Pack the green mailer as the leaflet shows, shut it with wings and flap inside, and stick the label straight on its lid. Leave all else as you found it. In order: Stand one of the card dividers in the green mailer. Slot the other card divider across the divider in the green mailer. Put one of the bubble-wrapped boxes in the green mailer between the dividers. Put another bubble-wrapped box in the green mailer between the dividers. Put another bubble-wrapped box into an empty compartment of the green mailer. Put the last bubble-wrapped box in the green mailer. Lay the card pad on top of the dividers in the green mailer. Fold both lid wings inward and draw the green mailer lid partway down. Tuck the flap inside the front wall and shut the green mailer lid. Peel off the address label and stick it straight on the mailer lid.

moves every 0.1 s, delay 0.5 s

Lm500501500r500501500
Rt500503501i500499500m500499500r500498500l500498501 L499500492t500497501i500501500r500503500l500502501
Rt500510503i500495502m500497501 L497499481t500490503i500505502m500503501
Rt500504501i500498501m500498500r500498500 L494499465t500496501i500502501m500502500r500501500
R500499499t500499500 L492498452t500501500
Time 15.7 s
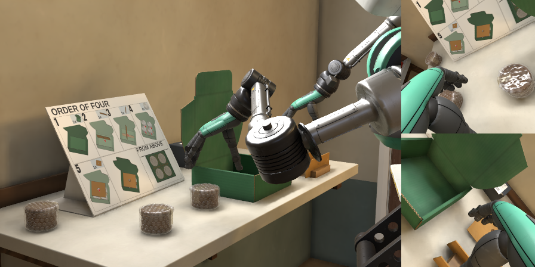C511 R579582680501600500403501524096t515488623i521606624m504606625r487607622l472604602e660478650 L510583584500600501597500476096t515512623i521394624m504394625r487393622l472396602e536557494

L491498444
L490498442e514492444
L490498442e517488444
L490498442e522485445
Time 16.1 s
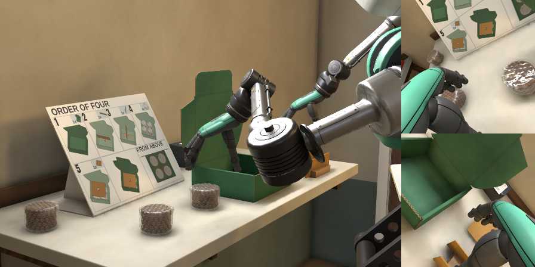C511 R579582680501600500403501524094t515495625i521603625m504604626r488605622l472602603e660478650 L509583577500600501597500476094t515506625i521397625m504396626r488396622l472398603e537557487

L491498443e526484448
L491498444e529480452
L492499453499500499500e525481462
L494498465
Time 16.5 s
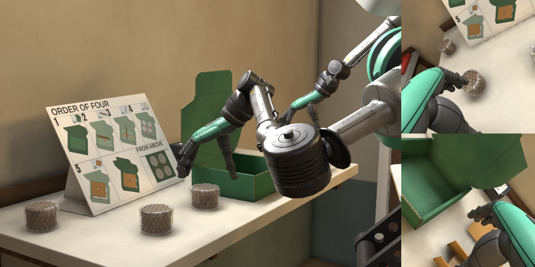C511 R579582679500600500403501524096t515490624i521602625m504604625r488604622l472602603e660478650 L505582553500600501597501476096t515510624i521398625m504396625r488396622l472398603e543554464

L497499480
hold
L499500499
hold
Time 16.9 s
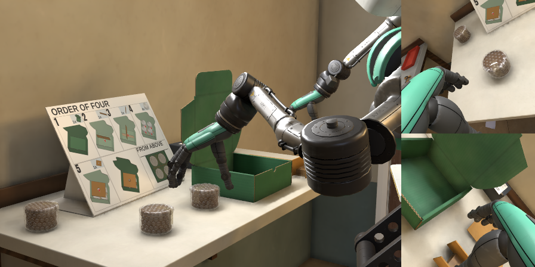C511 R579582679500600500403501524096t515490624i521602625m504604625r488604622l472602603e660478650 L502582531500600500597500476096t515510624i521398625m504396625r488396622l472398603e554547445

hold
B502499495
B507496482
B515492464
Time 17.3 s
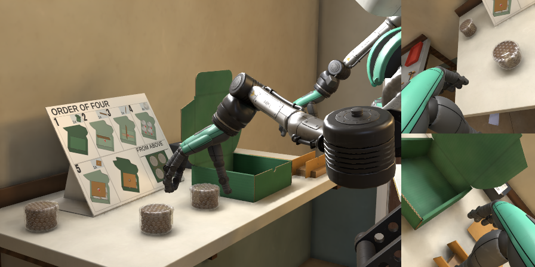C511 R579582680501600500403501524096t515490624i521602625m504604625r488604622l472602603e660478650 L501582526500600500597500476096t515510624i521398625m504396625r488396622l472398603e557545441

B522488448
L498501503 B527485436
B528483430
B528483430
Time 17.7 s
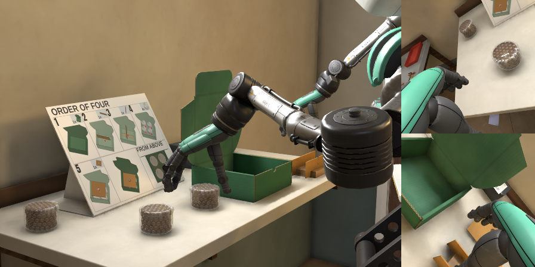C511 R581582681500600500403500525096t515490624i521602625m504604625r488604622l472602603e661478650 L500581528500600500597500474096t515510624i521398625m504396625r488396622l472398603e555545443

B525485437
B521488448
B515492463
B508496481
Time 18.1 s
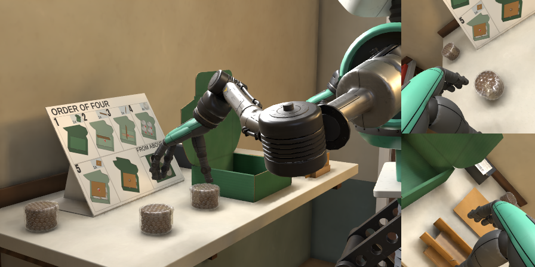C511 R595582695501600500409501541096t515490624i521602625m504604625r488604622l472602603e670478650 L490582558500600500591500458096t515510624i521398625m504396625r488396622l472398603e530545464

hold
hold
hold
hold
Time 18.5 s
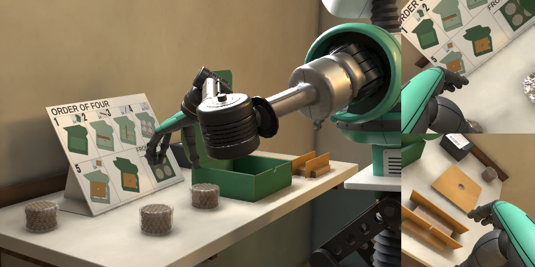C511 R611582705500600499416501555096t515490624i521602625m504604625r488604622l472602603e678478650 L486582587500600500583499445096t515510624i521398625m504396625r488396622l472398603e511545487

hold
hold
hold
hold
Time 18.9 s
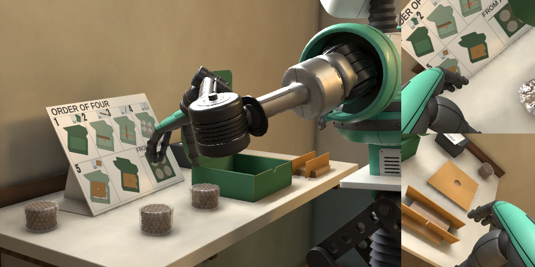C511 R613582705500600500417500555096t515490624i521602625m504604625r488604622l472602603e678478650 L487581587500600500583500444096t515510624i521398625m504396625r488396622l472398603e510545488

hold
R498500500
R493500501500499502500
R486499502501499504500
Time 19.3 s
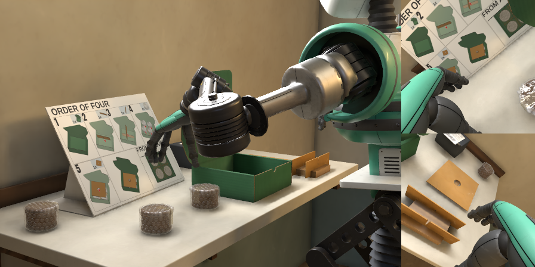C511 R612582705500600499417501555096t515490624i521602625m504604625r488604622l472602603e678478650 L486582588500600500583500444096t515510624i521398625m504396625r488396622l472398603e510545488

R478497503502499507500
R470497504502498509500e495507514
R462496505502498511500
R457495506503499512500
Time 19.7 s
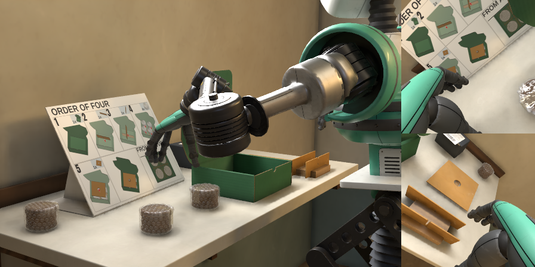C511 R611582705500600500417500555096t515490624i521602625m504604625r488604622l472602603e678478650 L486582588500600500583500444096t515510624i521398625m504396625r488396622l472398603e510545488

R453493507503501514500
R451493507502503514500e494521525
R451494508502505514500
R454495510501508513500e493529526
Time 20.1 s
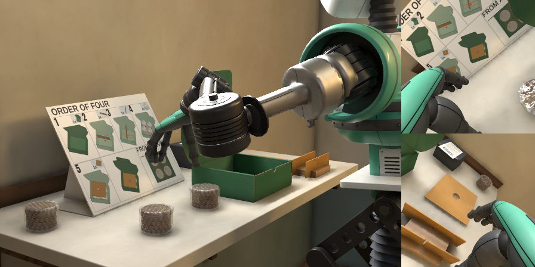C511 R599581707488599502416489553096t515490624i521602625m504604625r488604622l472602603e677482656 L486582588500600500583500444096t515510624i521398625m504396625r488396622l472398603e510545488

R458497511500511512500e494533525
R463501511499513508500e493537524
R470506509497514504500e493540522
R478513505493514500500e493543519
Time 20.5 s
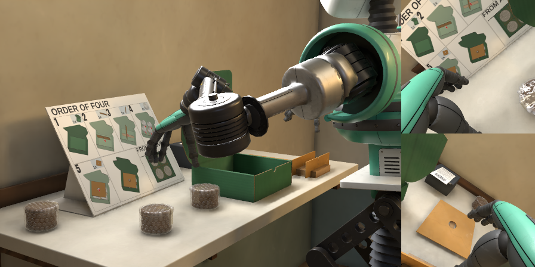C511 R579578710470595505421472555096t515490624i521602625m504604625r488604622l472602603e674489665 L486581588500600500583500444096t515510624i521398625m504396625r488396622l472398603e510545488

R485518501489514497500e495544515
R491521496487511492500e495545512
R498515497491507487500
R506503501497502482500
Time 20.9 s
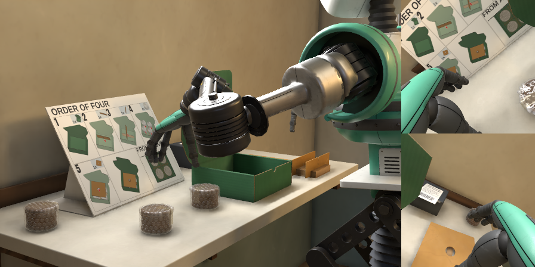C511 R563579714461591510435465568096t515490624i521602625m504604625r487604622l472602603e671503675 L486582588500600500583500444096t515510624i521398625m504396625r488396622l472398603e510545488

R514497503499497480500
R520494501498494479500e498531499
R524495498496492480500e500531497
R527497494493490482500e500532495
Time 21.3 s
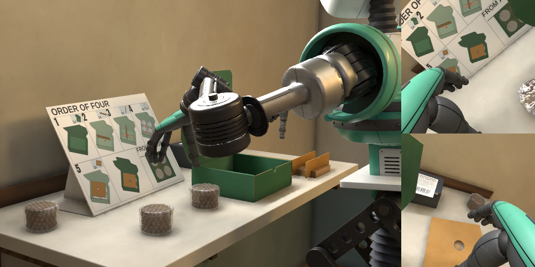C511 R559586713472596501444482581096t515490624i521602625m504604625r487604622l472602603e668521680 L486581588500600500583500444096t515510624i521398625m504396625r488396622l472398603e511544488

R528496492491488484500e500525495
R528496490491487487500e500522494
R526497490491488489500e501520494
R523497490491489491500e500516495
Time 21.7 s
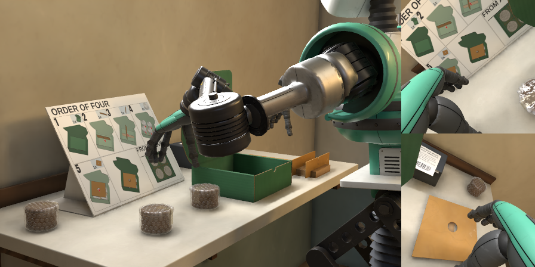C511 R567585713499600498437501577096t515490624i521602625m504604625r487604622l472602603e668535680 L486582588500600500583500444096t515510624i521398625m504396625r488396622l472398603e510545488

R519497492492490493500e500512496
R515497494494492496500e501508496
R510498496496494497500e501505498
R505499497
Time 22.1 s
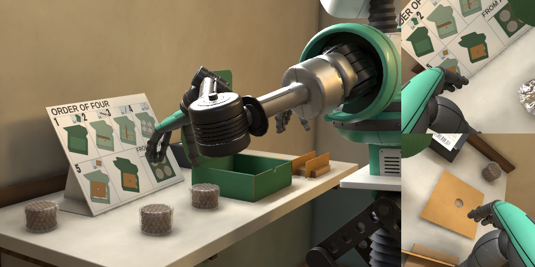C511 R579583710519597487427523564096t515490624i521602625m504604625r487604622l472602603e668545677 L486582588500600500583500444096t515510624i521398625m504396625r488396622l472398603e510545488

hold
R500499500
hold
hold
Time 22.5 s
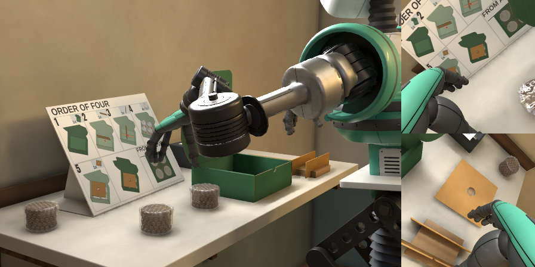C511 R586582707528594481422533553096t515490624i521602625m504604625r487604622l472602603e668549676 L486582588500600500583500444096t515510624i521398625m504396625r488396622l472398603e510545488

hold
Ri501502499r500494501l500499501
Rt500499500i502503499m501501500r500468497l501486505
Rt500498499i502504499m502502500r502440472l505453500
Rm502502500r502446452l508438474
Ri501503499r503471450l506454453
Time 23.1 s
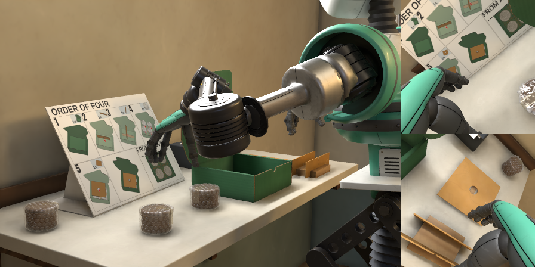C511 R586582706529594481422534552096t515490624i521602625m504604625r487604622l472602603e668549676 L486582588500600500583500444096t515510624i521398625m504396625r488396622l472398603e510545488

Rr501494470l503482460
Rl500500479
Rt500499500r500500498l500501496
Rt500507501i500496501m500498500r500500499l500501497
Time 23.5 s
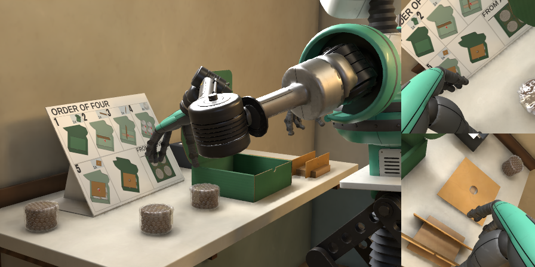C511 R586582706529594481422534552096t515488623i523605625m506606625r489546597l476556603e668549676 L486582588500600500583500444096t515510624i521398625m504396625r488396622l472398603e510545488

R504503498502500503500t500513502i500490501m500492500
R509507496504500506500t500516501i500487501m500488500
R517512494507499511500t500512500i500488500m500488500
R524513493509499514500t500510500i500489500m500488500
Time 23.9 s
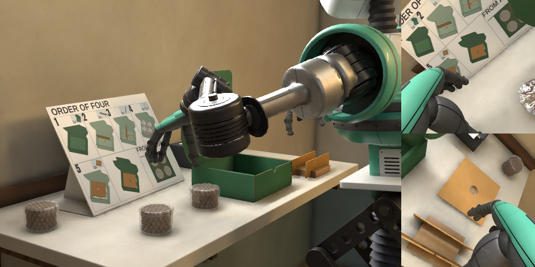C511 R586582706529594481422534552096t515488623i523605624m506606625r490540567l479538562e668549676 L486582588500600500583500444096t515510624i521398625m504396625r488396622l472398603e510545488

R527513493510500514500t500512500i500489500m500488500
R526512493510501513500t500515500i500489500m500488500
R518514495508501509500t500513500i500489500m500488500
R510516497504500505500t500510500i500488500m500488500
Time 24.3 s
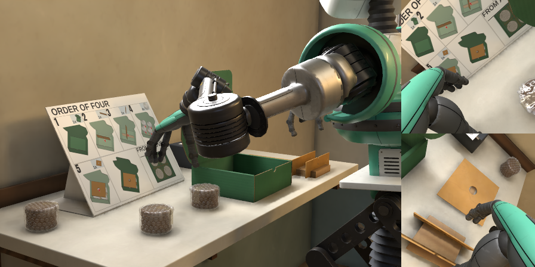C511 R589584705520597486419525553074t515504625i523592626m506595625r490540566l478539560e672559668 L486582588500600500583500444096t515510624i521398625m504396625r488396622l472398603e510545488

R503512499t500508500i500488500m500488500
Rt500502500i500494500m500495500
R500501500500500500500t500503500i500496500m500495500
Rt500502499i500497499m500498499l501500499
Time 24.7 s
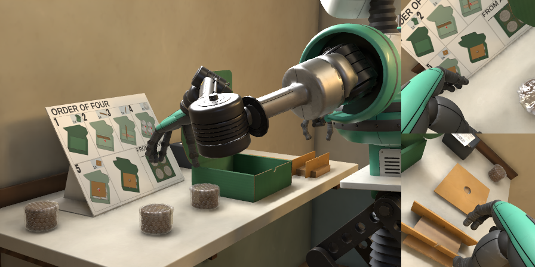C511 R598590703502600499417502555045t515519625i523578626m506580625r490540566l478539560e680574646 L487582588500600500583500444096t515510624i521398625m504396625r488396622l472398603e510545488

Rt500501500i500498500m500498500
R499508499t500504499i500497499m500498499e502498497
R498517499t501510498i500495499m500495499r500500497l500500498
R498524499t500501500i501500500m501500500r500500499l499500500
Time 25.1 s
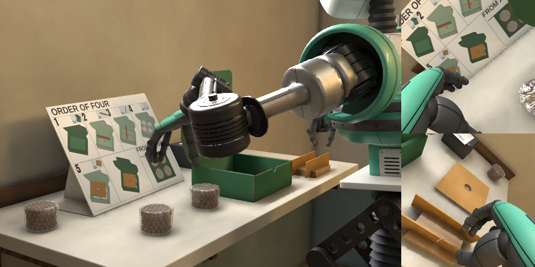C511 R599593703500600500416500555029t515525625i523568626m506570625r490540566l478539560e680575642 L486582588500600500583500444096t515510624i521398625m504396625r488396622l472398603e510545488

R499525499t500497501i500502501m500500501r500500501l500500501
R500521499m500501501
R500516500t500500501i500498500m500499500r500500501
R500510500t500505500i500494500m500495500
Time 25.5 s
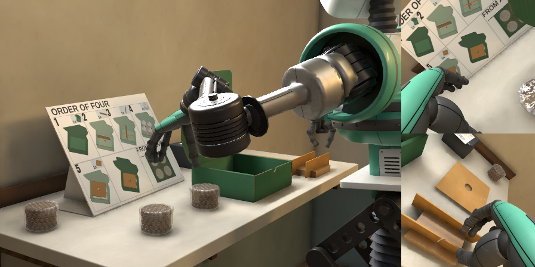C511 R598596703500600500416500555020t515530624i523564625m506566625r490540566l479539559e681575641 L486581588500600500583500444096t515510624i521398625m504396625r488396622l472398603e510544488

R500505500t500506500m500495500
R500501500t500506500i500494500m500495500
R500500500t500505500i500494500m500495500
R500501500t500505500i500494500m500495500
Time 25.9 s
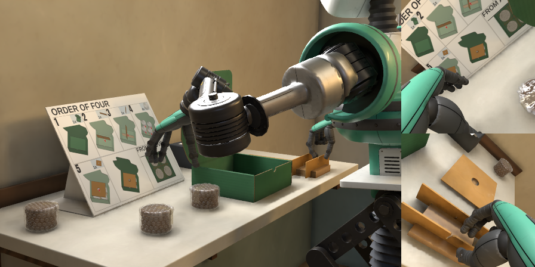C511 R598605702500600500416500555023t515528625i524565626m506566625r490540566l479539560e681576638 L486582588500600500583500444096t515510624i521398625m504396625r488396622l472398603e510545488

Rt500505500i500494500m500495500
R500501500t500505500i500495500m500495500
R500501500t500506500m500495500
Rt500500499i499498499m500495500
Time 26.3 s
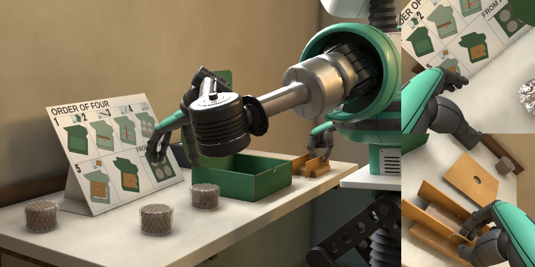C511 R598606702500600500416500555009t515535625i524558626m506560625r490540566l479539560e681576637 L486582588500600500583500444096t515510624i521398625m504396625r488396622l472398603e510544488

Rt500506498i499495498m500499499r500500499l500500499
Rt501511496i498493498m500498498r500500497l500500497
Rt501516494i498493497m500498497l501500497
R500499500t501514495i498492497m500496498r500500497
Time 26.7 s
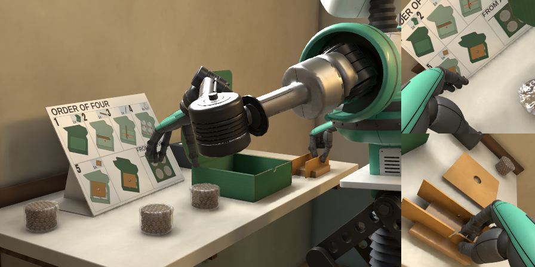C511 R598607702500600500416500555000t515538625i524553627m506554626r490540566l479539560e681576637 L486582588500600500583500444096t515510624i521398625m504396625r488396622l472398603e510544488

R500491500r500500497l501501497
R500480500i498491497
R499466500r500500497
R498458498r500500497l500500498
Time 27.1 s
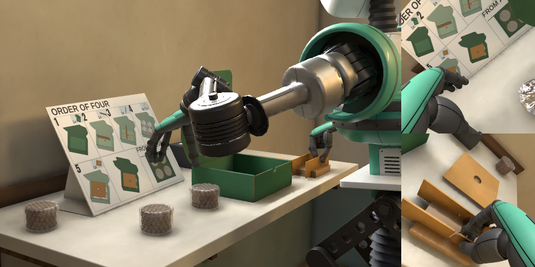C511 R598607702500600500416500555000t515539625i524553626m506554625r490540564l479539558e681576637 L486582588500600500583500444096t515510624i521398625m504396625r488396622l472398603e510544488

R486456490
R471462480t502513496m499494497r500501497l500500498
R459470472
R453478467
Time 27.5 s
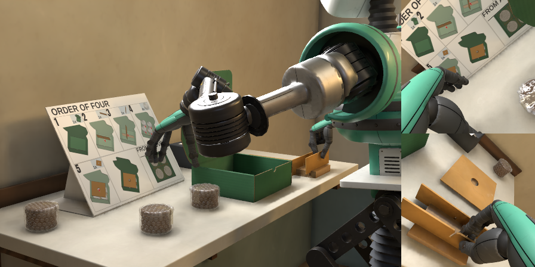C511 R598600703500600500416500555000t515540624i524552626m507554625r490540561l479540555e681575640 L486582588500600500583500444096t515510624i521398625m504396625r488396622l472398603e510545488

R451484464r500501499l500501499
R451488462
R452492461
R452495461r499501499l500501499e460487536
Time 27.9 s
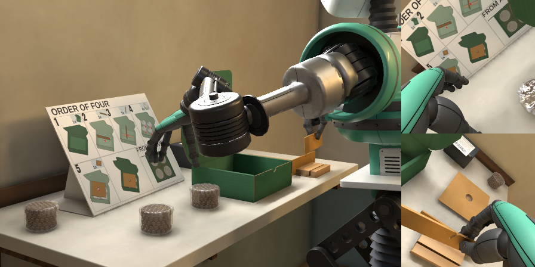C511 R588584696500600500416500555000t515540625i524552626m507554625r490541558l479540553e677572651 L486582588500600500583500444096t515510624i521398625m504396625r488396622l472398603e510544488

R452499461e449503525
R452503460e439518512
R453507459499500501500
R456510461
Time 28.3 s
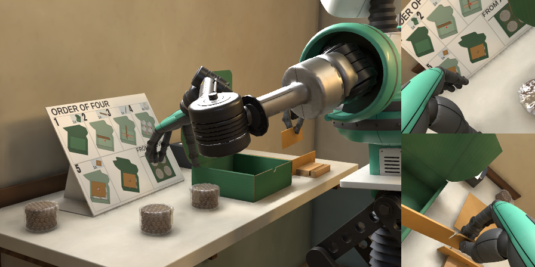C511 R569579680501600500416501555000t515540625i524552626m506554625r490541557l478541552e667565667 L486582588500600500583500444096t515510624i521398625m504396625r488396622l472398603e510545488

R466513469
R478514480
R490510490
hold
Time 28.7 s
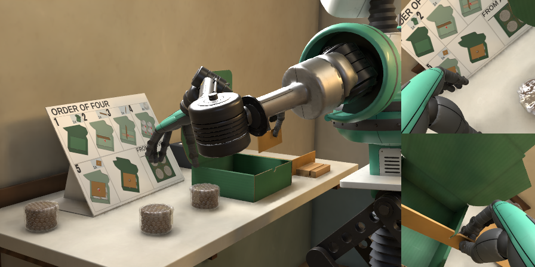C511 R550580664501600500417500555000t515540625i524552626m506554625r490542556l478542551e644569674 L486582588500600500583500444096t515510624i521398625m504396625r488396622l472398603e510545488

Rt503513495r500501500
hold
R499500501500501500500
R496501503501503502500
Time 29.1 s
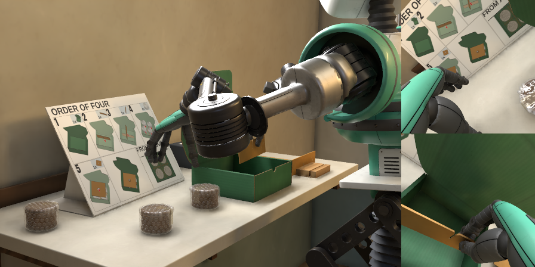C511 R540585654500600500417500555000t515540625i524552626m506554625r490542556l478542551e632574670 L486582588500600500583500444096t515510624i521398625m504396625r488396622l472398603e510545488

R492502506503506505500
R490506508504507506500
R490511507503507505500
R494521504502504503500
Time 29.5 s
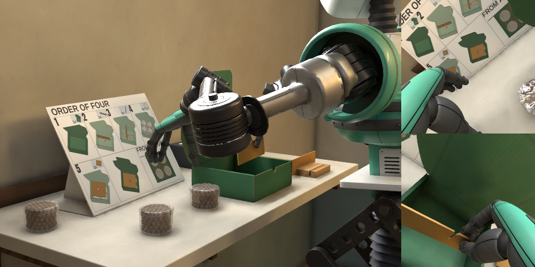C511 R540585654500600500417500555000t515540624i524552626m506554625r490543556l478542551e632574670 L486582588500600500583500444096t515510624i521398625m504396625r488396622l472398603e510545488

R498530502
R501535501
R501534500
R500527500
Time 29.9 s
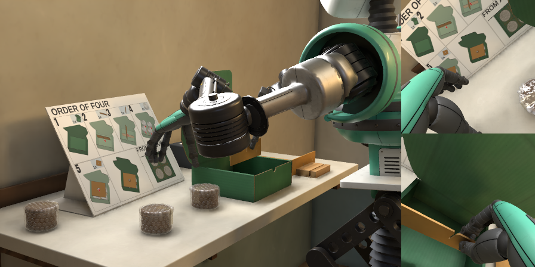C511 R536587657494600504422492562000t515540624i524552626m506554625r490543556l478542551e631576669 L486582588500600500583500444096t515510624i521398625m504396625r488396622l472398603e510545488

R500519500
R500513500
R500510500
R501507500
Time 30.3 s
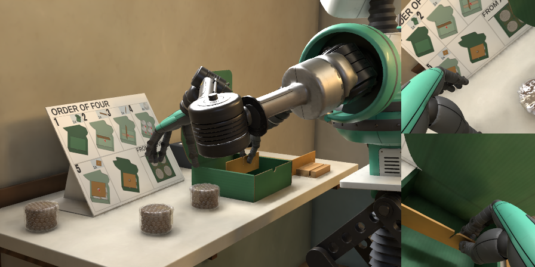C511 R535600658492600505423491563000t515540624i524552626m506554625r490543556l478542551e636578666 L486582588500600500583500444096t515510624i521398625m504396625r488396622l472398603e510545488

hold
hold
hold
R500502500t503510497i498494498m499495498
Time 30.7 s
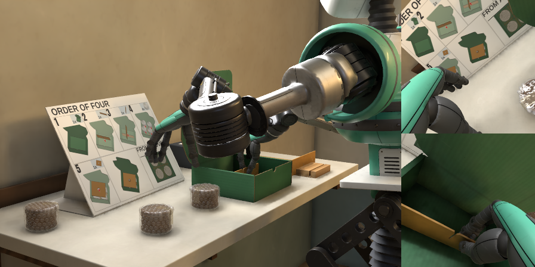C511 R535607658492600505423491563000t515540624i524552626m506554625r490543556l478542551e638579665 L486582588500600500583500444096t515510624i521398625m504396625r488396622l472398603e510545488

R500501500t501504499i499498499m500498499
Rt500499500i500501500m500501500
R500500500t500499500
Rt500498500i500502500m500502500
R500499500t500498500i500502500m500502500
R500498500t500495500i500506500m500505500r500500501l500500501
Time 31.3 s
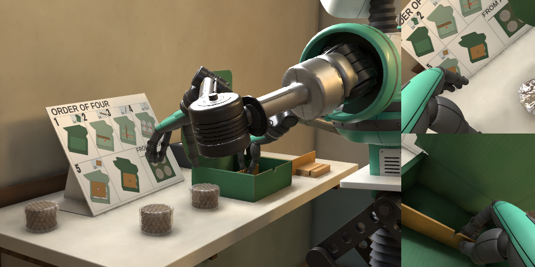C511 R535607658492600505423490563000t515540624i524552626m506554625r490543556l478542551e639579665 L486582588500600500583500444096t515510624i521398625m504396625r488396622l472398603e510545488

R500497500t500495500i500508500m500505500r500498503l501498503
R500492500r500498506l500499503
R500485500i500503499r500499504l501498505
R500475500r500500503l500499503e493494506
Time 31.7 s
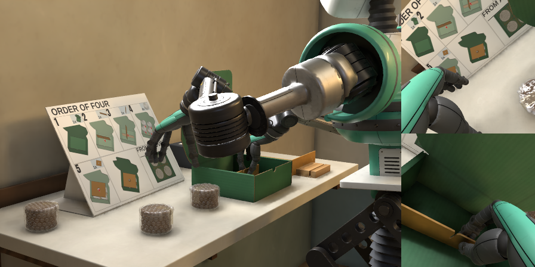C511 R535607658492600505423491563002t515537625i524554626m506556625r490543556l478542551e638580665 L486582588500600500583500444096t515510624i521398625m504396625r488396622l472398603e510545488

R501466500t500499500i500501500m500502500r500500502e490493508
R504455503t500495500i500505500m500505500r500500502l500500502e489490511
R509448508500500501500r500500502
R519448518r500500502
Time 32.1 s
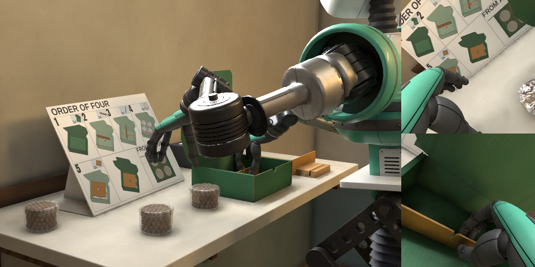C511 R535605658492600505423491563014t514532625i524561626m506561625r490541560l478540554e638579665 L486582588500600500583500444096t515510624i521398625m504396625r488396622l472398603e510545488

R528455527500501500500r500500502l501500502
R537466535500501500500
R541477539r500499501
R544490541r500499501
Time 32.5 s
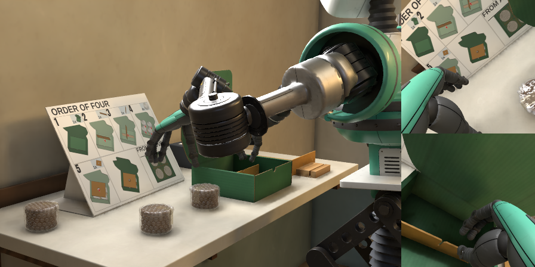C511 R536590658492600505423490563019t515530625i524564625m506564625r490541563l478539557e634575669 L486582588500600500583500444096t515510624i521398625m504396625r488396622l472398603e510545488

R544501541
R543514539501498499500e555495476
R541525537501497497500
R539533537501496495500
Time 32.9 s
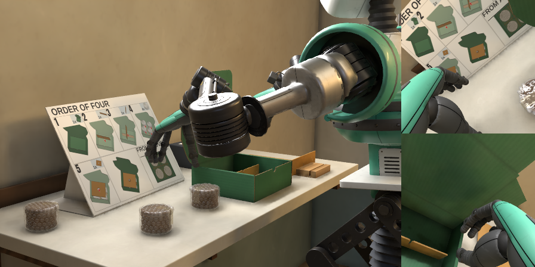C511 R548573670491599505424490564023t514528625i524566625m506566625r490541565l479539559e647567675 L486582588500600500583500444096t515510624i521398625m504396625r488396622l472398603e510545488

R538535537501496494500
R538531537502495493500
R537524536502495492500
R529518529501497493500
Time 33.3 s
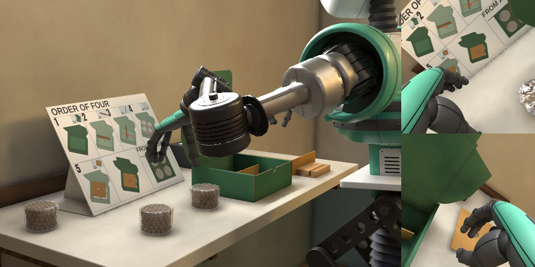C511 R565576687492600505422490562023t514527625i524566625m506566625r490540566l479539559e669564667 L486582588500600500583500444096t515510624i521398625m504396625r488396622l472398603e510545488

R519515520501499496500
R509509510
hold
R500500500500500499500
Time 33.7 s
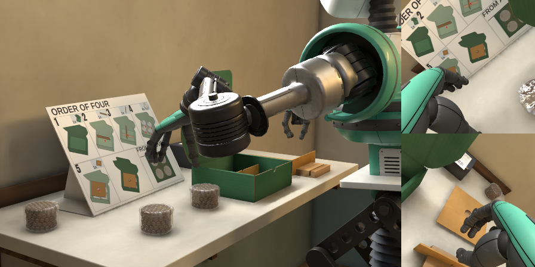C511 R581589702499600506418496557023t514527625i524566625m506566625r490540566l479539559e677567657 L486582588500600500583500444096t515510624i521398625m504396625r488396622l472398603e510545488

hold
hold
R499508500500498500500
R499516501500497500500
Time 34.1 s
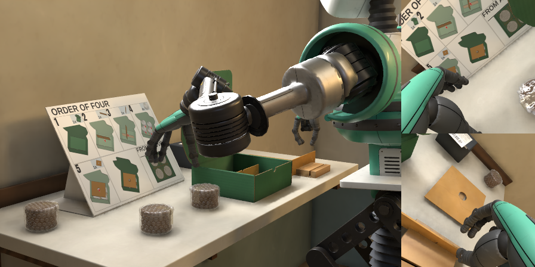C511 R587594709504600507417499555023t514527625i524566625m506566625r490540566l479539559e679567656 L486582588500600500583500444096t515510624i521398625m504396625r488396622l472398603e510545488

R499521501500497500500
R500521501
R500518501
R500514500t501504500i500497500m500497500
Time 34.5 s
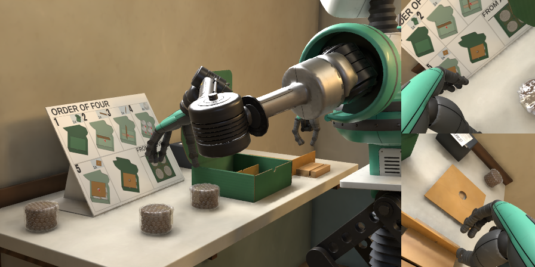C511 R587594709505600507417500555023t514527625i524566625m506566625r490540566l479539559e679566656 L486582588500600500583500444096t515510624i521398625m504396625r488396622l472398603e510545488

R500508500t501506500i500495500m500495500
R500504500m500495500
R500501500t500505500i500495500m500495500
R500501500t500505500i500495500m500495500
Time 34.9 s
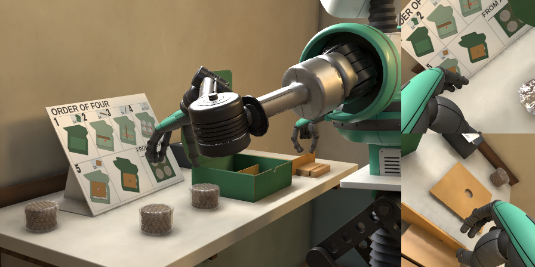C511 R587603710505600507415500552023t514527625i524566625m506566625r490540566l479539559e679568654 L486582588500600500583500444096t515510624i521398625m504396625r488396622l472398603e510545488

Rt500505500i500495500m500495500
R500501500t500505500i500495500m500495500
R500501500t500500499i500495500m500495500
Ri500495500m500495500
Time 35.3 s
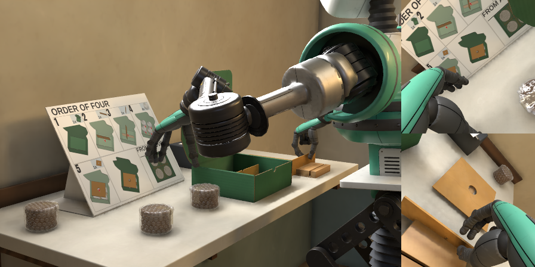C511 R587606710505600507415500552013t515533625i524562625m506561625r490540566l479539559e679569653 L486582588500600500583500444096t515510624i521398625m504396625r488396622l472398603e510545488

R500501500t500504498i499499499m500499499
Rt500509498i499498498m500499498r500500498l500500499
Rt501514497i499497498m499498498r500500497l500500497
Rm499497498l501500497
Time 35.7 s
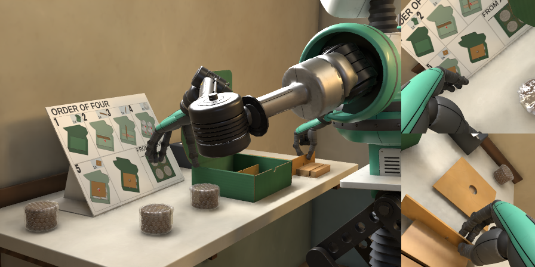C511 R587606710505600507415500552004t515537625i524556626m506555625r490540566l479539559e679569653 L486582588500600500583500444096t515510624i521398625m504396625r488396622l472398603e510545488

R499498500i499496499r500500497
R499490500m500496498r500500497l501501498e502495504
R499478501l500500498
R499463501r500500497l500500498
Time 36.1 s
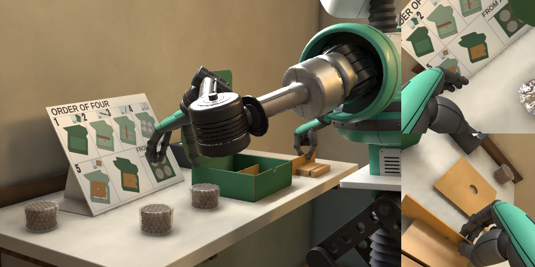C511 R587606710505600507415500552000t515538624i524553625m507553624r490540565l479539559e679569653 L486582588500600500583500444096t515510624i521398625m504396625r488396622l472398603e510545488

R496454500500498500500l500500498
R479458498500489500500r500501497l500501498
R460467496500479500500
R450477489500473500500r500501498l500501498
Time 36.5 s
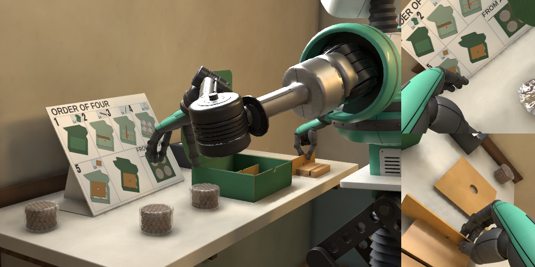C511 R587604709505600507415500552000t515540624i524554625m506553624r490540561l479540556e679567654 L486582588500600500583500444096t515510624i521398625m504396625r488396622l472398603e510545488

R449482480500470500500
R454486471499470501500
R459488465499470501500r500501499l500501499e474483522
R463491459499470501500e467507514
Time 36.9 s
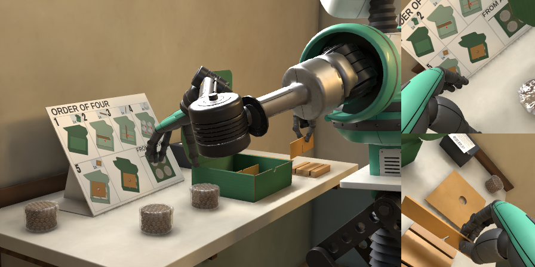C511 R582588709504600508410500544000t515540624i524554625m506553625r490540558l478540553e675560665 L487581587500600500583500444096t515510624i521398625m504396625r488396622l472398603e510545488

R463492453500469501500e460523508
R464495449499469501500r499502499e455528505
R464497448499469501500
R464502449499469501500
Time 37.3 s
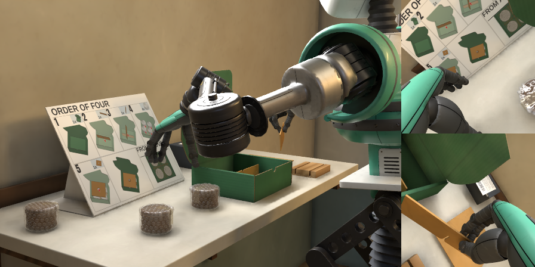C511 R563581700501600509400501505000t515540624i524554625m506553625r490541557l478541552e665547678 L486582588500600500583500444096t515510624i521398625m504396625r488396622l472398603e510545488

R464503451500469501500
R465507456500471500500
R466511463499473500500
R472513475499480501500
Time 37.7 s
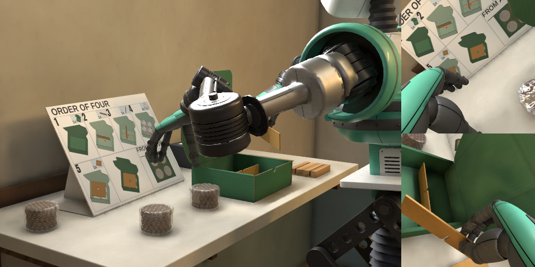C511 R548578681497600508407501462000t515540624i524554625m506553625r490543556l478542551e647557680 L486582588500600500583500444096t515510624i521398625m504396625r488396622l472398603e510545488

R480512485500486501500
R490508494500493500500t500510496
hold
R500500500
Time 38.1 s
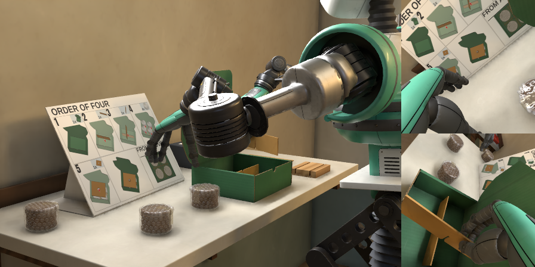C511 R534580662494600506431501427000t515540624i524554625m506553625r490543556l478542551e626563678 L486582588500600500583500444096t515510624i521398625m504396625r488396622l472398603e510545488

hold
hold
R500502502496499500500
R500505503493498500500
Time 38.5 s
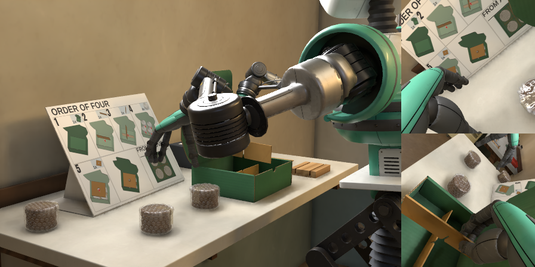C511 R527584656493600505445500416000t515540624i524554625m506553625r490543556l478542551e619564676 L486582588500600500583500444096t515510624i521398625m504396625r488396622l472398603e510545488

R500512503493498499500
R500518501
R500519500
R500516500
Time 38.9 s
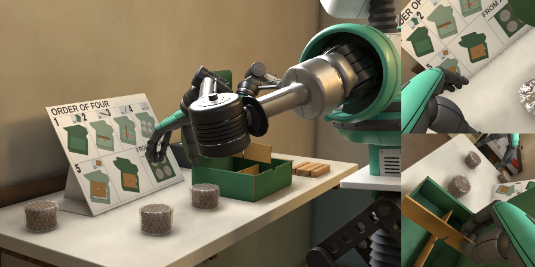C511 R527584656493600504445500416000t515540624i524554625m506553624r490543556l478542551e619565676 L486582588500600500583500444096t515510624i521398625m504396625r488396622l472398603e510545488

R500512500
R500510500
R500509500
R501510500
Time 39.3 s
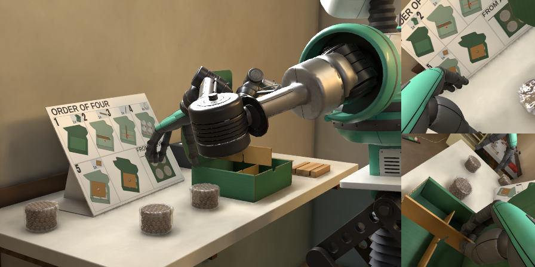C511 R527590657494600496447494415000t515540624i524554625m506553624r490543556l478542551e619567674 L486582588500600500583500444096t515510624i521398625m504396625r488396622l472398603e510545488

R501512500
R500515500
R500516500
R500516500
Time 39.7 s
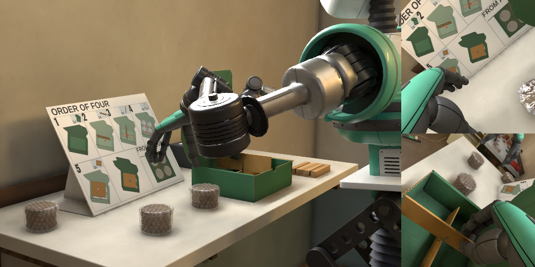C511 R526595657494600497447494415000t515540624i524554625m506553624r490543556l478542551e620568674 L486582588500600500583500444096t515510624i521398625m504396625r488396622l472398603e510545488

R500515500
R500514500
R500509500
R500504500
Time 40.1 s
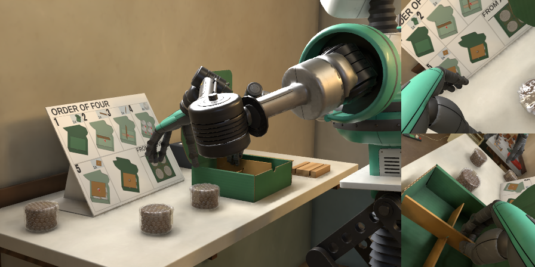C511 R527600657494600497447494415000t515540624i524554625m506553624r490543556l478542551e621570673 L486582588500600500583500444096t515510624i521398625m504396625r488396622l472398603e510545488

hold
hold
hold
Ri499497499m499495498 Li498498499m500512500r500507501l500501501
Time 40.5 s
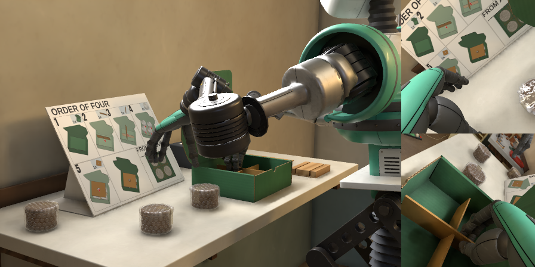C511 R527606657494600497447494415000t515540624i524554625m506553624r490543556l478542551e621571671 L486582588500600500583500444096t515510624i521398625m504396625r488396622l472398603e510545488

Lt500501500i496497499m500543486r500532497l501514505
Lt500502499i495497498m501553467r502560472l505547500
Li496496498m502544456r502555454l508562474
Li498498499m502520466r503529450l506546453
Lt500501500r501506470l503518460
Lm501502493l500500479
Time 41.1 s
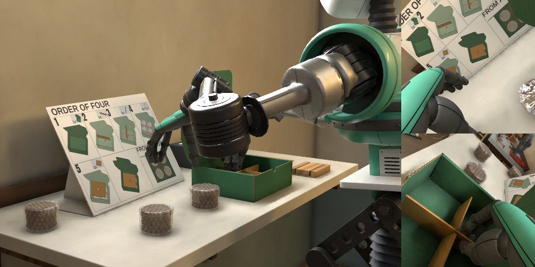C511 R526607657494600497447494415000t515540624i523554625m506553624r490543556l478542551e621571671 L486582588500600500583500444089t515510624i519398625m504413624r488406622l472401605e510545488

Lm500500495l501499496
Rt500508498m500496498 L501500501t500497501i500503501r500500498l501500498
R501501500t500503499i500499499m500498499 L506503507500503500500r500500499l500500498
R501500500t500499500i500501500m500501500 L512507515500507500500t500498501i500502501
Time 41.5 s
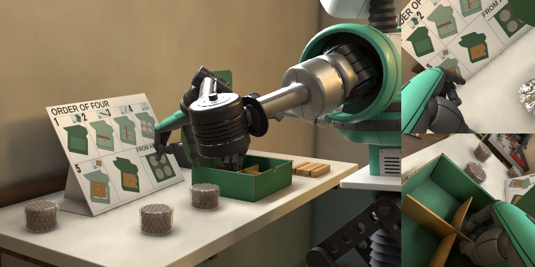C511 R526607657494600497447494415000t515540624i523554625m505553624r490543556l478542551e621571671 L486582588500600500583500444071t515512623i515394623m506456579r490460570l479463567e510545488

L521510525500513500500
R500499500t500498500i500502500m500502500 L528511533500516500500
Rt500498500i500503500m500503500 L531511536500518500500
R500498500t500495500i500506500m500505500r500499501l500500501 L530511534500517500500
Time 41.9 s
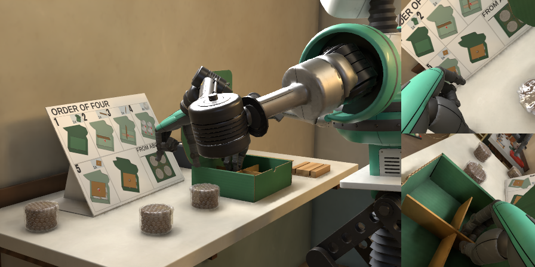C511 R526606657494600497447494415000t515539624i523554625m505553624r490543556l478542551e621571671 L487582589500600500582500443069t515511624i515396624m506456574r490460566l479462561e510545489

R500498500m500505500r500498504l501498503 L522513525501512500500
R500496500r500499503l501497504 L513514514501507500500
R500490500t501498500m501502501r500499506l500499503 L505511505
R500481500l500500502
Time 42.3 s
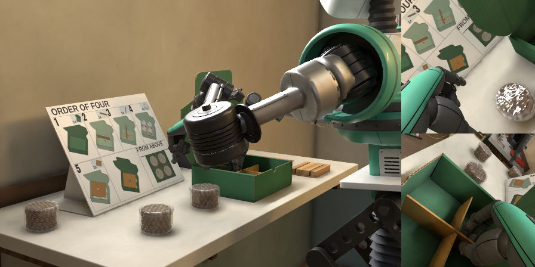C511 R526606657494600497447494415003t514537624i523556625m505556624r490543556l478542551e621571672 L497586601500600500569500427068t515510624i515397625m506456574r490460566l478462560e508551498

R500469500r500500504l500500502
R502461502r500500502
R514464516r500500502l501500502
R528474534500500499500r500500502
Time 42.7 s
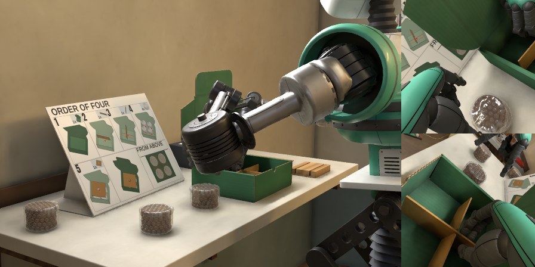C511 R527605657494600497447494415013t514533624i523561625m506560625r490541560l478540554e621571672 L503592608500600500559500419068t515510624i515397625m506456574r490460566l478462560e508556504

R538485546l501500502
R541492550501500498500r500499501
R541495550r500499501
R541495550501500498500l500499501
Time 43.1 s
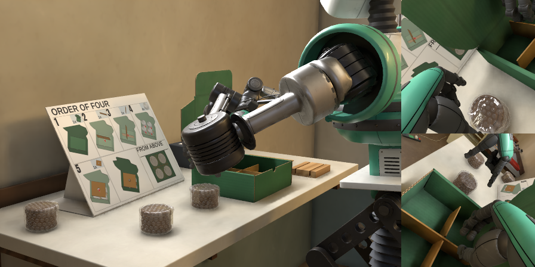C511 R528591659494600497447494415013t515532624i523561625m506561625r490541564l478540557e621567675 L503592608500600500559500420068t515510624i515397625m506456574r490460566l478462560e508556503

R541495549501501498500
R541494549501501498500
R540493549501500497500
R539493548e511482506
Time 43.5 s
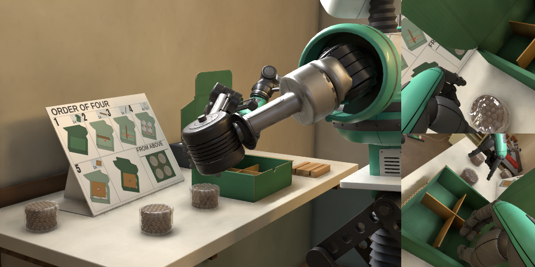C511 R544587679495600498447496415013t515532624i523561625m506561625r490540566l479540559e632561680 L503592608500600500559500420068t515510624i515397625m506456574r490460566l478462560e508556503

R531494538501500498500
R523495527
R512498514
hold
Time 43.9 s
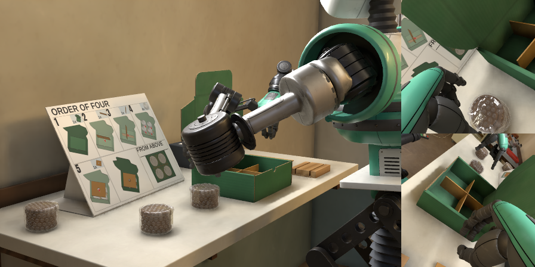C511 R560585699498600499446498416013t515532624i523561625m506561625r490540566l478539559e641556682 L503592608500600500559500420068t515510624i515397625m506456574r490460566l478462560e508556503

hold
hold
L500509501
R500499500 L500518502
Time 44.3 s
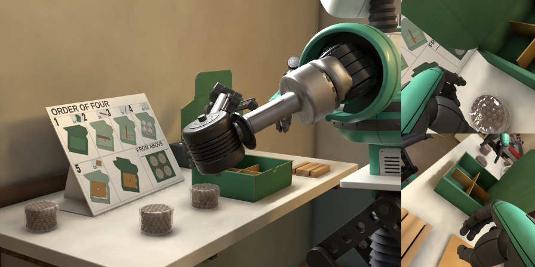C511 R570583712499600499446499416014t515532624i523561625m506561625r490540566l478539559e643551684 L503592608500600500559500420068t515510624i515397625m506456574r490460566l478462560e508555503

L500526502e503505500
L500526501
L499523500
L500518500t500496501i500503501
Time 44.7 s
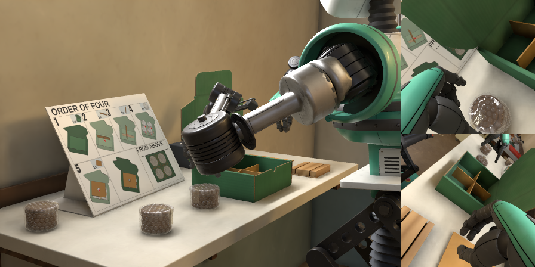C511 R570583712500600500446499416014t515532624i523561625m506561625r490540566l478539559e643551684 L503593608500600500559500420068t515510624i515397625m506456574r490460566l478462560e508556503

L500510500t500490501i500508501
L500504500t500487501i500512501
L500501500t500490500i500511500
L500501500t500504500i500501500
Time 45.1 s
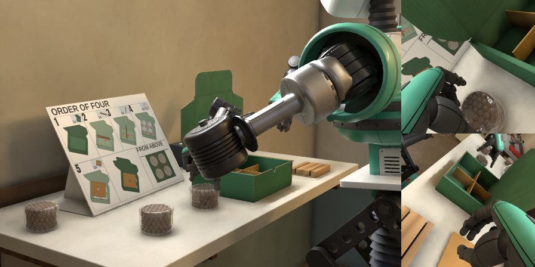C511 R570583712500600500446500416014t515532624i523561625m506561625r490540566l478539559e643551684 L503603609500600500560500420068t515510624i515397625m506456574r490460566l478462560e510558503

L500501500t500502500i500502501m500500499r500500499l501499499
L500501500t500498501i500506502m500500497r500500497l501500497
Lt500489501i500511501l501500497
L501501499m500500497r500500497l501500497
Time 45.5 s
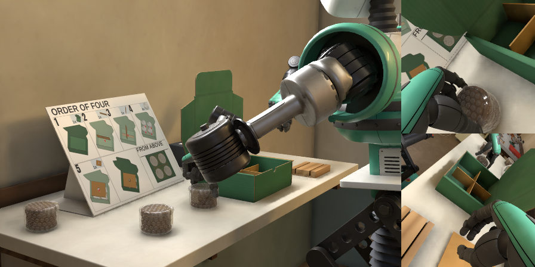C511 R570583712500600500446500416014t515532624i523561625m506561625r490540566l478539559e643551684 L503606609500600500559500420055t515501625i515406625m506456574r490460566l478462560e510559503

Lm500500497r500500497l501500497
L500501500i500509500m500500497
Lm500500497r500500497l500500498
L500500500m500500497r500499497l500500498
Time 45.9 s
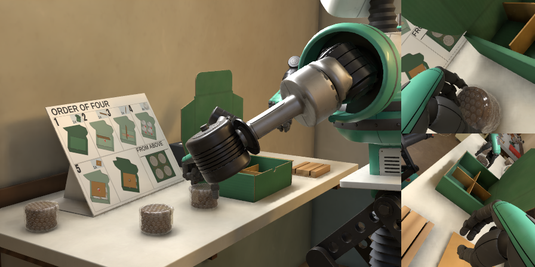C511 R570583712500600500446500416014t515532624i523561625m506561625r490540566l478539559e643551684 L503606609500600500559500420054t515502626i515409627m506456572r490460564l479461558e510560503

L500498500
L500488500t500491500m500500497r500499497l500499498
L501475501500501500500
L507461506500505500500i501509500m500500497r500499498
L514453511500510500500t500491501i501510500m500499498l500499499
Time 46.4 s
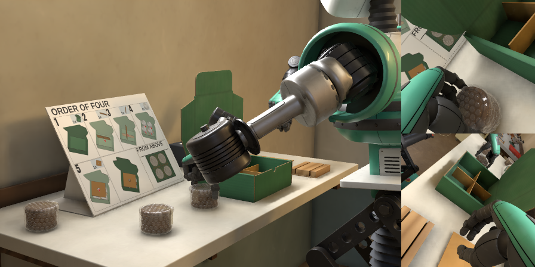C511 R570583712500600500446500416014t515532624i523561625m506561625r490540566l478539559e643551684 L503607609500600500559500420052t515500625i515410626m506456568r490460560l479461555e510560503

L523451520500513500500
L529457527500514500500t500489501i500511500r499499499l500499499e488491535
L535469536500513500500e491495546
L538481541500511500500
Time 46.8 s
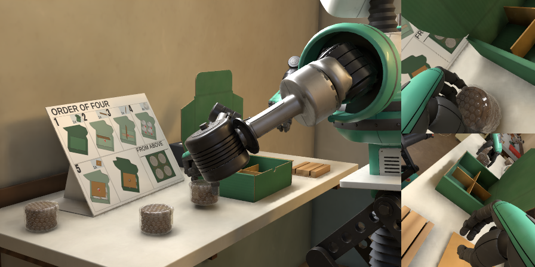C511 R570583712500600500446500416014t515532624i523561625m506561625r490540566l478539559e643551684 L503600609500600500559500419052t515500625i515410626m506456565r490459557l479460552e509557504

L541491545500509500500
L541500545500507500500
L542504545500506500500
L541505544500506500500
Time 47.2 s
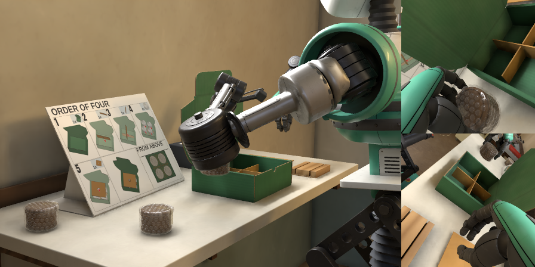C511 R570583712500600500446500416014t515532624i523561625m506561625r490540566l478539559e643551684 L513582618500600500543501410052t514500625i515411626m506455563r490458556l478459551e504554517

L541506543501506500500e517499547
L539507540501507500500
L531506532501506500500
L522506521501505500500
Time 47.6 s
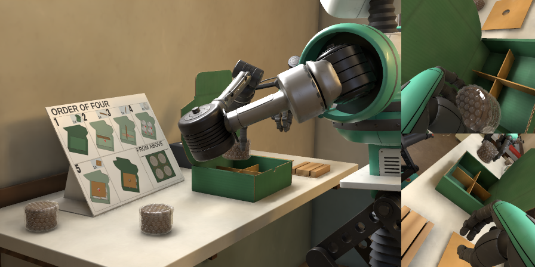C511 R570583712500600500446500416014t515532624i523561625m506561625r490540566l478539559e643551684 L529580636500600500532500405052t514500625i515411626m506455563r490458556l478459551e507556540

L511504510
L503502503
hold
hold
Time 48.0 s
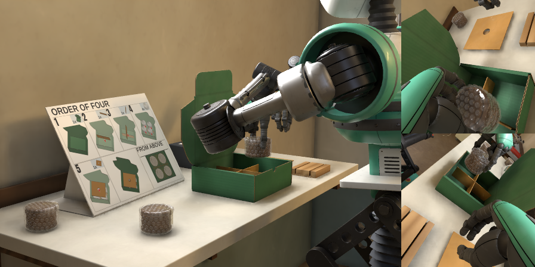C511 R570583712500600500446500416014t515532624i523561625m506561625r490540566l478539559e643551684 L546582654500600499523499403052t514500625i515411626m506455563r490458556l478459551e514556557

L500510500500501500500
L500522501500503500500
L500532501
L500535500
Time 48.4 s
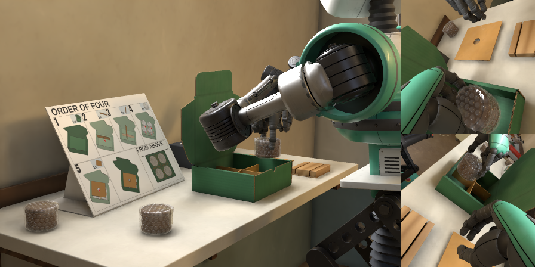C511 R570583712500600500446500416014t515532624i523561625m506561625r490540566l478539559e643551684 L550584658500600500520500402052t514500625i515411626m506455563r490458556l478459551e516556560

L500535500
L500531499
L500523499e502506496
L500516499t501492501i500508501r500499500
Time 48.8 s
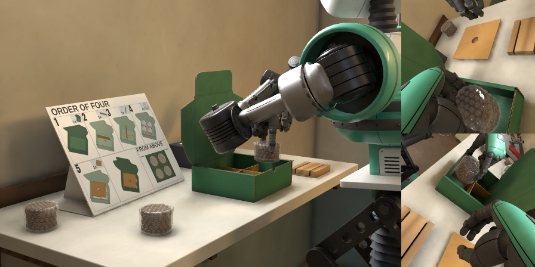C511 R570583712500600500446500416014t515532624i523561625m506561625r490540566l478539559e643551684 L550590658500600500518500402052t514500625i515411626m506455563r490458556l478459551e516559558

L500507500t500497500i500503500r500499500
Lt500501500i500499500r500501500
L500500500t500501500r500501500
Lt500502500i500498500
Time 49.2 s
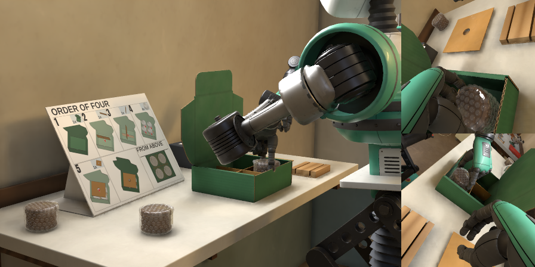C511 R570583712500600500446500416014t515532624i523561625m506561625r490540566l478539559e643551684 L550603658500600500517500402052t514500625i515411626m506455563r490458556l478459551e518564556

Lt500502500i500498500
hold
L500497500i500496500m500501503r500501502l500501501
L500487500i500496500m500500506r500503503l501503503
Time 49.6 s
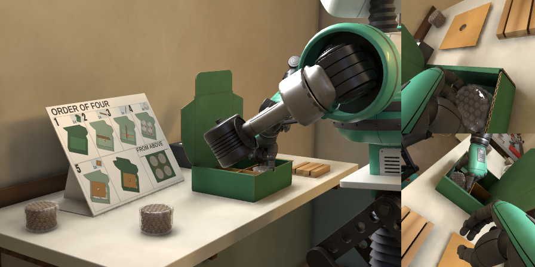C511 R570583712500600500446500416014t515532624i523561625m506561625r490540566l478539559e643551684 L550606658500600500517500402055t514502625i515409626m506455563r490458556l478459551e518564556

L500474500t501501500i501495500m500500506r500501506l501501505
L497462499500499500500t501505499i501492499m500500506l501501504
L492459495500497500500m500501505r500500503
L476470484500492500500t500504499i500496499m500501504r500500502l500500502
L459485472500486500500m500500503r500500502e481494472
L449495464500482500500r500500502l500500502e480497462
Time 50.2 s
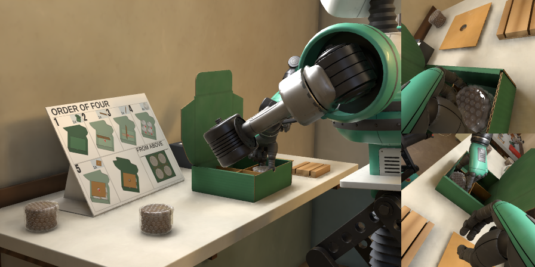C511 R570583712500600500446500416014t515532624i523561625m506561625r490540566l478539559e643551684 L550603658500600500517500402059t514504625i515404626m506456567r490460558l478461553e518563557

L449497462499482500500t500501500r500500502e483498460
L451498461499482500500r500500502l501500502e487499460
L452499460499482500500e489498459
L453500460500482500500e491497458
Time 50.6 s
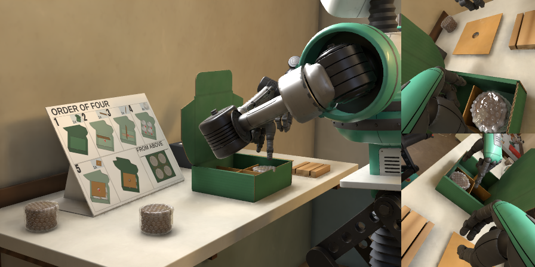C511 R570583712500600500446499416014t515532624i523561625m506561625r490540566l478539559e643551684 L543590654500600500525500403067t515509624i515396624m506457573r490460563l478461557e513559552

L453499459500483500500
L453499459499483500500
L452498459499483500500
L453498460500484500500
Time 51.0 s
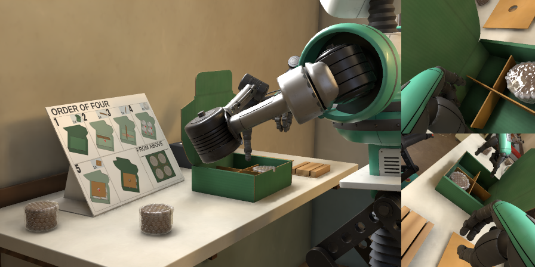C511 R570583712500600500446499416014t515532624i523561625m506561625r490540566l478539559e643551684 L523588638500600500549500413069t515510623i515396624m506456574r490460565l479461559e507558535

L453499460500485500500
L452499460499485500500e501486466
L451498460499486500500
L450497462500487501500
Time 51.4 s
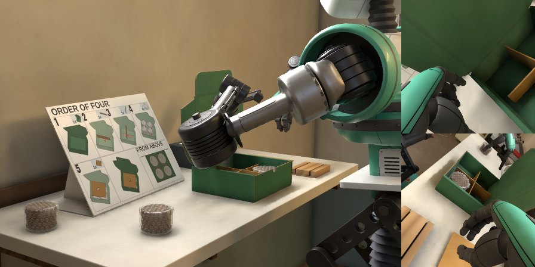C511 R570582712500600500446499416014t515532624i523561625m506561625r490540566l478539559e643551684 L504588621500600500569500427069t515510624i515396624m506456574r490460566l479461559e505556518

L451499463500488500500
L449498464500488500500
L448498465500489500500
L447499466499490501500
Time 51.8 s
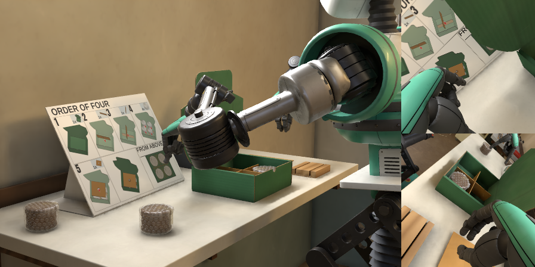C511 R570582712500600500446499416014t515532624i523561625m506561625r490540566l478539559e643551684 L484588605500600500583500444069t515510624i515396624m506456574r490460566l479461559e506551504

L447499467499491501500
L446500470500492501500e499493498
L445500471500493500500e497494503
L443501473500494500500e495496509
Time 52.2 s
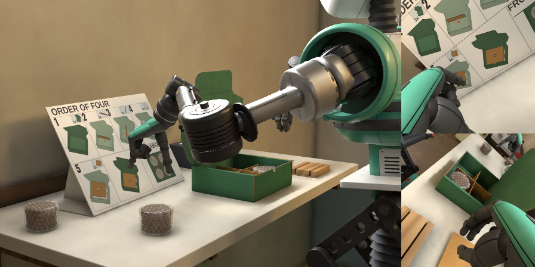C511 R570583712500600500446500416014t515532624i523561625m506561625r490540566l478539559e643551684 L464587589501600500591500459069t515510624i515396624m506456574r490460566l479461559e508548495

L443502475500496501500
R500500500 L443504479500497501500
L446506482500498501500
L458509487500498501500
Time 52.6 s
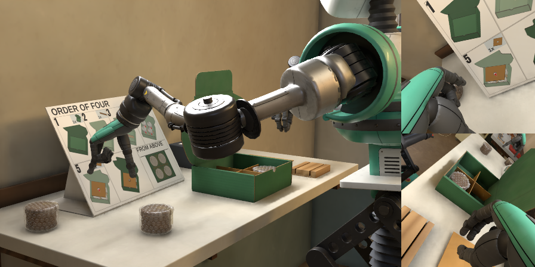C511 R570582712500600500446500416014t515532624i523561625m506561625r490540566l478539559e643551684 L442587576500600500595500470069t515510624i515396624m506456574r490460566l479461559e508545494

L472510493
L486506498
L495502500
hold
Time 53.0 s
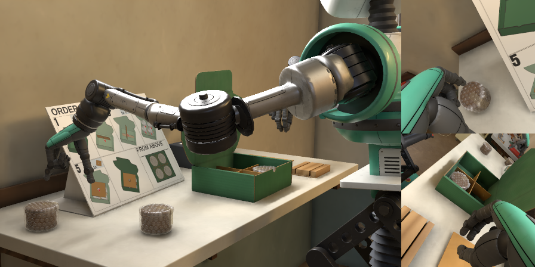C511 R570583712500600500446500416014t515532624i523561625m506561625r490540566l478539559e643551684 L419589566501600500597499475069t515510624i515396624m506456574r490460566l479461559e504545503

hold
hold
hold
L499508506
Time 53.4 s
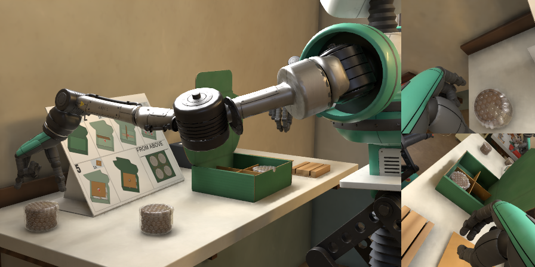C511 R570583712500600500446500416014t515532624i523561625m506561625r490540566l478539559e643551684 L409592563501600500597499477069t515510624i515396624m506456574r490460566l479461559e503545509

L498516511
L498524512
L498526508
L500524504
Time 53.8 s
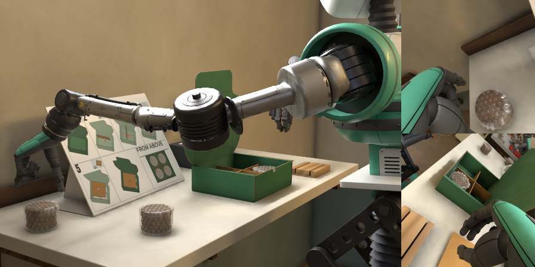C511 R570583712500600500446500416014t515532624i523561625m506561625r490540566l478539559e643551684 L409592563500600500597500477069t515510624i515396624m506456574r490460566l479461559e503545509

L500518501t500494501i500503501
L500510499t500489501i500508501
L500504500t500486501i500512501
L500501500t500489500i500511500
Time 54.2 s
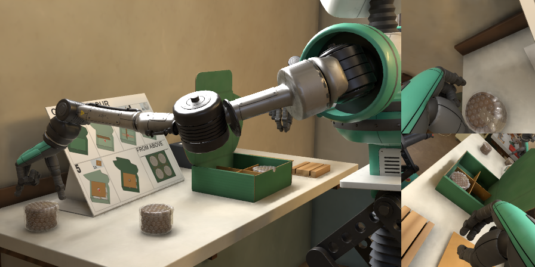C511 R570583712500600500446500416014t515532624i523561625m506561625r490540566l478539559e643551684 L408600567501600500597499477069t515510624i515396624m506456574r490460566l479461559e503548514

L500501500t500499500i499500500
Lt500497501i500504501m500500499r500500499l500500499
L500501499t500492501i500509502m500500497r500500497l500500497
Lt500489501i500511501l501500497
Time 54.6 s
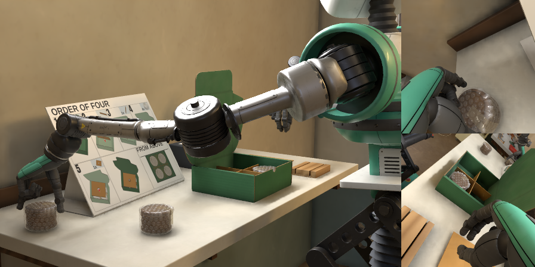C511 R570583712500600500446500416014t515532624i523561625m506561625r490540566l478539559e643551684 L408606567500600500597500477055t515500625i515405626m506456574r490460566l479461559e503550516

L500502500m500500497r500500497
Lm500500497r500500497l501499497
Li501508501m500500497
Lt501490500m500500497r500500497
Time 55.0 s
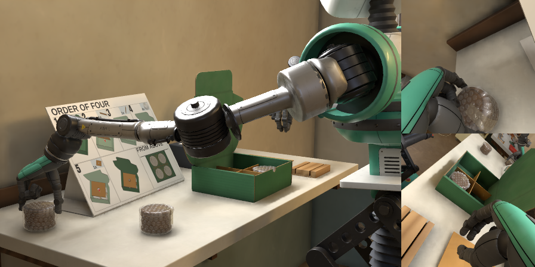C511 R570583712500600500446500416014t515532624i523561625m506561625r490540566l478539559e643551684 L408606567500600500597500477051t515498625i515407626m506456573r490460565l479461558e503550516

Lm500500497r500499497l500500498
L500499500
L501489500i501509501m500500497r500499497l500500498
L503476500
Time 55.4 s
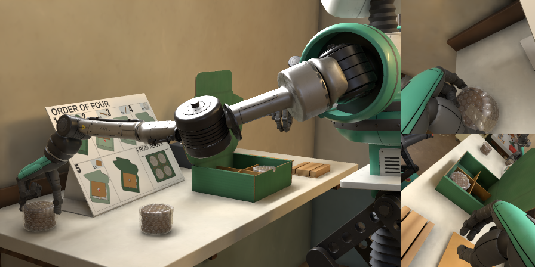C511 R570583712500600500446500416014t515532624i523561625m506561625r490540566l478539559e643551684 L408606567500600500597500477051t515498625i515408626m506456569r490460561l479460554e503550516

L513462499t500490500i500510500m500500497r500499498l500499499
L528456498500499500500e503487465
L542458497
L552464499500499499500m500499499r499498499l500499499
L558471503
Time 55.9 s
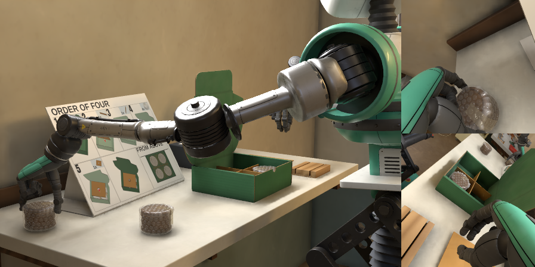C511 R570583712500600500446500416014t515532624i523561625m506561625r490540566l478539559e643551684 L408604567500600500597500477050t515497625i515407626m506456565r490459557l479460552e503549514

L559475507
L560479511
L560480514500501499500
L561483519
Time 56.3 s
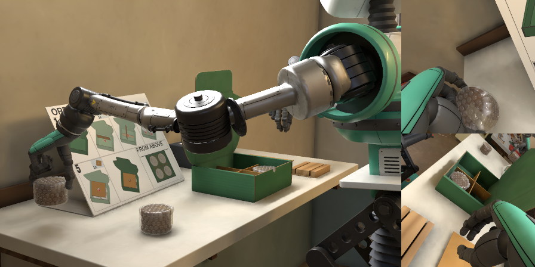C511 R570583712500600500446500416014t515532624i523561625m506561625r490540566l478539559e643551684 L420587566499600500598501478050t515497625i515407626m506456563r490458556l478459551e506544499

L560485523
L558488527500501499500e494501511
L556490531e491504520
L554493536e488509532
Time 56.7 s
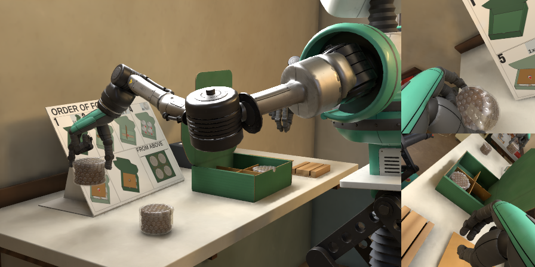C511 R570583712500600500446500416014t515532624i523561625m506561625r490540566l478539559e643551684 L443577570499600500598501478051t515497625i515408626m506455563r490457556l478458551e509542489

L552494540500500499500e487513542
L549498543499498499500e487513551
L545499545499497500500
L542501548500496500500e494507562
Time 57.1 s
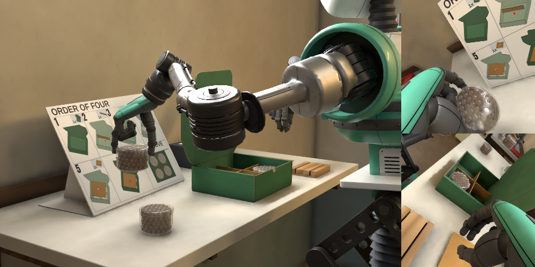C511 R570583712500600500446500416014t515532624i523561625m506561625r490540566l478539559e643551684 L467572579499600500597501477051t515497625i515408626m506455563r490457556l478458551e508542492

L540504550500495499500e495493561
L537507552500494499500e496478562
L533508553500492500500e500469563
L529511555501489500500e507467564
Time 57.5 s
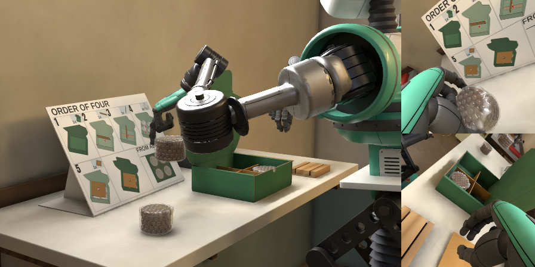C511 R570583712500600500446500416014t515532624i523561625m506561625r490540566l478539559e643551684 L487570596500600500598500479051t515497625i515408626m506455563r490457556l478458551e503547512

L526513556501487500500e516466565
L523516555500486500500e525470564
L519517552500485500500e532477561
L514517540501486500500e530486547
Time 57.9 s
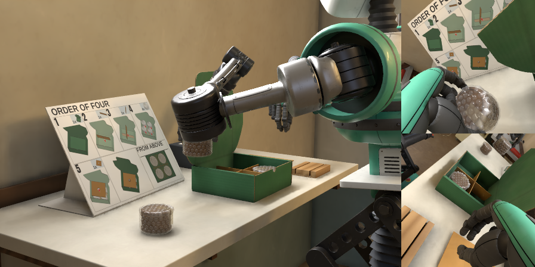C511 R570583712500600500446500416014t515532624i523561625m506561625r490540566l478539559e643551684 L503573617500600499599499486051t515497625i515408626m506455563r490457556l478458551e501541537

L508515527501490500500e523497531
L503508514501495500500
L501503504501498500500
hold
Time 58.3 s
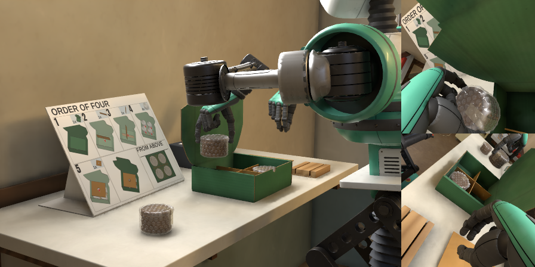C511 R570583712500600500446500416014t515532624i523561625m506561625r490540566l478539559e643551684 L513579640500600499600500505051t515497625i515408626m506455563r490457556l478458551e510529564

hold
L499510502
L498521505
L498531504
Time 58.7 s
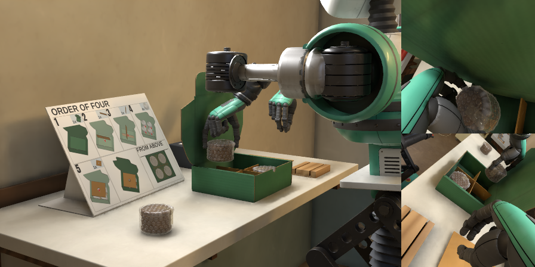C511 R570583712500600500446500416014t515532624i523561625m506561625r490540566l478539559e643551684 L516584650500600499598500517051t515497625i515407626m506455563r490457556l478458551e516528573

L499534502e505524501
L500534499e504525499
L501531499e505524499
L500523499e504520499
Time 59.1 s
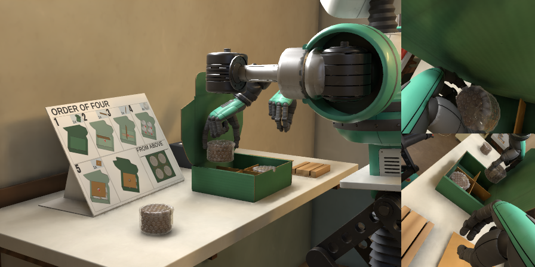C511 R570583712500600500446500416014t515532624i523561625m506561625r490540566l478539559e643551684 L516586650500600500598500518051t515497625i515407626m506455563r490457556l478458551e517530573

L500516500t500493501i500508501e504515499
Lt500498500i500503500e502508499
Lt500501500i500499500
Li500498500
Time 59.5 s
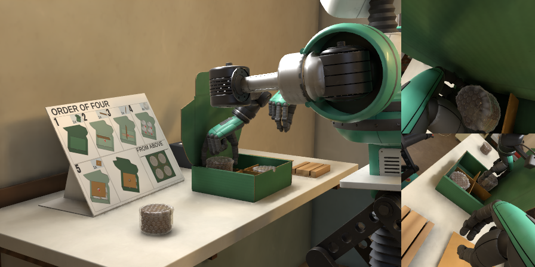C511 R570583712500600500446500416014t515532624i523561625m506561625r490540566l478539559e643551684 L515600651500600500598500518051t515497625i515407626m506455563r490457556l478458551e519539573

Lt500502500i500498500
Lt500502500i500498500
Lt500503500i500497500
Lt500504500i500498500m500501504r500502504l500501503
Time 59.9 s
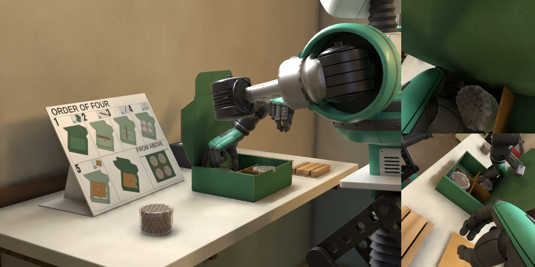C511 R570583712500600500446500416014t515532624i523561625m506561625r490540566l478539559e643551684 L515605651500600500598500518052t515498625i514407625m506455563r490457556l478458551e520543573

L500497500m500501506
L500486500m500500506r500502507l501502506
L500473500t500503500i500497500m500500506r500500504l501501503
L498462496t501506499i501494499m500500506r500500504
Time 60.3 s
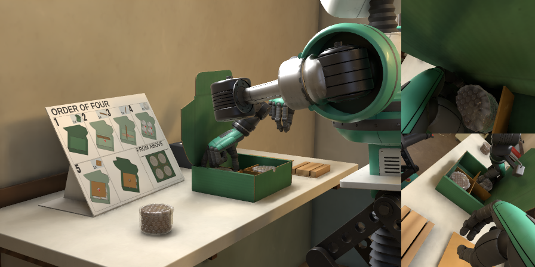C511 R570583712500600500446500416014t515532624i523561625m506561625r490540566l478539559e643551684 L515606651500600500598500518056t515501624i514403625m506455563r490457556l478458551e520544573

L495459489l500500502
L486471470t500504499r500500502e474481473
L479487451500501500500r500500502e465480457
L474498440l501500502e464478446
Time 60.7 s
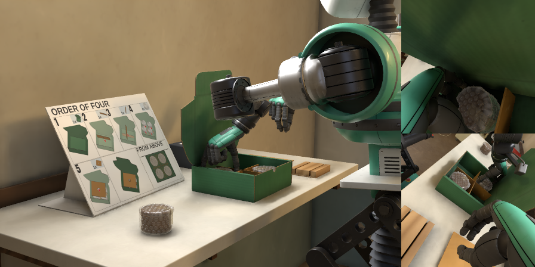C511 R570583712500600500446500416014t515532624i523561625m506561625r490540566l478539559e643551684 L515600651500600500598500518061t515504624i514402625m506456569r490459562l478460556e519542573

L474502438499501499500r500501501e470481443
L474502439499501499500r500501501e476487440
L475502439499501499500e481493437
L475501439499501499500e487494435
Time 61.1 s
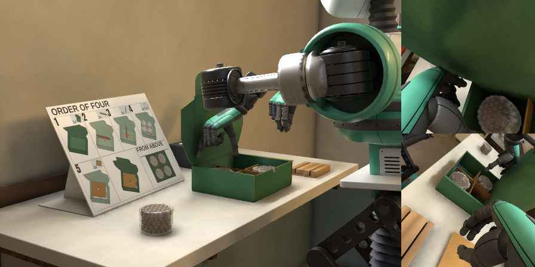C511 R570583712500600499446499416014t515532624i523561625m506561625r490540566l478539559e643551684 L510589640499600501599501517067t515510623i515400625m506456574r490459565l478460558e510534563

L475500440
L475499440499501500500
L475499440
L475498441500502500500
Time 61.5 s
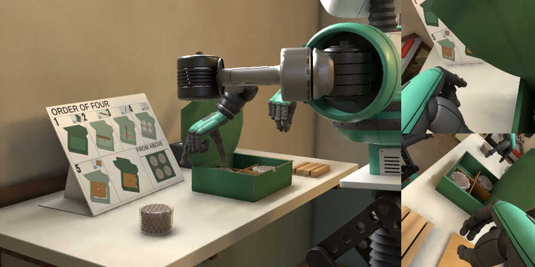C511 R570583712500600499446499416014t515532624i523561625m506561625r490540566l478539559e643551684 L500589615500600501599500515067t515510623i515400625m506456574r490460566l479461559e500529538

L475498441
L475500441
L476502444500501500500
L482507457
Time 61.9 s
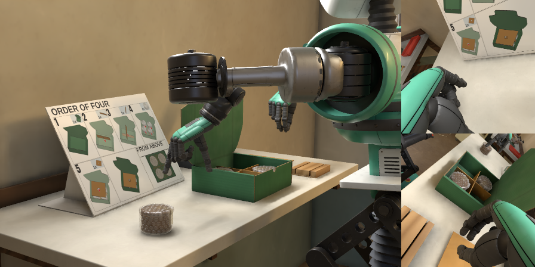C511 R570583712500600500446499416014t515532624i523561625m506561625r490540566l478539559e643551684 L490589591500600500599500514067t515510623i515400625m506456574r490460566l479461559e499527511

L488510472
L494508487
hold
L500500499
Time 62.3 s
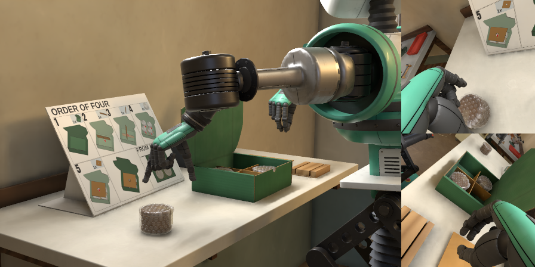C511 R570583712500600500446499416014t515532624i523561625m506561625r490540566l478539559e643551684 L480589567500600501599500512067t515510623i515399625m506456574r490460566l479461559e510527485

hold
L500501500
L498508504
L495516508
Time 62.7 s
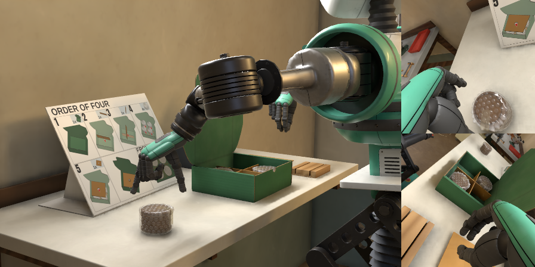C511 R570583712500600500446500416014t515532624i523561625m506561625r490540566l478539559e643551684 L477592560500600500599500511068t515510623i515399625m506456574r490460566l479461559e514528478

L496524508
L497526506
L499523502
L500518500t500493501i500502500e497501504
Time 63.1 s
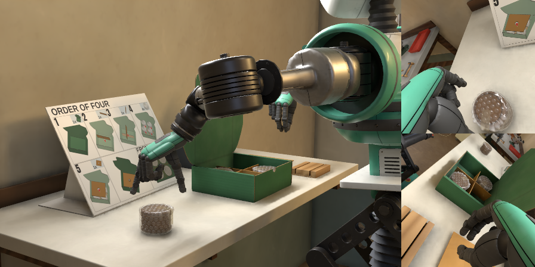C511 R570583712500600500446500416014t515532624i523561625m506561625r490540566l478539559e643551684 L476593560500600500599500511068t515510623i515399625m506456574r490460566l479461559e514528479

L500510500t500488501i500507500
L500504500t500485501i500510500
Lt500489500
L500501500t500499500i500499500
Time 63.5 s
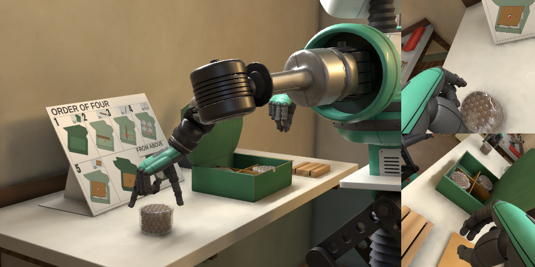C511 R570583712500600500446500416014t515532624i523561625m506561625r490540566l478539559e643551684 L475603562500600500599500511068t515510623i515399625m506456574r490460566l479461559e511531483

L500501500t500497500i500502501m500500499r500500499l500500499
L500501500t500493501i500508502m500500497r500500497l500500497
L500501500t500489501i500509501
L500501500m500500497r500500497
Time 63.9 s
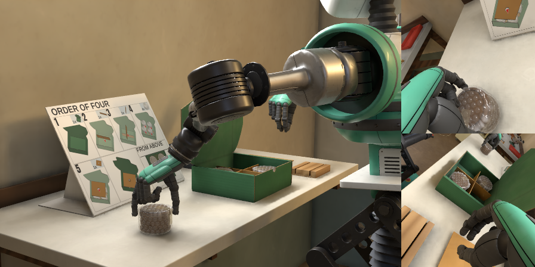C511 R570583712500600500446500416014t515532624i523561625m506561625r490540566l478539559e643551684 L475606562500600500599500511051t515498624i515407625m506456574r490460566l479461559e511531484

Lt501488500i501510500m500500497r500500497l501499498
Lm500500497l501499498
Lt501489500i500510501m500500497r500500497l501499498
L500501500m500500497r500499497l500500498
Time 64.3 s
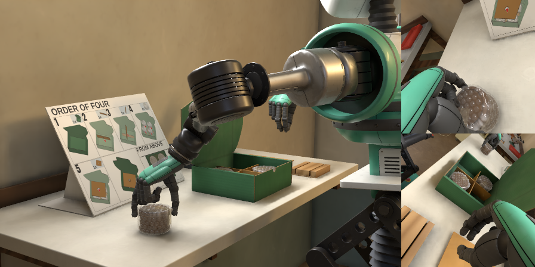C511 R570583712500600500446500416014t515532624i523561625m506561625r490540566l478539559e643551684 L475606562500600500599500511050t515497625i515407626m506456571r490460564l479460557e510531484

L500499500
L501489501m500500497r500499497l500500498
L504478505
L516475520500499500500
L530479536500498500500m500499498r500499499l500499499
L539483547500498500500e477501547
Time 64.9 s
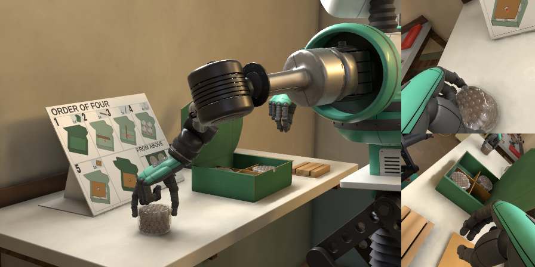C511 R570583712500600500446500416014t515532624i523561625m506561625r490540566l478539559e643551684 L475606562500600500599500511049t515496625i515407626m506456566r490460559l479459554e510531484

L541485549499498500500e477499555
L541483549r500499499e481499560
L541482548500498500500e486500562
L540480548e492498563
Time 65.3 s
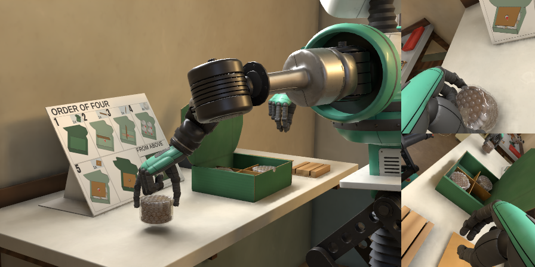C511 R570582712500600500446500416014t515532624i523561625m506561625r490540566l478539559e643551684 L479599567500600501599500512049t515496625i515407626m506456564r490459557l479459552e507530489

L540480549500499500500e497486567
L540480549500499500500e504469569
L539480549e512457568
L539482549e523453568
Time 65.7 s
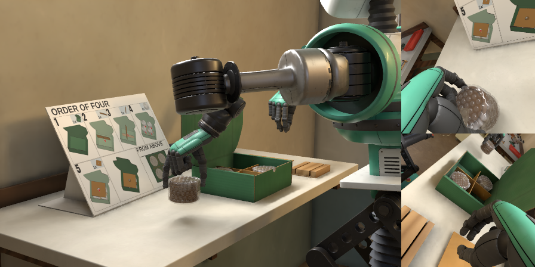C511 R570583712500600500446500416014t515532624i523561625m506561625r490540566l478539559e643551684 L496592587500600500599500514050t515496625i515407626m506455563r490458556l478458551e499530512

L540486549500499499500e531458565
L540492550e534476560
L538500547500500500500e532497552
L530508536t499490500i501511501e525509539
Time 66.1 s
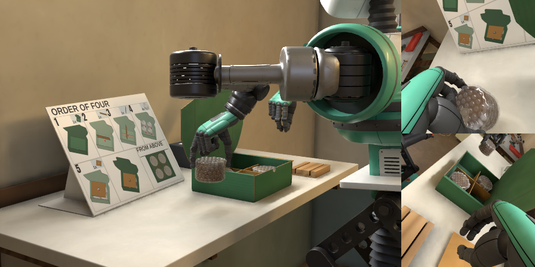C511 R570583712500600500446500416014t515532624i523561625m506561625r490540566l478539559e643551684 L512585607499600500599500517050t515496625i515407626m506455563r490457556l478458551e500519540

L520511524
L510509511
L503503503
L499500500501500500500
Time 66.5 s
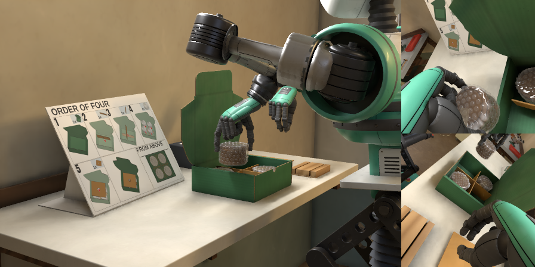C511 R570583712500600500446500416014t515532624i523561625m506561625r490540566l478539559e643551684 L528580628500600500598500518050t515496625i515407626m506455563r490457556l478458551e513509565

hold
L500499499
hold
L501504500
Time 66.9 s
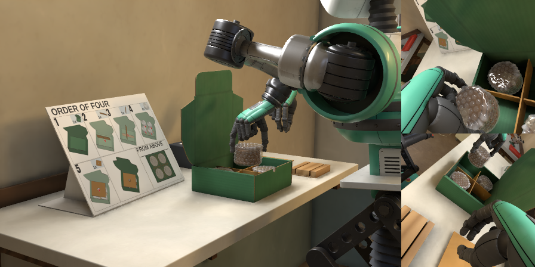C511 R570583712500600500446500416014t515532624i523561625m506561625r490540566l478539559e643551684 L535584637500600499598500518050t514496625i515407626m506455563r490457556l478458551e517512572

L503515501t501489500e499518503
L504526501e498531503
L503533500e497540501
L501534500e499539500
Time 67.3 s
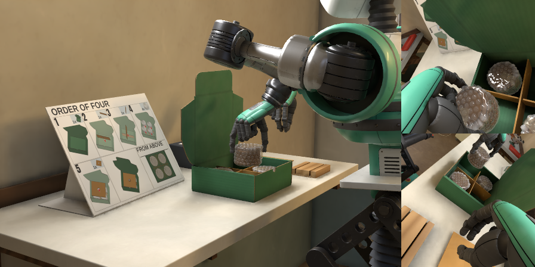C511 R570583712500600500446500416014t515532624i523561625m506561625r490540566l478539559e643551684 L535584636500600500598500518050t514496625i515407626m506455563r490457556l478458551e517512572

L501534499e500537499
L500527500e501529498
L500520500e501523497
L500511500t501495500i500505500
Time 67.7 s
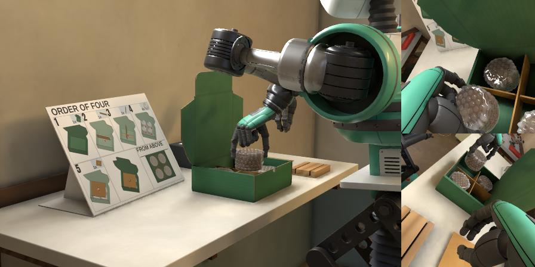C511 R570583712500600500446500416014t515532624i523561625m506561625r490540566l478539559e643551684 L536591637500600500598500518050t514496624i515407626m506455563r490457556l478458551e517522573

Lt499500500i500501500
Lt500501500i500499500
Lt500502500i500499500
Lt500502500i500498500
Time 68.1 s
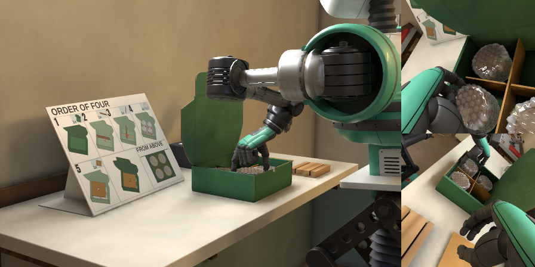C511 R570583712500600500446500416014t515532624i523561625m506561625r490540566l478539559e643551684 L536604637500600500598500518050t514496624i515407626m506455563r490457556l478458551e517535572

Lt500503500i500498500
Li500498500
Lt500505500m500501505r500500503l500501501
L500499500m500501506r500501504l501502506
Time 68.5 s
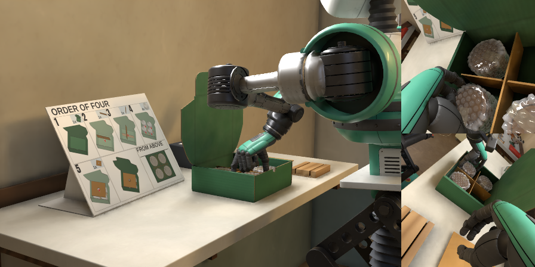C511 R570583712500600500446500416014t515532624i523561625m506561625r490540566l478539559e643551684 L536606637500600500598500518053t514498624i515405626m506455563r490457556l478458551e517537572

L500489500t501503500m500500506r500502507l500501504
L500477500m500500506r500501504l500501503
L498464499m500500505r499500504l500500502e495478498
L496459496m500501504r500500502e494462497
L484465483r500500502e485457483
L469479467i500499500m500500501r500500502l500500502e476468467
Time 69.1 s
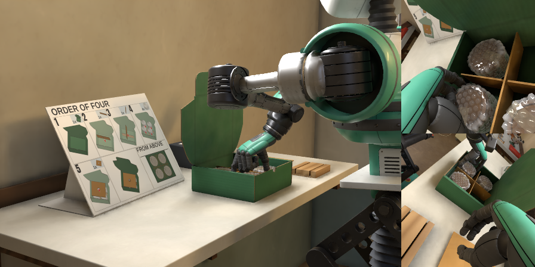C511 R570583712500600500446500416014t515532624i523561625m506561625r490540566l478539559e643551684 L536604637500600500598500518059t514504624i515403626m506456568r490459560l479460555e517536572

L459491456m500500501r500500502e470478452
L457495453e474478449
L458496453r500501501l501500501e479479447
L459497454e482487444
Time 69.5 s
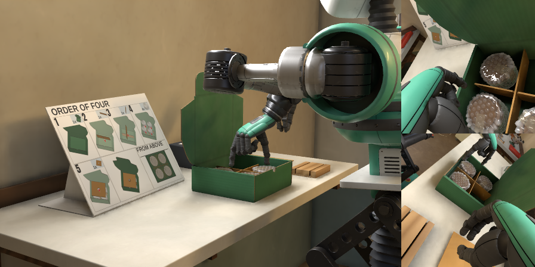C511 R570583712500600500446499416014t515532624i523561625m506561625r490540566l478539559e643551684 L534590635499600500598500518059t515504624i515403626m506457573r490459564l478460557e514523569

L459497455e486491442
L458498454
L458497455
L458497454500500499500
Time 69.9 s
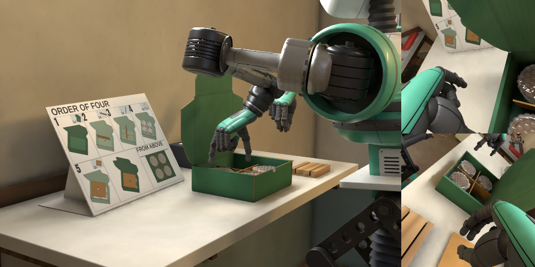C511 R570583712500600500446500416014t515532624i523561625m506561625r490540566l478539559e643551684 L517587616500600501598500518060t515504624i515402626m506457574r490459566l478460559e503514549

L459496455
L459495455
L459495456
L460495457
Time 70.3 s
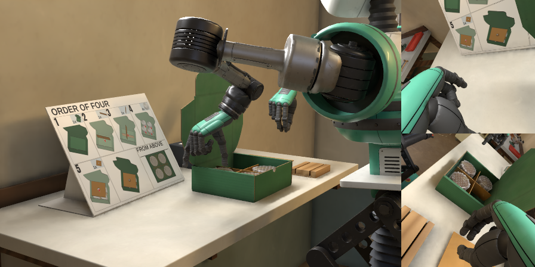C511 R570583712500600500446499416014t515532624i523561625m506561625r490540566l478539559e643551684 L500586597500600500598500518060t515504624i515402626m506457574r490460566l479460560e499512524

L467496464
L477497474
L487498486
hold
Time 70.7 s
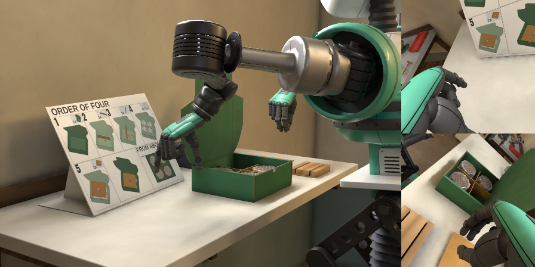C511 R570583712500600500446499416014t515532624i523561625m506561625r490540566l478539559e643551684 L483584579501600501598499517060t515504624i515402626m506457574r490460566l479460560e503515500

hold
hold
hold
B500496504
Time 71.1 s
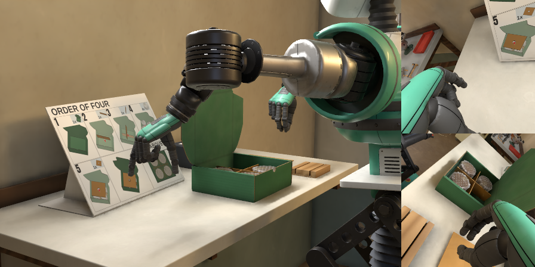C511 R570583712500600500446500416014t515532624i523561625m506561625r490540566l478539559e643551684 L473583567500600500598500517060t515504624i515402626m506457574r490460566l479460560e508518487

B499486511
B499474521
B499463530
B499455537
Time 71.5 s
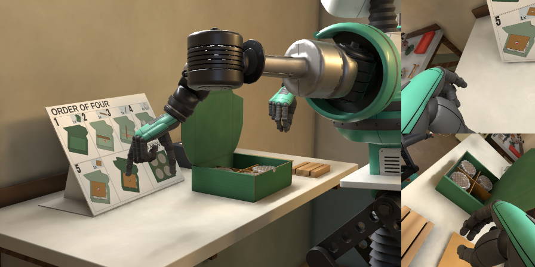C511 R570583712500600500446500416014t515532624i523561625m506561625r490540566l478539559e643551684 L472583567500600500598500518060t515504624i515402626m506457574r490460566l479460560e508518487

B498449542
B499446544
B499447544
B499451541
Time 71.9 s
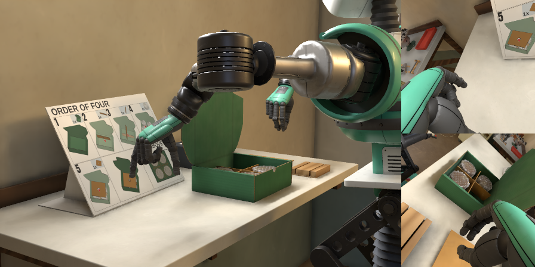C511 R567582716500600500450500413014t515532624i523561625m506561625r490540566l478539559e642551692 L477583567500600501597500523060t515504624i515402626m506457574r490460566l479460560e518518490

B499458536
B499466529
B499477520
B499488510
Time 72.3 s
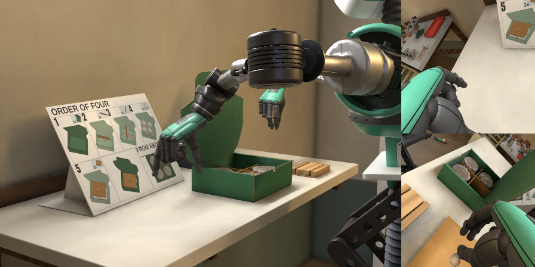C511 R562582728500600500461500408014t515532624i523561625m506561625r490540566l478539559e638551713 L491583569500600500594500534060t515504624i515402626m506457574r490460566l479460560e539518497

hold
hold
hold
hold
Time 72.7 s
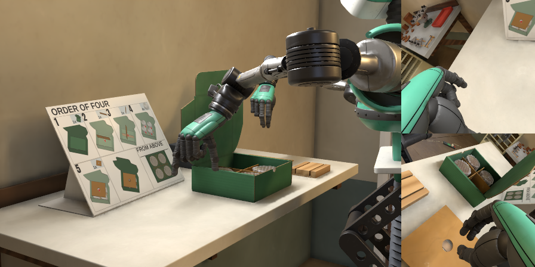C511 R556583736500600499469499405014t515532624i523561625m506561625r490540566l478539559e634551727 L499583571500600500591500542060t515504624i515402626m506457574r490460566l479460560e554518503

hold
hold
hold
hold
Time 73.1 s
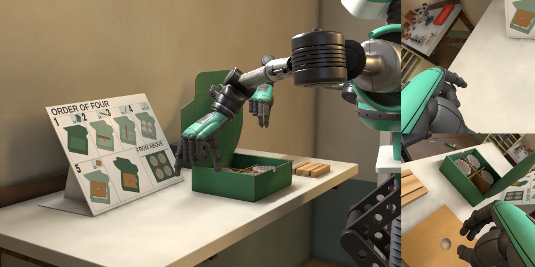C511 R556582735500600500470500405014t515532624i523561625m506561625r490540566l478539559e633551727 L499583570500600500590500543060t515504624i515402626m506457574r490460566l479460560e555518503

hold
Rt500497501i500505501m500499498
Rt499485503i499518503m499489489
Rt500469502i497532502m499482470
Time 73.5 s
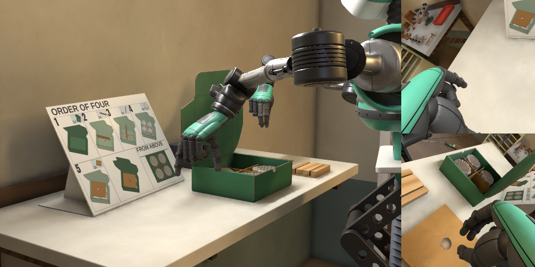C511 R556583736500600500470500405014t515532624i523561625m506561625r490540566l478539559e633551728 L499583571500600500590500543060t515504624i515402626m506457574r490460566l479460560e555518503

Rt500462499i493536498m499483461
Rt500469496i493527495m501495466
Rt500483496m501500481
Rm501500492
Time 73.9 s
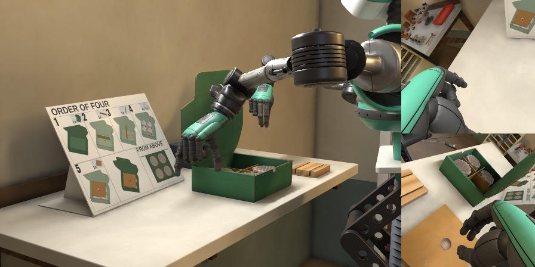C511 R556583736500600500470500405019t515528625i523567627m506558622r490540566l478539559e633551728 L499583571500600500590500543060t515504624i515402626m506457574r490460566l479460560e555518503

Ri499503499m500500495
hold
R499500502500502501500t500502501i499500500 L496500501
R495501507501506502500 L487499505
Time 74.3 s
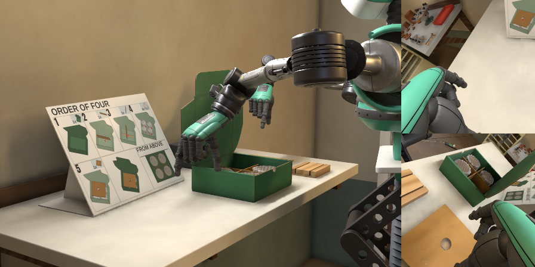C511 R556583736500600500470500405068t515490624i516603625m506543580r490540566l478539559e633551728 L499583571500600500590500543060t515504624i515402626m506457574r490460566l479460560e555518503

R489503514501513503500 L475499509
R481505522502520505500 L464499513
R476507527504525507500 L461500514
R474506529506528507500 L467500511e485496521
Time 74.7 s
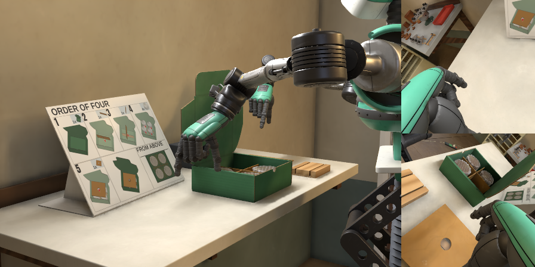C511 R556583736499600500469499405071t515488623i515605624m506543575r490540566l478539559e634551728 L499583571500600500590500543060t515504624i515402626m506457574r490460566l479460560e555518503

R473505530506530507500 L479499507e491497514
R472503530507530507500 L490498503e496496507
R471502530508530506500 Le499498502
R471503530509530505500
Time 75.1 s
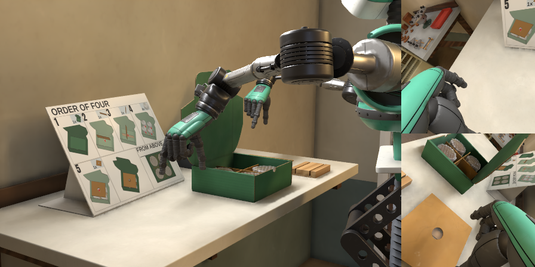C511 R549585744493600503446499416068t515490624i515603624m506543575r490540566l478539559e634551727 L486583575501600500590499543060t515504624i515402626m506457574r490460566l479460560e548516511

R471504530509530504500
R472504528509528503500
R477508524508524502500
R483511517506517502500
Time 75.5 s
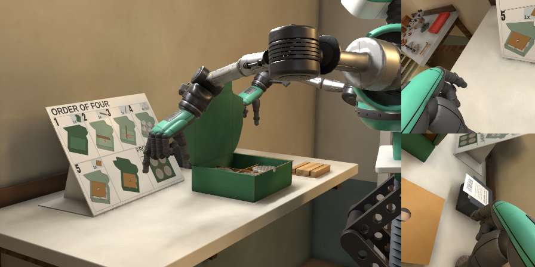C511 R537586757489598516417500444068t515490624i515603625m506543575r490540566l478539559e633552727 L481582577500600500590500543060t515504624i515402626m506457574r490460566l479460560e546515515

R490511510504511501500
R496508504
hold
R500500500
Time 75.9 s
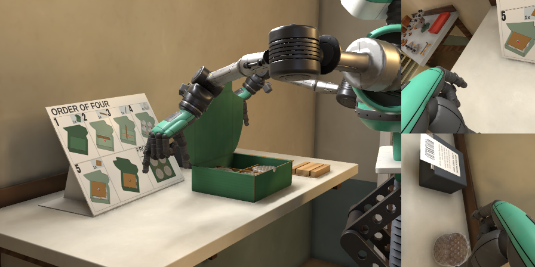C511 R526589768494595530402501480068t515490624i515603625m506543575r490540566l478539559e626554725 L481583577500600500590500543060t515504624i515402626m506457574r490460566l479460560e546515515

hold
R499502503
R498509510
R497518514
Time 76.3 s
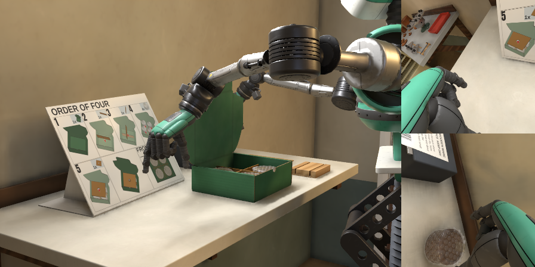C511 R523592771497594534401500489068t515490624i515603625m506543575r490540566l478539559e624555724 L481583577500600500590500543060t515504624i515402626m506457574r490460566l479460560e546515515

R497525513
R498528509
R499524505
R500518501t500506501i500496501
R500509499500500500500t500511501i500490501
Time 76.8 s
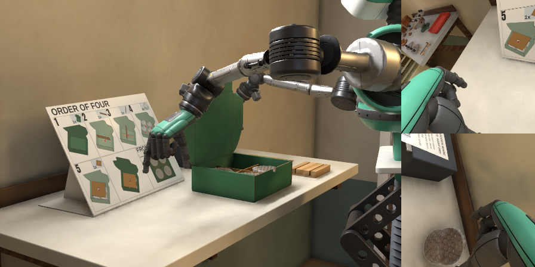C511 R523594774497594534401500489068t515490624i515603625m506543575r490540566l478539559e621555723 L481583577500600500590500543060t515504624i515402626m506457574r490460566l479460560e546515515

R500503500t500513500i500488500
R500501500t500510500i500489500
Rt500499500i501500500m500500499
Rt500503501i500496501m500500498r500500498l501501499
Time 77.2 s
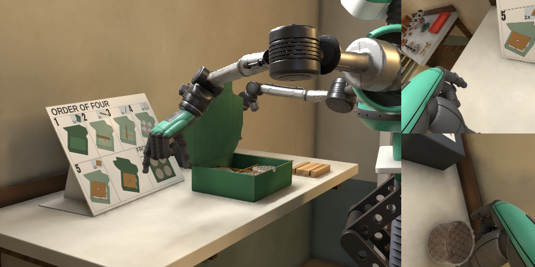C511 R522604777497594534401500489068t515490624i515603625m506543575r490540566l478539559e618557721 L481583577500600500590500543060t515504624i515402626m506457574r490460566l479460560e546515515

R501501500t501508501i501492501m500500497r500500497l501501497
Rt501510501i500490501m500500497
R500502500t501511501i501489501m500500497r500500497l501500497
Rt501511500m500500497r500500497
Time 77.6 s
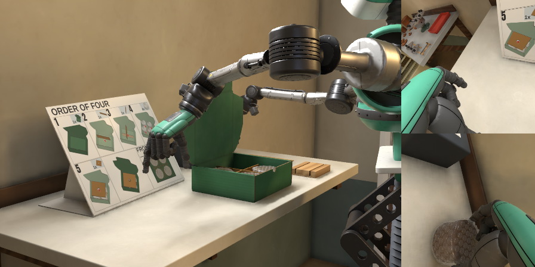C511 R522606777497594534401500489051t515501624i515592625m506543575r490540566l478539559e618557721 L481583577500600500590500543060t515504624i515402626m506457574r490460566l479460560e546515515

Rm500500497l500500498
Rm500500497r500500497l500500498
Rm500500497l500500498
R500497500
R501486500m500500497r500501497l500501498
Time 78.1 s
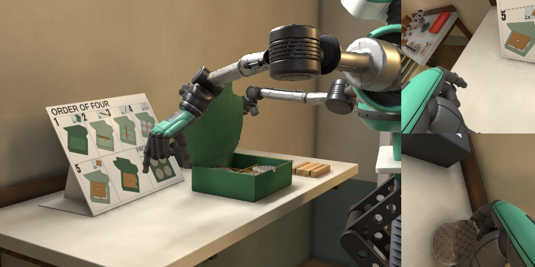C511 R522606777496594534401500489050t515502625i515591626m506543570r490540562l479540555e618557721 L481583577500600500590500543060t515504624i515402626m506457574r490460566l479460560e546515515

R503475494500501500500
R508468479500503500500
R514471463500505500500m500501498r500501499l500501499
R520475453500506500500
R523481447500507500500e543492509
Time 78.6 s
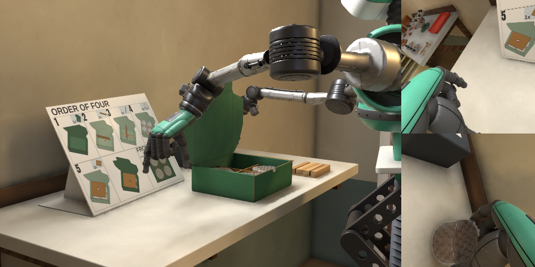C511 R522605777497594534401501489050t515502625i515592626m506543566r490540559l479540553e618557721 L481583577500600500590500543060t515504624i515402626m506457574r490460566l479460560e546515515

R525484445500508500500r500502499
R526486445500509500500
R526488446499509499500
R526489445499509499500
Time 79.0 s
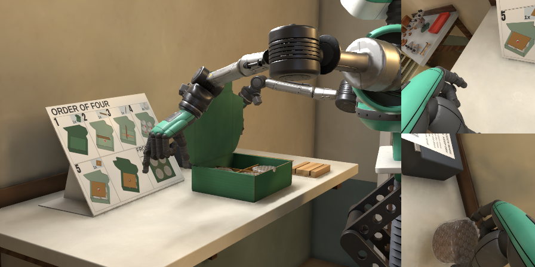C511 R527594764498594534400500495051t515502625i515592626m506544563r490541557l478541551e631557725 L481583577500600500590500543060t515504624i515402626m506457574r490460566l479460560e546515515

R525489445499508500500
R524490444500507500500
R523490444500507499500
R520491443499505499500
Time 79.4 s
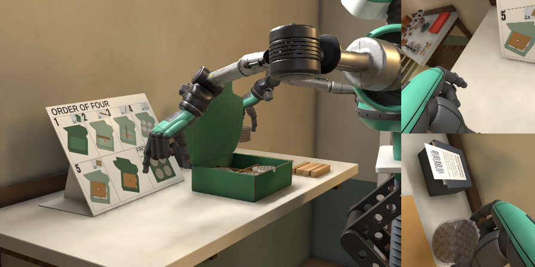C511 R538588742502594535400500507051t515502625i515592626m506544563r490543556l478541551e646552728 L481583577500600500590500543060t515504624i515402626m506457574r490460566l479460560e546515515

R515491442499503499500
R507492440499500499500
R498492440500497499500
R488494441500492499500
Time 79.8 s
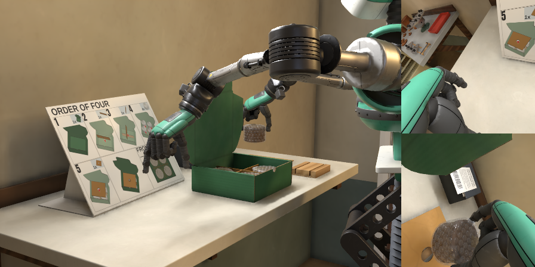C511 R549584720505594534401499517051t515502625i515592626m506544563r490543556l478541551e650550728 L481583577500600500590500543060t515504624i515402626m506457574r490460566l479460560e546515515

R476495445500487500500
R467498451499484500500
R460501458499482500500
R461505467499482500500
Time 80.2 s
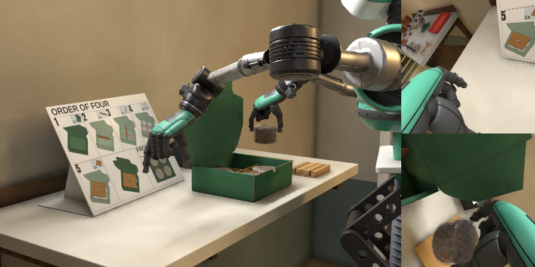C511 R553581696506594534402500518051t515502625i516592626m506544563r490543556l478541551e640560724 L481583577500600500590500543060t515504624i515402626m506457574r490460566l479460560e546515515

R470510478500486500500
R481511488500491501500
R492507496499496501500
R498502500
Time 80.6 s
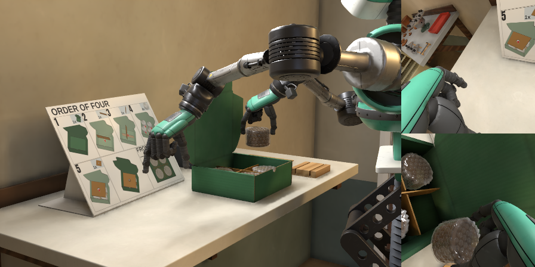C511 R541580676499594534400500497051t515502625i516592626m506544563r490543556l478541551e621568715 L481583577500600500590500543060t515504624i515402626m506457574r490460566l479460560e546515515

hold
hold
R497506503500498500500
R494512506500497500500
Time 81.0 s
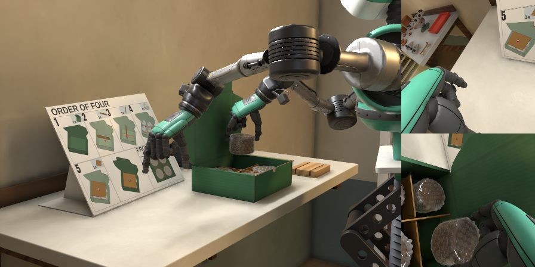C511 R531583669494594534401500483051t515502625i516592626m506544563r490543556l478541551e615569711 L481583577500600500590500543060t515504624i515402626m506457574r490460566l479460560e546515515

R495521506
R498527503500499500500
R500531500
R500530500
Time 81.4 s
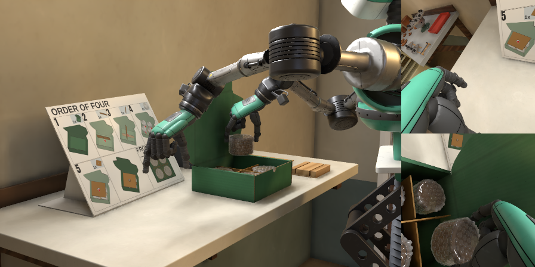C511 R531584669494594534402500482051t515502625i516592626m506544563r490543556l478541551e616570712 L481583577500600500590500543060t515504624i515402626m506457574r490460566l479460560e546515515

R501526500
R501521500
R500516500
R500512500t501508501i499492501
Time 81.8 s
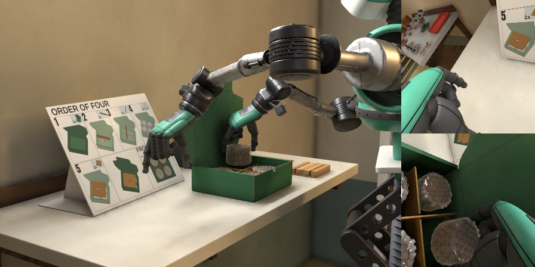C511 R530595671494594533402500480051t515502625i516592626m506544563r490543556l478541551e620572712 L481583577500600500590500543060t515504624i515402626m506457574r490460566l479460560e546515515

Rt501503500i500497500
Rt500499500i500501500
Rt500499500
Rt500498500i501502500
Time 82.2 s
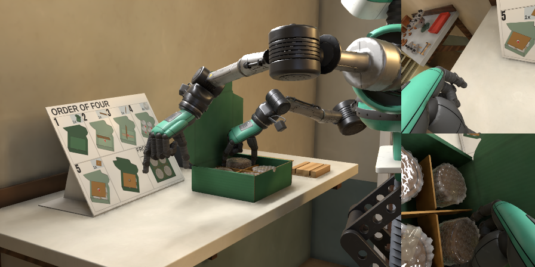C511 R530604671493594533402500480051t515502625i516592626m506544563r490543556l478541551e623574711 L481583577500600500590500543060t515504624i515402626m506457574r490460566l479460560e546515515

Rt500498500i501502500
Rt500497500i500503500
R500499500t500497500m500499503r500498502l500499501
R500497500m500500506r500499504l500499503 L499500498
R500487500i500501500m500500507r500497505e496494504 L496500487
R501475500m500500506r500499506l501499506 L491500473
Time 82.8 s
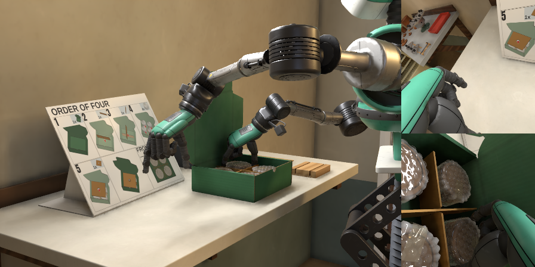C511 R530606671493594533402500480056t516498624i516595626m506544563r490543556l478541551e624574711 L481583577500600500590500543060t515504624i515402626m506457574r490460566l479460560e546515515

R501464500m500500505 L486499458
R505460502m500500504r500500504l500500503 L483500450
R519468512499504500500l500500502 L484500455
R535483526497508499500r500500502 L489500468
R542498538496510499500l501499502 L495499484
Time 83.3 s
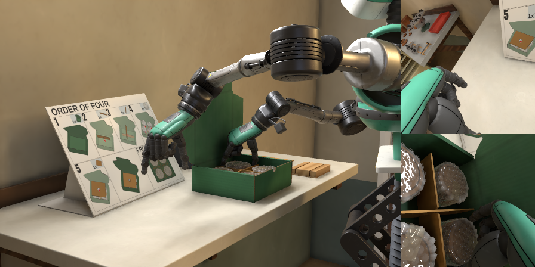C511 R530601671493594533402500480059t516496624i515597626m506544570r490540561l478540555e622572712 L479583572500600500590500543060t515504624i515402626m506457574r490460566l479460560e548516512

R539507546495511499500 L499498495
R529513550494511500500
R519515553493510500500
R505514556492508500500e533461515
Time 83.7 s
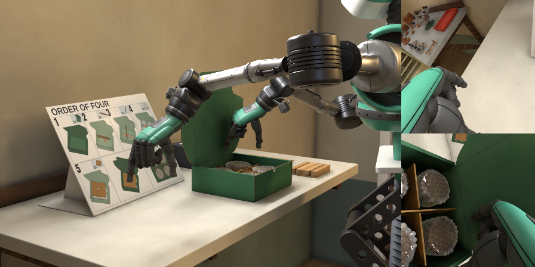C511 R537589675495595532401500485059t516496624i515598626m506544574r490540565l478540559e626568716 L473583555500600501590499543060t515504624i515402626m506457574r490460566l479460560e554519504

R493509557491505500500e517470510
R478499553490500500500
R467488545489495500500
R461476530490489500500
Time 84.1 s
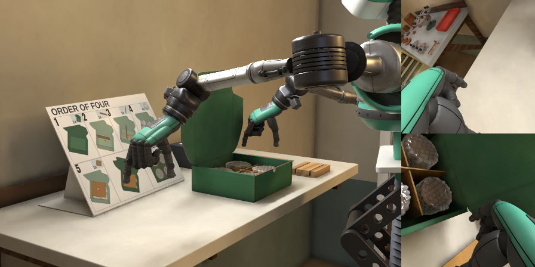C511 R549593695499597524400500500059t516496624i515598626m506544574r490540566l479539560e648556726 L473583553500600500590500543060t515504624i515402626m506457574r490460566l479460560e555519503

R462470516491485500500
R472472504494486501500
R483480499496489501500
R494490498498494500500
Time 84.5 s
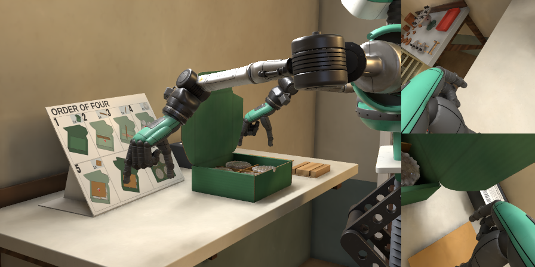C511 R542594716501599510400501501059t516496624i515598626m506544574r490540566l479539560e648550728 L473583553500600500590500543060t515504624i515402626m506457574r490460566l479460560e555519503

R498496499
hold
hold
hold
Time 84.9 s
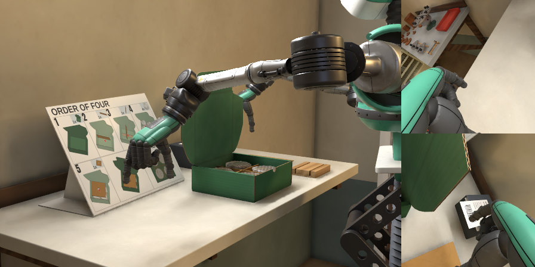C511 R529584719500600501402500482059t516496624i515598626m506544574r490540566l479539560e635554726 L472583553500600500590500543060t515504624i515402626m506457574r490460566l479460560e555519503

R501496500e501497499 L500496500e501499500
R501489500e501493498 L500489500e502499499
R501481500e500486497 L500481500e503496499
R501477500e499483496 L501477499e504493499
R500472500500500501500e499480496 L501472499e504489499
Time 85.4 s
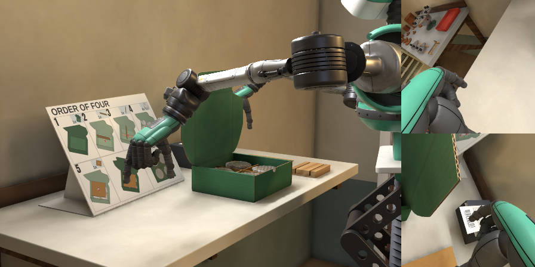C511 R529583719500600500402500481059t516496624i515598626m506544574r490540566l479539560e634555726 L472583553500600500590500543060t515504624i515402626m506457574r490460566l479460560e555519503

R500474500e499480496 L501473500e503488500
R500477500e499479496 L500476500e502486501
R500479500e500479496 L499479500e502484501
R500479500e500478497 L500479501e502484501
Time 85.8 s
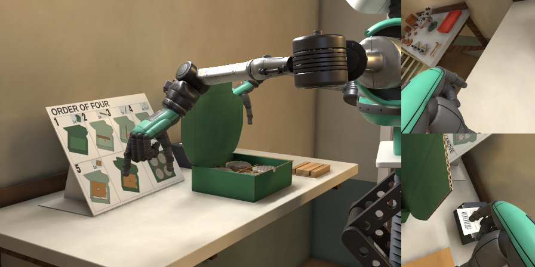C511 R529576719500600500402500481059t516496624i515598626m506544574r490540566l479539560e633550725 L472576553500600500590500543060t515504624i515402626m506457574r490460566l479460560e556517503

R501479500e499479497 L500479501e502485501
R501479500e499479497 L500479500e502485501
R500479500e499479497 L500478500e502484501
R500480500e499479497 L500479500e502484501
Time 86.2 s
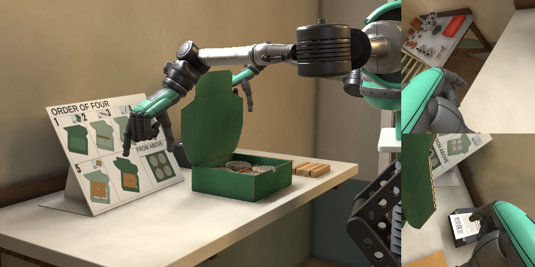C511 R529565719499600500402499480059t516496624i515598626m506544574r490540566l479539560e633541723 L473565553500600500590500543060t515504624i515402626m506457574r490460566l479460560e557512503

R500479500500500499500e499479497 L500479500e502484501
R500479500e499478497 L500479500e502485501
R500478500e499478498 L500478500e501486502
R500480500e500480498 L500480500e501487502
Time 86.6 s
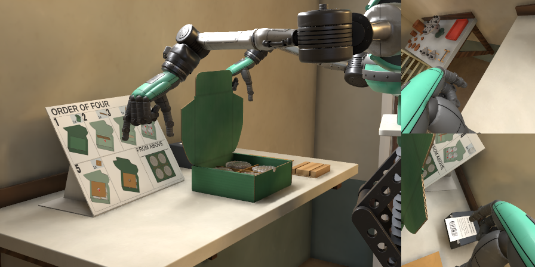C511 R529557719499600500402499480059t516496624i515598626m506544574r490540566l479539560e633533722 L473557553500600500590500543060t515504624i515402626m506457574r490460566l479460560e557505504

R500482500e500482497 L500482500e501490502
R500486500e501483497 L500486501e502491502
R500492500e501489497 L500492501e501498502
L500498500e501504502
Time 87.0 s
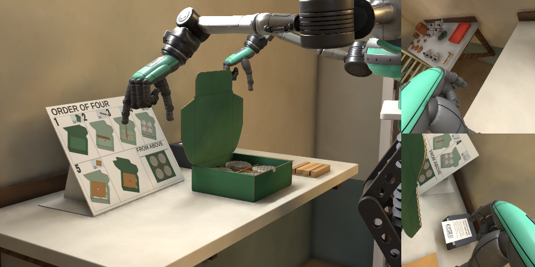C511 R529548719500600500402500480059t516496624i515598626m506544574r490540566l479539560e632524721 L473548553500600501590500543060t515504624i515402626m506457574r490460566l479460560e558499504

hold
hold
hold
hold
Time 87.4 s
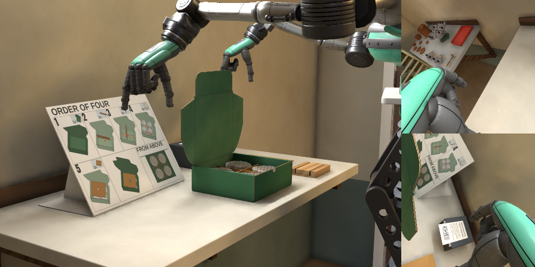C511 R529542719500600500402500480059t516496624i515598626m506544574r490540566l479539560e633517720 L472542553500600501590500543060t515504624i515402626m506457574r490460566l479460560e558496505

B500502495
B500507482
B500513463
L499500499500501500500 B500519446
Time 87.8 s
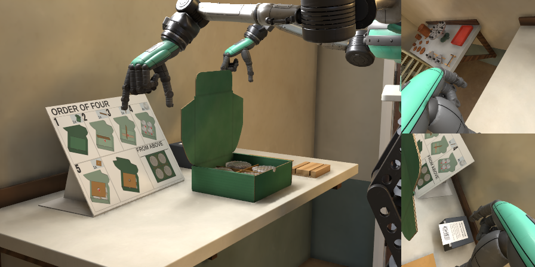C511 R529542719500600500402500480059t516496624i515598626m506544574r490540566l479539560e633517720 L472542553500600500590500543060t515504624i515402626m506457574r490460566l479460560e559497505

L499500498 B500523438
B500524438
B501520446
B501514461
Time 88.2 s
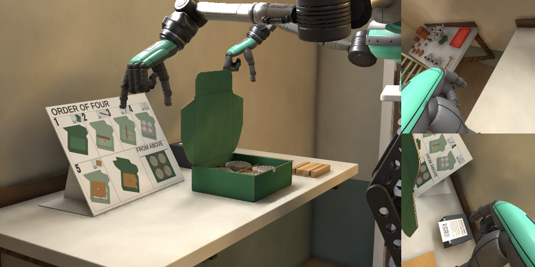C511 R534542722500600500401500485059t516496624i515598626m506544574r490540566l479539560e637517718 L470542559500600500592500539060t515504624i515402626m506457574r490460566l479460560e553497507

B500506481
hold
hold
hold
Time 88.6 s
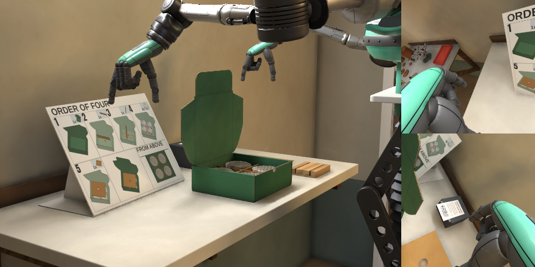C511 R552542727500600500400500502059t516496624i515598626m506544574r490540566l479539560e653517707 L461542578500600500598500522060t515504624i515402626m506457574r490460566l479460560e534497513

hold
hold
hold
hold
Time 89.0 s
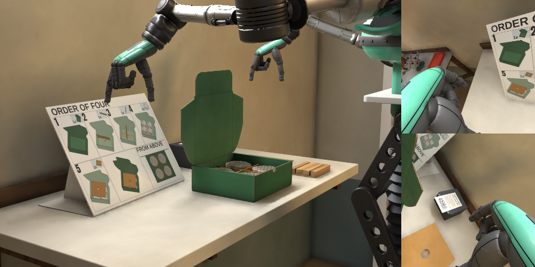C511 R556542730500600500400500506059t516496624i515598626m506544574r490540566l479539560e656517705 L460542583500600500598500518060t515504624i515402626m506457574r490460566l479460560e531497515

hold
hold
hold
R501512498500503500500t500496500i500503500
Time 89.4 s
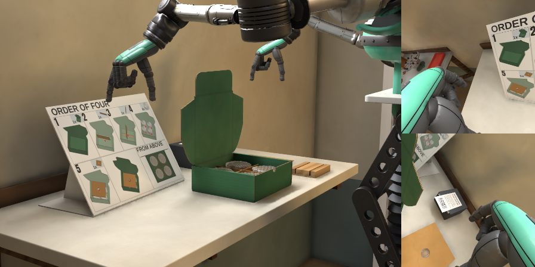C511 R555542729500600500400500505059t516496624i515598626m506544574r490540566l479539560e656517705 L459542583500600500598500518060t515504624i515402626m506457574r490460566l479460560e531497515

R502527496500507500500
R504544493500511500500
R505553492500514500500
R505559491501516501500
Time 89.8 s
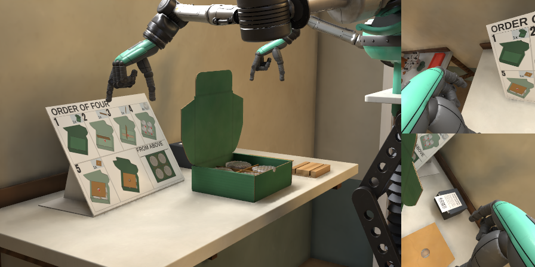C511 R556542729500600500400500505059t516496624i515598626m506544574r490540566l479539560e656517705 L460542583500600500598500518060t515504624i515402626m506457574r490460566l479460560e531497515

R505560491501516501500
R506561490501516500500
R506560490500517500500
R505559490500516500500
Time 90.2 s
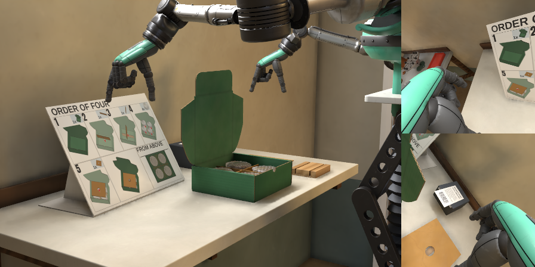C511 R557558727500600500402500519065t515492624i515601625m506544574r490540566l479539560e661522701 L460542583500600500598500518060t515504624i515402626m506457574r490460566l479460560e531497515

R505556491501515500500
R504545494501510500500
R503531497501506501500
R501516500
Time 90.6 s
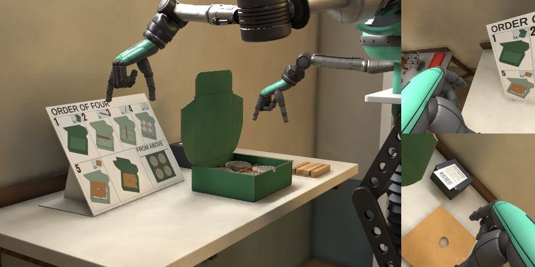C511 R559582723499600500409499541065t515492624i515601625m506544574r490540566l479539560e664531694 L460542583500600500598500518060t515504624i515402626m506457574r490460566l479460560e531497515

hold
hold
hold
hold
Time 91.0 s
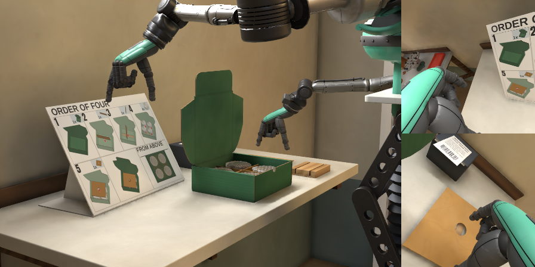C511 R560601721498600501416498555065t516492624i515601625m506544574r490540566l479539560e663539687 L460542583500600500598500518060t515504624i515402626m506457574r490460566l479460560e531497515

R500499500
R500498500
hold
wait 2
R501508503
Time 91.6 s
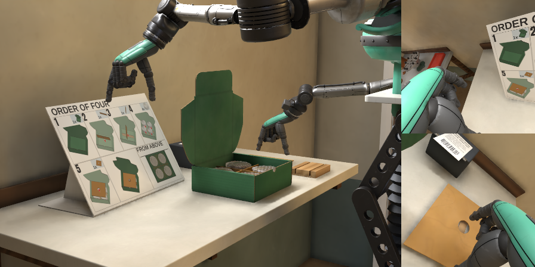C511 R560603720498600501417498555065t516492624i515601625m506544574r490540566l479539560e663539686 L460542583500600500598500518060t515504624i515402626m506457574r490460566l479460560e531497515

R503517506
R503522505
R501521502500499500500
R500518500
R500514499
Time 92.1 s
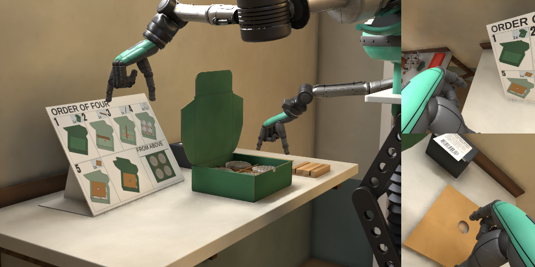C511 R560602721498600501417498555065t516492624i515601625m506544574r490540566l479539560e663539686 L460542583500600500598500518060t515504624i515402626m506457574r490460566l479460560e531497515

R498508495
R495503492
R493501489
R492500488
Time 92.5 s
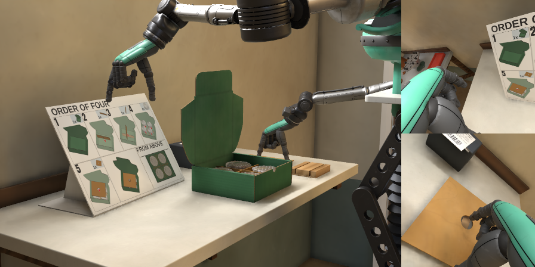C511 R561611722498600501416498554065t516492624i515601625m506544574r490540566l479539560e661541684 L460542583500600500598500518060t515504624i515402626m506457574r490460566l479460560e531497515

R494500491
R498501497
R502500503
R504499505t500502500i500499500
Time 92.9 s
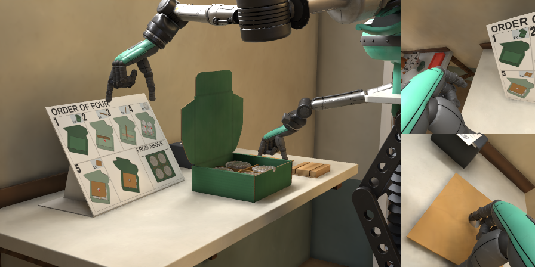C511 R560614720498600501416498554065t516492624i515601625m506544574r490540566l479539560e659542683 L460542583500600500598500518060t515504624i515402626m506457574r490460566l479460560e531497515

R503499505t500508500i500493500
Rt500511500i500489500
R500501500t500511500i500489500
Rt499500500i499500500
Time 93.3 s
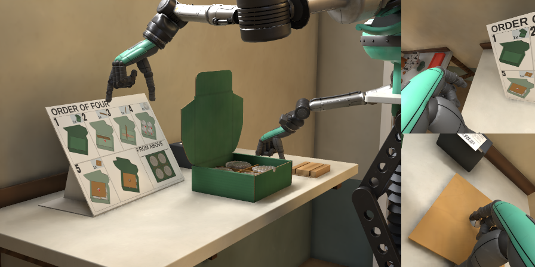C511 R558614717498600501416498554065t516492624i515601625m506544574r490540566l479539560e658543682 L460542583500600500598500518060t515504624i515402626m506457574r490460566l479460560e531497515

R500502500t500506500i500495500m500500499r500500499l500500499
Rt500509500i500492500m500500497r500500497l500500497
R501502500l501500497
Rt500509500i500492500m500500497r500500497
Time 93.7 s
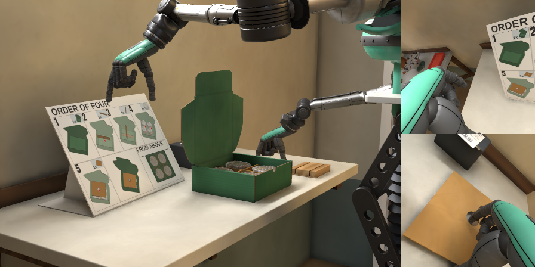C511 R559614719498600501416498554051t516501625i515591626m506544574r490540566l479539560e659542682 L460542583500600500598500518060t515504624i515402626m506457574r490460566l479460560e531497515

Rt500510500m500500497r500500497l501501497
Rm500500497
Ri501492500m500500497r499500497
Rm500500497r499500497l500500498
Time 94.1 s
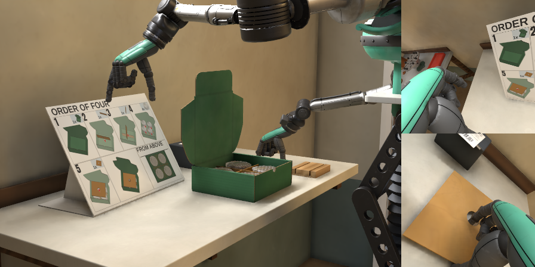C511 R559614719498600501416498554047t515504625i515588626m506544572r491540564l479539558e659543682 L460542583500600500598500518060t515504624i515402626m506457574r490460566l479460560e531497515

R500501501
R500496500m500500497r500501497l500500498
R500489500
R503480499
R508474495m500501498r500501499l500501499
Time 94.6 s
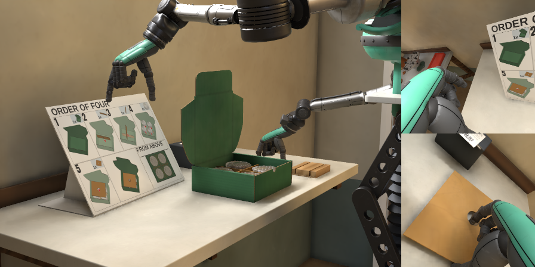C511 R559615719498600501416498554047t515504624i515588626m506544568r490540560l479540554e659543682 L460542583500600500598500518060t515504624i515402626m506457574r490460566l479460560e531497515

R523476483500501500500
R537481471500502500500
R543483460r499502499l500501499e550490493
R538479453500501499500e545488492
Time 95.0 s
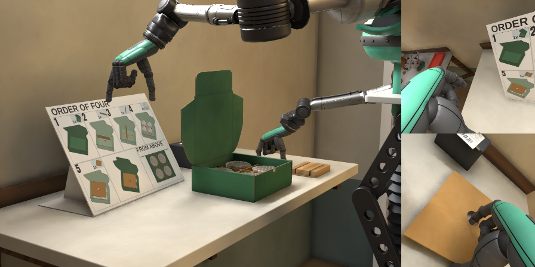C511 R559612719498600501416498554046t515504624i515588625m506544564r490541557l479540552e660542683 L460542583500600500598500518060t515504624i515402626m506457574r490460566l479460560e531497515

R525475448500500499500
R510471445499499499500
R493471445499498499500
R479473445
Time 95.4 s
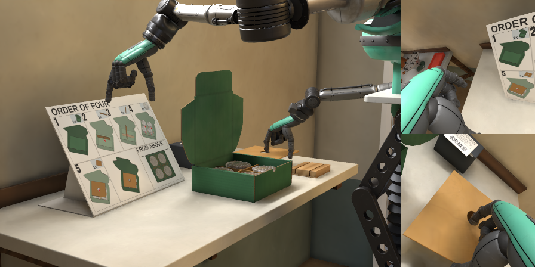C511 R570603711498600501417498556047t515504624i515588625m506545563r490542556l478541551e677539682 L459542583500600500598500518060t515504624i515402626m506457574r490460566l479460560e531497515

R468482446500498500500
R463491447
R461502448
R460509449499500500500
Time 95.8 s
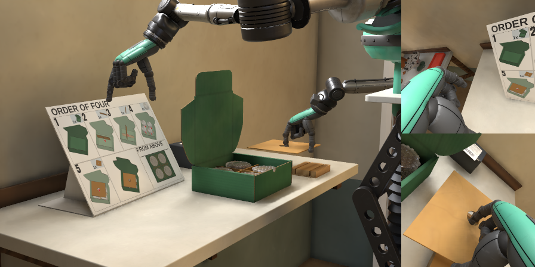C511 R579592690498600501417498556047t515504624i515588625m506545563r490543556l478542551e685538677 L460542583500600500598500518060t515504624i515402626m506457574r490460566l479460560e531497515

R459514452e454516472
R459515457e456511475
R466512467500500500500e464506481
R475508477e473501491
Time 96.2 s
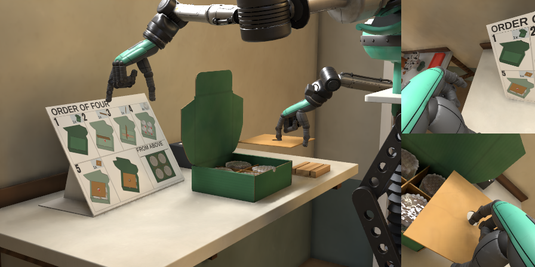C511 R566586668498600501416498554047t515504624i515588625m506545563r490543556l478542551e670549667 L460542583500600500598500518060t515504624i515402626m506457574r490460566l479460560e531497515

R487504488e486499499
Rt502509500
hold
hold
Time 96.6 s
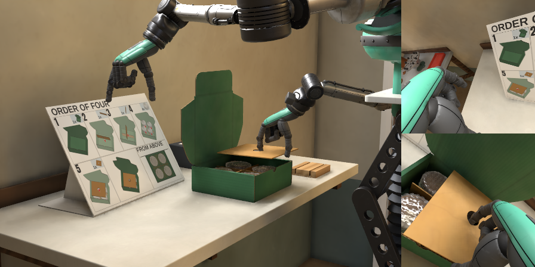C511 R550591649499600501416498554047t515504624i515588625m506545563r489543556l478542551e652554657 L460542583500600500598500518060t515504624i515402626m506457574r490460566l479460560e531497515

hold
hold
Rt499508500i500491500
R500501500
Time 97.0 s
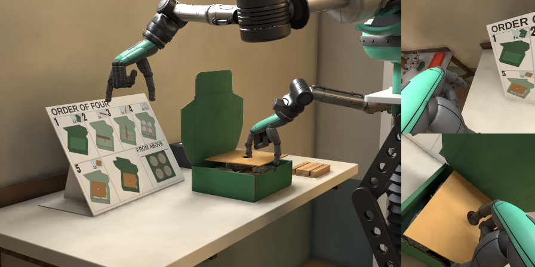C511 R545593645499600501416498554047t516505624i515588625m506545563r489543556l478542551e649554656 L460542583500600500598500518060t515504624i515402626m506457574r490460566l479460560e531497515

hold
hold
hold
R495503501501500501500
R491506501e491497506
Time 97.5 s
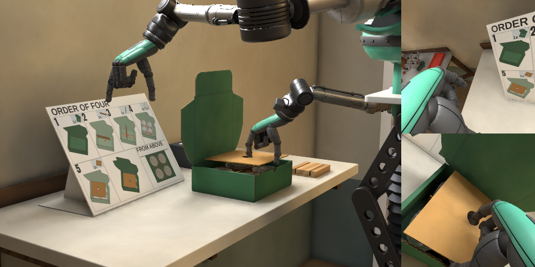C511 R545593645499600501416498554047t516505624i515588625m506545563r489543556l478542551e649554656 L460542583500600500598500518060t515504624i515402626m506457574r490460566l479460560e531497515

R489509501502500501500e488496510 L500500500
R490511501e490497507
R494513501e495499501
R498513500e499500499
R501511500
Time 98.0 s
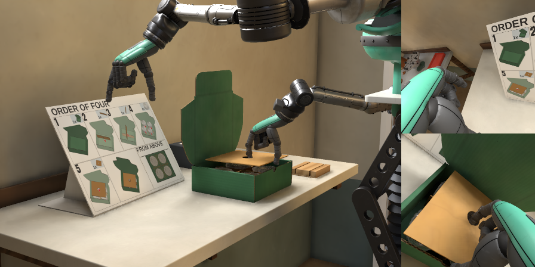C511 R544594645498600502416497554047t516505624i515588625m506545563r489543556l478542551e647553657 L460542583500600500598500518060t515504624i515402626m506457574r490460566l479460560e531497515

R501509500
hold
Rt500507500i501494500
R500504501t500502500i501498500
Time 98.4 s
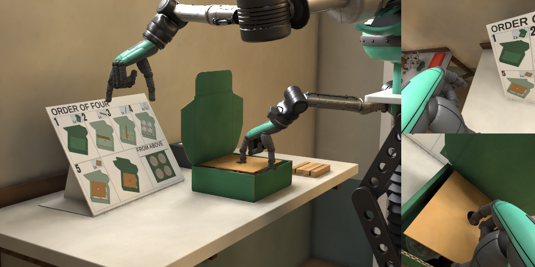C511 R540599645498600503416496554047t516505624i515588625m506545563r489543556l478542551e644553658 L459542583500600500598500518060t515504624i515402626m506457574r490460566l479460560e531497515

R500504502t499500500i500501500
R500503502t499499500i500502500
R499500502t500498500i500502500
R499499501t500497500i500502500
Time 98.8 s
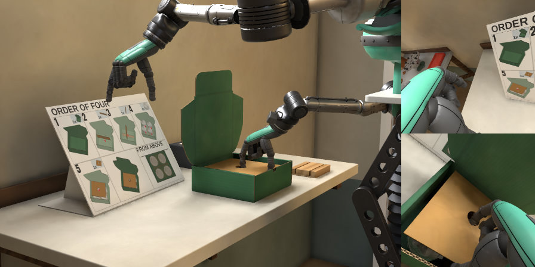C511 R540601645497600503416496554047t516504624i514588625m506545563r489543556l478542551e644553658 L460542583500600500598500518060t515504624i515402626m506457574r490460566l479460560e531497515

Rt500496500i500503500
Rt500497500i500504500
hold
Ri500503500
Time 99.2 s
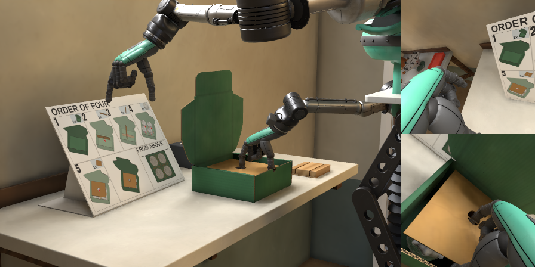C511 R540602645497600503416496554050t515503624i515590625m506545563r489543556l478542551e644553658 L460542583500600500598500518060t515504624i515402626m506457574r490460566l479460560e531497515

Ri500503500
hold
R500496500 L501500501500502500500t500495500i500504500
R500488500t500498500 L503500504499507500500t500489500i500510500
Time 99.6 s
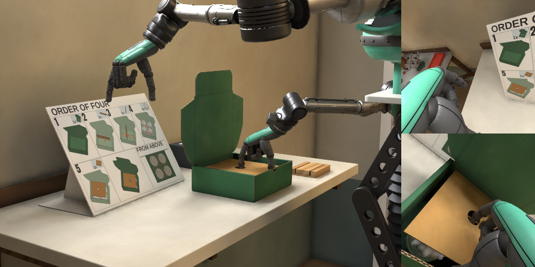C511 R540602645497600503416496554053t515500624i515592625m506545563r489543556l478542551e644553658 L460542583500600500598500518060t515504624i515402626m506457574r490460566l479460560e531497515

R500477500t499506500i500497500m500498512r501497510l501497509 L505500508498514499500t500488500i500511500
R500466500500499500500t499512500i500489500 L507501512498522499500t500488500i500510500
R499465502500493499500t500513500i500489500 L508501515498527499500t500488500i500510500
R497474505501483498500t500512500i500489500 L510501517497530499500t500489500i500510500
R496483510502474497500t500511500i500489500e499489531 L511501518497531499500t500490500i500510500
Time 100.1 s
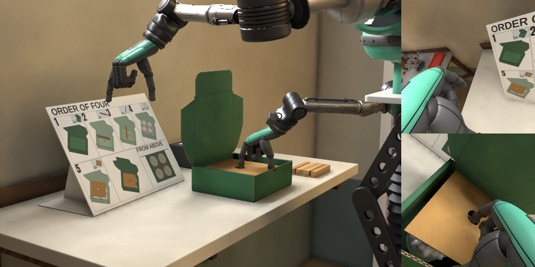C511 R540601645497600503416496554055t515500624i515594626m506545563r489543556l478542551e644553658 L460542583500600500599500516056t515501624i515404626m506457574r490460566l479460560e531497514

R497487515503470497500t500510500i500488500e500485537 L511501518497532500500t500500499i500502500
R498487519503469498500t500501500i500497500m500500499 L510501518497532500500t500495499i500506499m500500498r500500498l500500499
R499485521503469498500i500498500m500501500 L510500518497531501500t500499500m500499500r500500499l500501500
R500482524503469498500t500502500i500498500 L511500517497531501500t500497501m500500501
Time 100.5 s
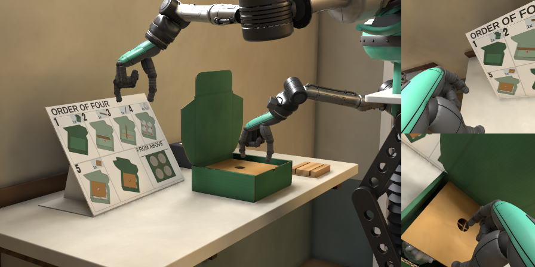C511 R540589646498600503413497548038t515511624i515584625m506543574r491540565l479539559e643551662 L463543588501600496599498485034t515486625i515418626m506457574r490460566l479460560e532497513

R502480526503468498500t500503499i500495499 L511501517497532501500t500500501m500500501
R503479528503468499500t500501500i500498500 L511501517497532501500t500495499i500506499m500500499r500500499l500500499
R503477530504469499500t500501500i500498500 L511500518498532502500t500499499i500499500m500500499r500500501l500499500
R502476531504469500500t500504500i500495500m500500499r500500499l500500499 L511500517498531502500t500494499i500503500r500499500l500500499
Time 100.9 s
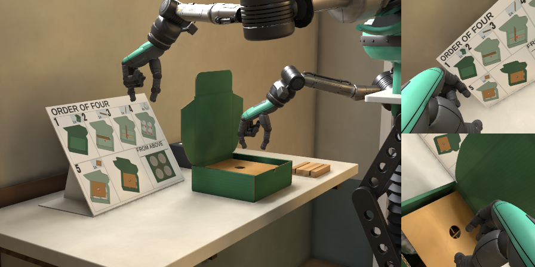C511 R539583652500600508400499509025t515519624i515574626m506543574r491540566l479539560e643545677 L467543595498600491583496444024t515480624i515426625m506457573r490460566l479460559e532497513

R502475532504469500500t501500500i500499500m500499500r500500501l500501500 L511500517498531503500t500501501i500498501m500500501r500500501l500500501e495500511
R501474532504469501500t500501500 L511501516498531503500
R500473530504469501500m500500501l500500501 L511500516498532503500
R500474529504469502500 L511501515499532503500
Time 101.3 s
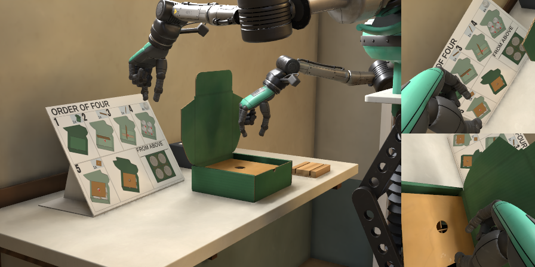C511 R539575663497599513406502465023t515520624i515572625m506544574r491540566l479539560e644535690 L471544602492599489550494414018t515477624i515431625m506456573r490460565l479461559e531498516

R498475527504469502500 L510500516500532503500
R496476526504469503500 L510500516500532503500
R494477524504468503500 L510499516500532503500
R493478522504468504500 L510500515500531504500
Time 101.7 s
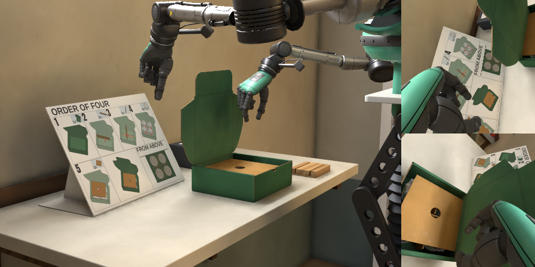C511 R540565676490598517430505429020t515521624i515570625m506543574r491540566l479539560e641525698 L475544610484598491509493401019t515477625i516429625m506457574r490460566l478461560e529498521

R490480519503469504500 L511501516501531504500
R489484515503470504500 L511501516501532503500
R488487512502472504500 L510500516501532503500e496498527
R488492508502476503500 L509500515502531503500e496496527
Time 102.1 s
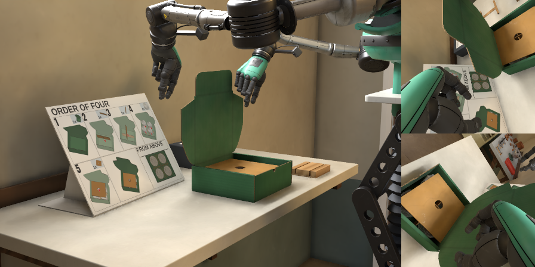C511 R538555687480597516466508406020t515522624i515571626m506543575r491540566l479539560e633518700 L479544616477597500465492407020t515477625i516429625m506457574r490460566l478461560e527501529

R490497505501483503500 L509501515502531503500
R494500502501489502500 L509501515502531502500
L508502514502529502500
R500500501 L507503512502524502500
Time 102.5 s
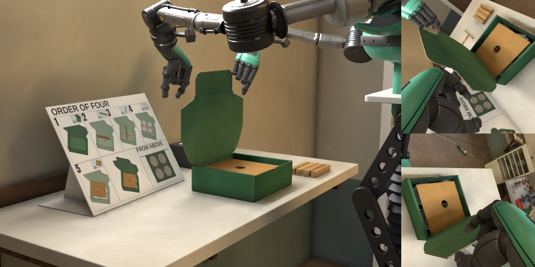C511 R533548694469595508508511401020t515522624i515571626m506543575r491540566l479539560e621510698 L483544623475596512429490431020t515477625i516429625m506457574r490460566l478461560e525501539

L506505509501518502500
L503504505501511501500
L501502502
hold
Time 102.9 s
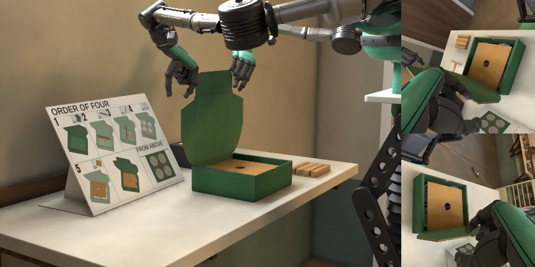C511 R530546696465594502529513405020t515522624i515571626m506543575r491540566l479539560e614506696 L487545630479595525406488467020t515477625i516429625m506457574r490460566l478461560e524500551

hold
hold
R502504501 L502502503500501500500
R503508501 L504506507500502500500
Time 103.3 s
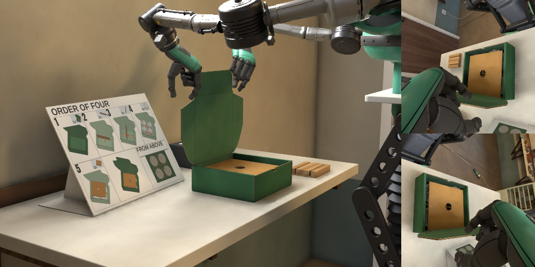C511 R530546697465594502529513405020t515522624i515571626m506543575r491540566l479539560e614507696 L489546634484594531402487488020t515477625i516429625m506457574r490460566l478461560e525500557

R504512502 L504510509
R504514502 L504512508500501500500
R503515501 L503514504500501500500
R501515500 L501515501
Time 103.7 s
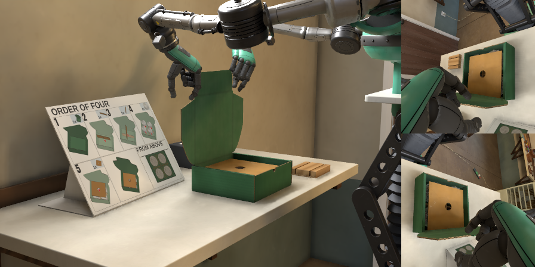C511 R530546696465594502529513405020t515522624i515571626m506543575r491540566l479539560e615507696 L489546634484594531402487488020t515477625i516429625m506457574r490460566l478461560e525500557

R500514499 L500514500
R500512499t500503500i500497500 L500511500t500496500i500503500
R500507500t500505500i500495500 L500507500t500493500i500505500
R500503500i500495500 L500503500
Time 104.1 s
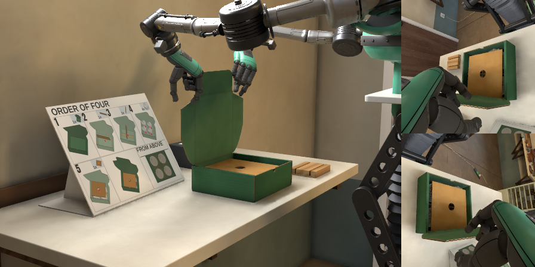C511 R531552697465594502529513405020t515522624i515571626m506543575r491540566l479539560e616509696 L491551637485594531401487491020t515477625i516429625m506457574r490460566l478461560e526502560

R500501500t500504500i500494500 Lt500494500i500505500
Rt500504500i500494500 L500501499t500495500i500505500
R500501499i500494500 Lt500495500i500505500
R500501499t500504500i501494500 L500501500t499494500i500506500
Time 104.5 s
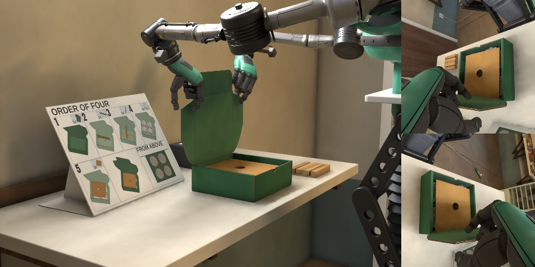C511 R531557697465594502529513405018t515523624i515570626m506543575r491540566l479539560e616511695 L491556637485594532401487491017t515476625i516430626m506457574r490460566l478461560e526504561

R500501500t500504500i501494500 L500501500t499495500i500506500
R501501500t500504500i501494500 Lt499494500i500506500
Rt500504500i500497500 Lt500494500i500506500
Rt500504500i500500499 Lt501499499i501506500
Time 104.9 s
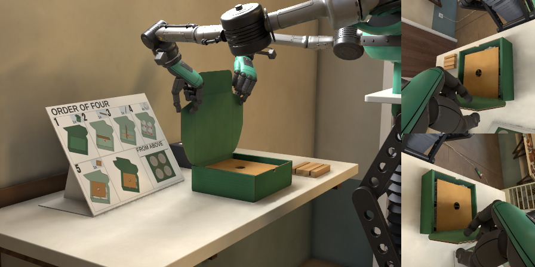C511 R531558697465594502529513405010t515528624i515563626m506543575r491540566l479539560e616511695 L491557637485594532401487491007t516468625i516436626m506456574r490460566l478461560e526504561

Rt500504500 Lt501493498i501506498
Rt500502500 Lt502485494i502513494m500500497r500499498l501500498
Rt500506498i501491498m500500499r500500499l500500499 Lt502482494i502514494r500500497
R500499500500501500500t501510496i502486496m500500497r500500497l501500497 L501500500500499500500t502489496i501508496m500500497l501499497
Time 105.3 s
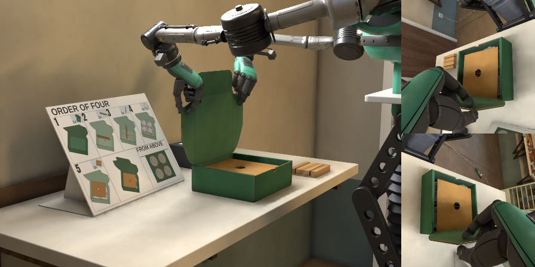C511 R531558697465594502529513405002t515533624i516557626m506543575r491540566l479539560e616511695 L490557637485594532401487491000t514463625i516443626m506456574r490460566l478461560e526504561

R503499497498506500500 L505499498501494498500t503489497i502509497m500500497r500500497
R506498495496512500500t502510496m500500497r500500497l501501497 L509499497502488496500t503487496i502512496m500500497r500500497l501500497
R508497493494516500500t502512496i502489496m500500497r500500497l501500497 L512498495503484495500i502513495m500500497r500500497l500500498e498507470
R508497492493517501500t502514495i502487495m500500497 L514498495503483495500t503485495m500500497r500500497l500500498
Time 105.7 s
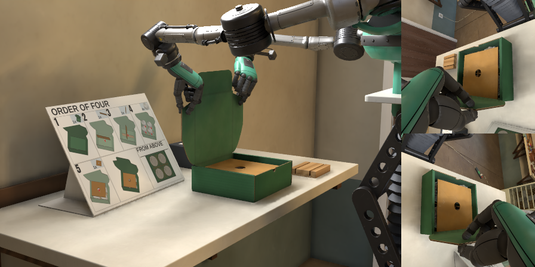C511 R531558697465594502529513405000t515536624i516557625m506544575r491540566l479539560e616511695 L491557637485594531401487491000t514461624i516445626m506456573r490460565l479461559e526504561

R506497490493519501500t503516494i502486494m500500497r499500497l500500498 L515498497503482494500t503483493i502514494m500500497r500500497l500500498
R505498489493520501500t504518493i502485493m500500497r499500497l500500498 L516499500504480493500t505480492i503515494m500500497l500499498
R504498487492522501500t506520493i503485493m500500497l500500498e528513504 L517499502504478492500t506477491i503515494m500500497r500499498l500499498
R503498485491524501500i502488495m500500497r500501497l500501498e529513503 L518499503504476491500i502512494l500499498
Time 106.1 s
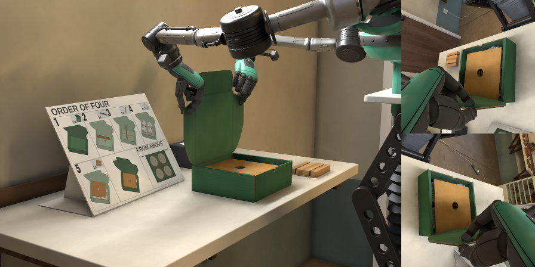C511 R533558696465594502519509402000t515536624i517553625m506544571r491540563l479539557e622515696 L492557636485594531402491480000t514461625i517445626m506456569r490460561l479460556e526506554

R500498483490526502500t509519493m500500497e528513501 L519499506505475491500t507477491m500499498r499499499
R497498482490527502500 L520499510505474491500i500509496r499499499l500499499
R496499482489527502500t509520493i501493497m500501498r500501499l500501499 L518499513505473491500
R495500483490526502500 L516500513505474492500
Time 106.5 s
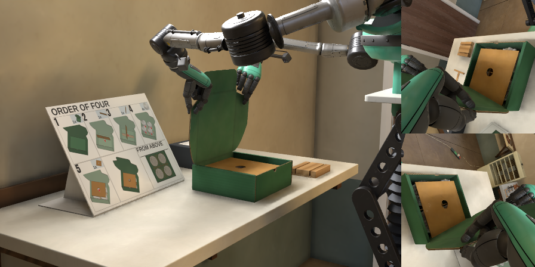C511 R535558692466594503492500400000t511536623i517549624m506544567r490540560l479539554e632520698 L498557635484594531411500455000t512462624i518450624m506456565r491460558l479460553e527510541

R498502484492521504500 L516503509507478499500t507478491i502512494r500499499
R502504484496516507500t508521492r500501499l500501499 L519506504510484508500e508499473
R510506484500509510500 L522509496512492518500
R517507484504503513500 L525511490513498526500
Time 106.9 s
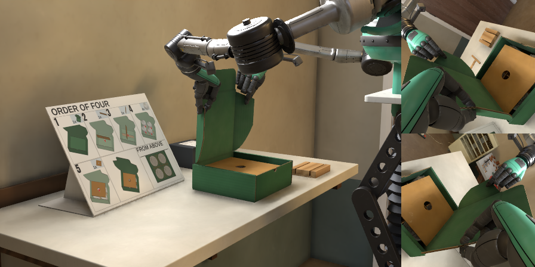C511 R536558686466594503457487411000t513535624i517547623m506544564r490541557l479540552e643525698 L505557637485594531433513427000t513461624i517450624m506455563r490459557l478459551e530513531

R520510485506499515500i502489495m500500499r499501499 L526514488513502532500e525516468
R520513485506498516500 L527517487513505535500e533527471
R520514486506497517500 L524519487512507537500e541534474
R519516487507497516500t507518493 L522521488511508539500
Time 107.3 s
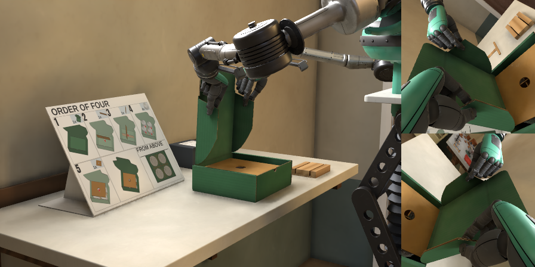C511 R535559680460592504436476427000t514537624i517549624m506545563r490542556l478542551e653529697 L510558640473590535456521413000t514460624i517448624m506455563r490458556l478458551e534513521

R518516489508497515500 L518522488510509539500
R516517490507496513500 L514523488509511537500
R514517492507496511500t507519492 L511523489508512536500
R513517493507496510500 L510523490507511534500
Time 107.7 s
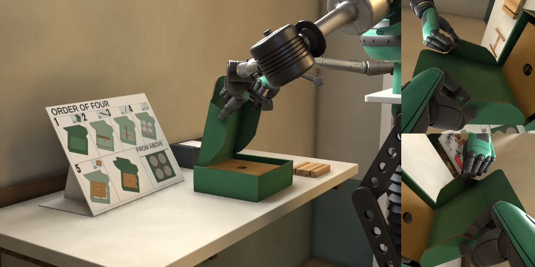C511 R543563675443581509442468425000t514537623i517549624m506545563r490543556l478542551e668531694 L518563636440563550445514417000t515460624i517447624m506455563r490458556l478458551e546521509

R512517494507497509500 L507522491506510532500
R510515495508497508500t507517493 L504520493504509531500
R508514496508498507500 L502519495503508529500t500480492i503515494r500499499
R507513497508498506500 L502517496503507527500
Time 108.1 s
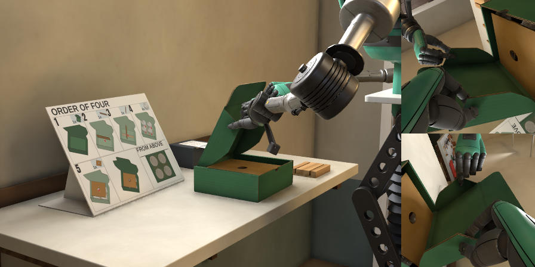C511 R549568671427567513452464420000t515537623i517550624m506545562r490543556l478542551e678533689 L524569631426520565433493426000t517460624i516447625m506455563r490458556l478458551e563532504

R507513496508498506500 L501516496502506526500
R506512497507498506500 L501515496502506526500t497480492i502516493
R505510497506498504500 L501513497502505520500
Rt507518493e501502496 L500507499501503511500
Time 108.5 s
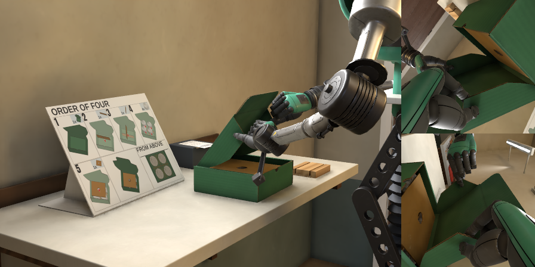C511 R554574669419556516460467415000t515538623i517550624m506545562r490543556l478542551e684538680 L528575628435484574432468434000t519459624i516447625m506455563r490458556l478458551e573538506

L500503501
Lt495481492
hold
Rt504509497i501493497
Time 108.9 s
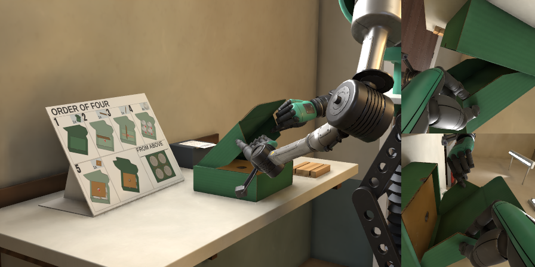C511 R556578668414547520464471411000t515538623i517550624m506545562r490543556l478542551e686541672 L529580626451461578441448438000t521459624i517446625m506455563r490457556l478458551e576542509

R500501500t500501500i500499500
R502500500t500499500i500501500 Lt494481492i503517493
R504499499t501499500i500502500
R510496497t501499500i500502500
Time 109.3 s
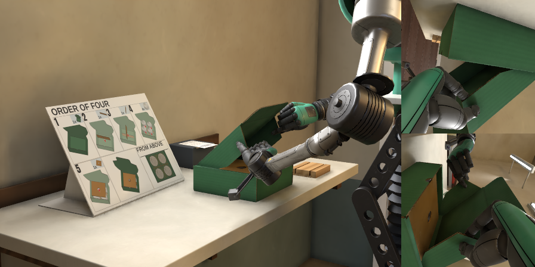C511 R557578668414546520465473410000t515538623i517550624m506545562r490543556l478542551e686541672 L529580625454458579443446438000t520459624i516446625m506455563r490457556l478458551e576543510

R519492496t501498500i500503500 Lt493481492i503518492
R528490505t500497500i499504500
R534492524498500498500t500499499e525480503
R530488532494500492500t500500499i499505500m500500502r500499502l500499501e520470522 Lt490480491i497517492
R517478527488500483500t500500501i499505500m500497504r500498506l501497503e508455548
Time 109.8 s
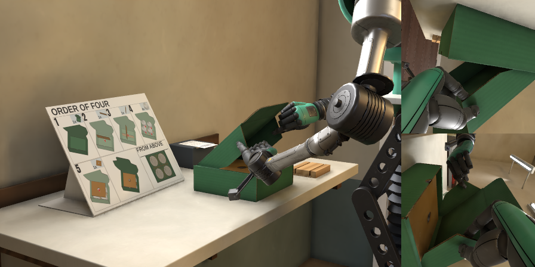C511 R558578667414546520465473410000t515535624i517552625m506545562r490543556l478542551e688540672 L529580625454458579443446438000t520459624i516446625m506455563r490457556l478458551e576543510

R506469517485500478500t500499501m500499507r500499504l500498504e496445560
R502467512484500477500i499503501m500500504r500499503l501498506e488443556 Lt493482492i503518492
R503473509486500480500m500500503r500499505
R502481507490500485500t500499500m500501504l501500504
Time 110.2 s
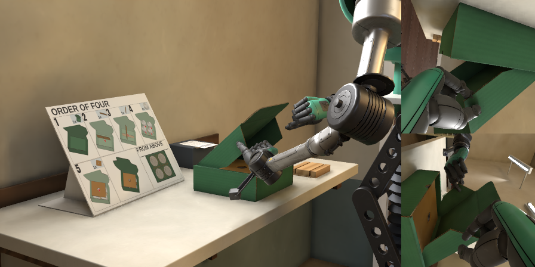C511 R571574674416551518464472411002t515534623i516556625m506545563r490542556l478542551e698532674 L529580626454458578443446438000t522459624i522446625m506455563r490457556l478458551e576543510

R502489504494500491500r500500504 Lt489479491i494516493
R500495502m500501503l500500502 Li492514494
Rm500500502r500500501
Lt492481492i499518492
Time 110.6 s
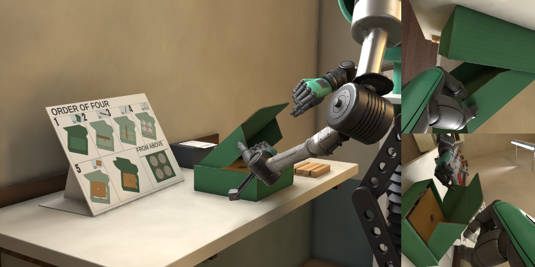C511 R574563680436576505454467417005t515533624i515562626m506543569r490540562l478539557e694511696 L529580626455458578443446438000t522460624i526446626m506455563r490457556l478458551e576543510

Rm500500502
Rt500498501i500502501
Rt500489502i500513502m499500511r500499505l501500501 L500501500
Rt500474503i500527502m498509532r499502527l502497513
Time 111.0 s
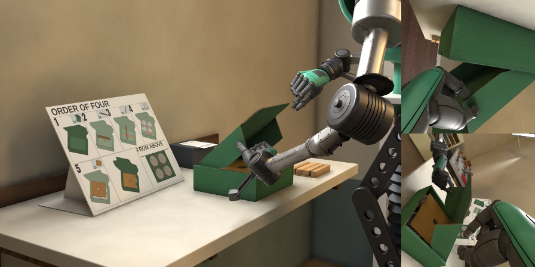C511 R574561680442582501452467419006t515532624i515562626m507544573r490540565l478539559e693507699 L529581626454458578443446438000t518459624i519445626m506455563r490457556l478458551e576543510

Rt500464499i503534499m497537547r497529551l499509538
Rt500467497i503530497m497560539r497557550l493541547
Ri505519496m499553519r499557529l491562530
Rm501526503r500540506l494555506
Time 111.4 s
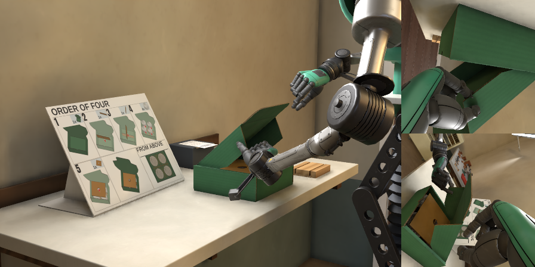C511 R575561680442581501452467419010t515529625i515565627m506544576r490540567l478539560e693507699 L529580626454458578443446438000t521460624i524445626m506455563r490457556l478458551e576543510

Ri503503499m501510499r501519498l498527495
Rr500510498l501511495
R498500501500501500500t500506501i500498501m500498500r500500499l501497501
R491497505499505499500t500512501i500492501m500490500r500492499l501491504
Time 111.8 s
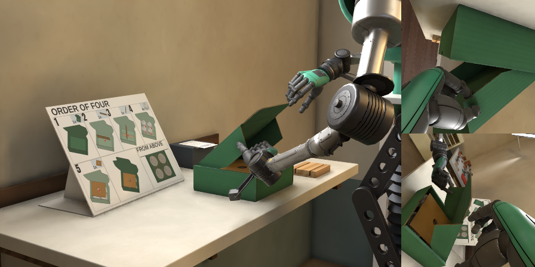C511 R575561680442581501452467419093t515491624i518603625m503596626r487587624l473573610e693507699 L529580626454458578443446438000t521460624i524445626m506455563r490457556l478458551e576543510

R483494510499510498500t500515501i500487501m500489500r500489500l500490505
R474490514499516497500t500512500i500487500m500489500r500489500l500490503
R468487516499520497500t500511500i500489500m500488500r500488500l500495501
R468484514499522496500t500505500i500488500m500488500r500488500l500495500e480509506
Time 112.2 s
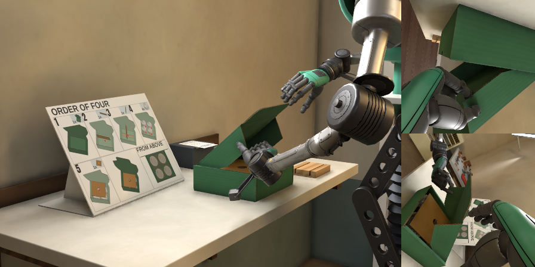C511 R574561680442581502451467419096t515490624i521605624m504605625r488606622l472601604e693507699 L529580626454458578443446438000t521460624i524445626m506455563r490457556l478458551e576543510

R471483510498522496500t500506500i500494500m500494500r500490500l500497500e480521500
R473482506497523495500t500504500i500495500m500495500r500495500l500497500e478532494
R478479498494525493500t500504500i500499500m500499500e473539490
R483476489492527491500t501500500i500498500m500498500
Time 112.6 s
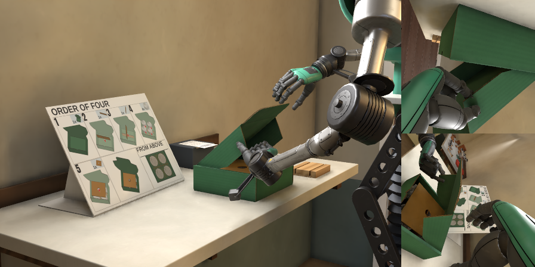C511 R565558686447584512435468431069t515506624i521590625m504590626r488591622l472587609e687507702 L529580626454458578443446438000t521460624i524445626m506455563r490457556l478458551e576543510

R489478476490528490500t500502500i500498500m500499500
R492480466488527491500t501509499i500494500m500496499
R487483462487527492500t500501500i500499500m500499500
R480485462488528493500i500501500
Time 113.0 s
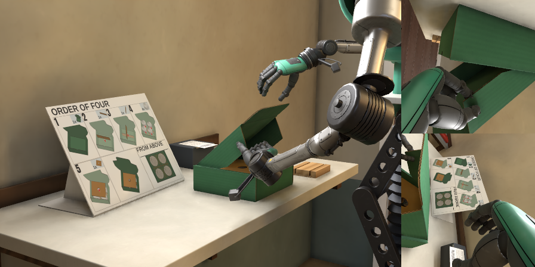C511 R555550688459589522415472456055t515512625i521582625m504582626r488582622l472583609e678518700 L529580626454458578443446438000t521460624i524445626m506455563r490457556l478458551e576543510

R475488460488528495500
R476492457489528496500
R481501457490527497500t500499500 Lt492481492i496519491
R486509459491525498500
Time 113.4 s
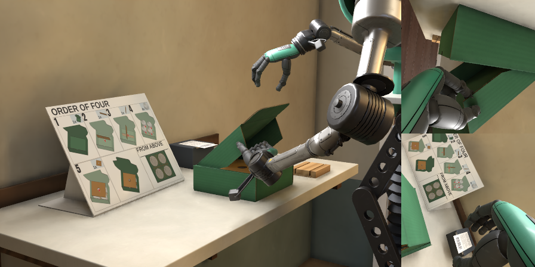C511 R551543676479596519402480495046t516517624i521578625m504580625r488582622l472583609e659532694 L529580626454458578443446438000t521460624i524445626m506455563r490457556l478458551e576543510

R491514469494519500500
R495513479496513500500
R499508490498507500500
hold
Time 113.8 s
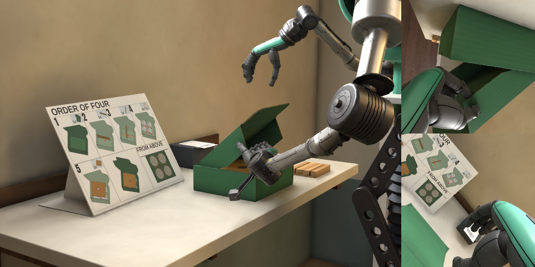C511 R543539659491599510407488536052t515513625i521581625m504581626r488582622l472583609e633540680 L529581626454458578443446438000t521459624i522445626m506455563r490457556l478458551e576543510

hold
R500500500
R500501500 Lt497480491i504522489
R502508500 Lt497475488i505526486
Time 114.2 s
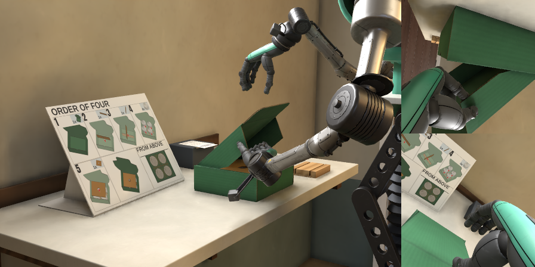C511 R540544649493600505417492555052t515513624i521581625m504581626r488582622l472583609e627542671 L529581626454458579443446438000t517459624i516445625m506455563r490457556l478458551e576543510

R505517501500499500500 Li505527486
R507522501 Lt497475488
R508522500500499500500
R508519498499499499500
R509516496499500498500
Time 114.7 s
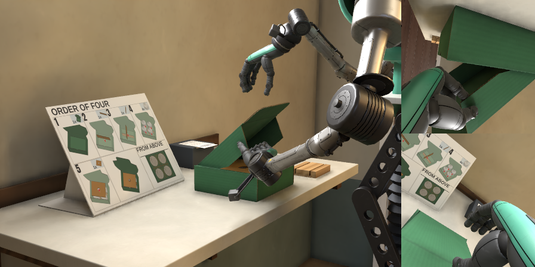C511 R540545649493600505417492555052t515513624i521581625m504581626r488582622l472583609e628543671 L529581626454458579443446438000t517459624i517445625m506455563r490457556l478458551e576543510

R508515495499500498500
R508517495499500498500
R506520496499500498500t500497500
R505523497
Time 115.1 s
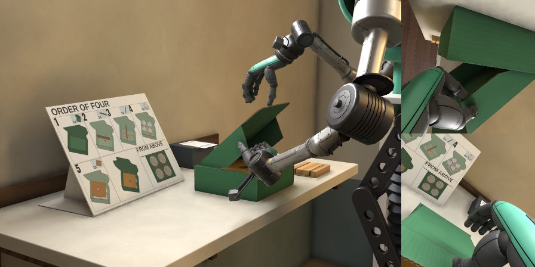C511 R543554649494600504416492554052t515513624i521581625m504581626r488582622l472583609e634545671 L529581626454458579443446438000t517458624i517445625m506455563r490457556l478458551e576543510

R503521499t500496500
R501519500501500501500 Lt496476489
R499517501502500503500t500495501
R498515502503500504500
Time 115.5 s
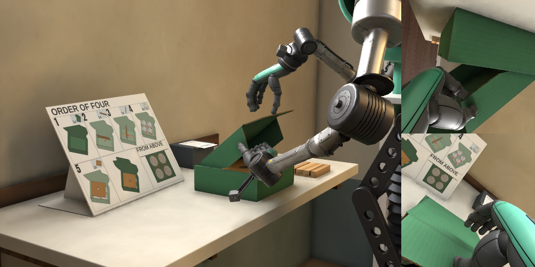C511 R546560647496600502416496554050t515515624i521581625m504581626r488582622l472583609e638547671 L529581626454458579443445438000t517458624i517445625m506455563r490457556l478458551e576543510

R497513503503500504500e507499504
R496512503503500504500t501499500
R495511504503500503500 Lt495477488i505528485
R494510504502500503500t501502500i500498500m500499500r500496500l500496500
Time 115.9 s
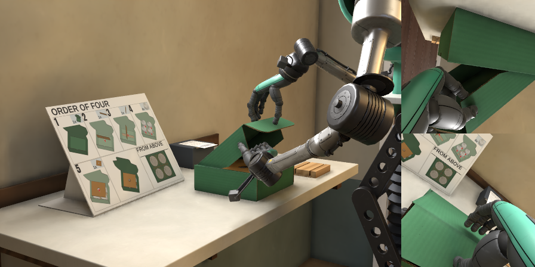C511 R546567647495600503416494554053t514513624i521581625m504581626r488582622l472583609e641548670 L529581626454458578443446438000t517458624i517445625m506455563r490457556l478458551e576543510

R494509505502500503500t501509500i500496500m500497500r500493500l500494500
R494509505502500503500 Lt496481492i504523489
R496507504502500502500 Lt498493498i502509497
L500498499t500501500i500499500
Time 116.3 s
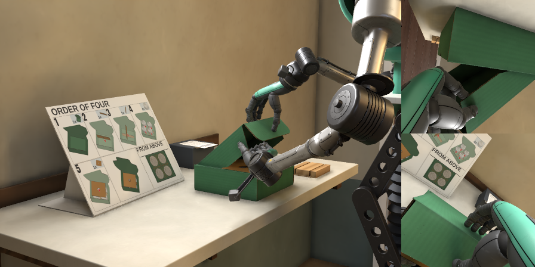C511 R544571648490599506416488554056t515509624i521581625m504581626r488582622l472583609e643548671 L529581626454458578444446438000t517458624i517445625m506455563r490457556l478458551e576543511

R500504501 L501499498i500499500
Rt500503500i500499500 L502501497t499502500i499499500
Rt500502500i500500499m500500499 L508507493t499503500i500499499
R500503501501501501500t500501500i500501500 L512511487t498506500i499496499m500500501r500501501l500500501
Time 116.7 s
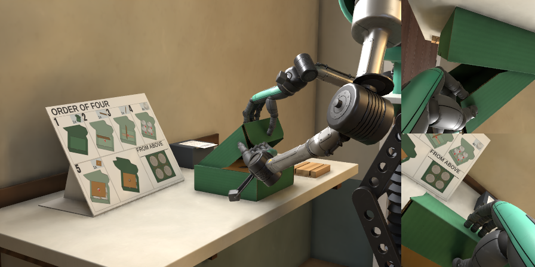C511 R542573649486599509417484553051t515513625i521578625m504579626r488575622l472577609e644548671 L529581626454458578444445438000t518458624i517445625m506455563r490457556l478458551e576543511

R501504501502500502500t500501500m500501500 L511510476t498507500i499496499m500502504r500502504l501502503
R503506499502500503500t500501500 L504505467i499496500m500501507l501503504
R505510498503500505500 L500501467i499498500m500500505r500501507l501503504
R506513497505501507500t500501500 L498500474t499502500i500501500m500500503r500501505l500501505
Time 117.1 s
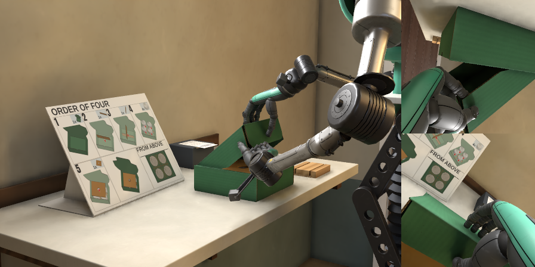C511 R542573649486599509417484553051t515512625i521578625m504579625r488575622l472577609e644548671 L530581624455458579444445438000t518460624i516441626m506455563r490457556l478458551e577543510

R506514497506500508500i500501500 L498500485i500502500m500500502r500500504
R507516497506500509500 Lm500500502r500500502l500499503
R506516498506500509500t500504500i500499500 Lm500500502r500500502
R506515497506500508500t500506500m500499500 Lm500500502
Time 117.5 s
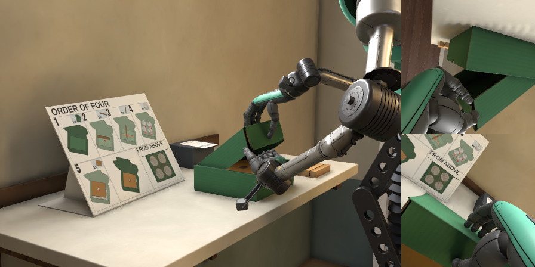C511 R543575649482598511418479553054t515510625i521579625m504580625r488575622l472577609e647548671 L533584613455458579443445439006t516467624i515436625m507456569r490459560l479461555e581539503

R505513498505500506500t500507500i500497500 Lm500500502
R503511499504500505500i500498500 Lm500500502
R501507500t500504500i500499500 Lm500500502
R500504501501501502500t499503500
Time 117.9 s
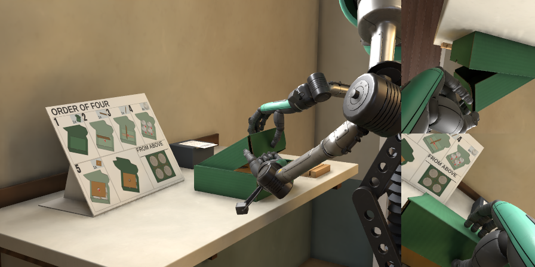C511 R546581647470594519421465551055t515509625i521580625m504580625r488575622l472577609e653549670 L533584609455458579443445439006t516468624i515438625m507457571r490460565l478461559e581538501

Rt499502500
Ri500501500
Rt500502500m500501500
hold
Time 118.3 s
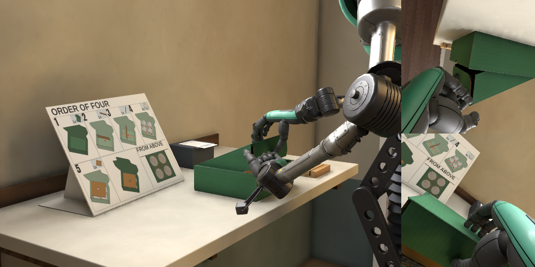C511 R547584646464590523424457548053t516511625i521579625m504580625r488576622l472577609e656550669 L533584609455458579444445438006t516468624i515438625m507457573r490460566l478461559e581538501

Rt500504500i500499500m500499500 L499499501500499500500
R500501502501500501500t500506500i500498500 L490498503499495500500
R500503501t500508500i500497500 L480497505498491499500
R501505501502500502500t500507500i500498500e500499503 L473495507497489499500
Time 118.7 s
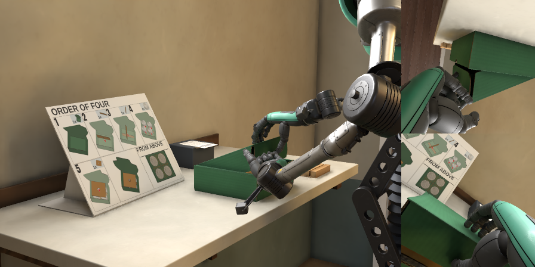C511 R547585646463590524424456549055t515510625i521580625m504580625r488576622l472577609e657550669 L533584609455458579444445438006t516468624i515438625m507457574r490460566l478461559e581538501

R501507500502500503500t499505500 L472494508496488499500
R501508500503500504500t499503500i500499500 L470494509496486498500
R501508500503500504500t499502500 L470494509495485497500
R501508500503500504500i500501500m500500499 L469494509495484497500
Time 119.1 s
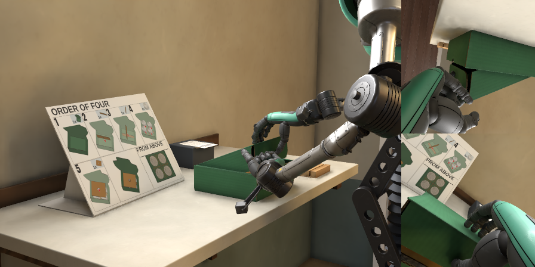C511 R547585646463590524425455548054t516511625i521579625m504580625r488576622l472577609e657550669 L529584610450459576447444436006t516468624i515438625m507457574r490460566l478461559e582539502

R501508501502500503500t499502500 L469493510494484497500
R501505501497501496500 L470493511494484496500
R501501501492501488500t500505500i500498500 L471492511493483494500
R501498501488501482500t500509499i500496499m500498500 L472492511493483493500
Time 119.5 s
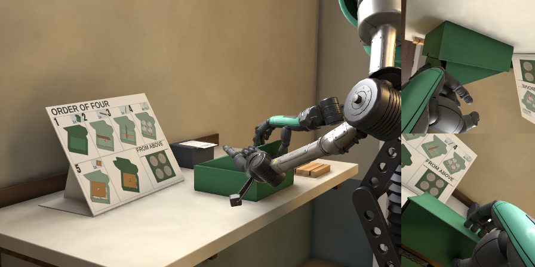C511 R548587645458587527427450547054t515511625i521579625m504579625r488576622l472577609e658550669 L516581613435465568458442430006t516468624i515438625m507457574r490460566l478461559e583541505

R501498500487501481500 L475492511492483493500
R501501499488500483500i500496500m500496500l500499500 L478493511492484493500
R502505498491500487500t500506499i500496500m500495500l500498500 L482492510492485492500
R502509498492500489500t500506499i500496500m500495500r500499500l500497500e490499501 L486493509493486491500
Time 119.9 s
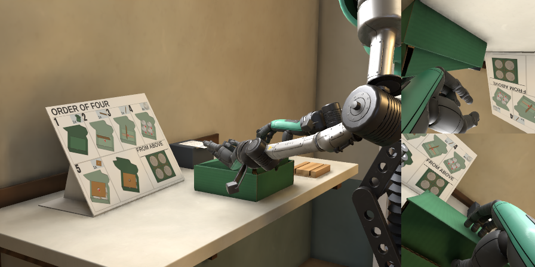C511 R549589645463590524425455549056t515509625i521580625m504581625r488576622l472577609e658550669 L503579616420474553472438427006t516468624i515438625m507457574r490460566l478461559e582544510

R501510499493500490500t500505500i500496500m500495500l500497500 L489493508493487491500e492507522
R501511500494500491500t500502500i500497500l500497500 L492493508493488491500
R501512500494500492500t500501500m500496500l500497500 L494494507494489491500
R501511500496500494500t500496500i500504500m500504500r500507500l500510500 L497494506495491491500
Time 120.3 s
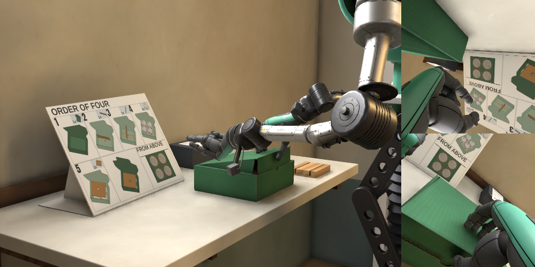C511 R550590645485598510418482554046t515517624i521577625m504580625r488575622l472576609e654550668 L493576619407488536481433429006t515468624i515438625m507457574r490460566l478461559e578547517

R500509500t499493500i500505500r500506500l500510500 L498495505495492492500
Rt499493500i500507500m500506500r500506500 L500495505495492492500
Rt500495501i500507501l500503500 L500496505496493493500
Ri500508501m500503501 L500497504497495495500
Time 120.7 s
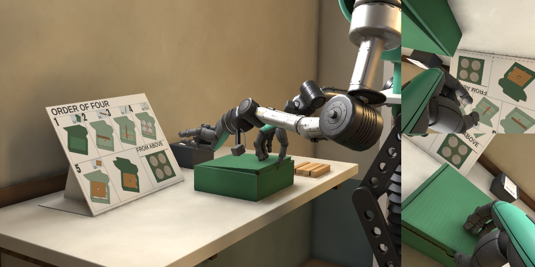C511 R551594644498600501416497555039t516521624i521575625m504575625r488574622l472573609e650550668 L489574622402502520484428432006t515468624i515438625m507457574r490460566l478461559e575550526

hold
Ri500508500
Ri500508500m500502501
Ri500508500
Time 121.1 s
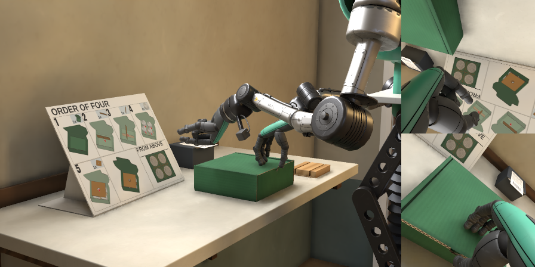C511 R551596643500600500416500555050t515514624i521577625m504580625r488581622l472583609e650550668 L489573623401514509483426435006t515468624i515438625m507457574r490460566l478461559e573551533

R500503501
Rm500503501
Ri501503501 L498501501
Ri501502501
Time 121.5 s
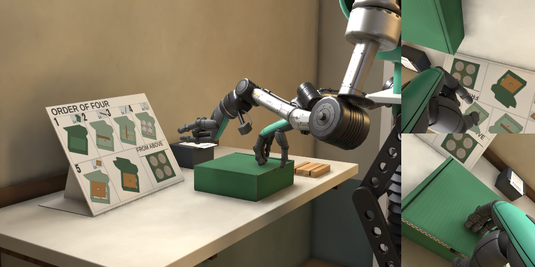C511 R551596643500600500416500554053t515512625i521581625m504580625r488581622l472584610e650550668 L489573624402516506483426435006t515468624i515438625m507457574r490460566l478461559e572551535

Ri501501501 L499500500
Ri501501500
Ri501500500
R500500501
R500491500i500499500
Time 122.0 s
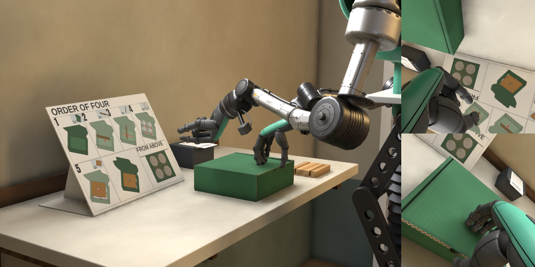C511 R551596643500600500416499554055t515512625i521584626m504580625r488581622l472584610e650550668 L489573624402516507483426435006t515468624i515438625m507457574r490460566l478461559e572551535

R499481500
R498473500i499498500m500499500
R496473501i500498500
R493477502
R492483502
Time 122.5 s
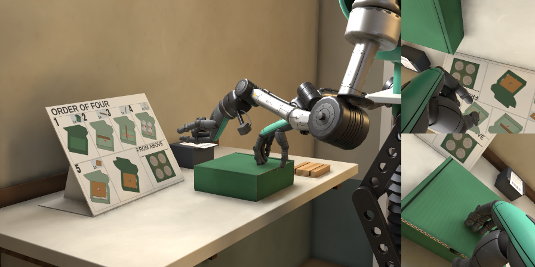C511 R552595644500600500416500555055t515512625i522584626m504582626r488581622l472584610e650550668 L489573624402516507483426435006t515468624i515438625m507457574r490460566l478461559e572551535

R494491501
hold
hold
hold
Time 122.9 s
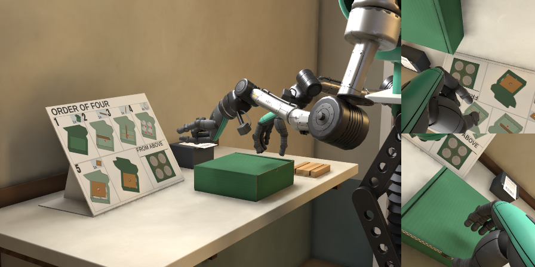C511 R550585644500600500416500555054t515512625i521581626m504582626r488581622l472584610e647550668 L489573624402516507483426435006t515468624i515438625m507457574r490460566l478461559e572551535

B502502504
B507506517
B514513535
B520520552
B524524561
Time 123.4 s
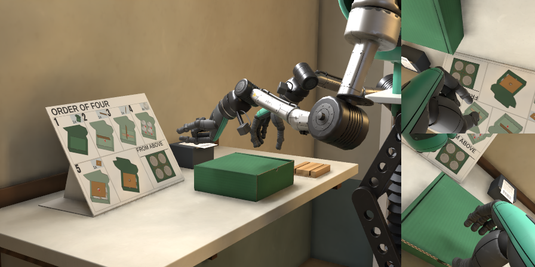C511 R548583644500600500416500555054t515512625i521581626m504582626r488581622l472584610e645549668 L489573624402516507483426435006t515468624i515438625m507457574r490460566l478461559e572551535

B524524563
B522521556
B516516542
B509509523
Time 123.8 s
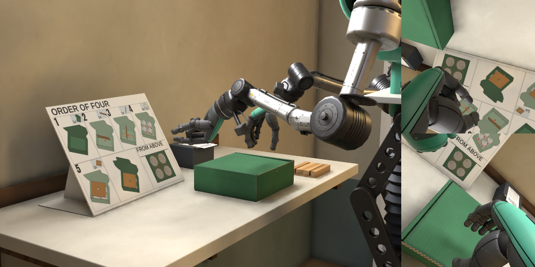C511 R539582636500600500412500547054t515512625i521581626m504582626r488581622l472584610e632549668 L481572611401516498489425434006t515468624i515438625m507457574r490460566l478461559e571551529

hold
hold
hold
L500500501
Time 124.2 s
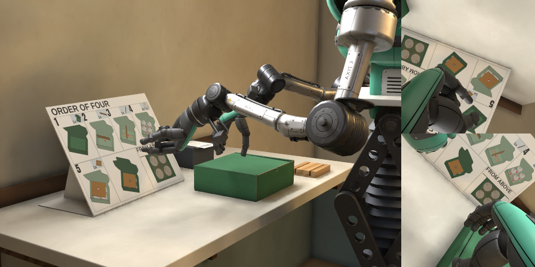C511 R519583618501600501406500533054t515512625i521581626m504582626r488581622l472584610e608549665 L466573584403517483499426433006t515468624i515438625m507457574r490460566l478461559e569551518

hold
hold
hold
hold
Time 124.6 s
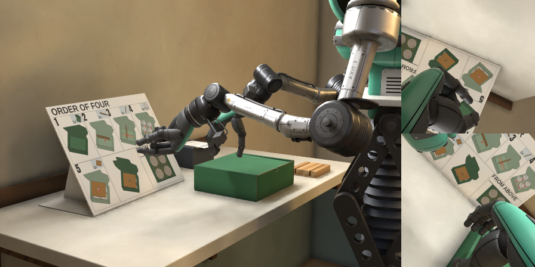C511 R519583617500600500405500532054t515512625i521581626m504582626r488581622l472584610e606549665 L467573582403516481500425433006t515468624i515438625m507457574r490460566l478461559e569551517

hold
hold
Li500499501
Lt499507502i500491502m499500507r500501502
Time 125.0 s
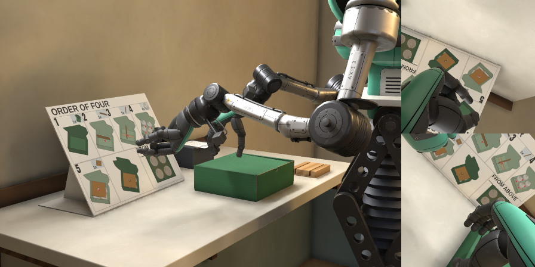C511 R518583617500600500405500532054t515512625i521581626m504582626r488581622l472584610e606549665 L466573582403516481500426433006t515468624i515438625m507457574r490460566l478461559e569551517

Lt499521503i500477503m498494526r499501519l501503508
Lt499535501i503466500m497469545r498486543l500497531
Lt500536497i505466496m497445542r497449553l496470547
Lt501525496i505478496m497449525r496435536l492439536
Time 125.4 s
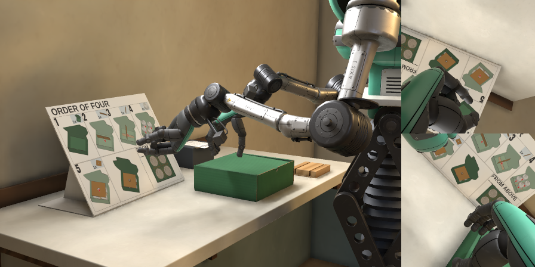C511 R519583617500600500405500532054t515512625i521581626m504582626r488581622l472584610e606549665 L466573582403516481500426433006t515468624i515438625m507457574r490460566l478461559e569551517

Lm502468507r499454513l492443514
Lm501484500r501479499l496462495
Lr501490498l500486493
Rm500499499 Ll501493496
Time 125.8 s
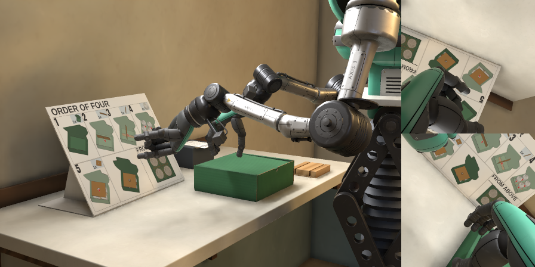C511 R519583617500600500405500532054t515512625i521581626m504582626r488581622l472584610e606549665 L466573582403516481500426433067t514500626i518405627m502430619r488447609l479458591e569551517

Rt500499500i500502500m500497499 Ll501495497
Rt500493501i498509501m500486494r500491497l501497500 Lr500499500
Rt500484500i496517500m501471477r501469483l504477496
Rt500480499i495518499m502467459r502461463l507458478
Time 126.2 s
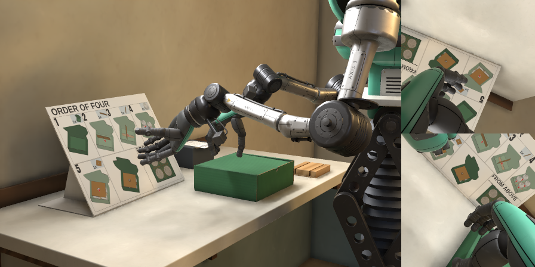C511 R519583617500600500405500532054t515512625i521581626m504582626r488581622l472584610e606549665 L466573582403516481500426433096t515512623i521394624m504395626r488398622l471400605e569551517

Rt500482498i496515497m502478458r502470453l505461460
Rm501491476r501489462l502480457
Rl501495474
Rm500500496l500500488
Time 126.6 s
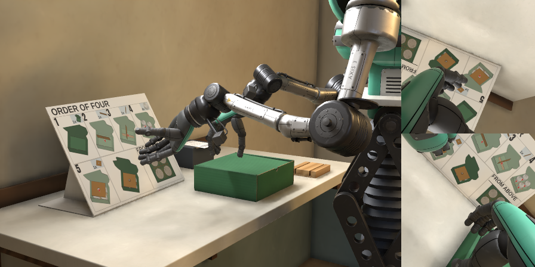C511 R519583617500600500405500532057t515505626i520590627m505566618r488569617l473577610e606549665 L466573582403516481500426433096t515512623i521394624m504394625r487393621l472397603e569551517

Rr500500498l500500495
Rl500501497
Rm500500499
hold
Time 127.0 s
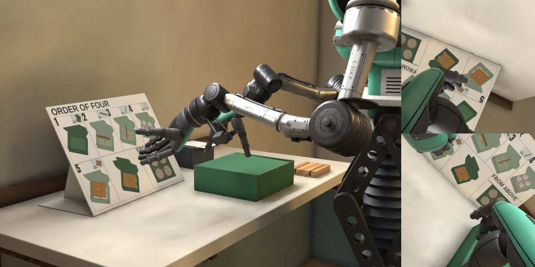C511 R519583617500600500405500532070t515488623i516604624m506543578r490540568l478538564e606549665 L466573582403516481500426433096t515512623i521394624m504394625r487393622l472397603e569551517

Rl501500500
hold
hold
hold
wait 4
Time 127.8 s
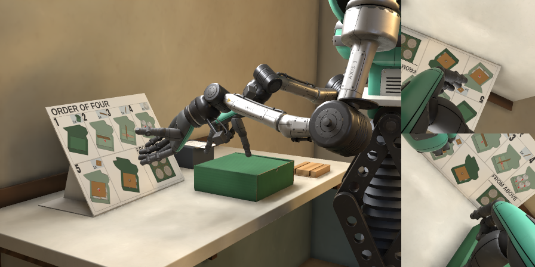C511 R519583617500600500405500532071t515488623i516604624m506544575r490540566l479539560e606549665 L466573582403516481500426433096t515512623i521394624m504394625r487393622l472397603e569551517

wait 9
R500500501500499500500t500502501i500499500 L501500501500500499500t500498501i500503501r500501500l500501501
R499499507500495499500t500512502i500494501 L506500506501500495500t500489501i500510501m500506500r500506500l500506503
R498499514499489498500t500517502i500489501 L511500512502500490500t500484501i500515501m500512500r500512500l500510505
R497500524499481495500i499491500 L515501516503499487500t500487501i500513500m500512500r500512500l500508504
R496500532499474494500t500509500 L517502518503499485500i501511500m500512500r500512500l500507503
R495499537499470493500t500509499i500493499 L517502519504499484500i501512500m500512500r500512500l500510502
R495498538499469493500t500510499i500491499 L517501520504499484500t500499498i500512500m500512500r500512500l500511501
R495498538500469493500t500510500i500490500 L517502519504499483500t500493499i500512500m500512500r500512500l500512500
R495498538501469494500t500510500i500489500 L517502518504500483500t500491500i500512500m500512500r500512500l500511500
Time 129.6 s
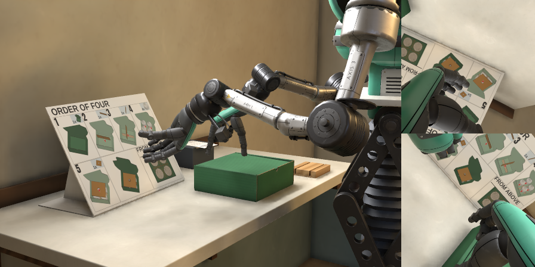C511 R518583622504600500402504517050t515503625i515592627m506544575r490540566l479539560e607547671 L470574586406528482492428431077t515499626i520409625m504404625r487404622l472406607e568551520

R496498538502468494500t500502500i500496500m500500499 L517502518504500484500t500490500i500512500m500512500r500512500l500512500e491498515
R496498538503468494500t500511498i501488498m500500497r500500498l500501498 L517502518504499484500t500489500i500505500m500512500r500512500l500506500e487496511
R496498537504468494500t500501500i500496500m500500499r501500500l500501500 L517502519504499484500t500490500i500504500m500506500r500505500l500504500e484494508
R497499537504468494500t500499500i499500500m500500501r500500501l500500501 L517502518504499484500t500489500i500502500m500505500r500504500l500503500e483493506
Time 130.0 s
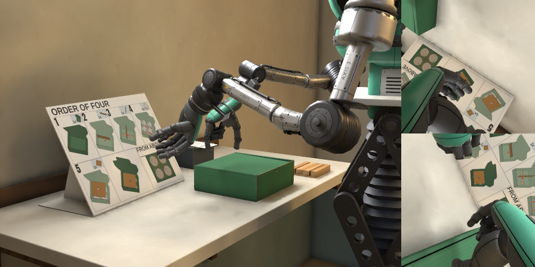C511 R516583637513599504404514475034t515514624i515582625m506544575r490540566l479539560e606538685 L477575594415549483477435427058t515494625i521423625m504418626r487419622l472419609e565552527

R497499536505468495500t500507499i500492499m500499500r500500499l501500500 L517503518504500484500t500498499i500503499e484493506
R497499536506468496500t500500501i499500500m500500501r500500501l500499500 L517503518504500483500t500490498i500507499m500505499e484493507
R498498536506468497500t500506499i501493499m500500499r500500499l500500499 L517503518504499483500t500496500i500501500m500501500e485493507
R498497536506468497500t500496501i500504501m500501501r500500501l500500501 L516503518504499484500t500492499i500502500m500502499e486493507
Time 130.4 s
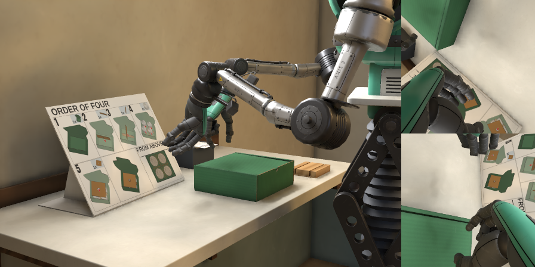C511 R515583653517597516426523438020t515523624i516571625m506544573r490540565l479540559e601529692 L485577602428568486464447423034t515481625i521433625m504432626r487432622l472429609e561550532

R498498537507468498500 L516503518504499484500t501485496i499505498m501503498e487493507
R498498537508468499500 L516503518504500484500t499500500i500498500m500499500e488493507
R499498537508468499500 L516503518504500484500i500496501e489493507
R499497538508468500500 L516503518505499484500e490493507
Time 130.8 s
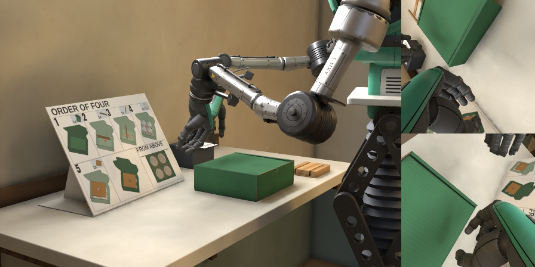C511 R513582669513594530461533414018t515523624i515570625m506543573r490540566l479539559e595524693 L493579610446583490454461420020t515472624i521438625m504436625r487434622l472432609e554548534

R499498538508468501500 L517503518505499484500t500504501e490493507
R500499539508469502500 L517504518504499484500e491493508
R500499539507469503500 L516504518504500484500e491493509
R500500539506468504500 L515504518505499484500e492493509
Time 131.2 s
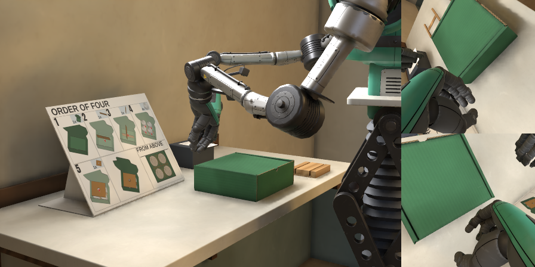C511 R511581685498591542502542409022t515521625i515572626m506544574r490540566l479539560e590519694 L500581618466594495447476418016t515468623i521437625m504436625r487434622l472432609e549545537

R499501537506470504500 L514503515504499486500e493494506
R499503534506473504500 L511502512503499489500e493494505
R499507526504479503500 L507502507502500493500e496496503
R500508518502486502500
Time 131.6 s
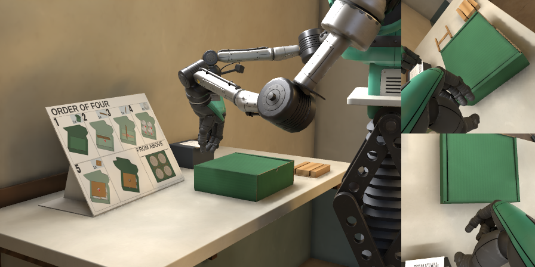C511 R510580701476586546539552424022t515521625i515572626m506544574r490540566l479539560e590515697 L507582626488599501445494417021t515471624i521435625m504435625r487434622l472432609e545542541

R500507508501493501500
R500503503501497501500
R500500499
hold
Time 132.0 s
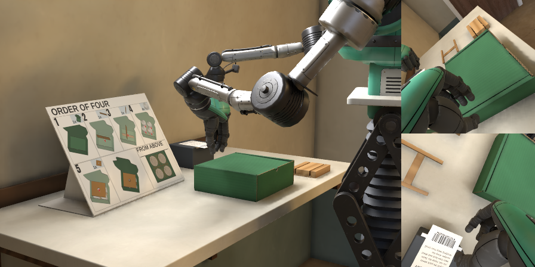C511 R508582714456581539561559447022t515521625i515572626m506544574r490540566l479539560e593513699 L512583631504600505445506416022t515472624i521435625m504435625r487434622l472432609e543539543

hold
hold
hold
hold
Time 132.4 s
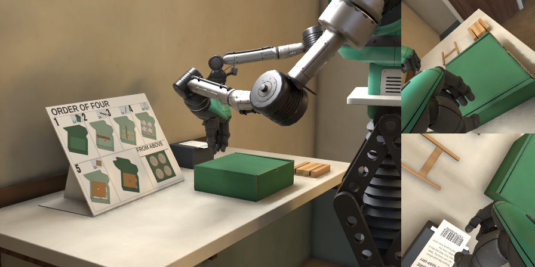C511 R508583716452580536563560452022t515521625i515572626m506544574r490540566l479539560e593513699 L512583631504600506445507417022t515472624i521435625m504435625r487434622l472432609e543539543

L501499499
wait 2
L500500500
hold
R500504501
R501511504
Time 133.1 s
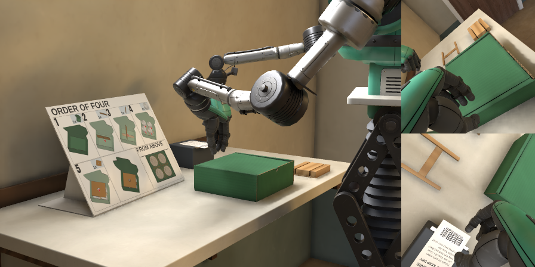C511 R508583716452580537563560452022t515521625i515572626m506544574r490540566l479539560e593513700 L513583631504600506445507417022t515472624i521435625m504435625r487434622l472432609e543539543

R502518505500499500500
R501521504
R500522503500499500500
R499521502
R499518502t500501500
R499513500
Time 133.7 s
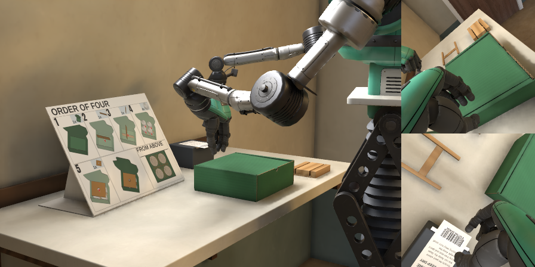C511 R508586717452580536563560452022t515521625i515572626m506544574r490540566l479539560e593514699 L513583631504600506445507417022t515472624i521435625m504435625r487434622l472432609e543539543

R500509500t500504499i500497499l500500499
R500506500t500508499i500493499m500500498r500500498l500500498
R499503501t500504500i500495500m500499500r499500500l501500500
Rt500502500i500498500r500500499
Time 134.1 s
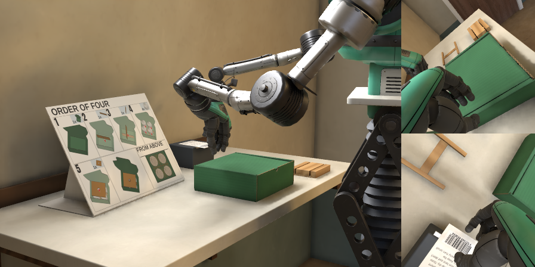C511 R508595718452580536564560452022t515521625i515572626m506544574r490540566l479539560e590517695 L513583631504600506445507417022t515472624i521435625m504435625r487434622l472432609e543539543

R498499501m500500501r500500501l500500501
Rt500501500i500499500
R499499501t500503499i500496499r500500499l500500499
R499498501t500501500i499500500r500500501l501500500
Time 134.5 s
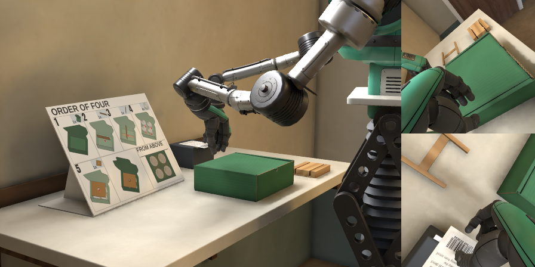C511 R508599718452580536564560452015t515526624i515568625m506544573r490540565l479539559e589518694 L513583631504600506445507417022t515472624i521435625m504435625r487434622l472432609e543539543

R499497500t500503500i500495500r500500501
R500497500i500493501r500500501
R501497500t500503500i500497500
R500497500t499503500i500495500
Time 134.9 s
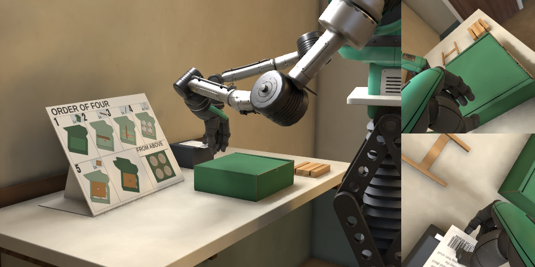C511 R507599719452580536564560452013t515527624i515567625m506543574r490540566l479539560e588518694 L513583631504600506445507417022t515472624i521435625m504435625r487434622l472432609e543539543

R500497500t500503500i501495500
R500497500t500503500i501496500
Rt500503500i501495500
Rt500503500i500495500
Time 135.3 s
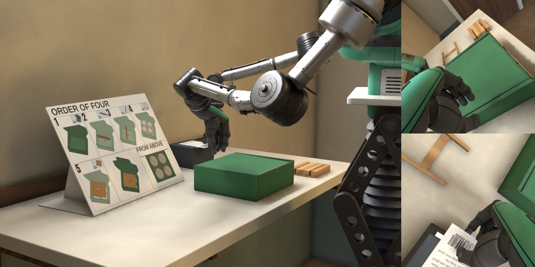C511 R507598719452580536564560452007t515530624i515562626m506543574r490540567l479539560e588518694 L513583631504600506445507417022t515472624i521435625m504435625r487434622l472432609e543539543

R500499500t500503500
Rt500503501i501495500
Rt500500501
Rt500504498i501493497r500500499l500500499
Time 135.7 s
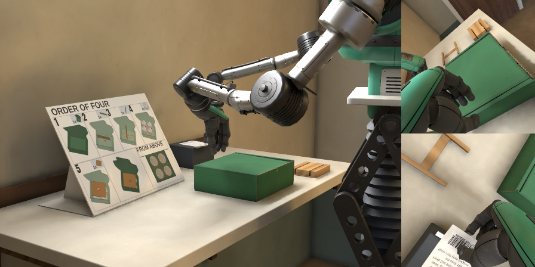C511 R507597719452580536564560452002t515533624i516557625m506544574r490540567l479539560e589517694 L513583631504600506445507417022t515472624i521435625m504435625r487434622l472432609e543539543

Rt501511496i502489496m500500497r500500497l500500497
R500498502t501517493i502490495
R498492503t501518494i501494497m500500497r500500497
R498486504t501516495i500496498m500500497r500500497l501500497
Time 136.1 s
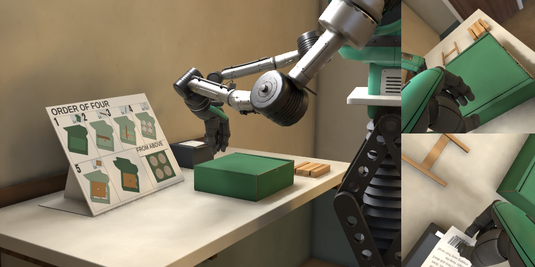C511 R507596719452580536564560452000t515535625i517554626m506544574r490540567l479539560e589517694 L513583631504600506445507417022t515472624i521435625m504435625r487434622l472432609e543539543

R497482503t501516495m500500497r500500497
R496478503m500500497r500500497
R496473504m500500497r500500497l500500498
R498471498500500501500
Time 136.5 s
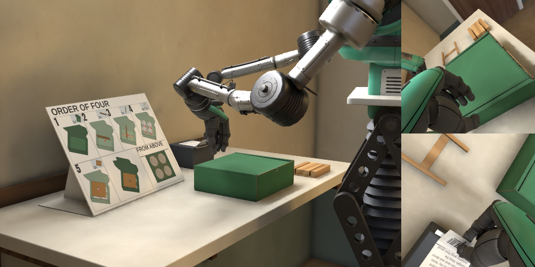C511 R506596719451580536564561453000t516534624i518545624m506544571r490540564l479539557e588517695 L513583631504600506445507416022t515472624i521435625m504435625r487434622l472432609e543539543

R504473487500501502500t503515495m500500497r500501497l500501498
R512480471501501504500
R519488457501502505500
R524493447501502506500i501496498m500501498r499501499l500501499e535498514
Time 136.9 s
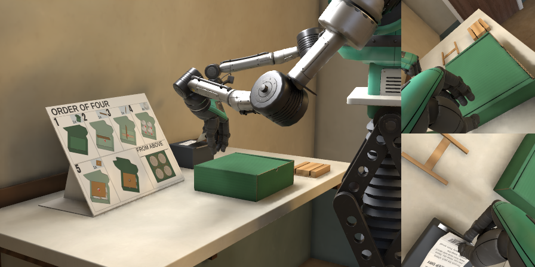C511 R505588721452580536564560452000t515536624i518546624m506544568r490540560l479539554e588514696 L513583631504600506445507417022t515472624i521435625m504435625r487434622l472432609e543539543

R526493444502502507500
R526493443502502508500
R525493444501501508500t503515494i500497498r500502499l500501499
R526493444501501507500
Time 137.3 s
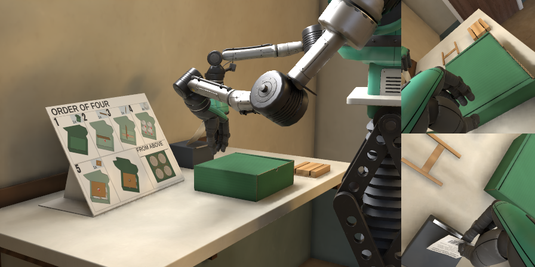C511 R508578713449578537561563452000t515536624i518546624m506544565r491540557l479540552e598513702 L513584631504600506445507417022t515472624i521435625m504435625r487434622l472432609e543539543

R527494444501501506500
R527497445501501505500
R527500446501501504500
R528505447500501503500
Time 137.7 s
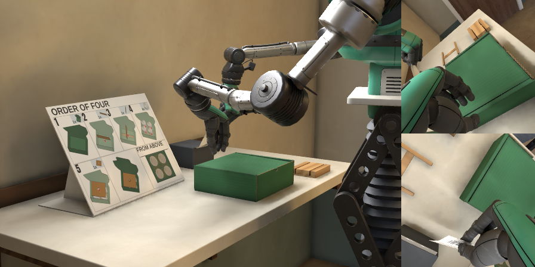C511 R518575691442571541552570452000t515536624i518546624m506545563r490541557l478541551e610512706 L513583631504600506445507417022t515472624i521435625m504435625r487434622l472432609e543539543

R526509450500501502500
R521516462500501501500
R514523477
R508525490
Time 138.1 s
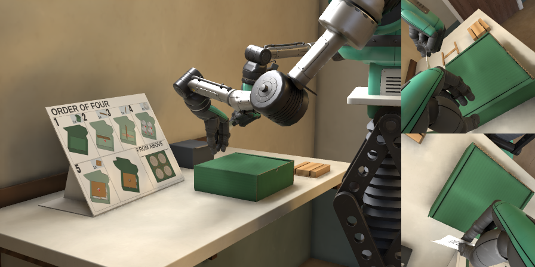C511 R530573669437565542546575453000t515536624i517546624m506545563r490543556l478542551e613515705 L513583631504600506445507417022t515472624i521435625m504435625r487434622l472432609e543539543

R505523496500500500500t504515494
R504520498
R503517498
R503512498
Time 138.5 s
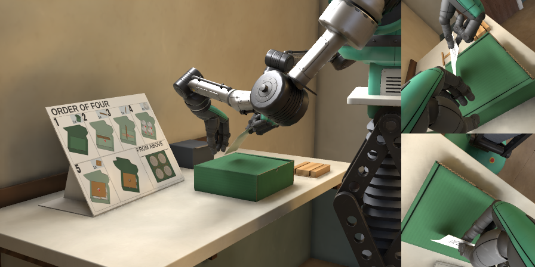C511 R540578651436563544543577452000t515536624i517546624m506545563r490543556l478542551e612522701 L513583631504600506445507417022t515472624i521435625m504435625r487434622l472432609e543539543

R502506499
hold
hold
hold
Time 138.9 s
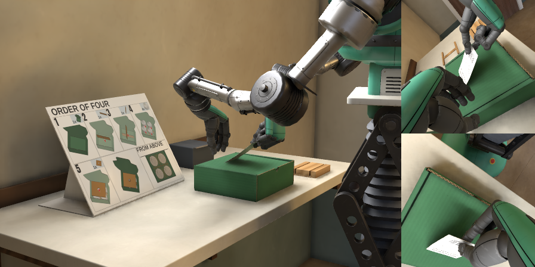C511 R542587649436563544543577452000t515536623i517546624m506545563r490543556l478542551e613524699 L513583631504600506445507417022t515472624i521435625m504435625r487434622l472432609e543539543

R500504499 L506501509
R501509499499501501500 L512503519
R502511499 L518505527500501500500
R503510499 L520505530
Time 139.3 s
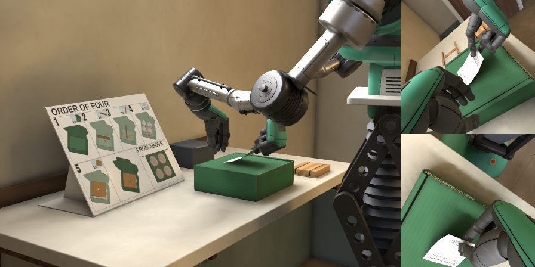C511 R542589649436563544543577452000t515536623i517546624m506545563r490543556l478542551e613525699 L513583631504600506445507417022t515472624i521435625m504435625r487434622l472432609e543539543

R502509499 L521505531
R501508499t505516494i501497498 L520506530500501501500
R500505499 L518508527
L516509523e502496516
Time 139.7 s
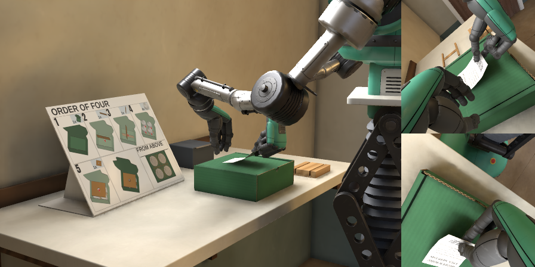C511 R542592648436563544542577451000t515536623i517546624m506545563r490543556l478542551e614526698 L517585637504600505445507417022t515472624i521435625m504435625r487434622l472432609e544539547

R500500500 L513512519e499495511
L511513516e497494510
L508513511e498495508
L506511507e499496505
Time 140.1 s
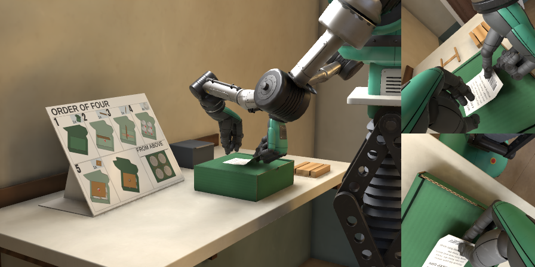C511 R543595648436563544542577451000t516536623i518546624m506545563r490543556l478542551e614527698 L525587650504600505444506417022t515472624i521435625m504435625r487434622l472432609e546539557

L503510503e499497503
Rt503512496i500498499 L500509501e498498502
Rt501504499i500499500 Le498499500
Rt500499500i500501500 L500504499
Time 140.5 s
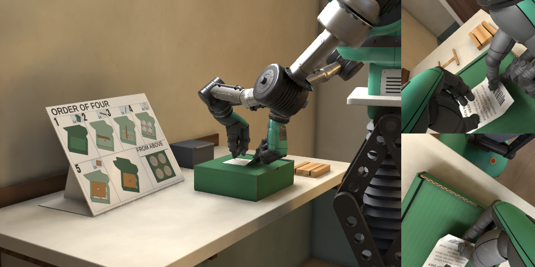C511 R543596648436563543542576451000t516536623i518546624m506545563r490543556l478542551e614527698 L529592657504600505444506418022t515472624i521435625m504435625r487434622l472432609e546536561

Rt500499500i500501501
Rt500498500i500502501
Rt500498500i499503501
Rt500495500i499508501m500500502r500499501l500499501
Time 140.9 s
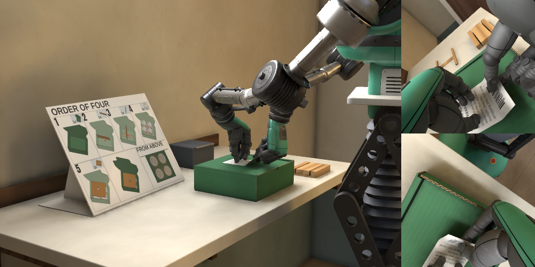C511 R543596648436563544542577451000t516536624i518547624m506545563r490543556l478542551e614527698 L530595658503600505444506417022t516472624i521435625m504435625r487434622l472432609e545535562

Rt500493500i497519501m500499506r500497503 Lt499500501
Rt500495500i497522500r500498506l501498505
Rt500499501i497520498m500500506r500499504l500499504
Rt500502500i497517498m500500502r500500503l501499506
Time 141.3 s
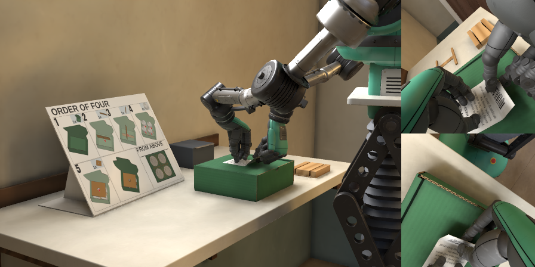C511 R543595648436563544542577451000t516534624i518549625m506545563r490543556l478542551e614527698 L530595658503600505444506417022t515472624i521435625m504435625r487434622l472432609e545535562

Rt500504500i497516500m500500502r500500502 Lt498499500
Rm500500502r500500502l501499503
Ri497515502r500500502
Ri497515503m500500502r500500502l500500501
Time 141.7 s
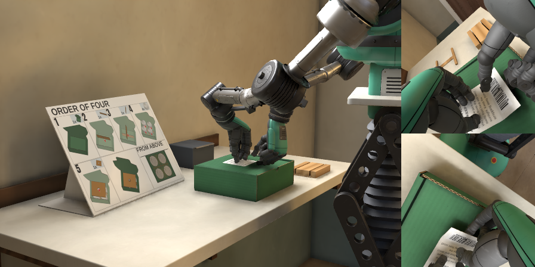C511 R543595649435562544541577451009t515528624i516559623m506544569r490540561l478540555e614527698 L530595658503600505444506417022t516472625i521435625m504435625r487434622l472432609e545535562

Ri496515504m500500502r500500502l500500501
Rr500500502 Lt498499499
Ri496515504
hold
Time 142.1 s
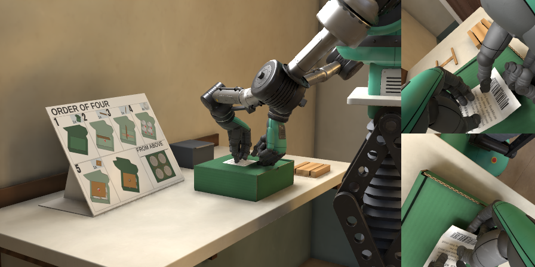C511 R542595649435563544541577451006t515531624i516562622m507544572r490540563l479539559e614526698 L530595658503600505444506417022t516472625i521435625m504435625r487434622l472432609e545535562

Lt498500500
Ri496516503
hold
Ri496517503
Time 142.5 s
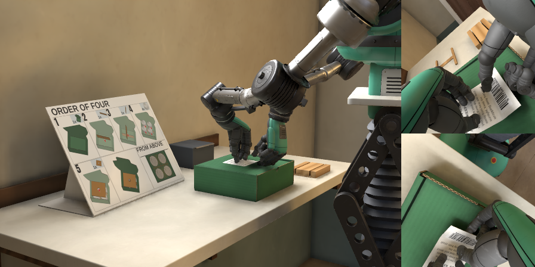C511 R543595649435563544541577451006t515532624i516562624m507544574r490540566l479539560e614527698 L530595658503600505444506417022t515472624i521435625m504435625r487434622l472432609e545535562

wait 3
R503500497i496518501
R506495495
R510489493
R512483494t499498501i497514500
R512474498499500499500t499492500i498513498
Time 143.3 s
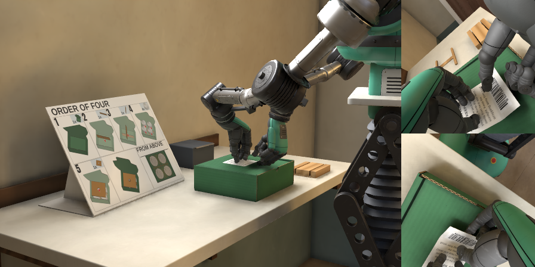C511 R543594648435562544541577451006t515532624i515561626m507544574r490540566l479539560e614527698 L530595658503600505444506417022t515472624i521435625m504435625r487434622l472432609e545535562

R511469507498500497500t500487500i501503498
R515472526495500492500t500485500i502500499
R520479543492500487500i502497500
R524482552490500485500i501498500 Lt499500501
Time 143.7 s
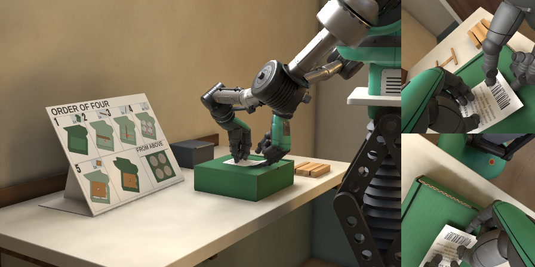C511 R546590646435563543542577451015t515531624i513578627m507544574r490540566l479539560e615526699 L530595658503600505444506417021t515471624i521435625m504435625r487434622l472432609e545535562

R523482551490500485500
R518484541492501488500
R512488528494501491500 Lt498500500
R505494515
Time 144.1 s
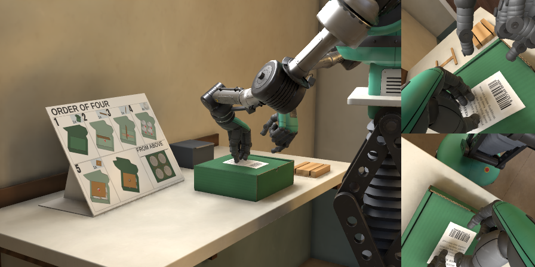C511 R553580654442572539549569446031t515516624i514581626m507544574r490540566l479539560e622514706 L530595658503600505444506417021t515471624i521435625m504435625r487434622l472432609e545535562

R501498506499500498500
hold
hold
hold
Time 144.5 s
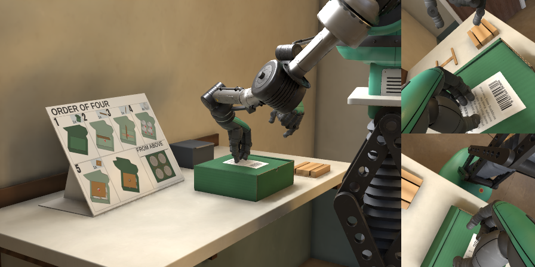C511 R561574671456584530559553439032t515514625i515580626m507544574r490540566l479539560e632498711 L530595658503600505444506417022t515472625i521435625m504435625r487434622l472432609e545535562

hold
R500501501
hold
Lt498500499
hold
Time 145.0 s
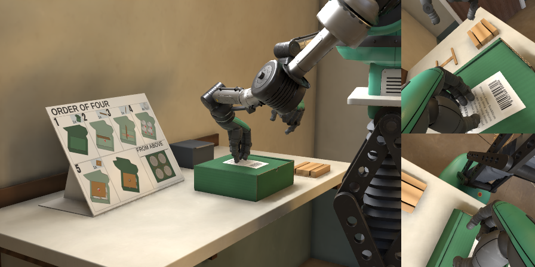C511 R562573672457585530560551439032t515514625i515580626m507544574r490540566l479539560e633497711 L530595658503600505444506417022t515472625i521435625m504435625r487434622l472432609e545535562

R499500501
hold
L500498499
L502488498e492498491
L509483494t500500501e490499483
L519486486t501500501
L526494481
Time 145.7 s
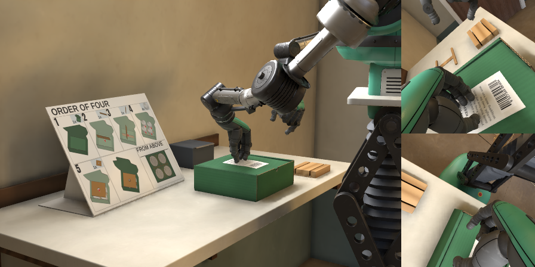C511 R562573672457585530560551439032t515514625i515580626m507544574r490540566l479539560e633497711 L530595658503600505444506417022t515472624i521435625m504435625r487434622l472432609e545535562

R501500499 L526500480t501500500
L520505485500501499500
L510511492
L503514498
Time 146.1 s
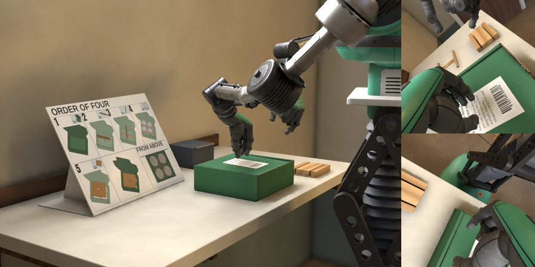C511 R561573672457585529560551439032t515514625i515580626m507544574r490540566l479539560e633496711 L533590655503600505444506417022t514472624i521435625m504435625r487434622l472432609e542536556

L501514500
L500509500
hold
L500502499
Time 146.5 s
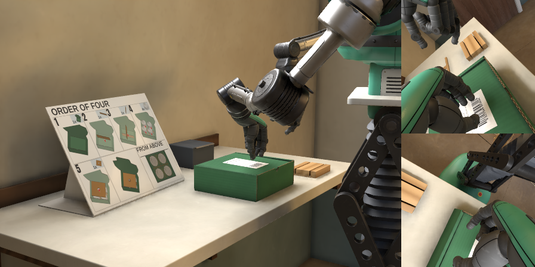C511 R562573672457585530560551439032t515514625i515580626m507544574r490540566l479539560e633496711 L542592649504600506443507418022t515472624i521435625m504435625r487434622l472432609e544540548

hold
hold
L499492500t501501500
L498482497t501504500i500497500m500497500r500498500l500498500
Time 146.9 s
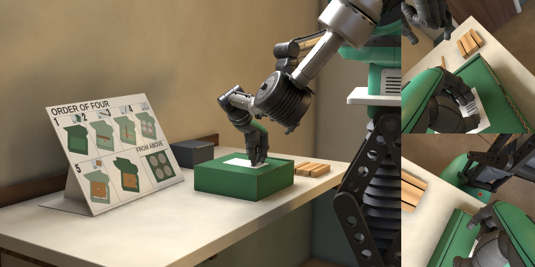C511 R562574672457585530560551439032t515514625i515580626m507544574r490540566l479539560e633496711 L542595649504600505443507418021t515471624i521435625m504435625r487434622l472432609e545540548

L491474487t501509500i500492500m500491500r500492500l500492500
L483474474t500513500i500487500m500486500r500488500l500488500
L475473464i500489500r500489500l500489500
L472473460
L472474460
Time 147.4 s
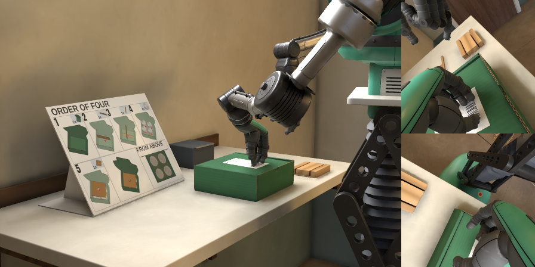C511 R562574672457585530560551439032t515514625i515580626m507544574r490540566l479539560e633497711 L542594649504600505443507418022t515472624i521435625m504435625r487434622l472432609e544540548

L474475462
L479480470
L485486479
L492493489
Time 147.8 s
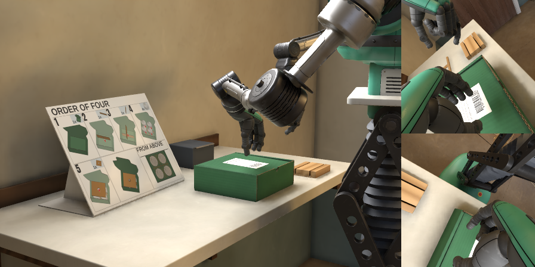C511 R562574672457585529560551439032t515514625i515580626m507544574r490540566l479539560e633496711 L534583638503600506443507418047t515484624i521422626m504422625r487422622l472420609e540538536

hold
hold
hold
hold
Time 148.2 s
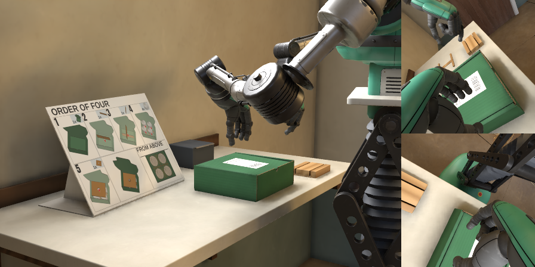C511 R562574672457585530560551439032t515514625i515580626m507544574r490540566l479539560e633496711 L525574624504600506443507418050t515485624i521421625m504421625r487421622l472418609e537534526

hold
hold
hold
hold
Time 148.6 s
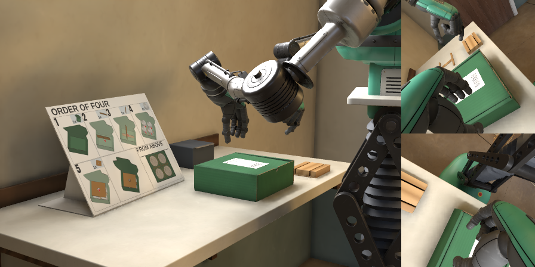C511 R562574672457585530560551439032t515514625i515580626m507544574r490540566l479539560e633496711 L523573622504600506443507418050t515485624i521421625m504421625r487421622l472418609e537534525

hold
hold
hold
hold
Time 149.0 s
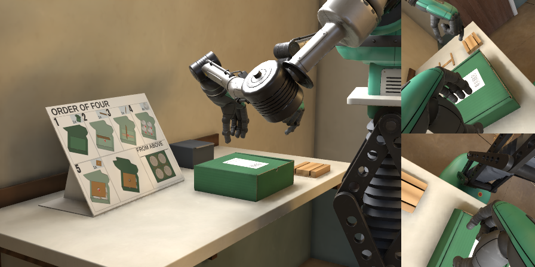C511 R562574672457585530560551439032t515514625i515580626m507544574r490540566l479539560e633496711 L523573622504600506443507418050t515485624i521421625m504421625r487421622l472418609e537534525

hold
hold
hold
hold
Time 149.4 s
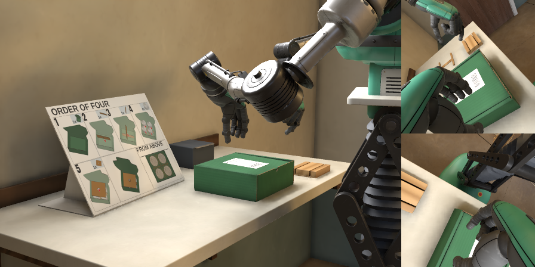C511 R562574672457585530560551439032t515514625i515580626m507544574r490540566l479539560e633496711 L523573622504600506443507418050t515485624i521421625m504421625r487421622l472418609e537534525

done
